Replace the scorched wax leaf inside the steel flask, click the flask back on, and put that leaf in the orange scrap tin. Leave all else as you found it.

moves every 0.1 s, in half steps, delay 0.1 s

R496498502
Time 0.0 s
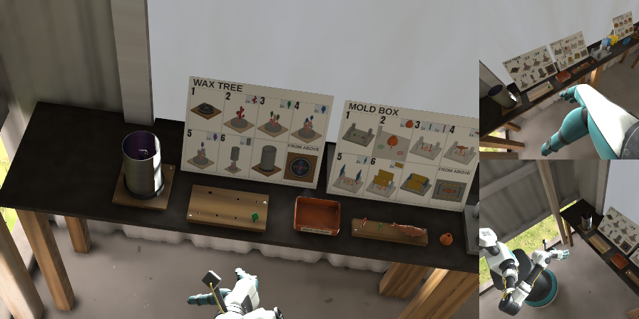C553 R514782384451573548580515558096t515488623i521606624m504606625r487607622l472604602e548745274

B503500503
B510499512
B520499523
B531499535
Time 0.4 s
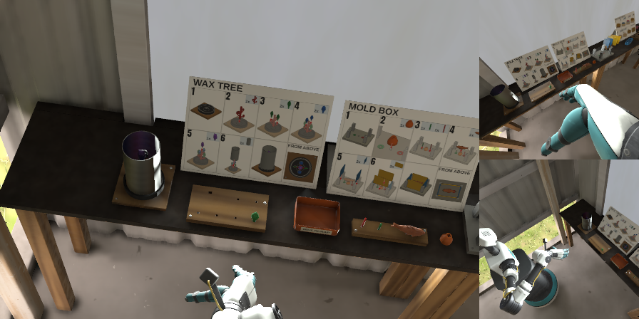C553 R513782385451573547579515559096t515488623i521606624m504606625r487607622l472604602e548745277

B539499543
B544498550
R496496503 B547498553
B547499553
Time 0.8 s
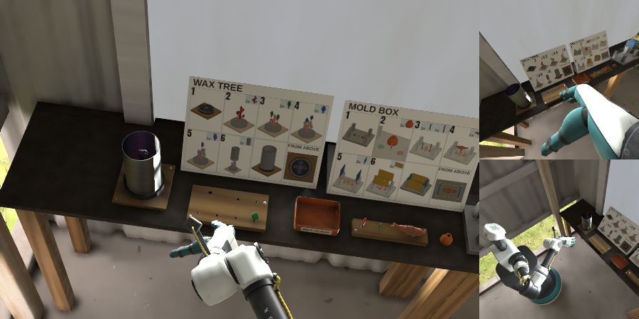C553 R501783415445573540570516569096t515488623i521606624m504606625r487607622l472604602e550744306

B545499551
B539499546
B533499538
B524499527
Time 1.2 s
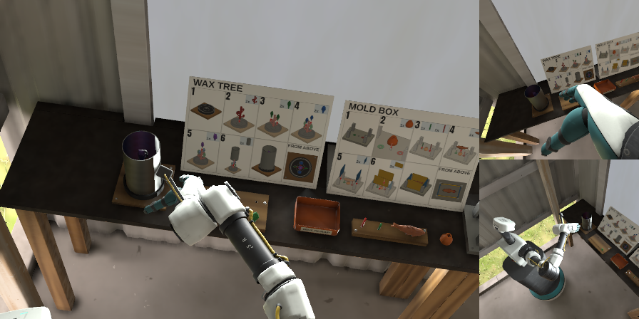C553 R483783441440573531560516578096t515488623i521606624m504606625r487607622l472604602e548744340

B513499515
hold
hold
hold
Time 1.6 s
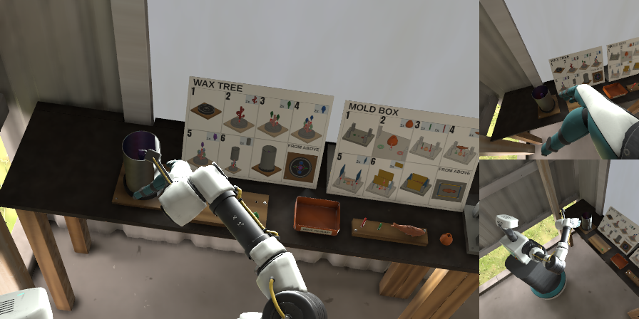C553 R478783447439573529557516581096t515488623i521606624m504606625r487607622l472604602e546746352

hold
hold
hold
hold
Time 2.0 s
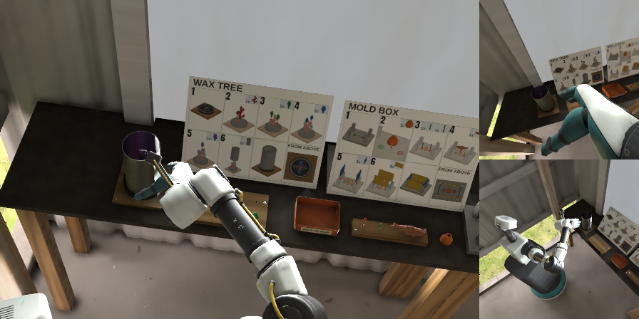C553 R478782446439573529557515581096t515488623i521606624m504606625r487607622l472604602e546745352

hold
hold
E492499
E468495
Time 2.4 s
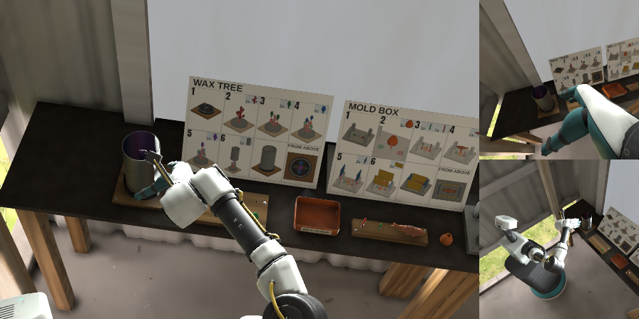C553 R478782446438573529557515581096t515488623i521606624m504606625r487607622l472604602e546745353

E434489
E401484
E380480
E377480
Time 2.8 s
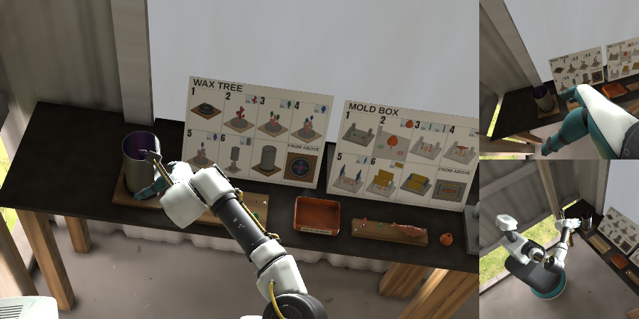C553 R478782446439573529557515581096t515488623i521606624m504606625r487607622l472604602e546745352

E393482
E425488
hold
hold
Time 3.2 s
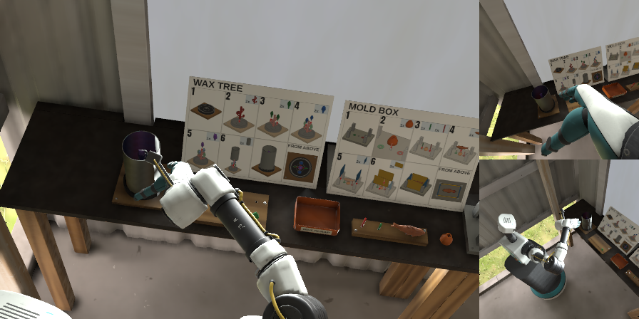C553 R478782446439573529557515581096t515488623i521606624m504606625r487607622l472604602e546745352

hold
hold
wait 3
Rt500499499i500502499
Rt500492497i500509496m500505498r500502499
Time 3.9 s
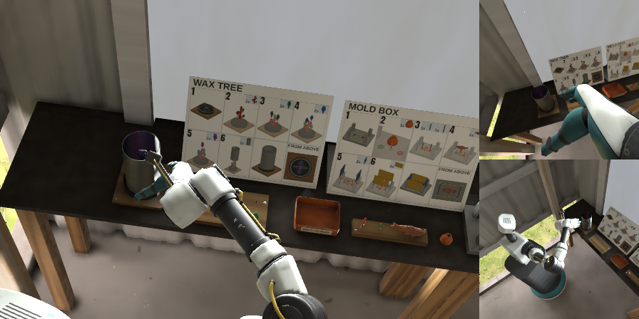C553 R478782446439573529557515581096t515488623i521606624m504606625r487607622l472604602e546745352

Rt498485492i500517490m500512493r500509495l499505497
Rt499480487i500522484m500520486r500516490l499511492
Rt500484487i500517488m500515489r500517488l498517485
Ri500510490m500510491
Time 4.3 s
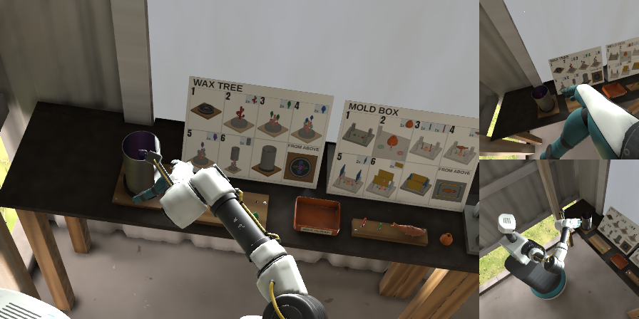C553 R478782446439573529557515581096t514474616i521621617m504618618r487615617l471609599e546745352

Ri500504495m500506495r500508493
Rt501498498r500506495l500504495
Rl499504495
R488500498497502508500
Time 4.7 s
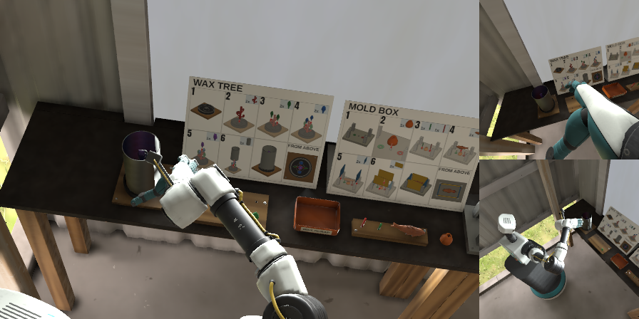C553 R478782446439573529557515581096t515464607i521630608m504629609r487628607l470621588e546745352

R477502496491504521500
R463506493483508537500
R454506493475510551500
R449504490468514560500
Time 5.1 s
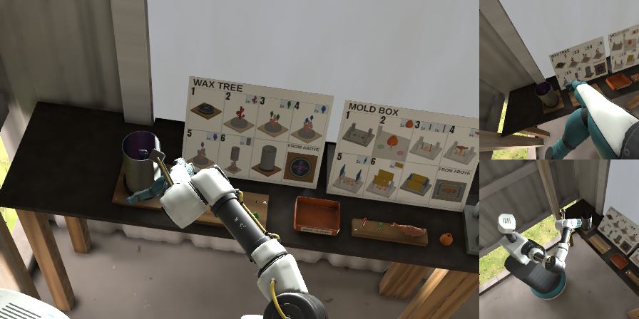C553 R474783445430566527556528578096t515464607i521630607m504630608r487631604l470624585e547746354

R449500490465516563500
R454496493464516562500
R457494494462516561500
R464488497461516559500
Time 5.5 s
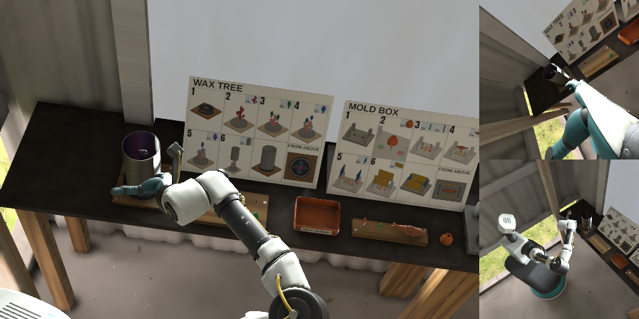C553 R464783443410537524544566561096t515464607i521630607m504630608r487631604l469624585e550754359

R467486498458518558500
R473484502458518556500
R477484503458518556500
R483482507457518554500
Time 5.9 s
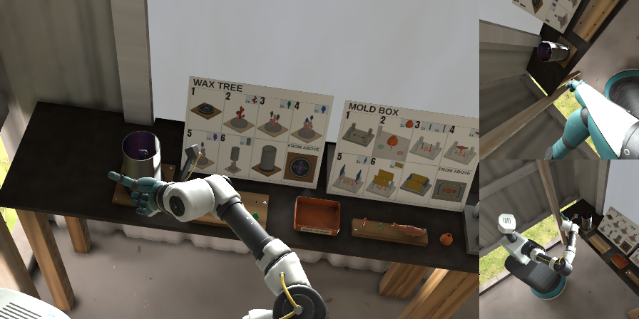C553 R458779443405507529517593534096t515463607i521630607m504630608r487631604l469624585e552761363

R488482509454516553500
R492482512452516553500
R494482513452516553500
R498482516454516551500
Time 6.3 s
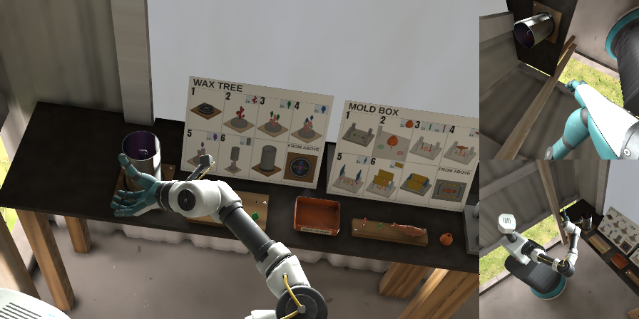C553 R456775446411483543482598502096t515463607i521630607m504630608r487631604l469624585e554770366

R503484518451514550500
R506486519451514550500
R511488522449512550500
R513490523448512549500
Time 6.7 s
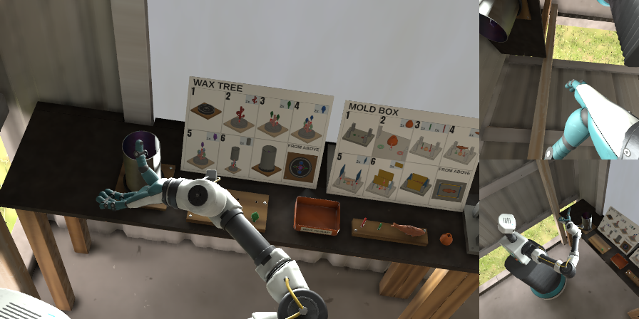C553 R458772450425471560449582475096t515463607i521630607m504630608r487631604l469624585e555779368

R517492526448510549500
R517492526448510549500
R519496527448508549500
R521498526446508549500
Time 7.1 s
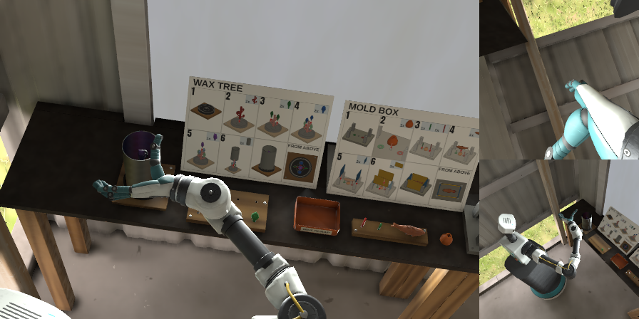C553 R462771455440473575423546455096t515463607i521630607m504630608r487631604l469624585e555788369

R522502528447506551500
R524502529449504550500
R524506529449504550500
R524508529448502549500
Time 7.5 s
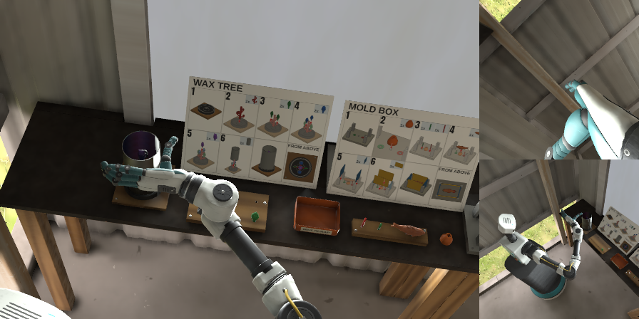C553 R468772461451484586413498450096t515464607i521630607m504630608r487631604l469624585e554797369

R526510528447502551500
R527514530449502550500
R529520536449504550500
R530534542447508545500
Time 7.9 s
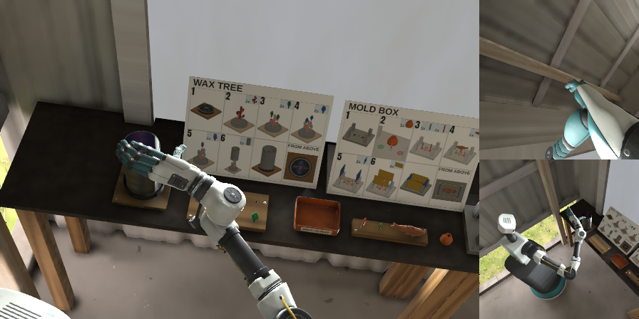C553 R474775467455500589422452460096t515463607i521630607m504630608r487631604l469624585e552808369

R533548551445516539500
R537562556442524534500
R543574558442532527500
R546584555442536523500
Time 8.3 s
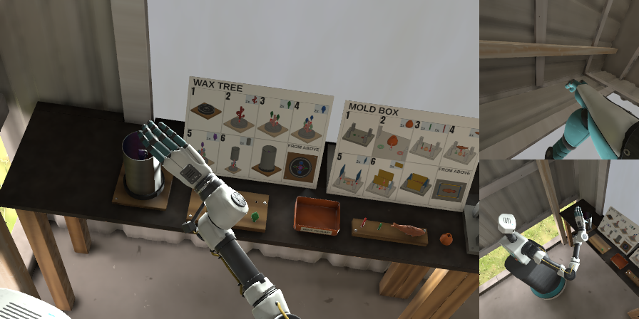C553 R482786476460522589439421492096t515464607i521630607m504630608r487631604l469624585e550816369

R547588548442538521500
R543588539443538525500
R536584531448538532500
R527574526453538538500
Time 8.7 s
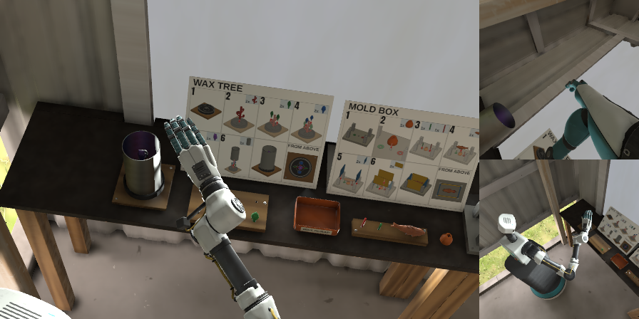C553 R491803485474549583454418533096t515463607i521630607m504630608r487631604l469624585e546826369

R515562522458536545500
R505550517462534552500
R496544517466534555500
R487534516468534554500
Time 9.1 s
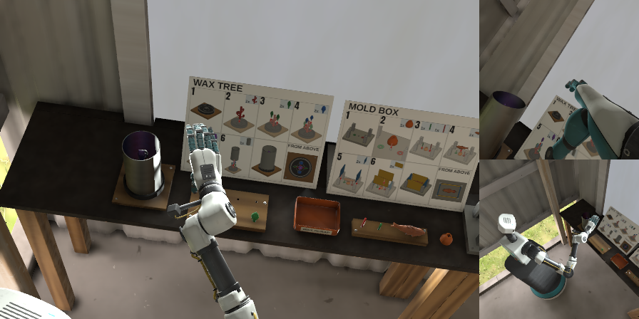C553 R496820490474568569495428569096t515464607i521630607m504630608r487631604l469624585e534841373

R476528516470534555500
R465520514470534555500
R456514513470534555500
R444504510469532558500
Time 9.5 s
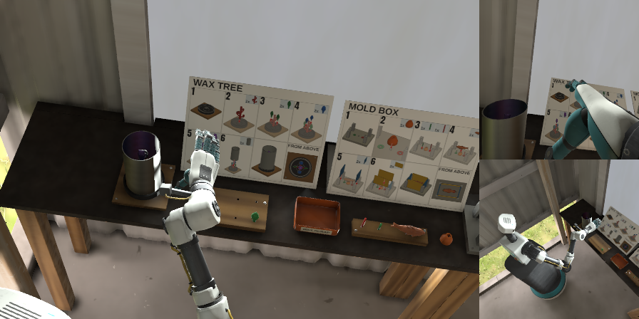C553 R492827494462569561537451579096t515464607i521630607m504630608r487631604l469624585e516851380

R432498508469532558500
R432492503472526550500
R439488498477520539500
R462490496486512525500
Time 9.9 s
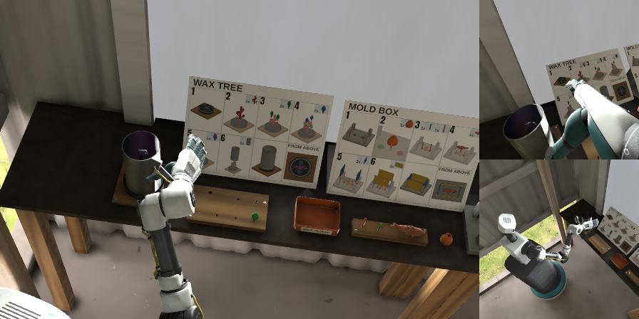C553 R481827495449565557564484575096t515464607i521630607m504630608r487631604l469624585e493855390

R483492496
hold
hold
hold
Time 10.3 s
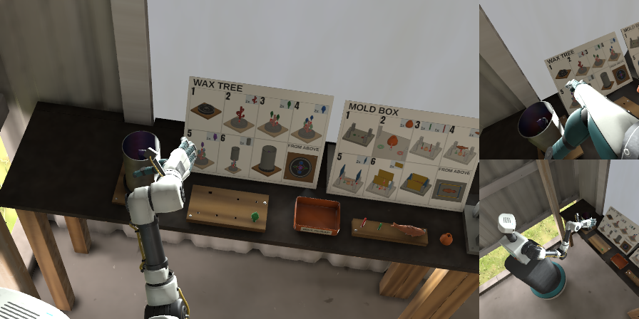C553 R474826495444561556571500571096t515463607i521630607m504630608r487631604l469624585e486854393

hold
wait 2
R499494496
R498494494
hold
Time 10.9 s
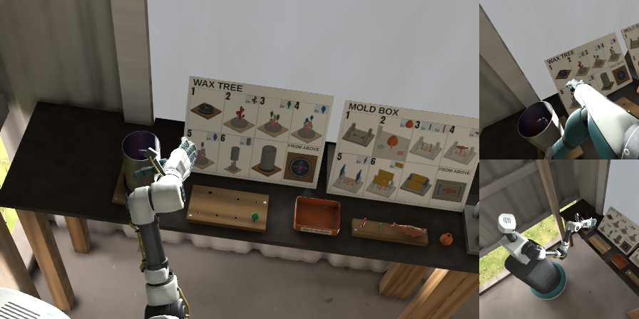C553 R474826495444561556571500571096t515464607i521630607m504630608r487631604l469624585e486854393

R497496497
hold
hold
R483508511t500504504i500495505m500495505r500494505l502495506
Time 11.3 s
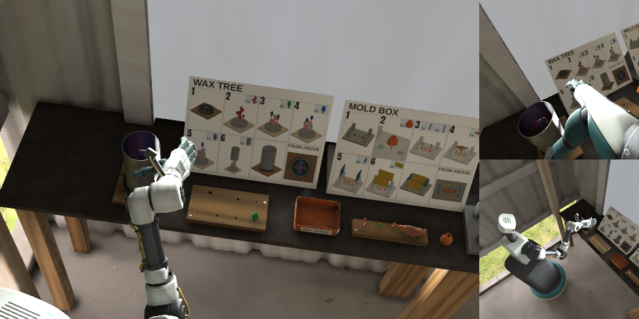C553 R474826495444561556571500571096t515464607i521630607m504630608r487631604l469624585e486854393

R469520525t500505505
R456528535i500494505m500494505r500494505l502495505
R455528537500500500500t500504503i500493505m500494505r500495504l501495505
R456530535t500503502i500494504m500494504r500495504l500495505
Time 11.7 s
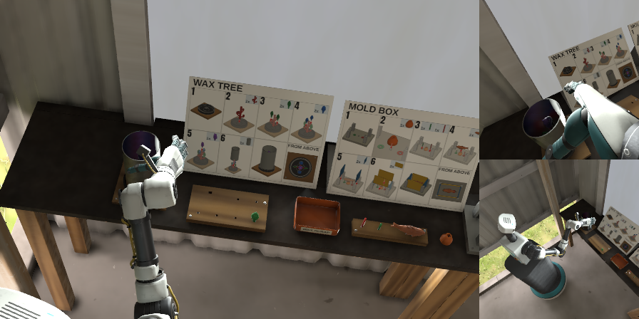C553 R468830501444561555570500571096t515468611i521624612m504624614r487625610l472617592e480854394

R460530529t500503502i500495504m500494504r500495504l500495504
R464526523t500503502i500495504m500494504r500495504l500495504
R470522516t500503502i500495503m500494503r500495504l500496503
R482510509t500504503i500494504m500494504r500494504l500495503
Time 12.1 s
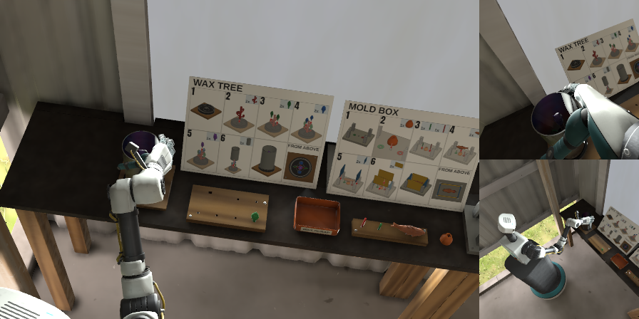C553 R460837507444562555570500571096t515473614i521617618m504617619r488618615l472610598e471853395

R492502501t500505503i500498501m500495503r500494504l500496503
Rt500505503i500498501m500495503r500493503l500496503
Rt500505503m500495503r500493503l500496502
Rt500505503m500499500r500494502l500496503
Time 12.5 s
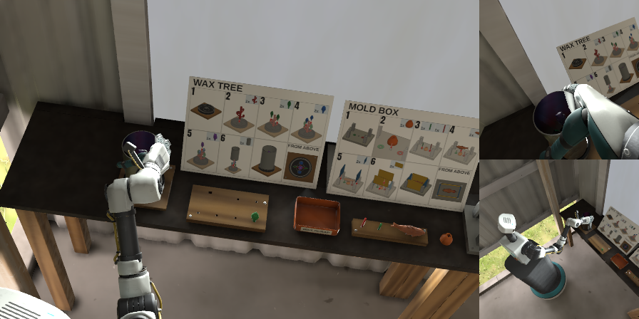C553 R460838508444561556571500571096t515478618i521617618m504612623r488610620l472605602e469853395

Rt500505503r500501500
Rt500507503m500500499l500501500
Rt500506503l501500500
Rt500506502l500499500
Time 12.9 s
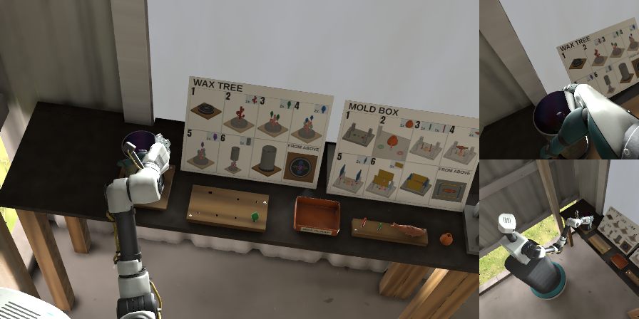C553 R459838508444561556571500571096t515485622i521617618m504612623r487610620l472603603e469853395

Rt500505502l500498501
Rt500501500r500499500l500502499
Rt500514503i499490504m500494501r500497501l500504498
Rt500529504i499482506m500490502r500495501
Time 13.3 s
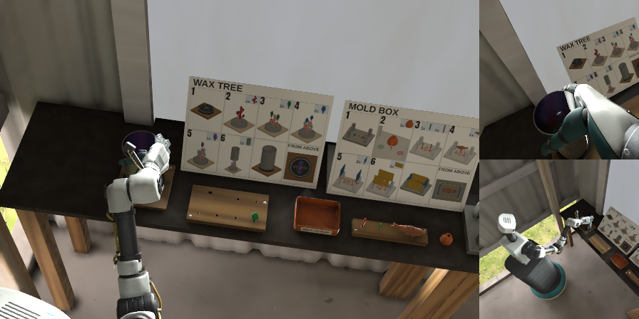C553 R459838508444561556571500571096t515490623i521618618m504612622r487610620l472603603e469853395

Rt501541502i499477507m500487502r500494502
Rm500487502r500494502
Rt501534501m500486502r501493502
hold
Rr501492502
hold
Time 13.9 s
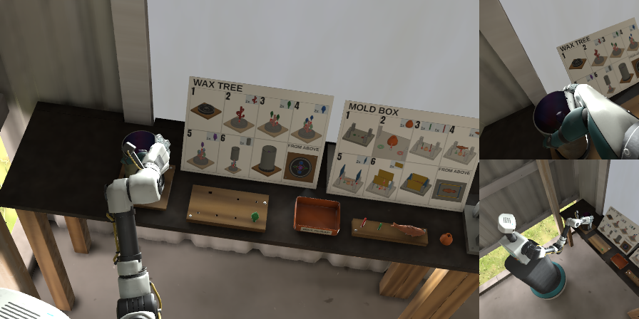C553 R459838508444561556571499571096t515498625i521614619m504611623r487609621l472605602e469853395

hold
R495490498
R496482500
R496474500
R499466496
R500462496
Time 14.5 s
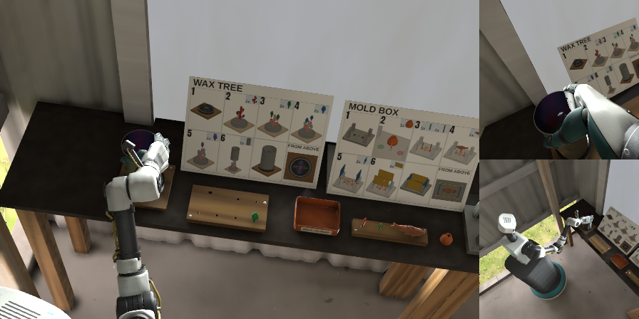C553 R459837508444562555570500571096t514497625i521614619m503611623r487609621l472605602e468852396

R500462496
R501464497
R500466500
R500476500t504534501
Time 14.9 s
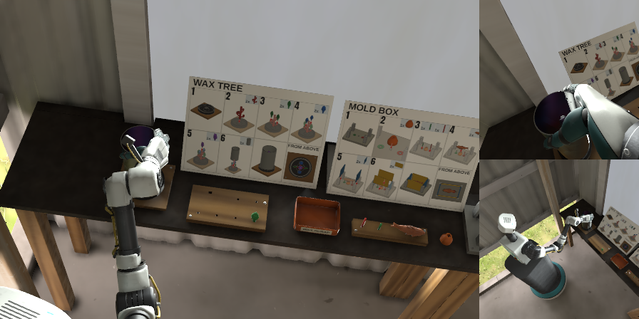C553 R459831508444561555570500571096t513497625i521613619m503611623r487609621l472605602e468850398

hold
hold
hold
hold
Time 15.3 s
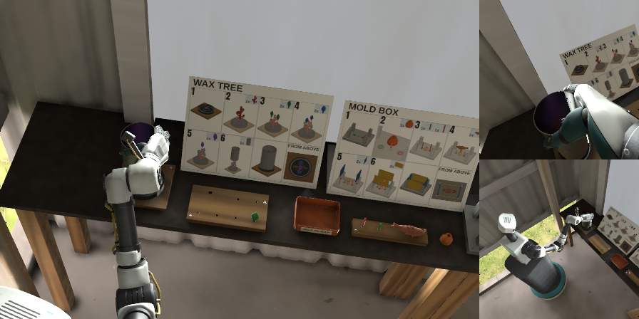C553 R459829509444561555570500571096t515497625i521613619m503610623r487608621l472605602e468849399

hold
R501472493502500499500
R504448490504500500500
R504420490505500502500
R501410491
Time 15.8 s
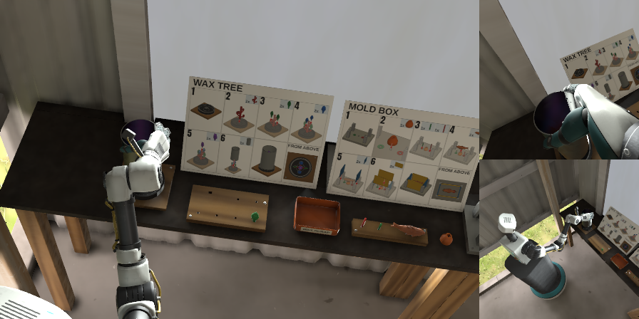C553 R460824508444560556570500571096t515497625i521613619m503610623r487608621l472605602e468848400

R500400494
R497400497
R489400504
R473406513
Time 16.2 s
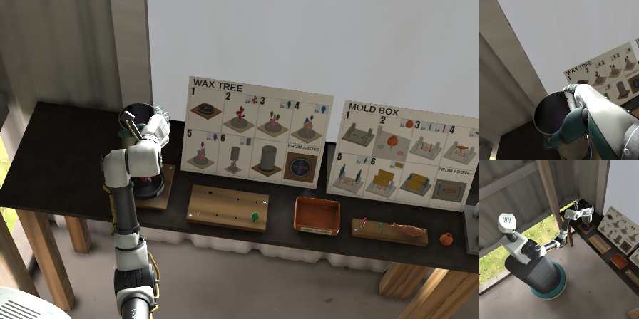C553 R460806508443560557570500571096t515497625i521613619m503610623r487608621l472605602e467839408

R448424527502500499500
R425450543
R411474553
R406490557
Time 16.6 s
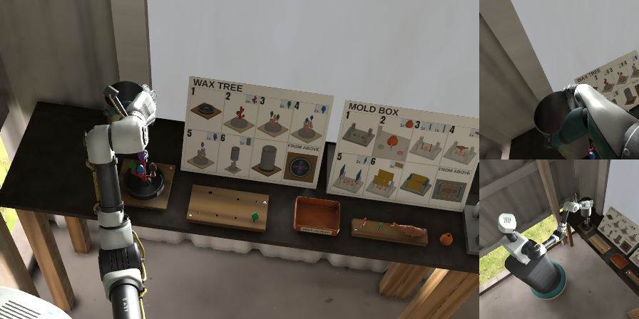C553 R449793515443560556570500571096t515497625i521613619m503610623r487608621l472605602e458825414

R408508556
R413524552
R425546543
R437564536
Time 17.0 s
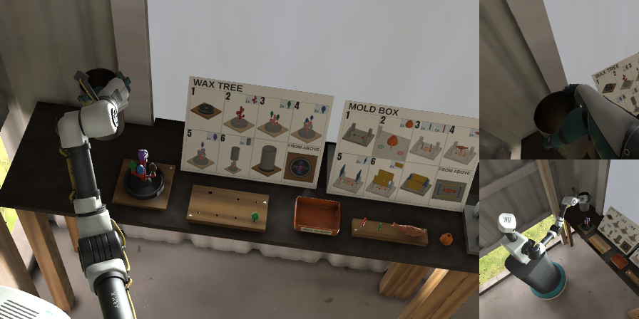C553 R431797527443560556570500571096t515497625i521613619m503610623r487608621l472605602e448815416

R454582525
R470590516
R480596508t501534501i499481506m502486502r501493502
R487596505
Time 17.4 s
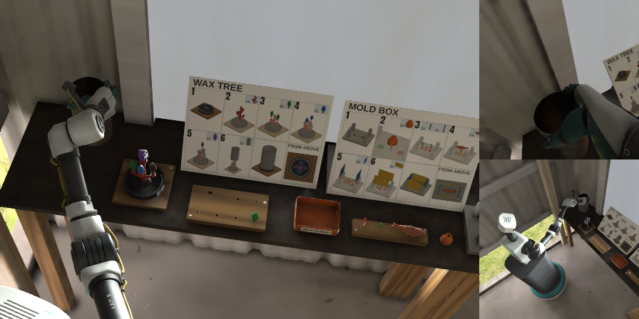C553 R422815533443560556570500571096t515497625i521613619m503610623r487608621l472605602e445816414

R488592503
R490590502
R492574501
R495558498
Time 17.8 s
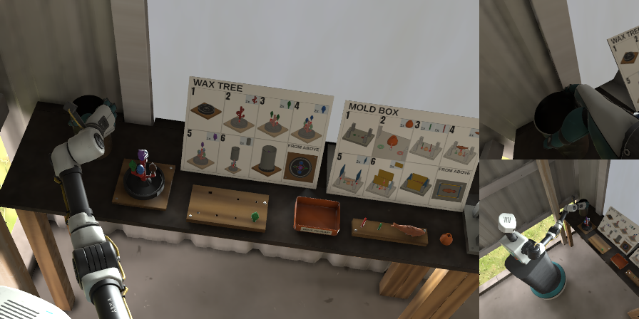C553 R420835534443560557570500571096t514497625i520613619m503610623r486608621l472605602e445822412

R499538496
R500526494
R500508496
hold
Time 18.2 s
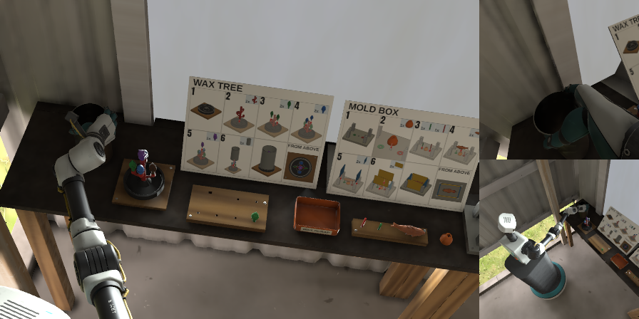C553 R419842535443559557570499571096t514497625i520613619m503610623r487608621l472605602e445824411

hold
hold
R499494498500500500500
hold
hold
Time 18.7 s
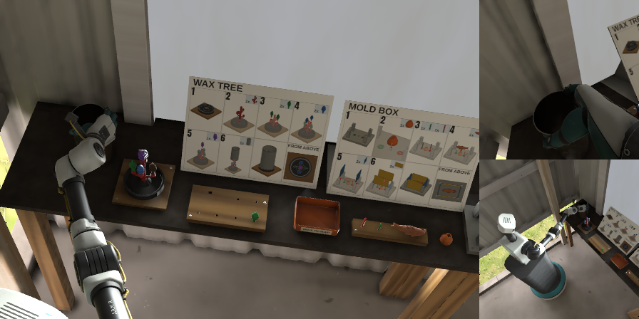C553 R419843534443559557570499571096t515497625i520613619m504610623r487608621l472605602e446823411

hold
hold
R499502496t500524502i500487504m501490501r500495502
R499506498500498500500t500507501i500496501m500497500r500498500
R499506498498498501500t500499500i500501499m500501499r500501499l500501499
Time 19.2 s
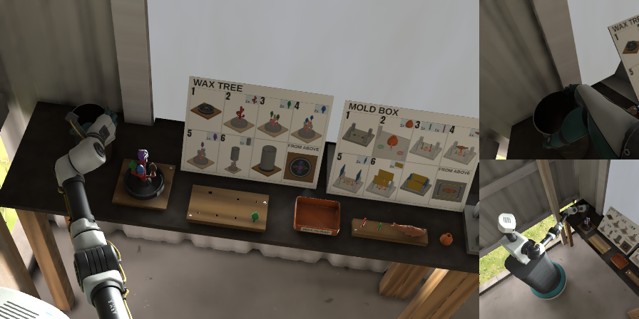C553 R419843535443559557570499571096t515496625i520613619m504610623r487608621l472605602e446824411

R499506498t500498500i500504498m500504498r500504498l500504497
Rt499496499i500506496m500505496r500505497l500506496
Rt499485493i500514489m500514489r500517488l498517486
R499500498500498500500t499471480i500513490m500515489r501513490
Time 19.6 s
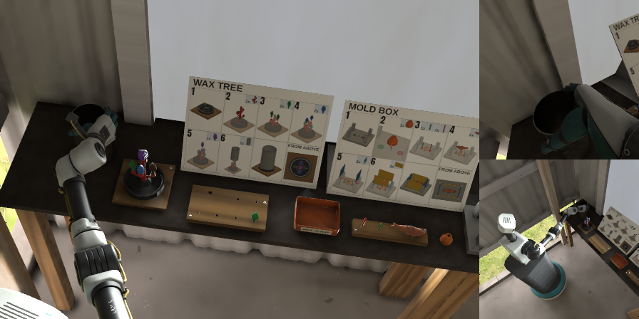C553 R419843534443559556570499572096t516490624i521617617m504614621r487612619l473607601e446823411

R500496496t498475482m500510493
R508488488t499490492i500502499r500505496l499504495
R518478480500502500500t500494496i500497503
R530464468t501500500
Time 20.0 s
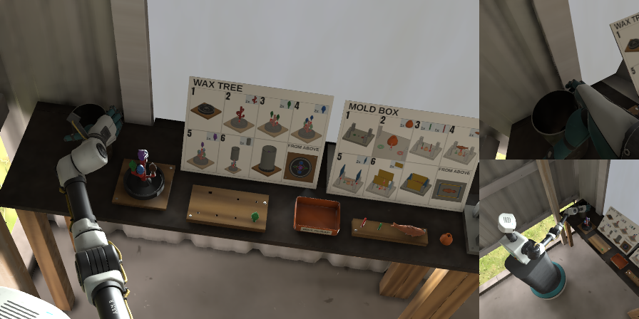C553 R420844534442559556569500572096t514466609i521630607m504627611r488625609l470621588e446825411

R541454458t501500500
R548446448t500500499
R549442444
R548440442
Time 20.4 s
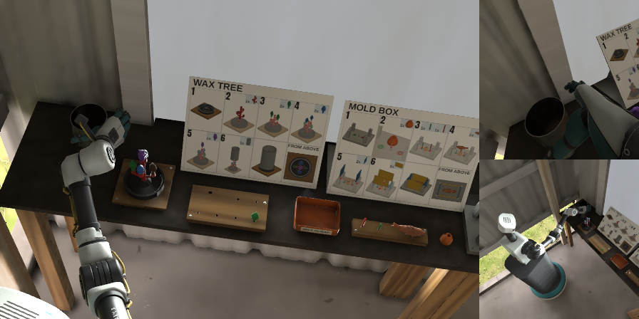C553 R428836527443559557570500571096t515466609i521626610m504627611r487628607l471621589e448834406

R549442444499500498500
R544448448
R536456455
R521472472
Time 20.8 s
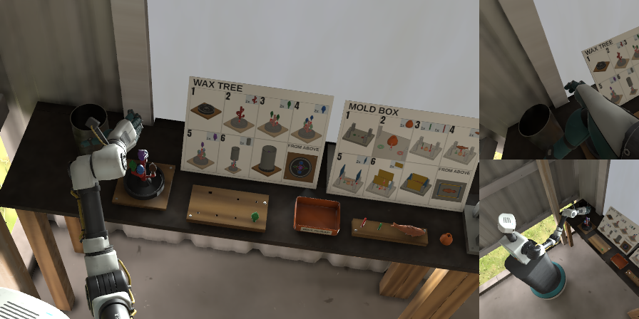C553 R437826517443559557570499571096t515467609i521626610m504627611r487628607l471621589e451840403

hold
hold
hold
hold
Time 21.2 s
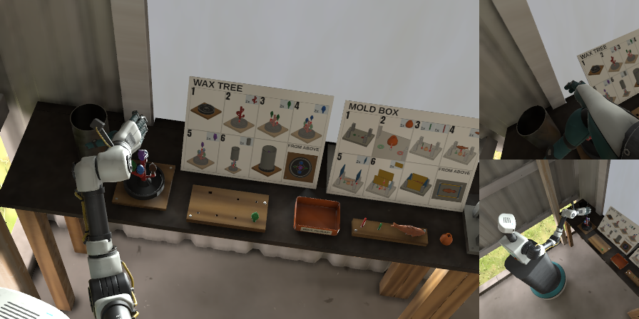C553 R441822513443560556570499572096t515467609i521626610m504627611r487628607l471621589e453841402

Rt500504504i501495505m501497503r500491505l499501499
Rt502510509i502488510m502490508r500456508l501481513
Rt498518512i503482512m502484512r501422485l505441513
Rt500517510i502487508m502483511r502428462l508423485
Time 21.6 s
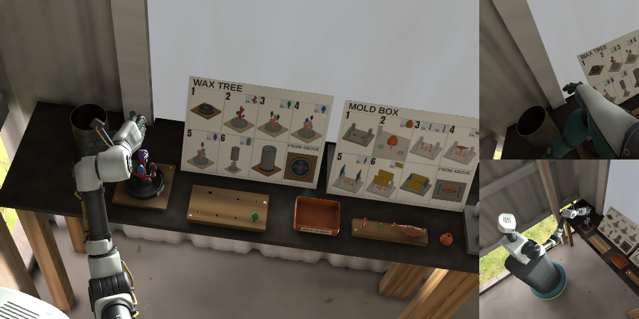C553 R441822513443560556570499571096t516473615i522619617m505621616r486597616l471609598e453841402

Rt502511506i501490505r507461454l507444459
Rt501505502l507477463
Ri500497501l502497481
Rm500499500r500500496l501500493
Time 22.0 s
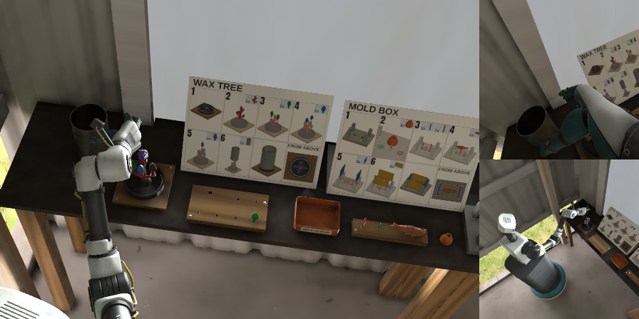C553 R441822513443560556570499571096t516488623i524606624m507607625r490540568l478539565e453841402

Rl501500498
Rl500500498
hold
R505498496500498500500t500514501i500486501m500490500
R519506493501492497500t500517501i500484501m500488500
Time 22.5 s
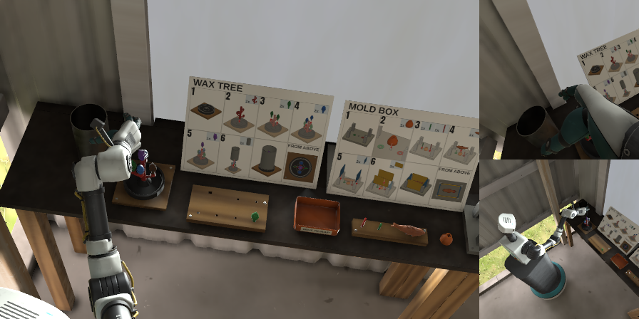C553 R441822513443560556570499572096t515488623i524605624m507606625r490540566l479539560e453841402

R535516490500484496500t500515501i500486501m500488500
R554526489501476493500t499513500i500488500m500488500
R566532489501470491500t499514500i500488500m500488500
R575540487501466491500t500512500i500489500m500488500
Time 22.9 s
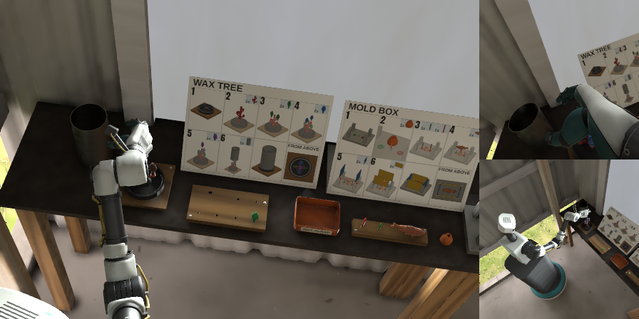C553 R449826512439561549561497579063t515509624i524584626m506589625r490540566l479539559e461844402

R578546486501464491500t500504500i500495500m500488500
R582550484501464491500t500502500i500496500m500495500
R582552484500466489500t500498500i500499500
R576552485500468489500t500505499i500496499m500499499
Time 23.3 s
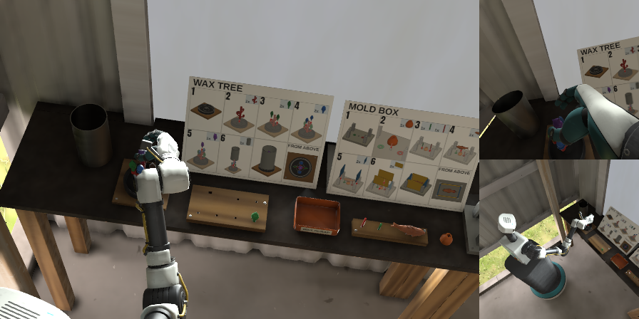C553 R465837509432566534539493592045t515517624i524576626m506577625r490540566l479539559e485848400

R566548487501472491500t500501500i500499500m500498500
R551536488502478495500t500505500i500497500m500497500
R535522490501486497500t500500501i500501500m500499500
Ri500501500
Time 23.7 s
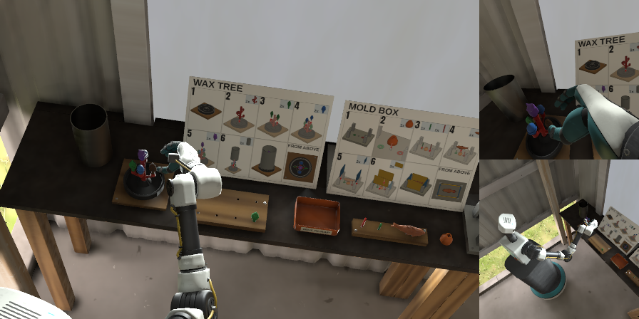C553 R477846506431569522522491597039t515520624i524573625m506575625r490540566l479539559e502846396

R503500497t500498500
hold
hold
Rm500500501
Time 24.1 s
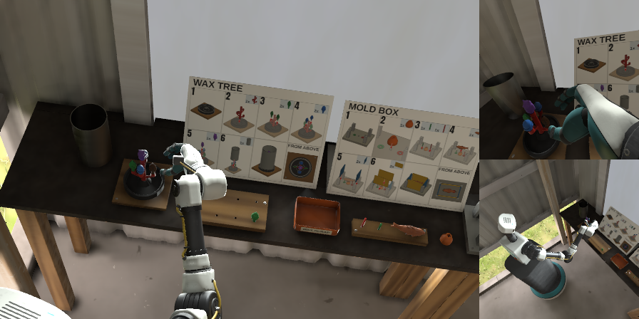C553 R478847506431569521520491597041t515518625i524575625m506575625r490540566l479539559e505846396

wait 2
R484510502499494498500t500505500i500495500m500495500
R471522507501490497500m500494500
R462530509t500505500i500495500m500494500
R466528507500496500500t500504500i500495500m500494500
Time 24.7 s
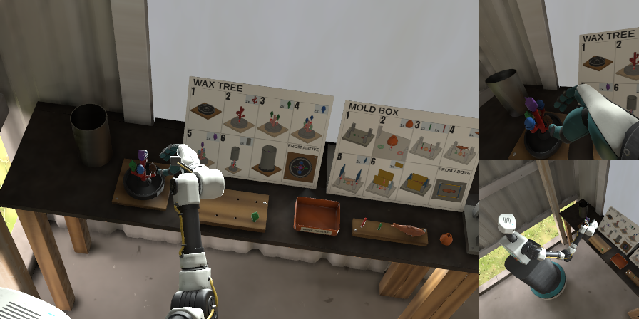C553 R475850507431570518516491598033t515522624i524570625m506571626r490540566l479539559e503846397

R470526506500498500500t500504500i500495500m500494500
R475520503t500504500i500495500m500494500
R483512500t500505500i500495500m500494500
Rt500505500i500495500m500494500
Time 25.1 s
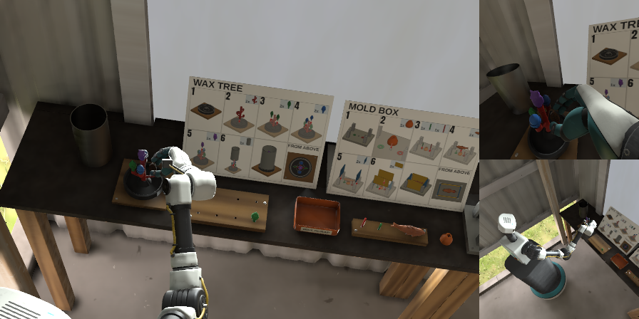C553 R470856508430570517515491598023t515526625i524565625m506564626r490540566l479539559e497847398

Rt500505500i500495500m500494500
Rt500505500i500495500
Rt500505500i500495500
Rt500505500
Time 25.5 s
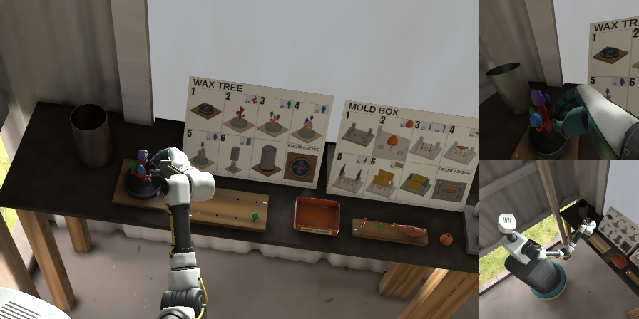C553 R469856508431570517515491598011t515532625i524559625m506557626r490540566l479539559e496847398

Rt500503499m500498499
Rt501508498i499496499m500496498r500500498l500500498
Rt500501500i500500499m500500499r500500501l501500500
Ri500501500m500501500r500500501
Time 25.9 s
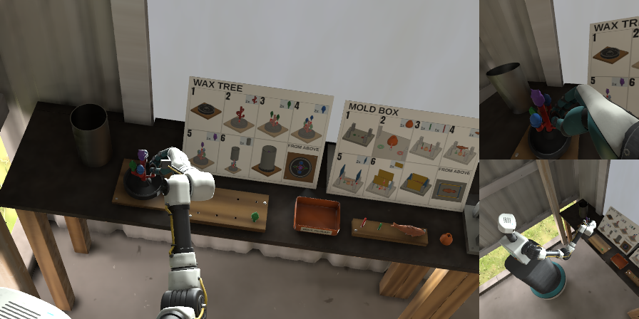C553 R469856508431570517515491598002t516538624i523555625m507555625r490540565l478539558e496847398

Rl500500501
hold
Ri500499500
Rt500505500i500495500m500495500
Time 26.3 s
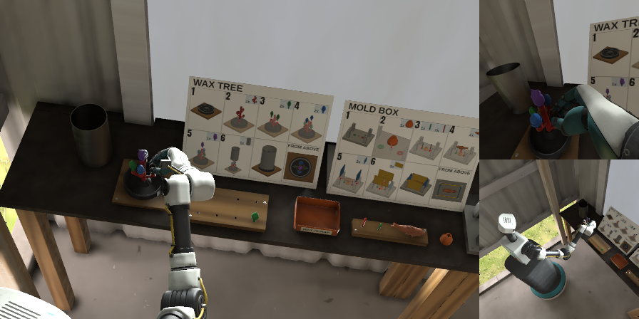C553 R469856508431570517515491598004t515537624i524557625m506556625r490540566l479539559e496847398

hold
Rt500501500i500499500m500499500
Rt501516494i498493497m499495497r500500499l501500499
Rt503530485i497487493m498488492r500500497l501500497
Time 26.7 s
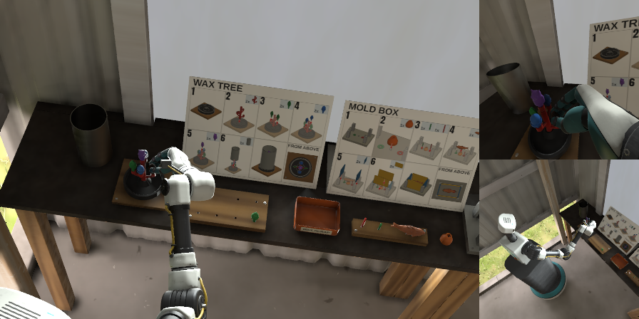C553 R469856508431570517515491598002t515537625i524555626m507555626r490540566l478539559e496847398

Rt505538478i496481490m498483489
Rt505536479r500500497l501500497
Ri496480491m500482490r500500497l501500497
Rt505535480i499479490m498483490r500500497
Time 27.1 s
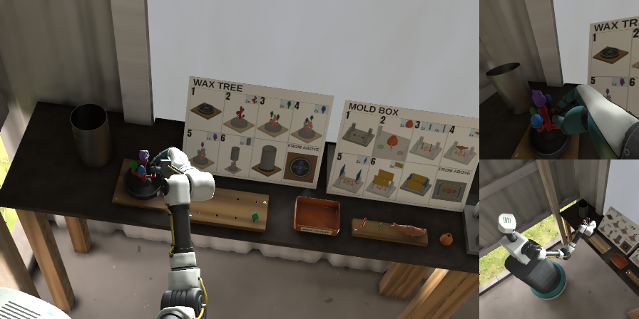C553 R469856508431570517515491598000t515541624i520555625m507554624r490540563l479539556e496847398

Rr500500497l500500498
hold
Rr499501497l500501498
hold
R499494498
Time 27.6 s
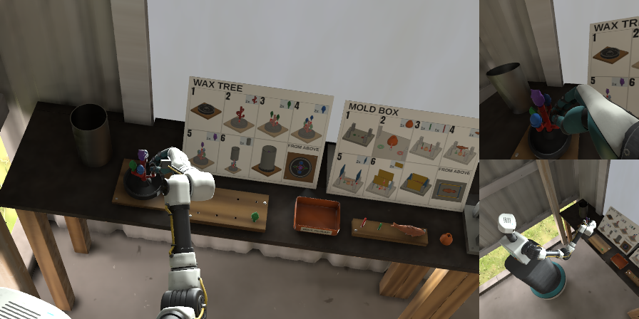C553 R469856508431570517515491598000t516541624i524555625m507554625r490540558l479540552e496847398

R499484498r500501499l500501499
R500474496
R508466493
R518468486t504535481r500501499l500501499
R539484474
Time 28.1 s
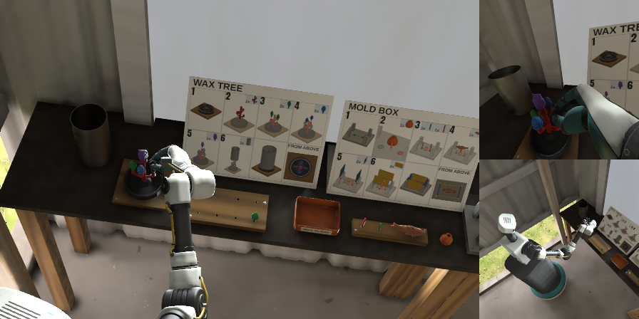C553 R470854508431570517515491598000t516541624i524555625m507554625r490541557l479541552e497847398

R556508458500502500500
R571524446r499502499
R577524439501504502500
R581526438
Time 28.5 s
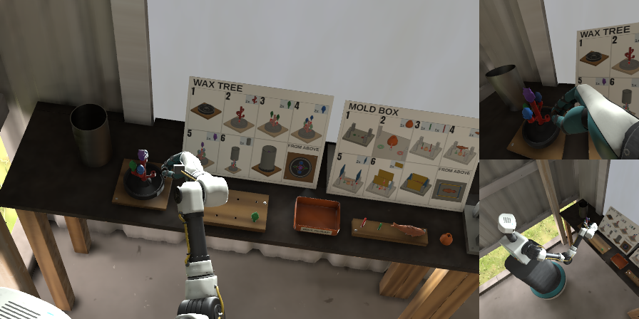C553 R478853503431570518516491598000t516541624i524554625m507554625r490542556l478542551e510848391

R579526438500502500500
R574524442500502500500
R564522451
R544526465501502502500
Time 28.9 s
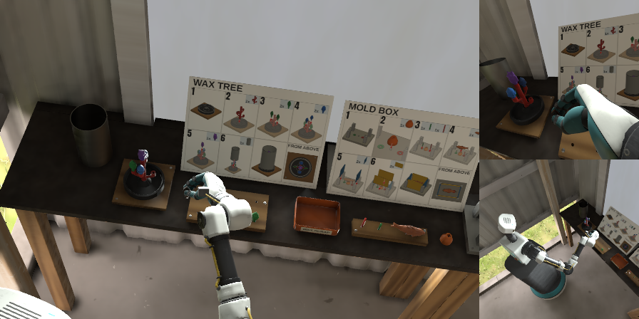C553 R497859489431570520519490598000t516541624i524554625m507554625r489543556l478542551e530843376

R524526480
R509520490
hold
hold
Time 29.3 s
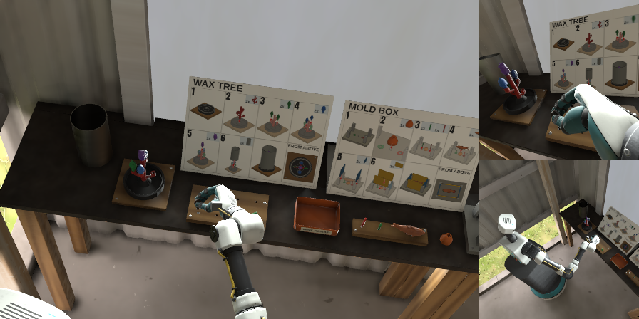C553 R503865484431569521520490598000t516541624i524554625m507554625r489543556l478542551e537838369

hold
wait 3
R499498496
R499504496
R499508496
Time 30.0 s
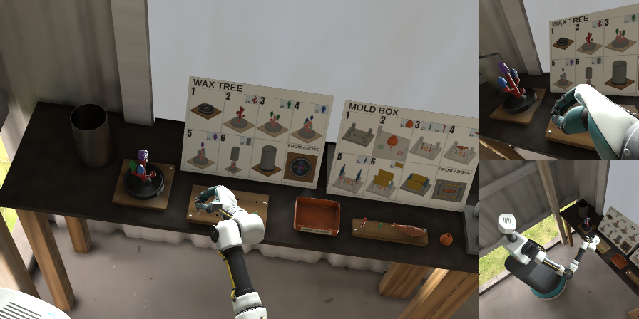C553 R503865484431569521520490598000t516541624i524554625m507554625r489543556l478542551e537838369

R499508496
R499504496
R497504499t503535481i496480491
R497504499
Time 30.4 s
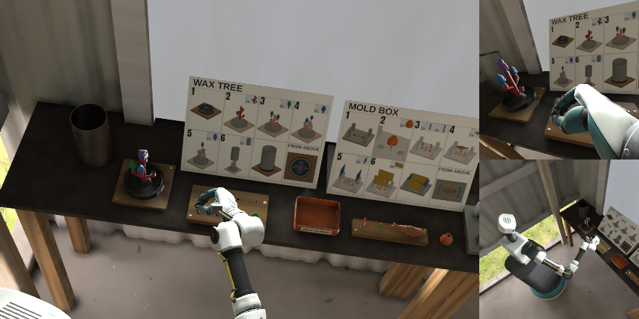C553 R504867484431569521519490598000t516541624i523554625m507554625r489543556l478542551e537839369

R497502499
R499502498i498479490
R499504498
R499506496
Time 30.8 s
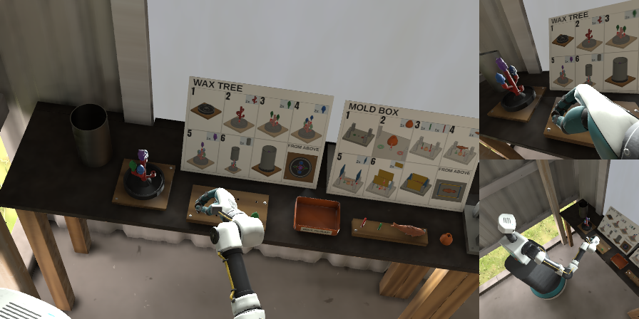C553 R504868484431569521520490598000t516541624i523555626m507554625r489543556l478542551e536840369

R497508497
R498498501t502535481i495481491
R498496501
hold
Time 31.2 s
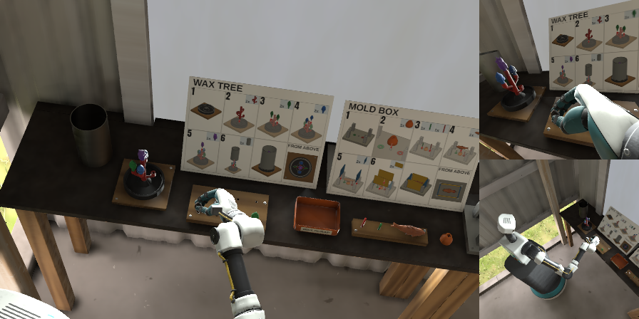C553 R504868484431569521519490598000t516540624i525554626m507554625r489543556l478542551e536840369

hold
R497496497
hold
hold
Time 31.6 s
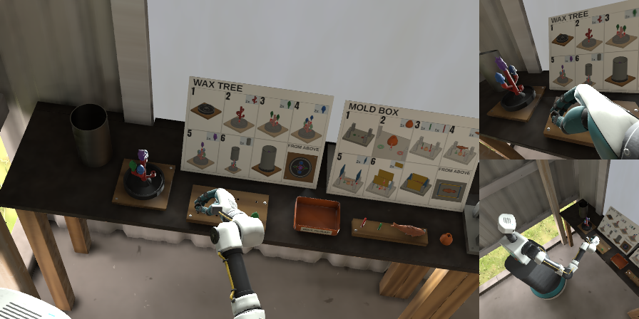C553 R504868484431569521520490598000t516540624i526553625m507554625r489543556l478542551e536840369

R497494499
R497488499
hold
hold
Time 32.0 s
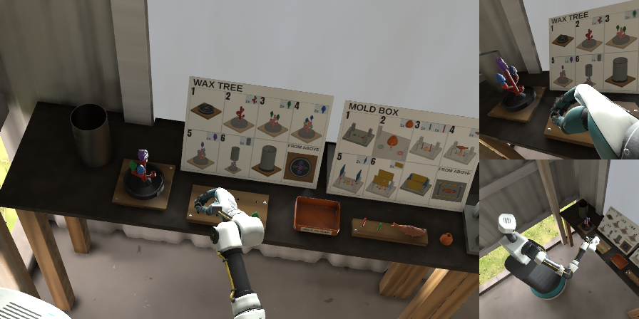C553 R503868484431569521519490598000t515540624i526553625m507554625r489543556l478542551e536840369

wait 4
Rt504536480m498482489
hold
hold
R499496498496500500500
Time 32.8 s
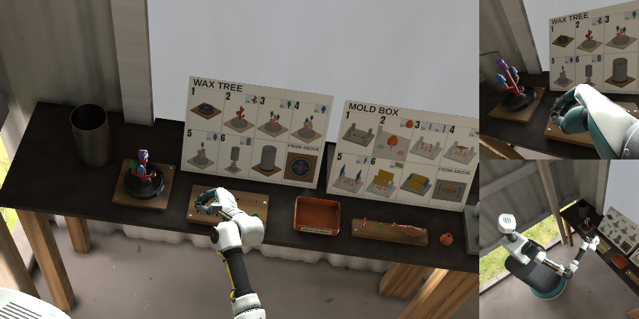C553 R503867484431569521519490598000t515540624i526553625m505554625r489543556l478542551e537839369

R499496498487500501500
R500496500484500502500
R498496501488500503500
hold
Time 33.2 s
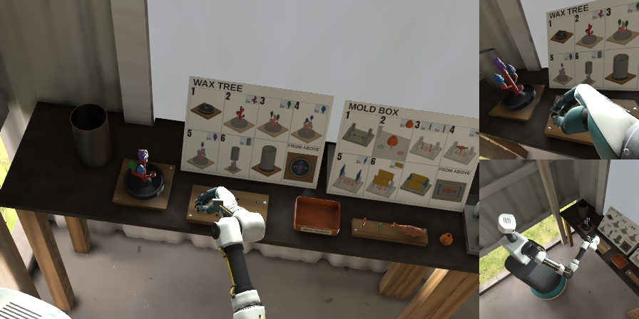C553 R504867484430570515520498598000t515540624i526553625m505554625r489543556l478542551e536839371

R497498499i493482491
R499500496
R499502496
R499502498
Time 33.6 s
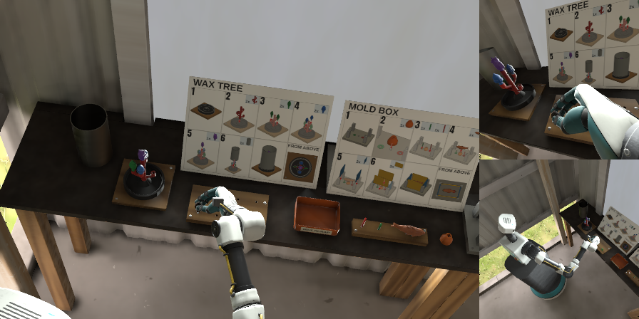C553 R504868484430570514520499598000t515540624i525553625m505554625r489543556l478542551e535839372

R497504499t505535481i494481490
R497506499
R497508499499500498500
R497496499500500500500
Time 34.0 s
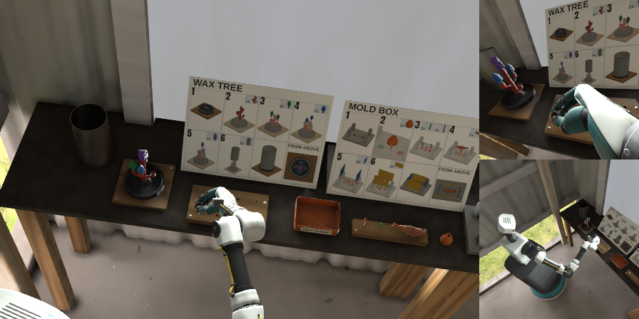C553 R504868484430570515520499598000t515540624i525553625m505554625r489543556l478542551e535840372

hold
R497498499500500500500
hold
hold
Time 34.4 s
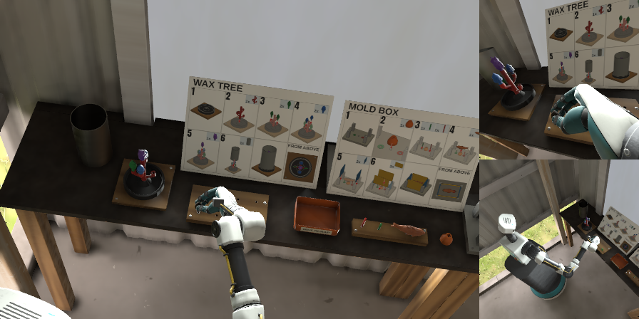C553 R504868484430570515520499598000t515540624i525553625m505554625r489543556l478542551e535840372

hold
R499494496
R499490498
hold
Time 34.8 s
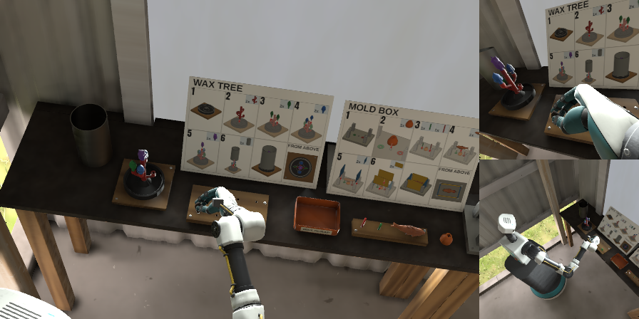C553 R504868484430570515520499598000t515540624i525553625m505554625r489543556l478542551e535840372

R497492499i494480490m500482489
hold
hold
hold
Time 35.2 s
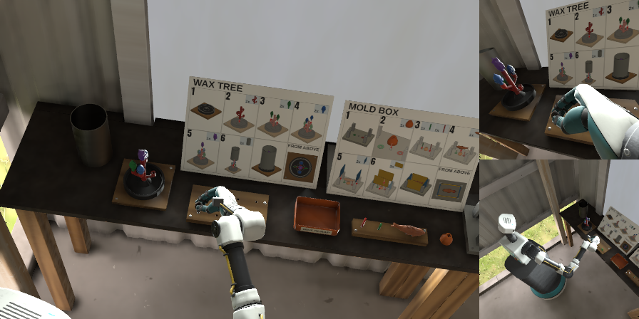C553 R504867484430570515519499598000t515540624i523553625m505554625r489543556l478542551e535839372

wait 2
R497498499504500500500
R497498497512500502500
R497500497
R497500499
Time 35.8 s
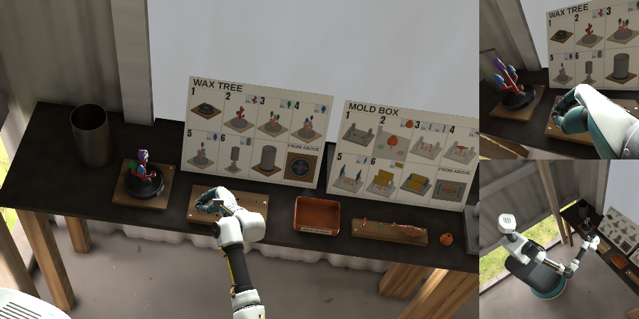C553 R503867484429569517519496598000t515540624i523554625m505554625r489543556l478542551e536839371

hold
R497498499
hold
hold
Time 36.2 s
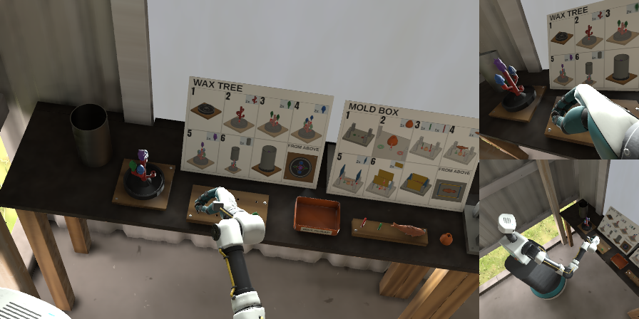C553 R503868484429568518520494598000t515540624i523554625m505554625r489543556l478542551e536840370

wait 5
R499498496
R499500496
R497502499
R497502499
R497502499
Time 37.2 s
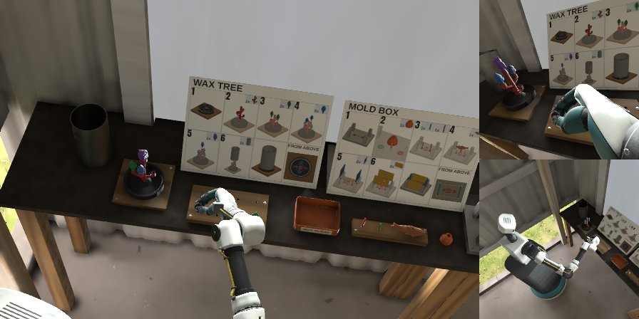C553 R503869484429568518520494598000t515540624i523554625m505554625r489543556l478542551e536840370

R499504498
R497504499
R497504497
R497502497
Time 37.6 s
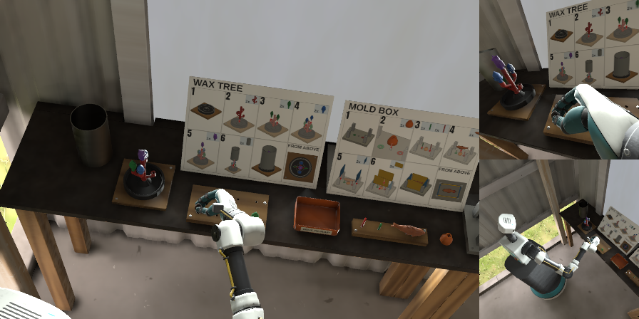C553 R503870484429568518520494598000t515540624i523554625m505554625r489543556l478542551e535841370

hold
hold
Rt503527487i497484492m500486492
Rt501510497i499494498m500495498
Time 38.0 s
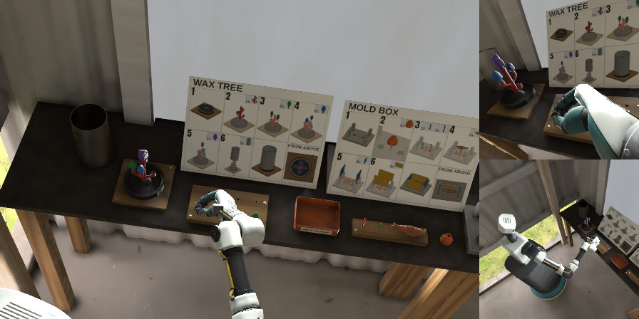C553 R503871484429568518520494598000t515540624i522554625m505554625r489543556l478542551e535841370

Rt500499500i501501500m500501500
R499498498t501497500i502503500m500503500
R499498498500498500500t500496500i500505500m500505500
Rt500484500i501517500m500517500r500498504l500498504
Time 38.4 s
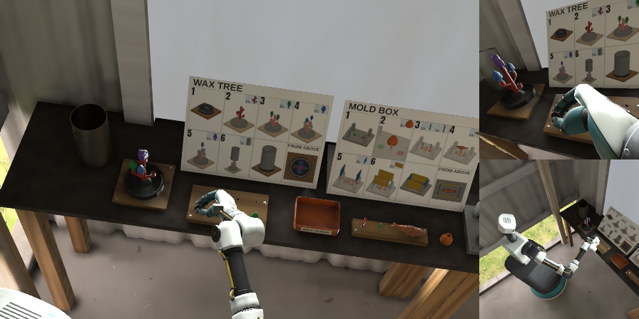C553 R503871484429568518519494598004t515537624i522556625m505556625r489543556l478542551e535841370

R497496499t500481500i501518500m500518500r500499503l500499503
R499496498t500485500m501514500r500498507l501498506
R505488496502500499500t500494500r500499504l501500503
R514478492503502497500r500500504l500500503
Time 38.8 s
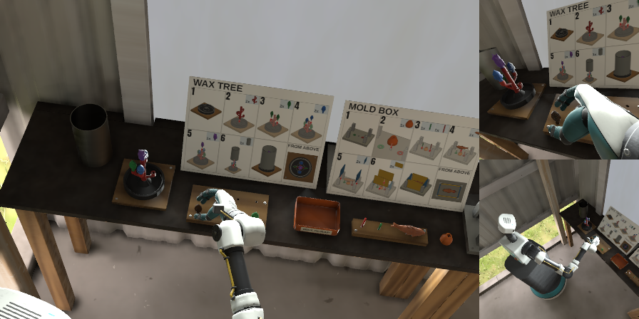C553 R504871484429568517519494598040t515519625i523574625m506575625r490541561l478540556e535841370

R528466489505502496500r500500502l500500502
R542458486505502496500r500500502
R564458487r500500502
R581464491501498497500r500500502l501500501
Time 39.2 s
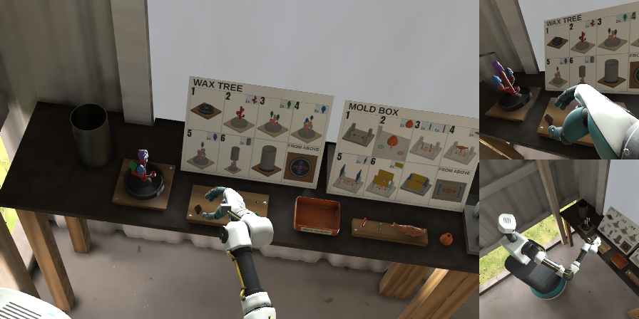C553 R511865482431569520520491598041t515519625i523575625m506575625r490541564l478540558e542834368

R595472496r500499501
R599480495
R601490490500502500500l500499501
R599496484500504500500
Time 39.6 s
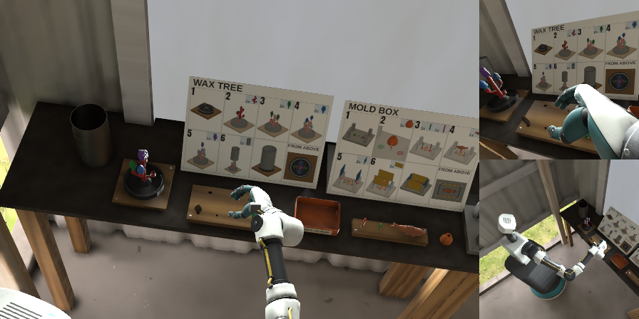C553 R530860482431570520519491598041t515519625i523575625m506575625r490540566l479540559e549819368

R593500480500506500500
R584500479500506500500
R566500482500506500500
R548498485
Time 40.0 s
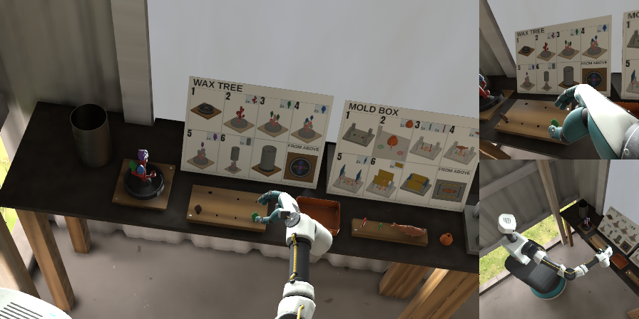C553 R549861478432570523523491597041t515519625i523575625m506575625r490540566l478539560e551813369

R524498490
R506498493500502500500
hold
hold
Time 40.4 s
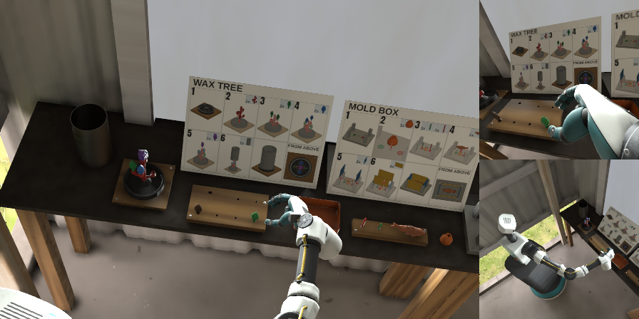C553 R554861477432570524524491597041t515519625i523575625m506575625r490540566l478539560e551813369

hold
R484510502499498498500t500506500i501495500m500495500
R468524506499496498500
R461530509500496500500t500506500i500495500m500495500
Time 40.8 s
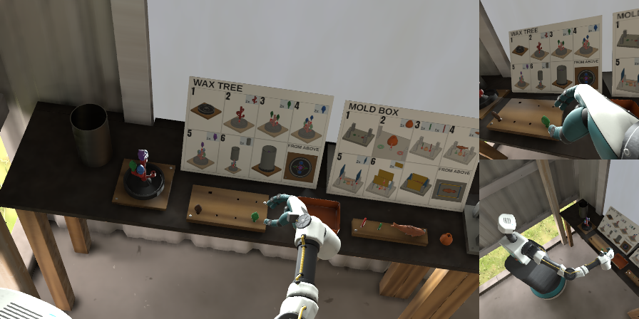C553 R552863478432570523524491597036t515522625i524572625m506573625r490540566l478539560e551813369

R462528509500498500500t500505500i500495500m500495500
R468526506t500505500i500495500m500495500
R473520507t500505500i500495500m500495500
R484510502t500505500i500495500m500495500
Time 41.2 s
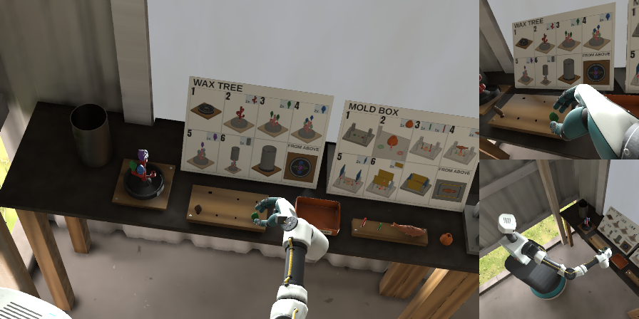C553 R546869479432570522522491597025t515527625i524567625m506567625r490540566l478539560e548820371

R491502499t500505500i500495500m500495500
Rt500505500i500494500m500495500
Rt500505500i500494500m500495500
Rt500504500m500495500
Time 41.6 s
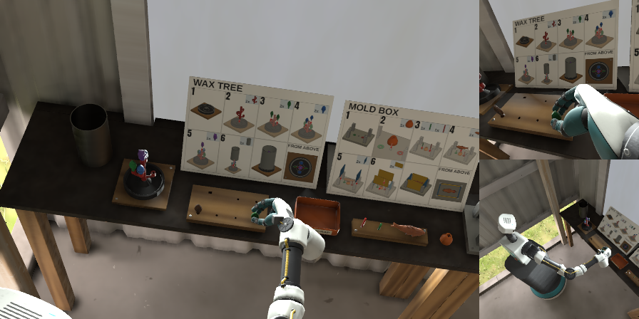C553 R544871480432570522522491597011t515534625i524559626m506560625r490540566l478539560e547822371

Rt500504498i499498499m500498499
Rt501511496i499495498m500496498r500501498l501501498
Rt500501500i500499500m500499500r500500501l501500500
Rt500501500i500499500m500499500r500500501
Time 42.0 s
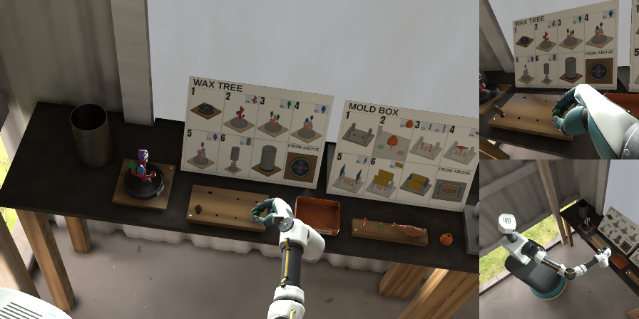C553 R544871480432570522522491597003t515539623i523556625m506557624r490540565l479539559e547822371

Rt501507497i499495498m500496498r500500499l500500499
Rt502514495i498493497m499494497r500500497l501500497
Rt501511496i499495498m499495498
Rr500500497l501500497
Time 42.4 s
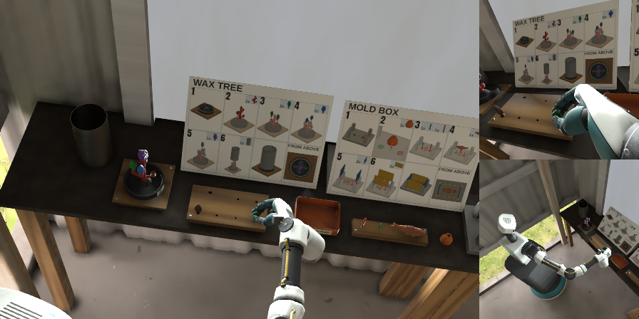C553 R544871480432570522522491597001t515539623i523555625m506556624r490540564l479539558e547822371

Rt502520492i498490496m500491496r500500497
Rt504531484i497484493m499486492l500500498
Rt505533482i497483492m499485491r500500497l500500498
Ri496482492m500484491l500501498
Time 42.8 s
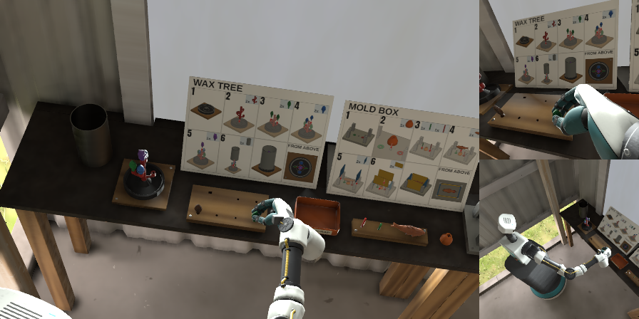C553 R544871480432570522522491597000t515541623i523555625m505555624r490540561l479539555e547822371

Rt505533482i495483492r500501497l500501498
Ri493485493l500501498
Rt504534481r500501498
R497494499
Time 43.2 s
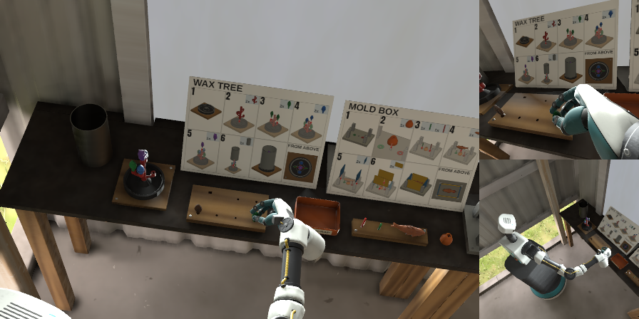C553 R544871480432570522522491597000t514540623i528553624m504554624r490541558l479540552e547822371

R497482499i493483491r500501499l500501499
R496470500
R484460504
R465460510t506532482r499502499l500501500
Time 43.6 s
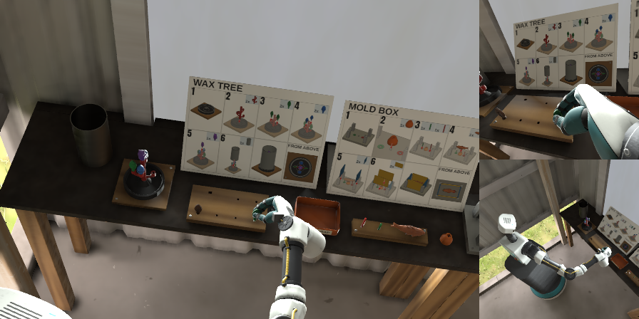C553 R544867480432570522522491597000t515541623i516556625m504553623r490541557l478541551e548821370

R439464520500498500500t504532483i503480491m501488493
R412472529
R397476534t500532482i500479490m500490494
R393474539502500499500i494482491
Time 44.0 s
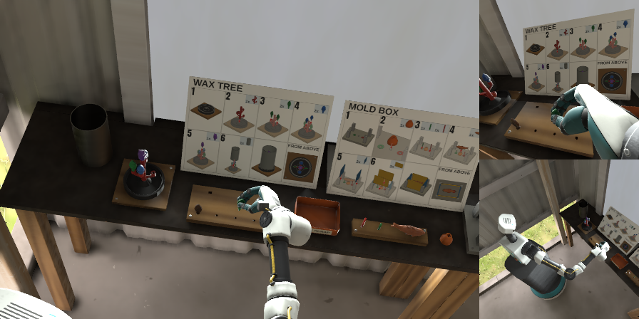C553 R531861485432570521521491597000t519540623i527554625m509554624r490543556l478542551e547822371

R395474538i493484492m496486492
R393474539
R395476538502498499500t503532482i500481491m500485492
R395476538
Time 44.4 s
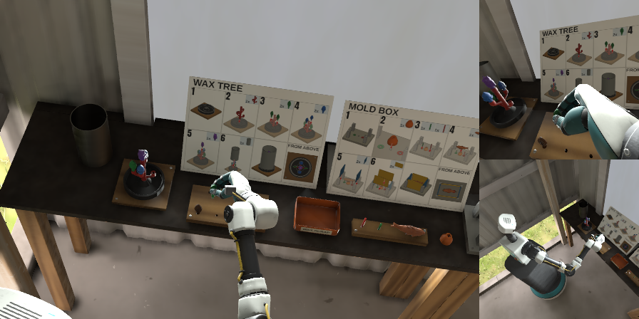C553 R510857493432570522521491597000t515541623i516556625m502552623r490543556l478542551e536835377

R395476538
R394474536t500532482m504487492
R397474534
R405476532
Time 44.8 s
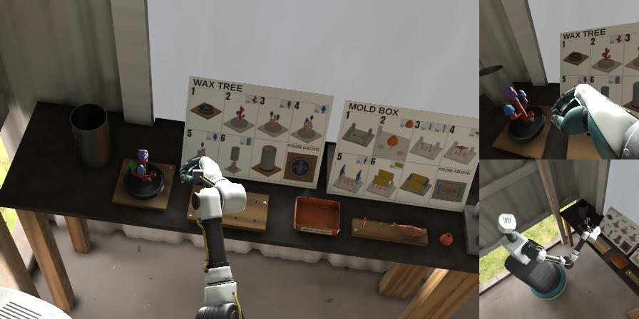C553 R489853501432570521520490597000t518541623i525555625m502553624r490543556l478542551e518844388

R415480530499498498500
R426486525t498532482m503485491
R441498519502500499500
R459512510
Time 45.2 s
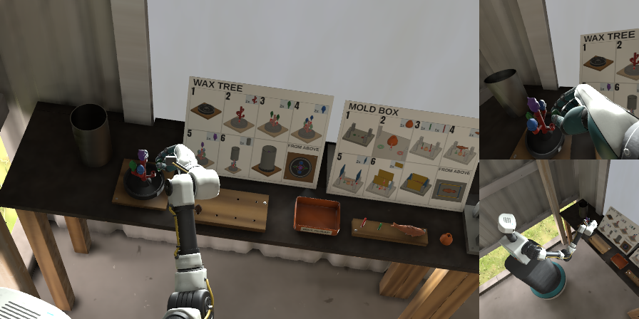C553 R473850507432571520519490598000t517541623i525555625m503553624r490543556l478542551e501847397

R480510504
Rt497532482m501486491
R499496498
Rt496532482m500487492
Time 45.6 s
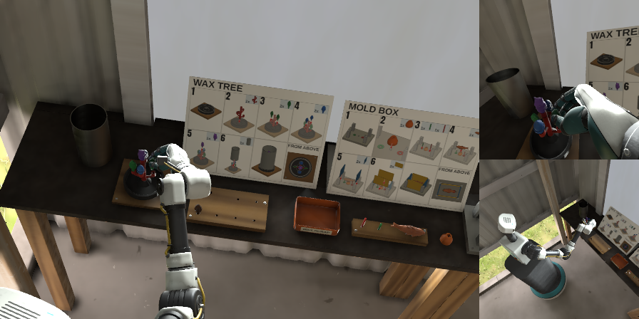C553 R469852509432570521520490598000t518541623i525555625m505554624r490543556l478542551e495848398

Rm496489494
hold
Rt500532483i495485493m497485493
Rm499481490
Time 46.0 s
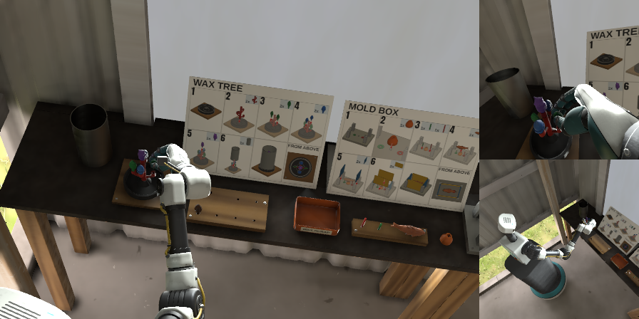C553 R469852509432570521520490597000t511542622i524552624m505558625r490543556l478542551e495848398

Rt505530484
Rt510530485i499485493
Rt512529485i500486493m495479488
R509496496t511523490i500491496m496484492
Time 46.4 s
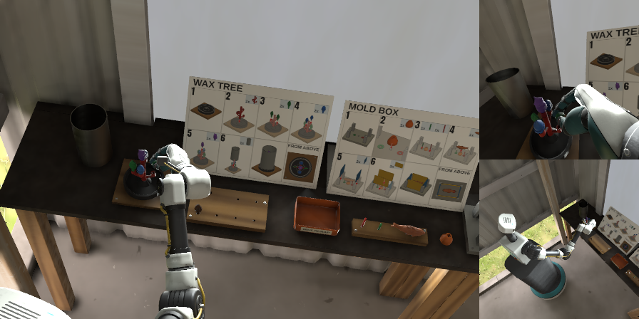C553 R469852509432570521520490598000t506544621i522549623m509558626r490543556l478542551e495848398

R530496494t512518493i499496498m496486493
R553498494t512515495i499497499m497487494
R568502492t512513496i499497499
R570510491t510512497m499488495
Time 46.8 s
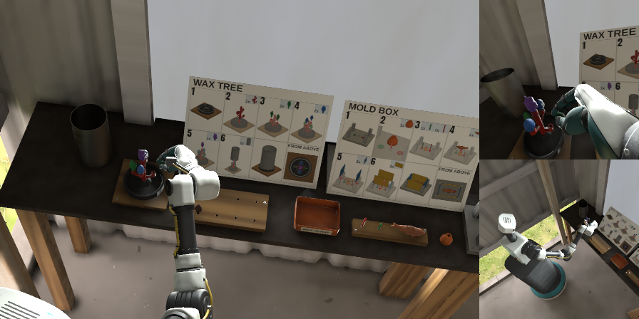C553 R474852508432570521520490597000t508542622i523552624m506558626r490543556l478542551e500847397

R557520492t509511496m499489494
R540528493t509512496m500491495
R526534494t509511496
R516530496i499494498m500493497
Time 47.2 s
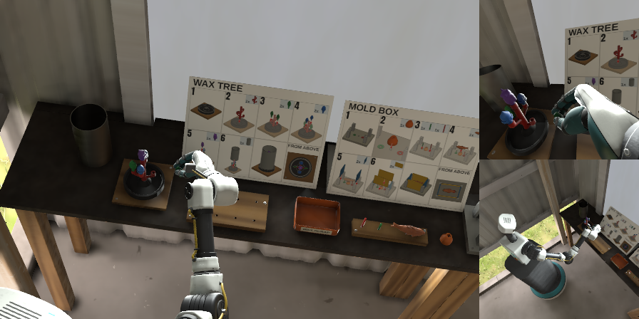C553 R487857507432570521520490598000t511539624i523553625m507555625r490543556l478542551e509845394

R506520498t508511497
R501510497m499494497
Rt503511497m499496498
R499498496
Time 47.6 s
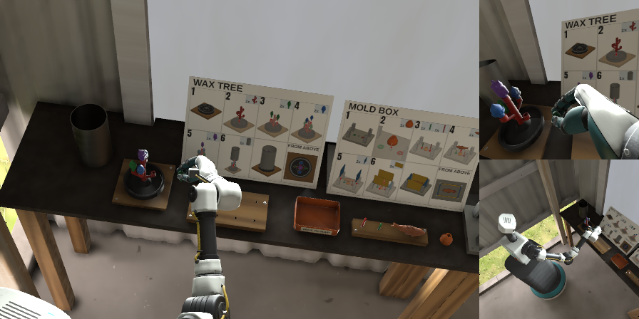C553 R489862507432570521520490598000t516539624i524554626m507554624r490543556l478542551e510845393

hold
hold
Ri498493497
hold
hold
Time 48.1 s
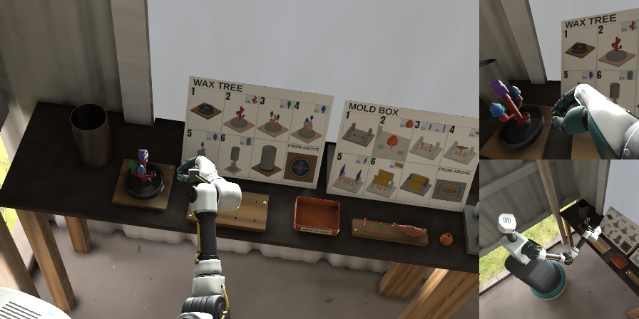C553 R489862507432570521520490597001t515539624i524554626m507554625r490543556l478542551e510845393

R487480499497500499500
R474464500
R447450502493500499500
R428450503490500496500
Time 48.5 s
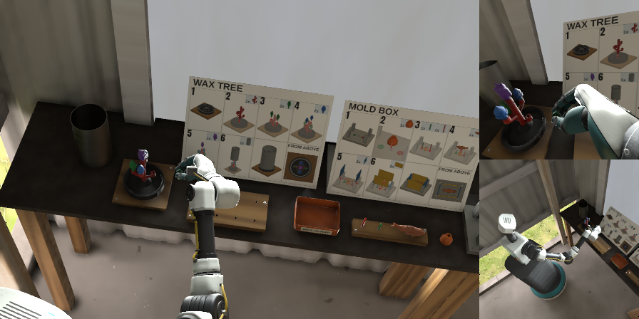C553 R487859507432571520520491598001t515539624i524554625m507554625r490543556l478542551e508845394

R421452506490498496500
R427462506490500496500
R448486504
R466508501497500499500
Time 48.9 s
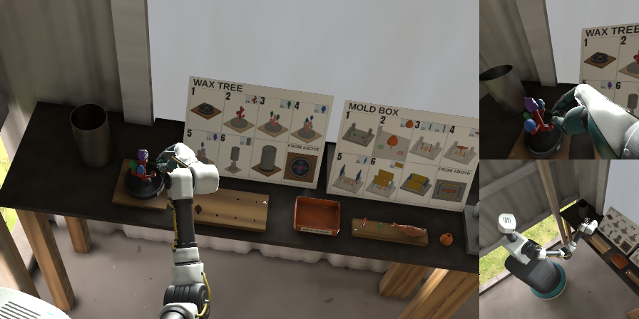C553 R473851508434574515519497598001t515539624i524554625m507554625r490543556l478542551e497844401

R487512499
R495504498
hold
hold
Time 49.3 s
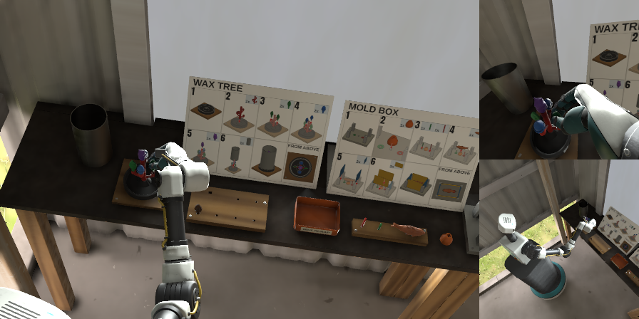C553 R469853509434574514519498598001t515539624i524554625m507554625r490543556l478542551e493845401

hold
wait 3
R499498496
R499500496
R499502496
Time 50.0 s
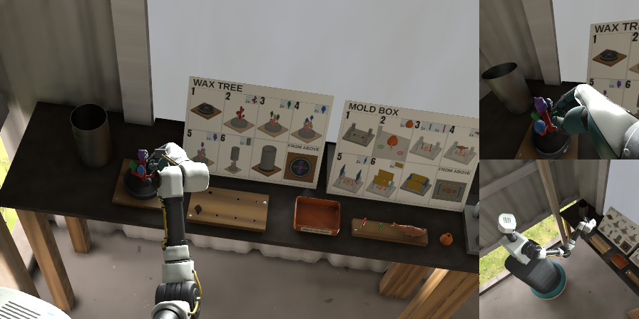C553 R468853509434574514519498598001t515539624i524554625m507554625r490543556l478542551e493845401

R499502498
hold
R499500498
R499500496
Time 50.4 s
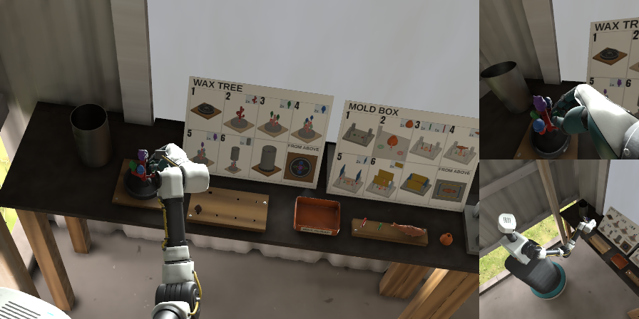C553 R469854509434574514519498598001t515539624i524554625m507554625r490543556l478542551e493845401

R499502496
R499500496
R499502498
R499504496
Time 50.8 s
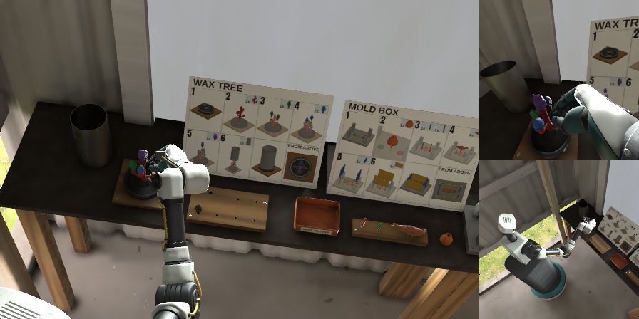C553 R469855509434574514519498598001t515539624i524554625m507554625r490543556l478542551e493846401

R497504497
R497504497
R499502498
hold
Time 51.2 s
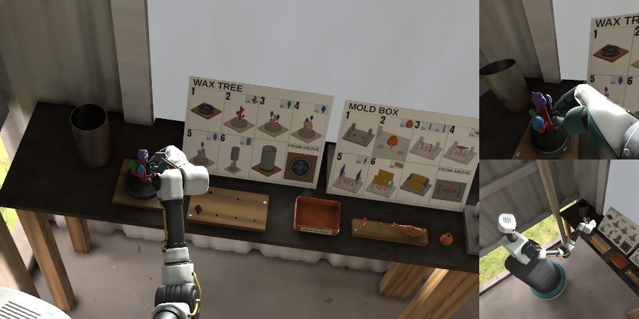C553 R468856509434574514519498598001t515539624i524554625m507554625r490543556l478542551e492846400

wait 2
Rt503508497i499495498m499497498
Rt501503499i500498499m500499499
R499496498500498500500t500499500i500501500m500501500
Rt500497500i500503500m500503500
Rt500495500i500505500m500505500
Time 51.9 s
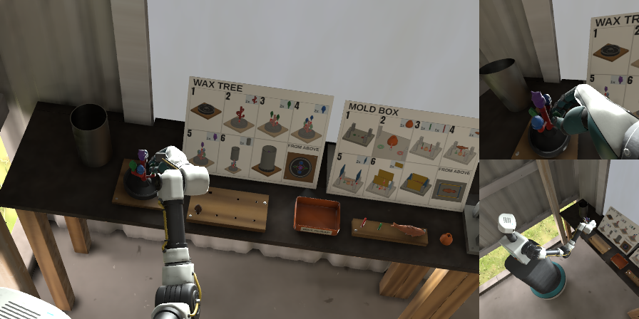C553 R469857509434574514519498598002t515538624i524555625m506555624r490543556l478542551e493846400

R497496497t500483500i500516500m500516501r500498504l501498503
Rt500482500i500518500m500517501r500499503l500499503
R499494496500498500500t500487500r500498507l500499504
R507488495r500500504
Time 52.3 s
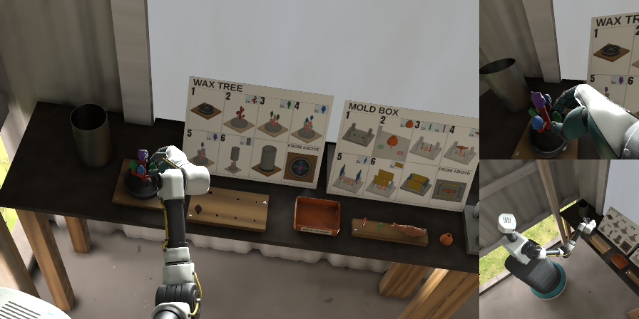C553 R469857509434574513518498598031t515524625i524569626m507569625r490542559l478541553e493846400

R517476493500500500500m500502500r500500504l501498504
R530460490500502500500r500500502
R540444488r500500502l501499503
R549428487500502500500r500500502
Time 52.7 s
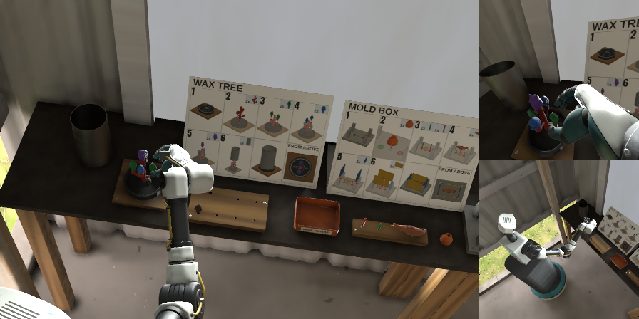C553 R472853508434574513518499598042t515518625i524575625m506575625r490541564l478539558e496845400

R549420487
R542422487r500499501
R532432489
R519458493
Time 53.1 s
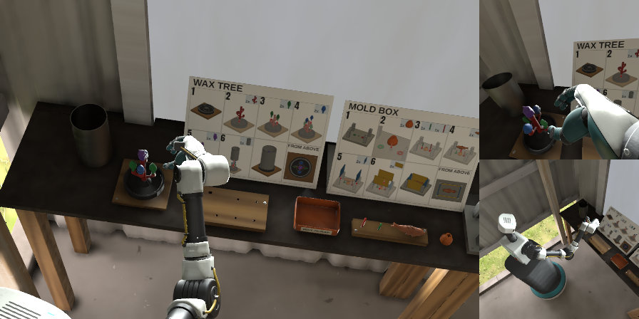C553 R482839506434574514519499598042t515518625i524575625m506575626r490541566l479539559e505839402

hold
hold
hold
hold
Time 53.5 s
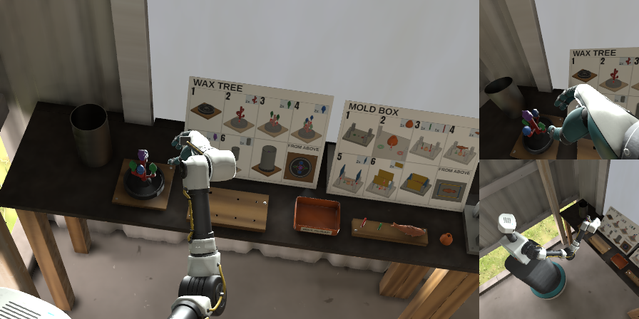C553 R484834505434574514519499598042t515518625i524575625m506575626r490540566l479539559e507837403

Rt500499500i500503500m500501500
Rt500486501i500517499m500510500r500499505l500500502
Rt500466496i499536492m499527496r499509529l501500517
Rt500454486i498545485m498544488r496545547l497519540
Rt500462482i497532486m498541485r498583533l492561538
Rt499478485i498520488m498525489r499573511l490581509
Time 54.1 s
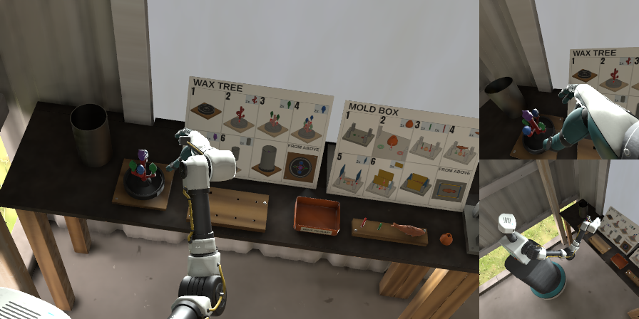C553 R484834505434574514519499598096t515486622i523610619m506603622r489550598l479540580e507837402

Rt500492492i499508494m499513492r500546491
Rt500497497m500505496r500518491l499526484
Rl501508492
R486494501502504499500l500505494
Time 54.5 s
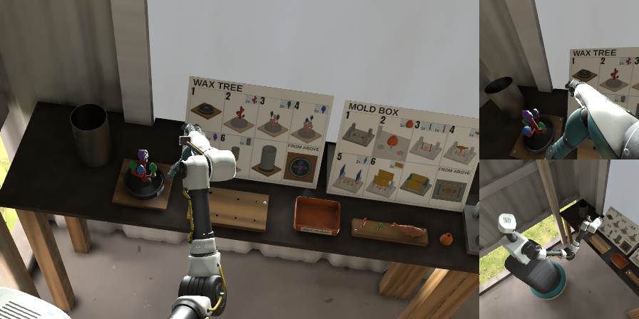C553 R484834505434574514519499598096t515465607i521629607m504630609r487627607l469620590e507837402

R464492508503512501500l499504495
R436492517502520506500
R410492523503526507500
R395490527506530509500
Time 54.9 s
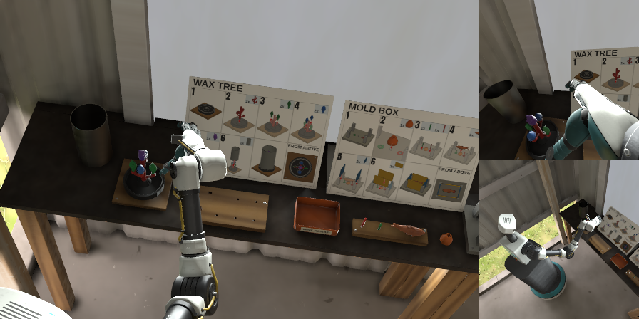C553 R478834507434573519526498596096t515464606i521630607m504630608r487631604l469624585e500839404

R385490531506534509500
R386490533504536509500
R386492533504536509500
R388490532506534509500
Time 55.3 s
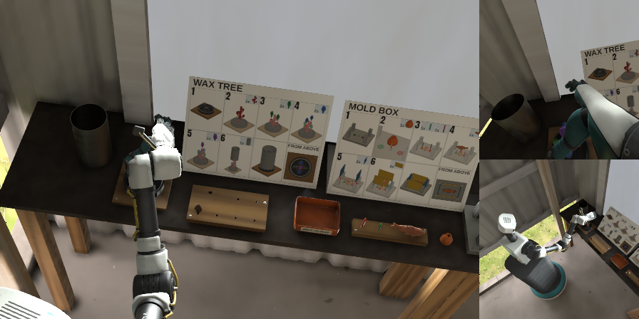C553 R457832515436568536547498588096t515464606i521630607m504630608r487631604l469624585e475842406

R391492529506532509500
R406492524505528507500
R428494518502522506500
R455494511501514504500
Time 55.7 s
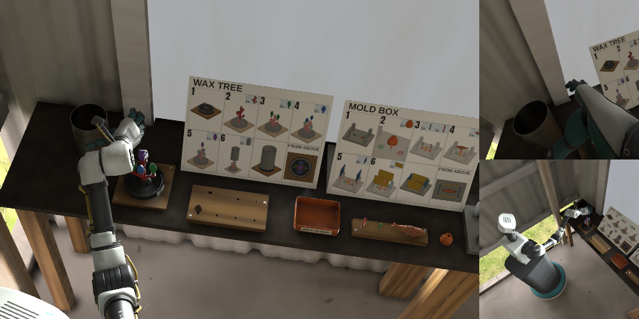C553 R436831521442563551565499576096t515464606i521630607m504630608r487631604l469624585e453837406

R480494504
hold
R499496496502502499500
hold
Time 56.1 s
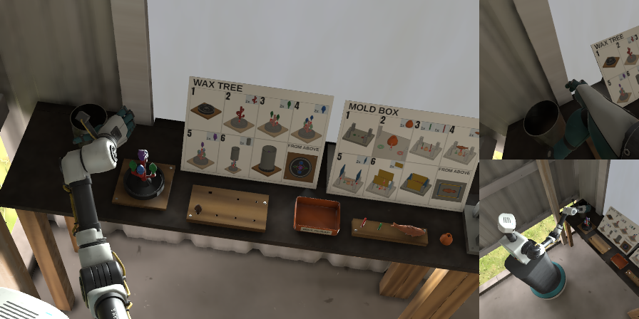C553 R430831524444562555570500571096t515464606i521630607m504630608r487631604l469624585e448834406

R497498497500500500500
hold
hold
R488508509t500504504i500495504m500495504r500495504l502495506
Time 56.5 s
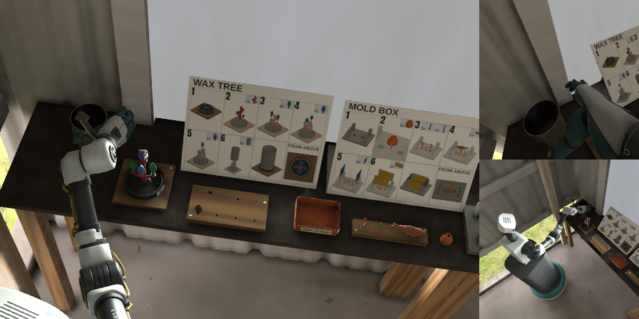C553 R430831524444562555570500571096t515464606i521630607m504630608r487631604l469624585e448834406

R478522522t500505505
R470532532i500496504m500496504r500496504l502495505
R468532532t500503503i500496504m500496504r500496504l501495505
R466530529503500501500t500502502i500496504m500496504r500496504l501496504
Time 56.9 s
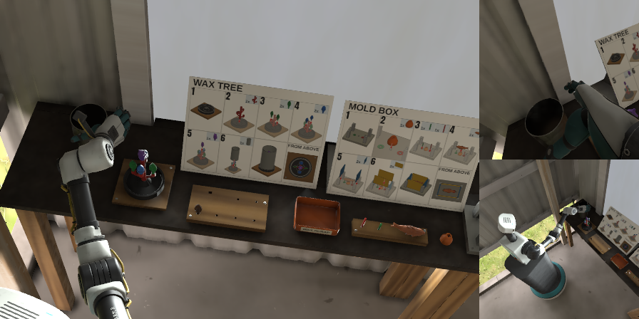C553 R427835528444562555570500571096t515468611i521625611m504626612r487626608l471619591e447831407

R468528523t500503502i500494504m500495504r500495504l500496504
R471524518t500503502i500494504m500495504r500495504l500495504
R475518514500500500500t500503502i500494504m500495504r500494504l500495504
R485508506t500503502m500495504r500494504l500495504
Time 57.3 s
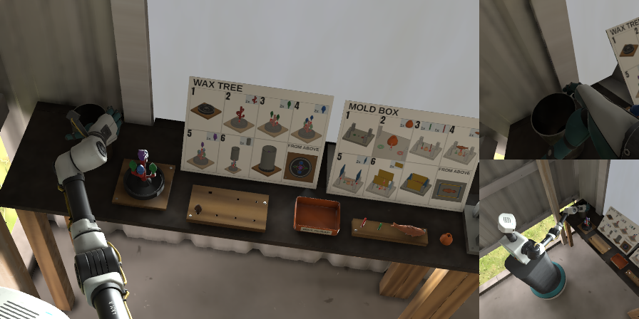C553 R420841533444561556570500571096t515472614i521619616m504620617r487620613l472613596e446824411

Rt500504502i500499500m500494503r500494503l500495503
Rt500504502i500499500m500494503r500495503l500496503
R496498495t500505503m500494503r500495503l500495504
Rt500504503i500501500m500495503
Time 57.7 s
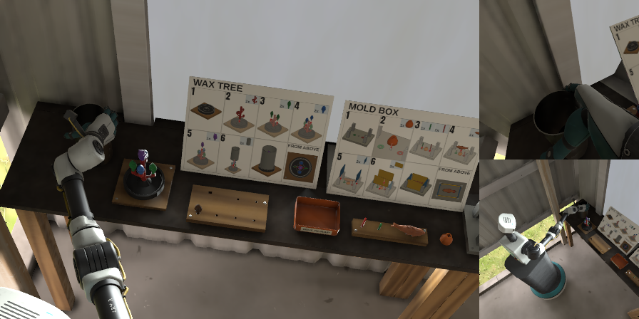C553 R419843535444561556570500571096t515477617i521617617m504613621r487613618l472607601e445821412

Rt500504503m500500499r500496503
Rt500503502m500501499r500495502
Rt500507503r500499500
Rt500507503i500499500r500500499
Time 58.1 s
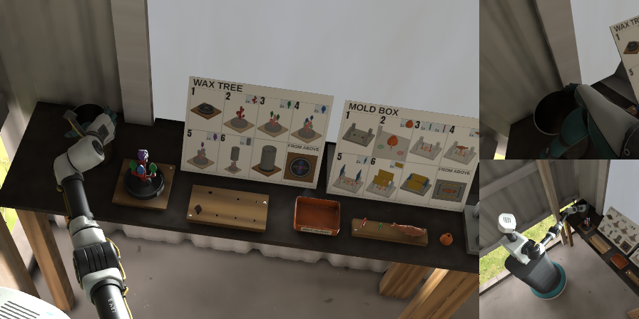C553 R419843535444561556570500571096t515481620i521619617m504613622r487610620l472603603e445822412

hold
Rt500504502
Rt500504501r501500500l500503498
hold
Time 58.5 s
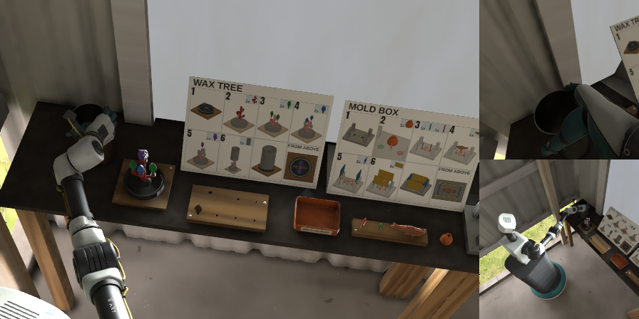C553 R419843535444561556570500571096t515488623i521619616m504614622r487611619l472603603e445822412

Rt500507502i500496502m500496501r500499500l500503498
Rt501522504i499488505m500491502r500496501
Rt501536503i499481507m500486503r500494502
Rt501539502i499479507m500485503r500493502l500499500
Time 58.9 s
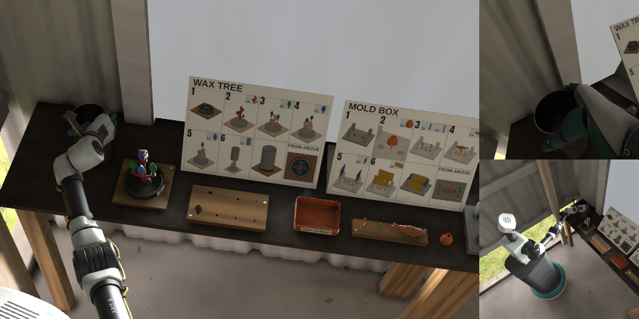C553 R419843535444561556570500571096t515494625i521617617m504613622r487611619l472606601e445822412

Rt501535501m500484503r500493502
Rm500484502r500492502
hold
Rr501492502
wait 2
R499484498
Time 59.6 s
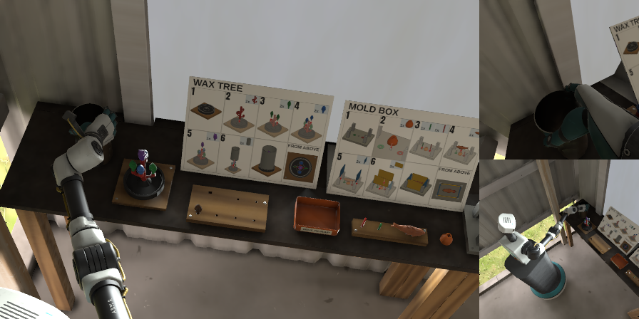C553 R419843534444561556570499571096t515500626i521616617m504613622r487610619l472605601e445822412

R499468498
R499440498
R500414496
R504388490503500501500
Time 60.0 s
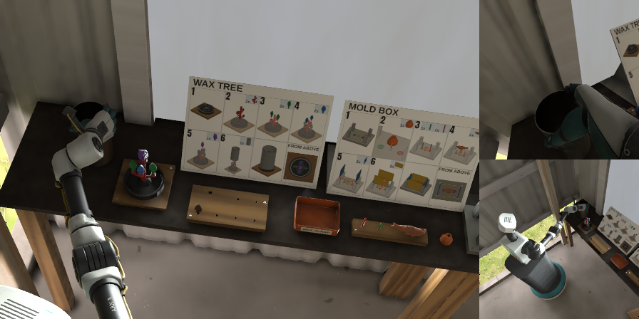C553 R419838535444562555570500571096t514499626i521615618m503612622r486610619l472605601e445821412

R508386488503500501500
R509382490
R509388490502500499500
R516390485502500499500
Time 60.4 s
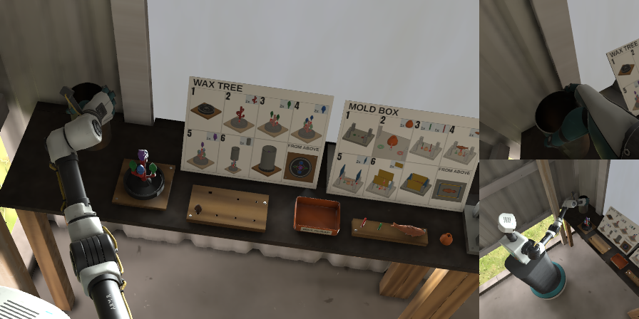C553 R420817534443560556570500571096t514499626i521615618m503612622r486610619l472605601e444816414

R528394478
R545404467504500500500
R559422455
R571446446t502532501m502484502r502491503
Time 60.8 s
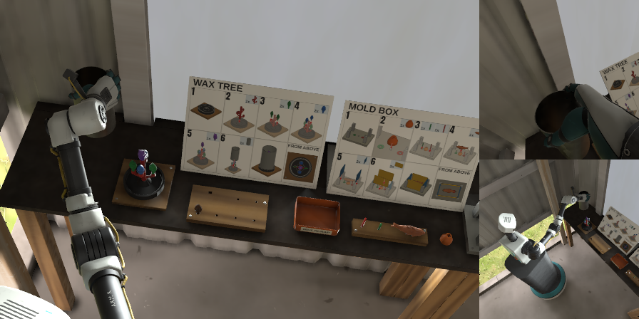C553 R427798529443559557570499571096t514499626i521615618m503612622r486610619l472605601e445812416

R580466442
R586486440
R586496440
R582498441i499482506r501490503
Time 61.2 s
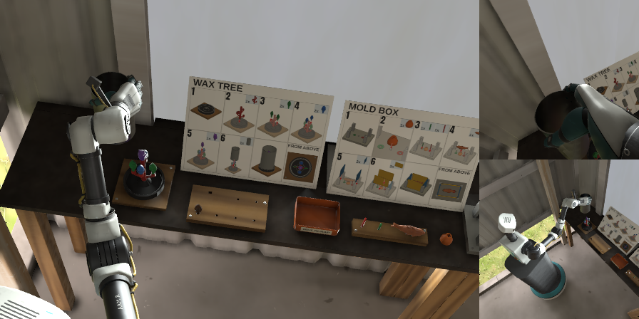C553 R443793519443559557570499571096t514499626i521615618m503612623r486610620l472605601e452820415

R574498447
R559498455
R542498466
R522496480
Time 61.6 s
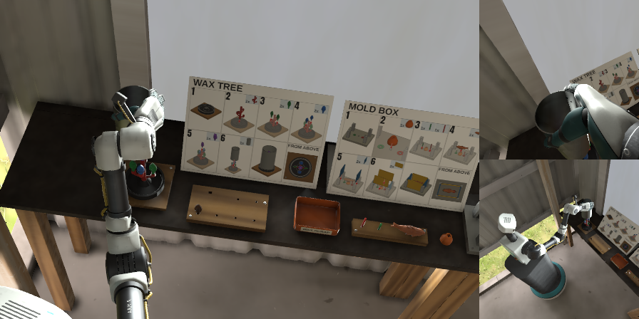C553 R457794509443559557570499571096t514499626i520615618m503612623r486610620l472605601e462829414

hold
R499494496
hold
hold
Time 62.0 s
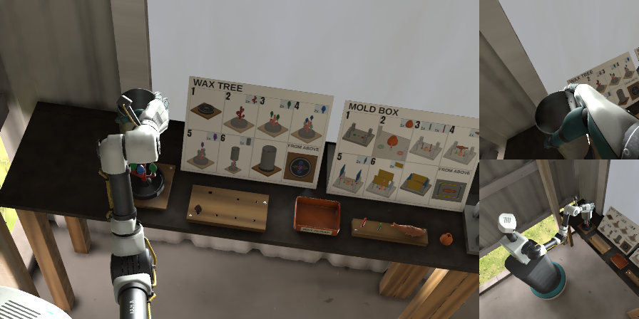C553 R459794508443559557570499571096t514498626i520615618m503612623r486609620l472605601e465830413

hold
hold
hold
R500492494
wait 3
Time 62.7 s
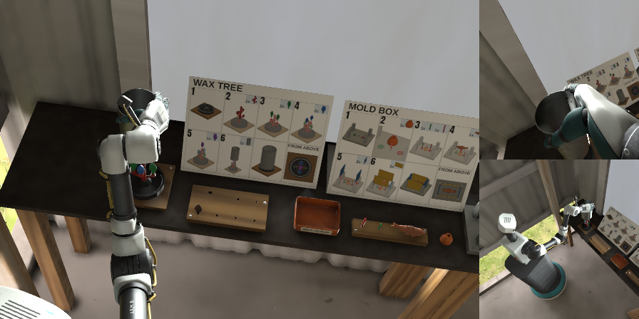C553 R459794508443559557570499571096t514498626i520615618m503612623r486609620l472605601e465830413

R500506496
R502524495502500499500t501532501m502484502r502489503
R500548496
R500560496
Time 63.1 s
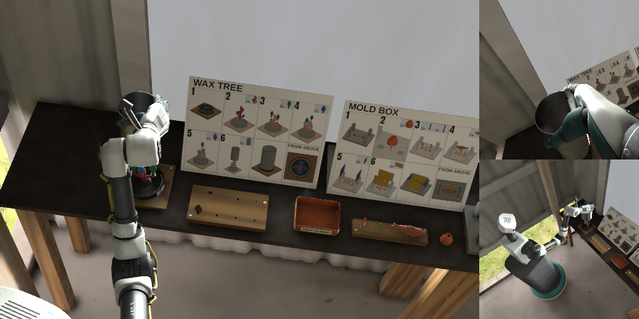C553 R460798508443559557570499571096t514498625i520614618m503611623r486609621l472605601e466832412

R499568496i500483505r502491502
R500570494
R500572494
R499570496
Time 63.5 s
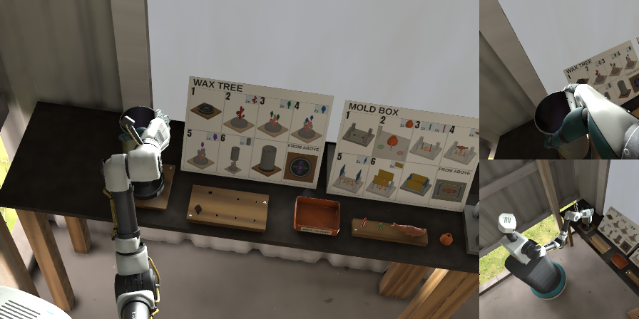C553 R460813508443559557570499571096t513498625i520613618m503611623r486609621l472605601e467841406

R499568496
R499568496t502533501i499485505r502490503
R499554496
R499538496
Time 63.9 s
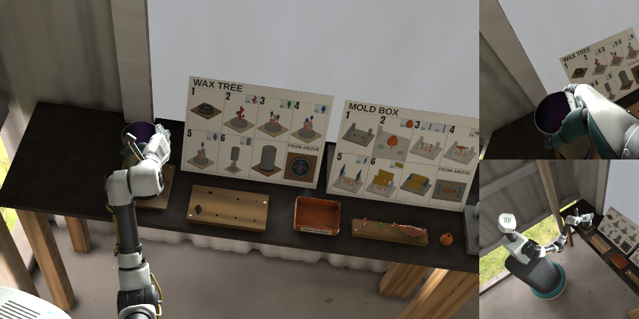C553 R460828508443559557570499571096t513498625i520613618m503611623r486609621l472605601e469849399

R499516496r502492502
hold
hold
hold
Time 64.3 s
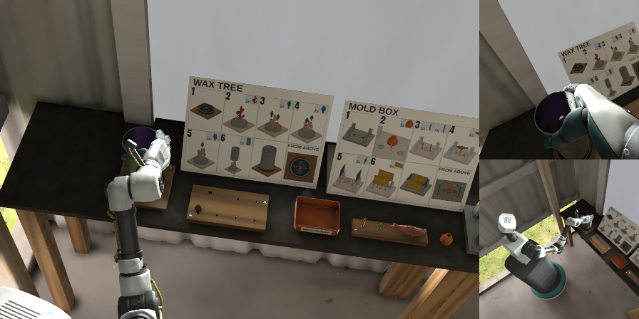C553 R460833508443559557570499571096t513498625i520614618m503611623r486609621l472605601e470852396

hold
R499496496
R498500494
R498504494
R499504496
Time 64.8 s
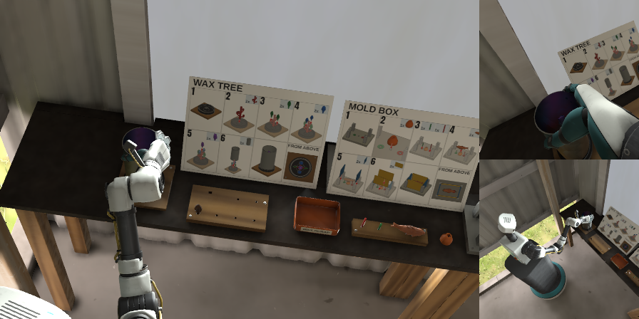C553 R460834508443559557570499571096t513498625i520614618m503611623r486609621l472605601e470852396

R499504496
R499504496t503533501m502484502r501492502
R499504496
R500504496
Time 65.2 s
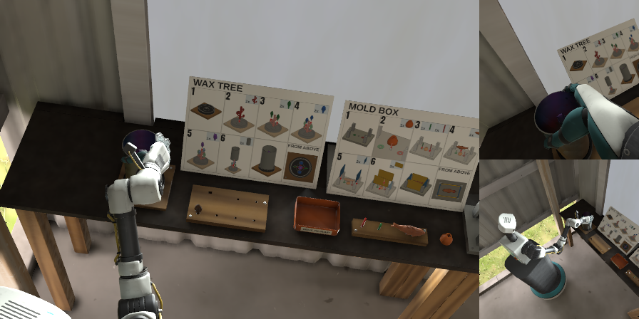C553 R459836508443559557570499571096t513498625i520614618m503611623r486609621l472605601e470853395

R500506496
R499506496
R499508496
R499512496
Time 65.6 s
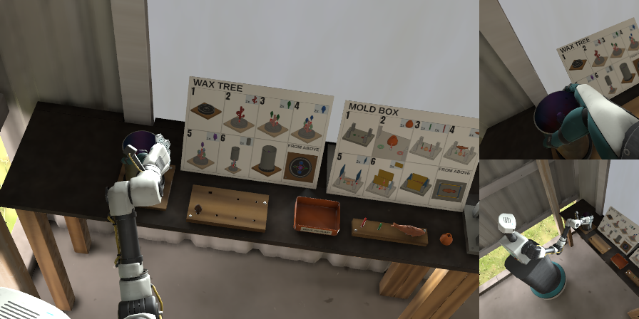C553 R459837508443559558570498571096t515498625i521614618m504611623r487609621l472605601e470854394

R499516498
R499520498
R499524498t498532501r500492502
R499528498
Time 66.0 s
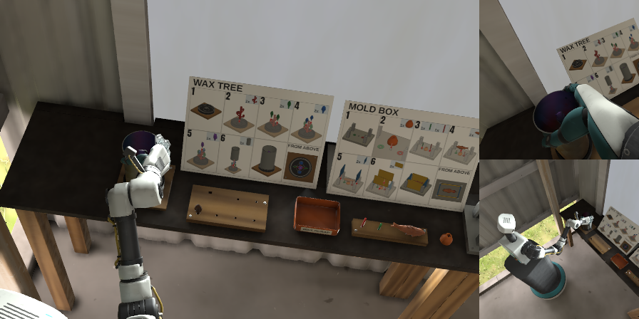C553 R460838507443558558570497571096t518498626i521614618m505611623r488609621l472605601e470854393

R497532499t495532501r500492502
R497536499
R496540501t498538500i499483505m499488501r500497501
R496544501
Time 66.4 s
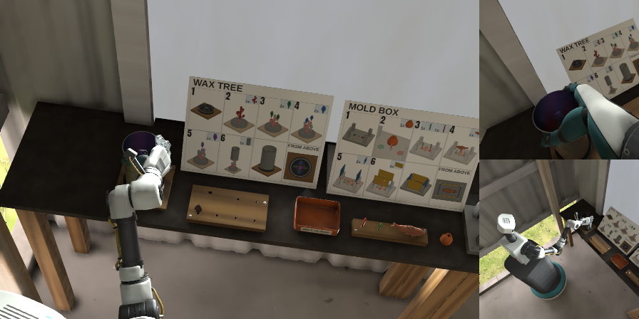C553 R460839507443558559570496571096t520498626i522613618m506611623r488608621l472605601e471855393

R497546499
R498550501
R496550501
hold
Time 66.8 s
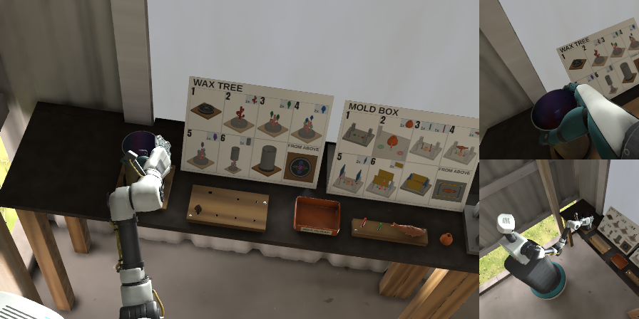C553 R460840507443557559570495571096t525499626i524614618m507611623r488609621l472605601e471855392

R498498505500500500500
hold
Rt494536500
hold
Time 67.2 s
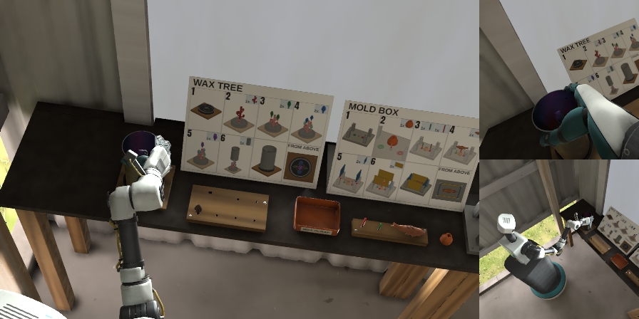C553 R460839507443557559569495572096t522498626i520613618m504611623r487608621l472605601e471855392

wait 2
R499502503t498537500i501484505m501488502r500498500
R501498502
R501494502t499537500r500497501
R501490502
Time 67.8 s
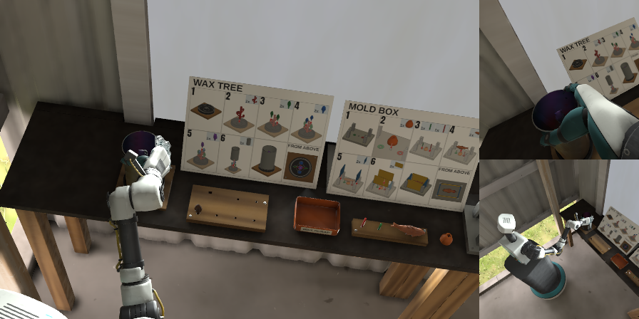C553 R460839507443556559570496572096t521498626i521613618m504611623r486609620l472605601e471855392

R501488502
R501486502
R501482502t502537500i501485505m500488502
R501480502
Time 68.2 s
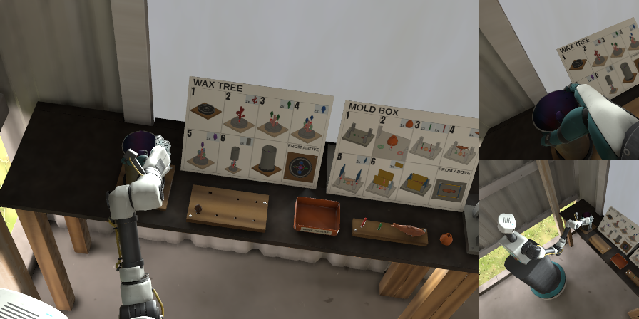C553 R460839507443557559570496571096t520498626i520613618m504611623r486609621l472605601e471855392

R501478502
R501476502
R501472502t505537500r500497501
R503470501t498537500i501484506r502497501
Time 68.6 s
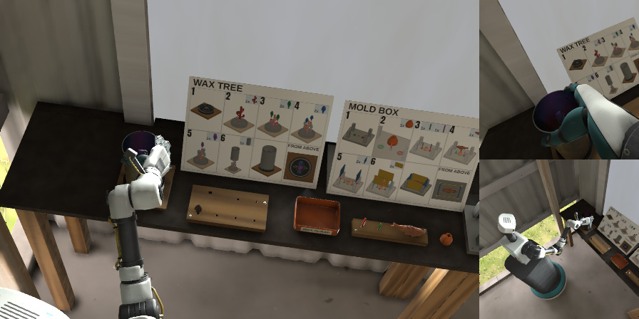C553 R460838507443557559570497571096t518498626i519613618m503611623r485609621l472605601e470855392

R503468501
R501494497502500499500
hold
R501494497
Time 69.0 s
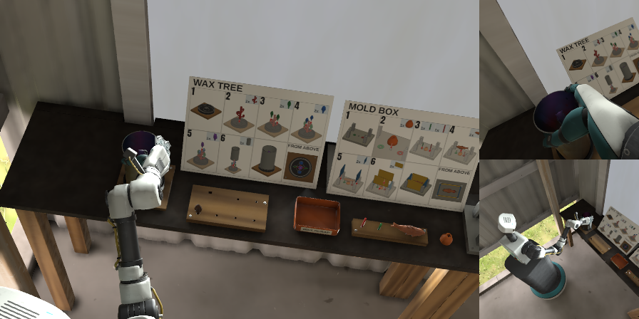C553 R459838507443556560571497571096t517498626i519614618m503611623r486609621l472605601e470855392

hold
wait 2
R499494496500500500500t498537500i501483505
hold
hold
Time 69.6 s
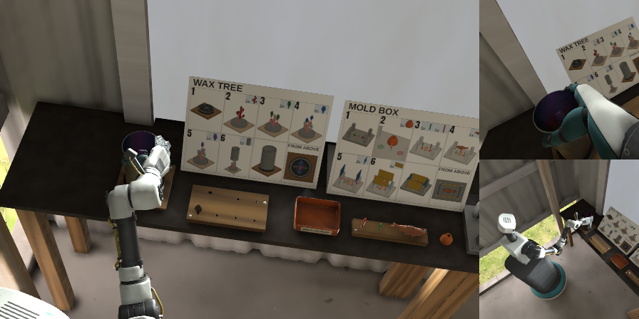C553 R459838507443556560571497570096t517498626i519613618m503611623r487609621l472605601e470855392

hold
R500496500501498497500t499524501i500489504m501492501r501498501
R501496502500496496500t500505501i500497501m500498500r500499500
R501496502500496496500t500499500i500502499m500502499r500502499l500502499
Rt499497500i501504498m500504498r500504498l500504498
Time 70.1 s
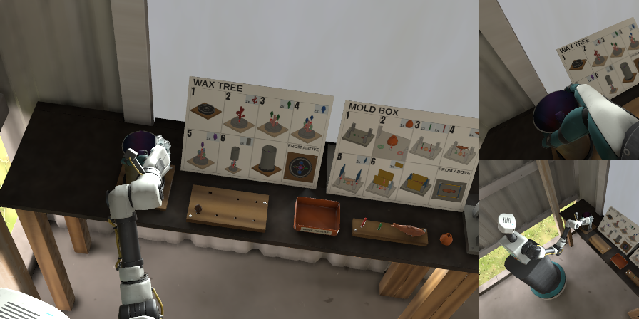C553 R460838507443556559570497571096t517497625i519614618m503611623r487609621l472605601e470855392

Rt500496499i501507495m500507496r500507496l500507495
Rt500482492i502514489m501517486r500514490l499514488
R500498500500498500500t500471479i501511491m501512490r501512491l499511490
R501498497t502474481i501507495l499509491
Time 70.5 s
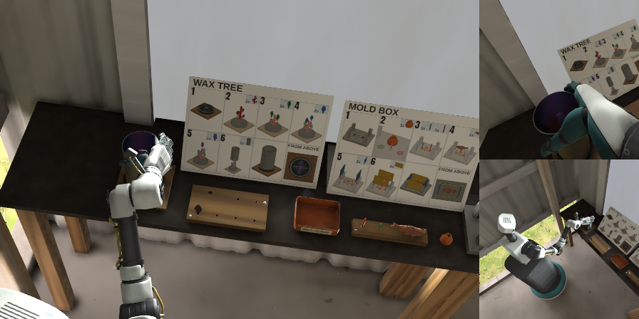C553 R460838508443557559569495572096t516482621i520625610m503624614r487621613l471617592e471855393

R508490488t497490491r501505496
R519478477t501496496i501498502r500503497l500502498
R533464463500502500500i501498503
R542454453t501501501
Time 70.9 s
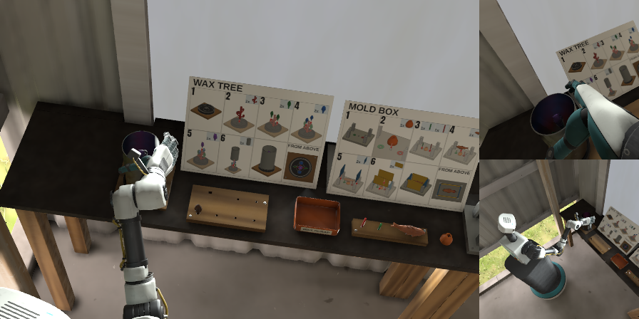C553 R463836505442557559569496572096t514466608i521628608m504628611r488627608l470623586e473855392

R542450449
R537456453
R522472470
R507488486
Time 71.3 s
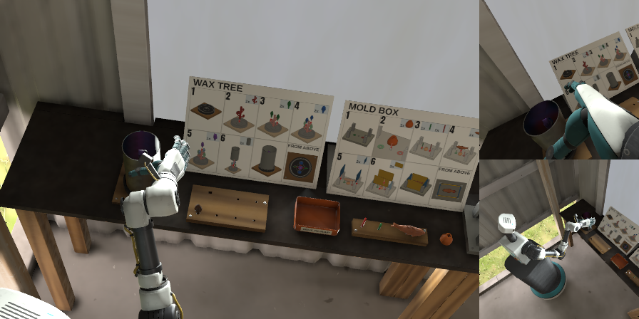C553 R470828497443557559570496571096t515466609i521627610m504628611r488628607l470623586e483856390

R497496497
hold
hold
hold
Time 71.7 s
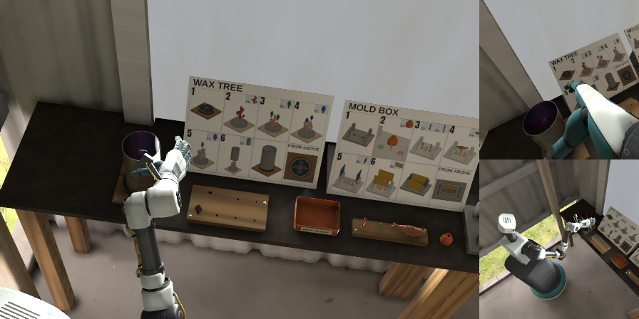C553 R471827496443557559570496572096t515466609i521627610m504628611r488628607l470623586e484856390

hold
R499496498
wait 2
Rt500501501i500499501
Rt500505505i501494505m501497503r500491504l500499501
Rt502511509i502490508m502490508r500455508l501481514
Rt498518512i502484512m502486511r501422485l505440515
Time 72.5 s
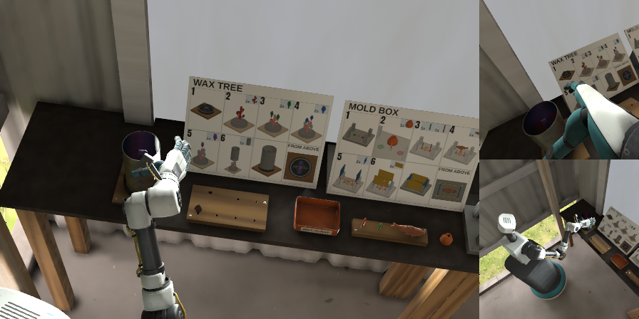C553 R471827496443557559570496572096t515468610i521625612m504627611r488626608l470622587e484856390

Rt501516509i501485509m502485510r502429462l508422487
Rt502510505i501488506m501488507r502461454l507442459
Rt501505502i500495503
Rt499502501l500498483
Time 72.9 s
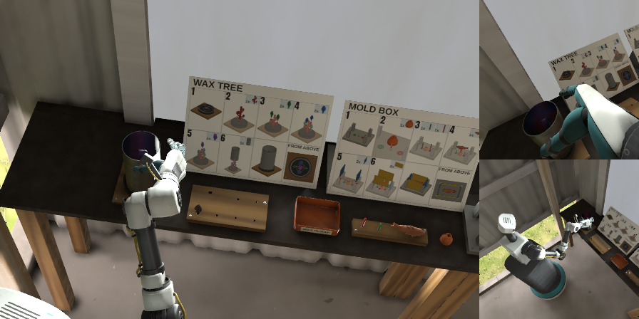C553 R471827496443557559570496572096t517486623i524607624m506609624r489541572l478539571e484856390

Rl501500498
R509506494499496498500t499512501i500487501m500487500r500500498l501500497
R526518490499490496500t500513501i500488501
R547536483500482494500t500514501i500489500m500488500
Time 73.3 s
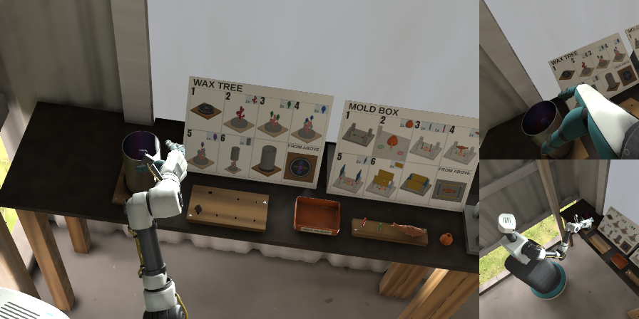C553 R472828496442558558568495573091t515492624i523597626m506600625r490540566l479539561e486856390

R566548476499476492500i500490500m500488500
R579560471498470490500i500489500m500488500
R583564471498468490500t500502498i500490500m500488500
R585568470498466490500t500509499i500490499m500489500
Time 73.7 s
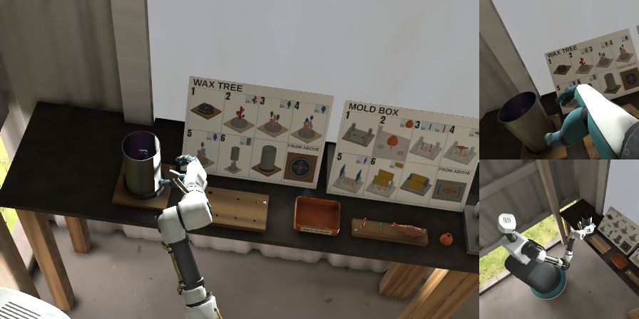C553 R486839491437562547554493584065t515504625i523583626m506584625r490540566l479539560e511854380

R585568470498466490500t500511500i500496500m500495500
R583564471498468490500t500511500i500496500m500496500
R578560475498470490500t500508500i500495500m500495499l500500499
R567550480497474493500t500502500i500498500m500498500l500499500
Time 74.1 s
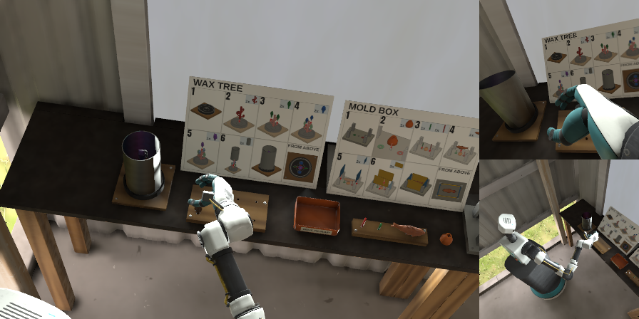C553 R503853485432567531533491594045t515516624i523576626m506576625r490540566l479539560e539837368

R553540483498480494500t500508499i500495499m500496499l500500499
R532524487499486496500t500501500i500501500m500502500l501500500
R512510493
hold
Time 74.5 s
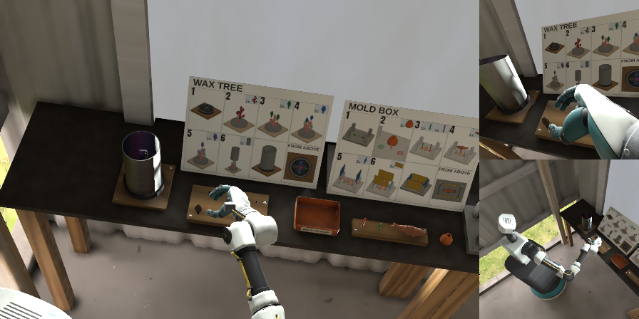C553 R513861482431569521521491597037t515521624i523573625m506574625r490540566l479539559e546827366

Rt500498500
hold
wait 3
R496496500
hold
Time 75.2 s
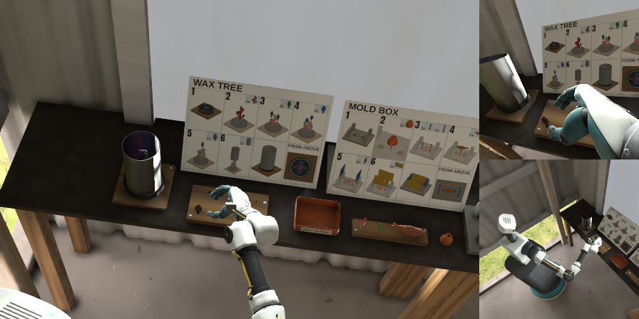C553 R513861482431570521521491597042t515518624i523575625m506575625r490540566l479539559e546827366

hold
hold
R483510500502504499500t500505500i500495500m500496500
R467524504502506499500
R460532507t500505500i500495500m500496500
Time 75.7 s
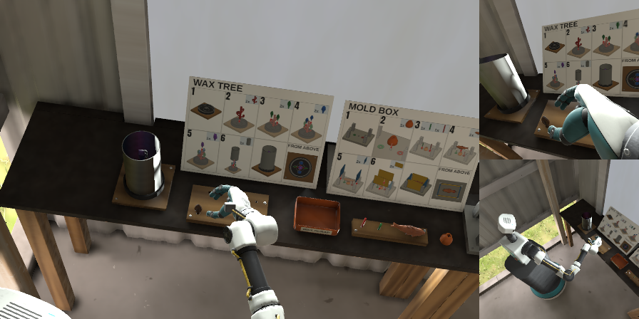C553 R512862482432570522521491597040t515519624i523574625m506575625r490540566l479539559e545829366

R465528510499502498500t500504500i500495500m500496500
R469526508499502498500t500504500i500495500m500496500
R473522507t500504500i500495500m500496500
R484514502t500504500i500495500m500496500
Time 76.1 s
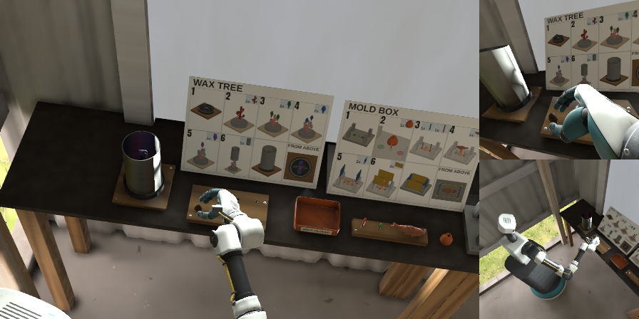C553 R505869484433570523523491597027t515525624i523566625m506569625r490540566l479539559e537840368

Rt500504500i500495500m500496500
Rt500504500i500495500m500496500
Rt500504500i500495500m500496500
Rt500504500i500495500m500496500
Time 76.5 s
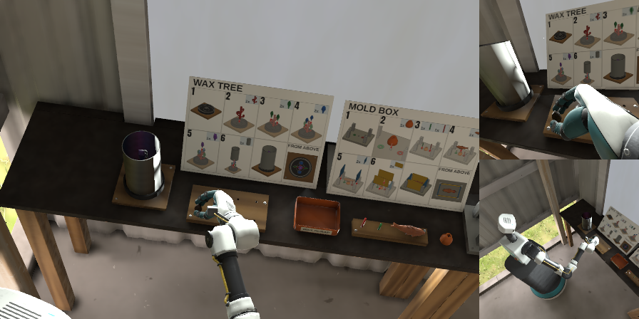C553 R503871485433570523524490597017t515530624i523560626m506564625r490540566l479539559e534843368

Rt500504500i500497500m500496500
Rt500504500m500496501
Rt500504500m500496500
Rt500506498i500497499m500498499
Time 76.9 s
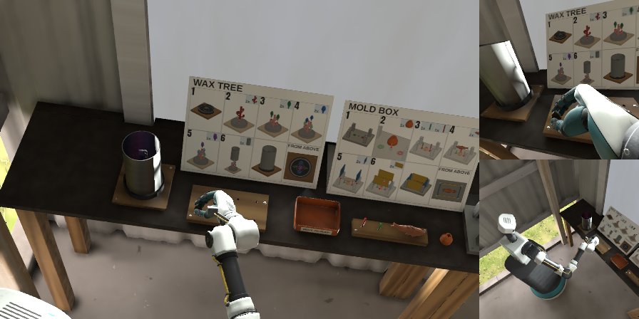C553 R503871485433570523524490597009t515534624i523556626m506560625r490540566l479539559e534843368

Rt499502500i501500500m500498500
Rt500503499i500497499m500498499
R497496499t501507498i499495499m500496499r500501498l500500498
Rt501510497i498494498m500495498r500500497
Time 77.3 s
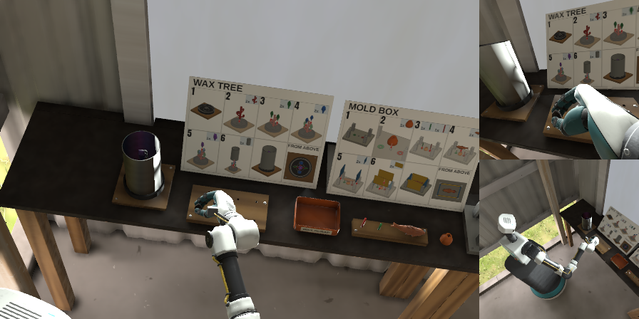C553 R503871485433570523524491597003t515537624i524555625m506556625r490540566l479539559e534843368

Rt502517493i498491496m499492496l501500497
Rt504529486i497485493m499487493r500500497
Rt505534481i496483491m499485491r500500497l501501498
Rt505534481i495482491m498484491l500500498
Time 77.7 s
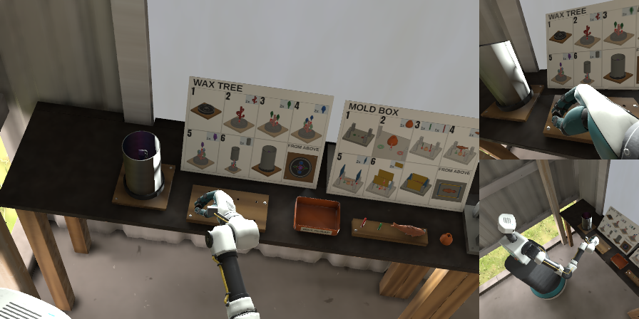C553 R503871485433570523524491597000t516539623i524554625m506554624r490540562l479539556e534843368

Ri493483492r500500497l500500498
Rl500500498
Rr500501497l500501498
hold
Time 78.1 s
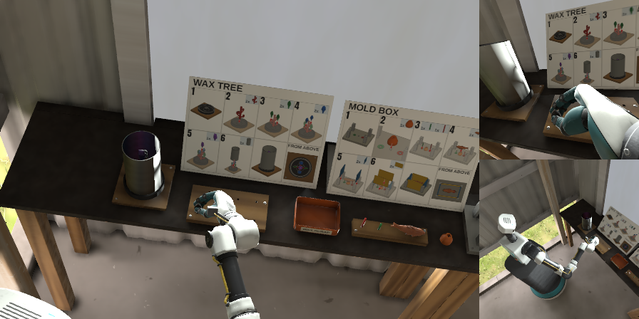C553 R503871484433570523524491597000t517540623i528552625m509554624r490540559l479540554e534843368

hold
R497482499t502529486i492486493m496488494r500501499l500501498
R499468498t501524489i492488494m496490495r500501499
R511460500500502496500t501520491i493489495m497492496r500501499
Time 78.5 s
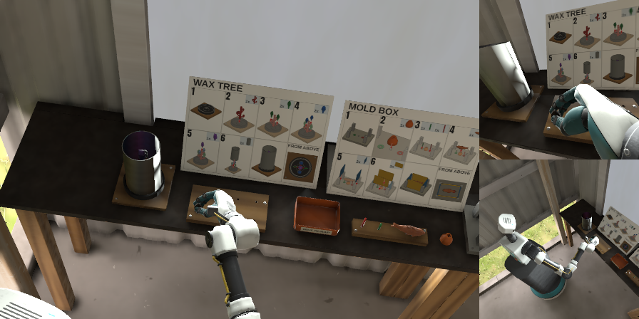C553 R503869484433570523524491597000t517539623i528552625m507554625r490541557l478541552e534842368

R526464500500506489500t502518493i494490496r500501499
R551472503498510479500t503515494i497491496m500493496r500501499l500501500
R569480505498514473500t503514495m500494497
R579484505496516469500t502514495i498491497m500495498
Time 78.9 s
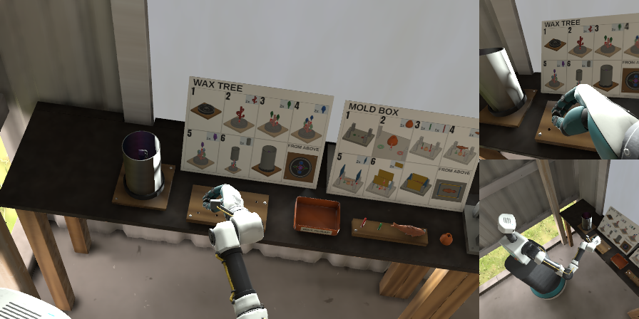C553 R511864485441577526527489596000t516539623i524554625m506554624r490542556l478542551e538837368

R581488504496518467500t502513495i498492497
R581488504497518467500t502513496m500496498
R581488504497518467500t502512496
R581490502497518467500
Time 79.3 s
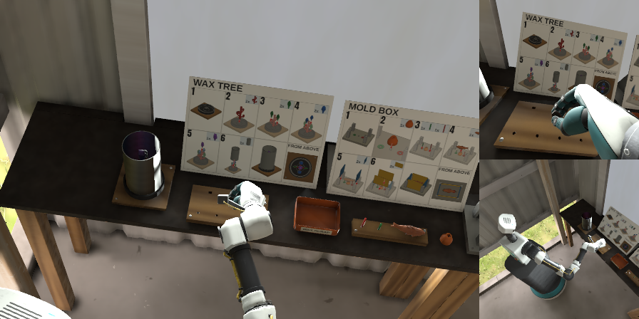C553 R528862487463588530536484592000t516539624i524554625m506555625r490542556l478542551e542833369

R581492504497518465500i498493497
R581494504497518465500
R581496502497518465500
R580496500497518467500
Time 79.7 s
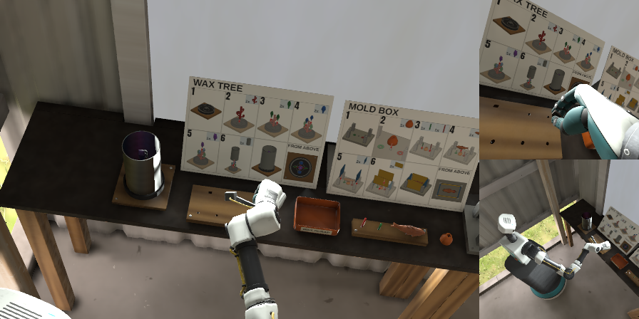C553 R546861488488595530542477588001t516539624i523554625m506554624r490542556l478542551e541832370

R580496500497518467500
R582496502497518465500
R582498502495518465500
R581496502497516467500
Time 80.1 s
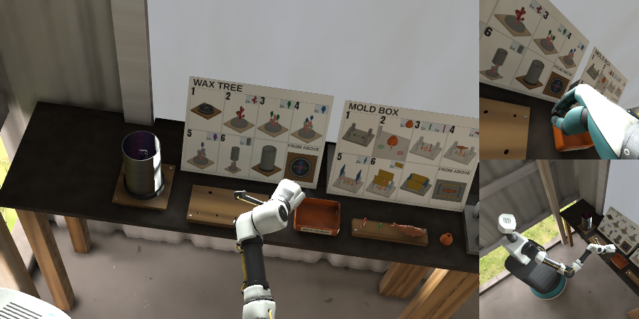C553 R564861488514595528546469583001t516539624i523554625m506554624r490542556l478542551e538835374

R578498501498516468500
R575498500498516468500
R571498500497514471500t501512496m500497499
R558498500497512477500
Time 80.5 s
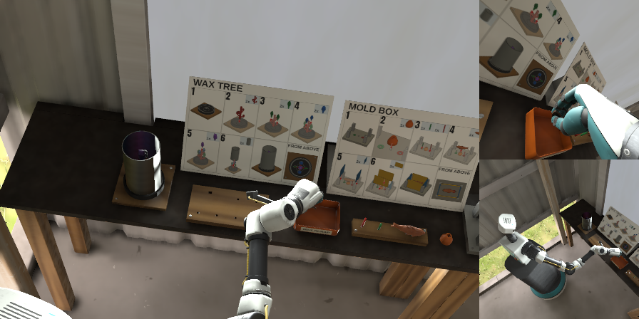C553 R579861489534591524548462579001t516539624i523554625m506554624r490542556l478542551e533837379

R543498500500508483500
R522496500500504489500m500496498
R507496497
hold
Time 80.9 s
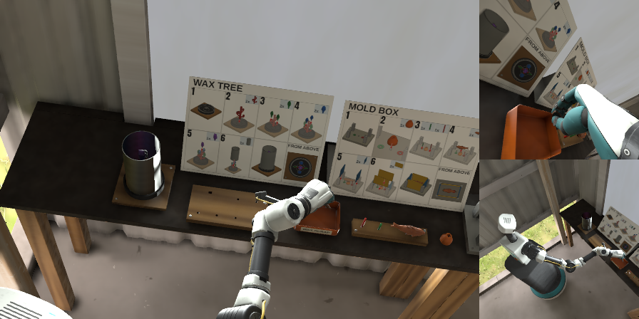C553 R589862489546586520547457577001t515539624i523554625m506555625r490542556l478542551e530837384

hold
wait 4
R500494496
hold
hold
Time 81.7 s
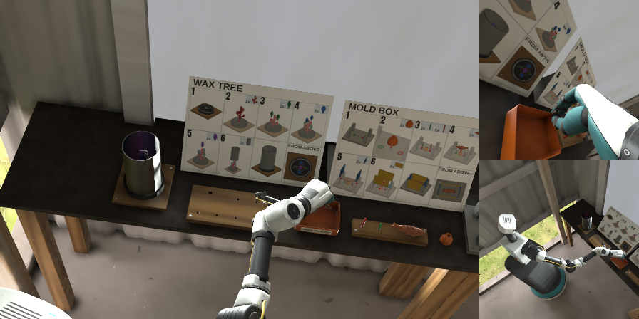C553 R590862489547586520547457577001t515539624i523554625m506555625r490542556l478542551e530837384

hold
R498514494
R497532493
R497546493500502500500
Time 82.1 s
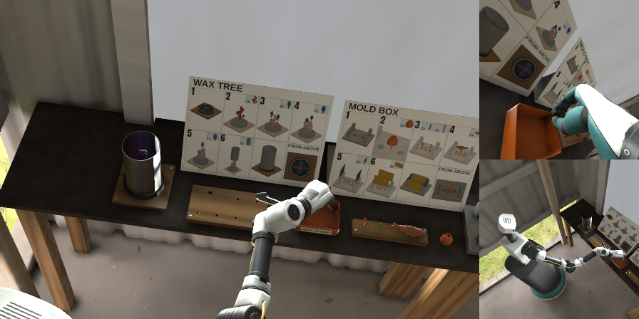C553 R590864488547586520547457577001t515539624i523554625m506555625r490542556l478542551e530837384

R498544494
R500540494
R499532492
R500516494
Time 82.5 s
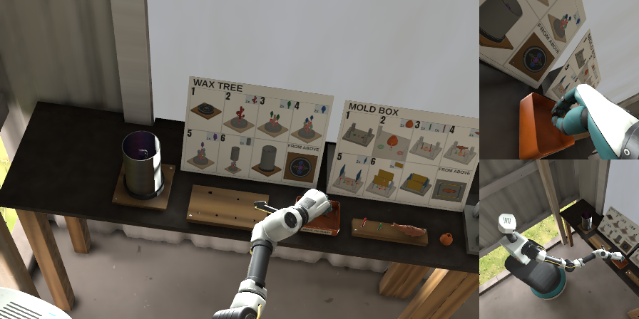C553 R590873488547586519548457576001t515539624i523554625m506555625r490542556l478542551e527840384

hold
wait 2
Rt501506498i499497499m500498499
Rt499500500i500499500m500499500
Rt500498500i500502500m500502500
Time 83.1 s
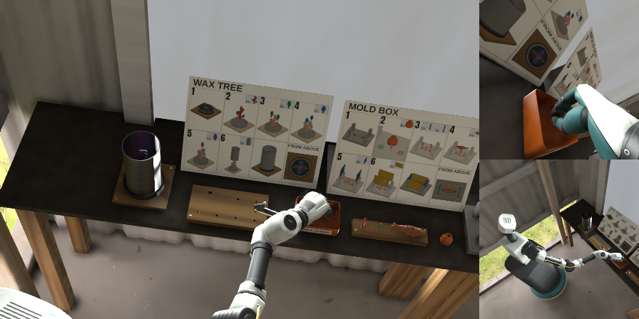C553 R590875487547586520548457576001t515539624i523554625m506555625r490542556l478542551e526840384

R497494497500498500500t500496500i500504500m500504500
Rt500490500i500512500m500511500r500499502l500499501
R499496496t500478500i500518500m500521500r500497503l501498505
Rt500469500i500531500m500528500r500498506l500499503
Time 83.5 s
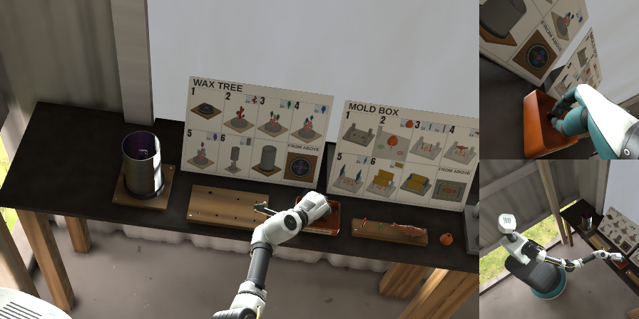C553 R590875487547586520547457577011t515533624i523559625m506560625r490542556l478542551e527840384

R499494496t500476500m500524500r500499504l501499505
R497482497r500500503l500500503
R493472494t501490500r500500502
R491452495t501493499r500500502l500500502
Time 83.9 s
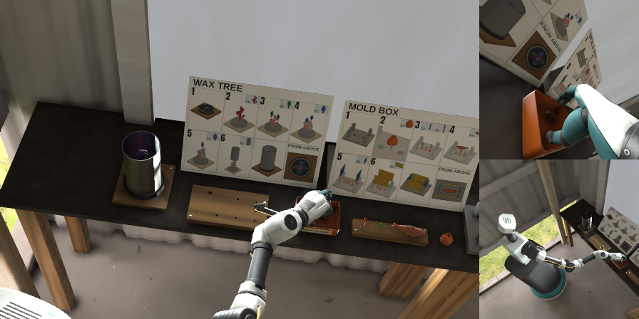C553 R590874487547586520547457577068t514507625i523589626m507589625r490540562l478540557e527840383

R488436492t500497499r500500502
R484424491t500501500r500500502
R480418488500502500500r500500502
R473410487l501499501
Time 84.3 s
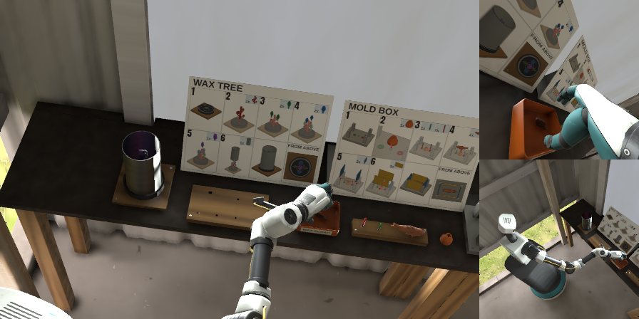C553 R588863486547586520547457577074t515501624i523590625m507591625r490540564l478540558e532838380

R468406485
R465404484
R466410486
R473428487
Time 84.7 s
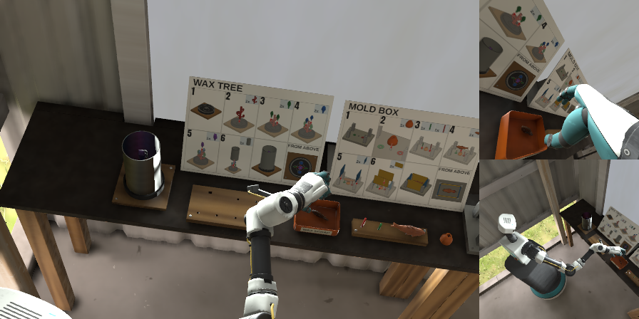C553 R582845484547586520548456576073t515502624i523590625m507591625r490540566l479539559e538832377

R479444491
R489470494
R494486496
hold
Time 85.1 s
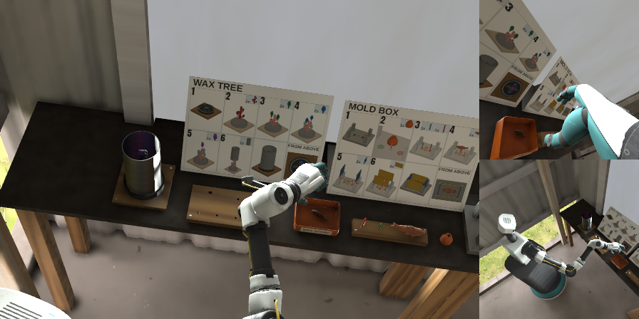C553 R578834482547586520548457576073t515502624i523590625m507591625r490540566l479539559e541828377

hold
hold
hold
hold
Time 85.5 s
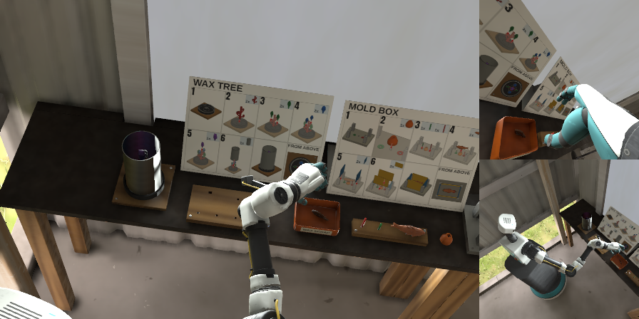C553 R578834482547586520548457576073t515502624i523590625m507591625r490540566l479539559e541828377

hold
hold
hold
hold
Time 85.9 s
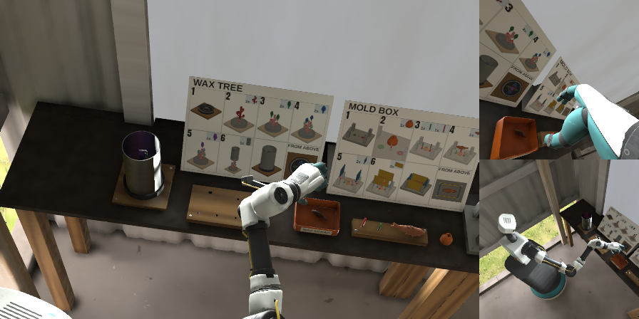C553 R578834482547586520548457576073t515502624i523590625m507591625r490540566l479539559e541828377

done
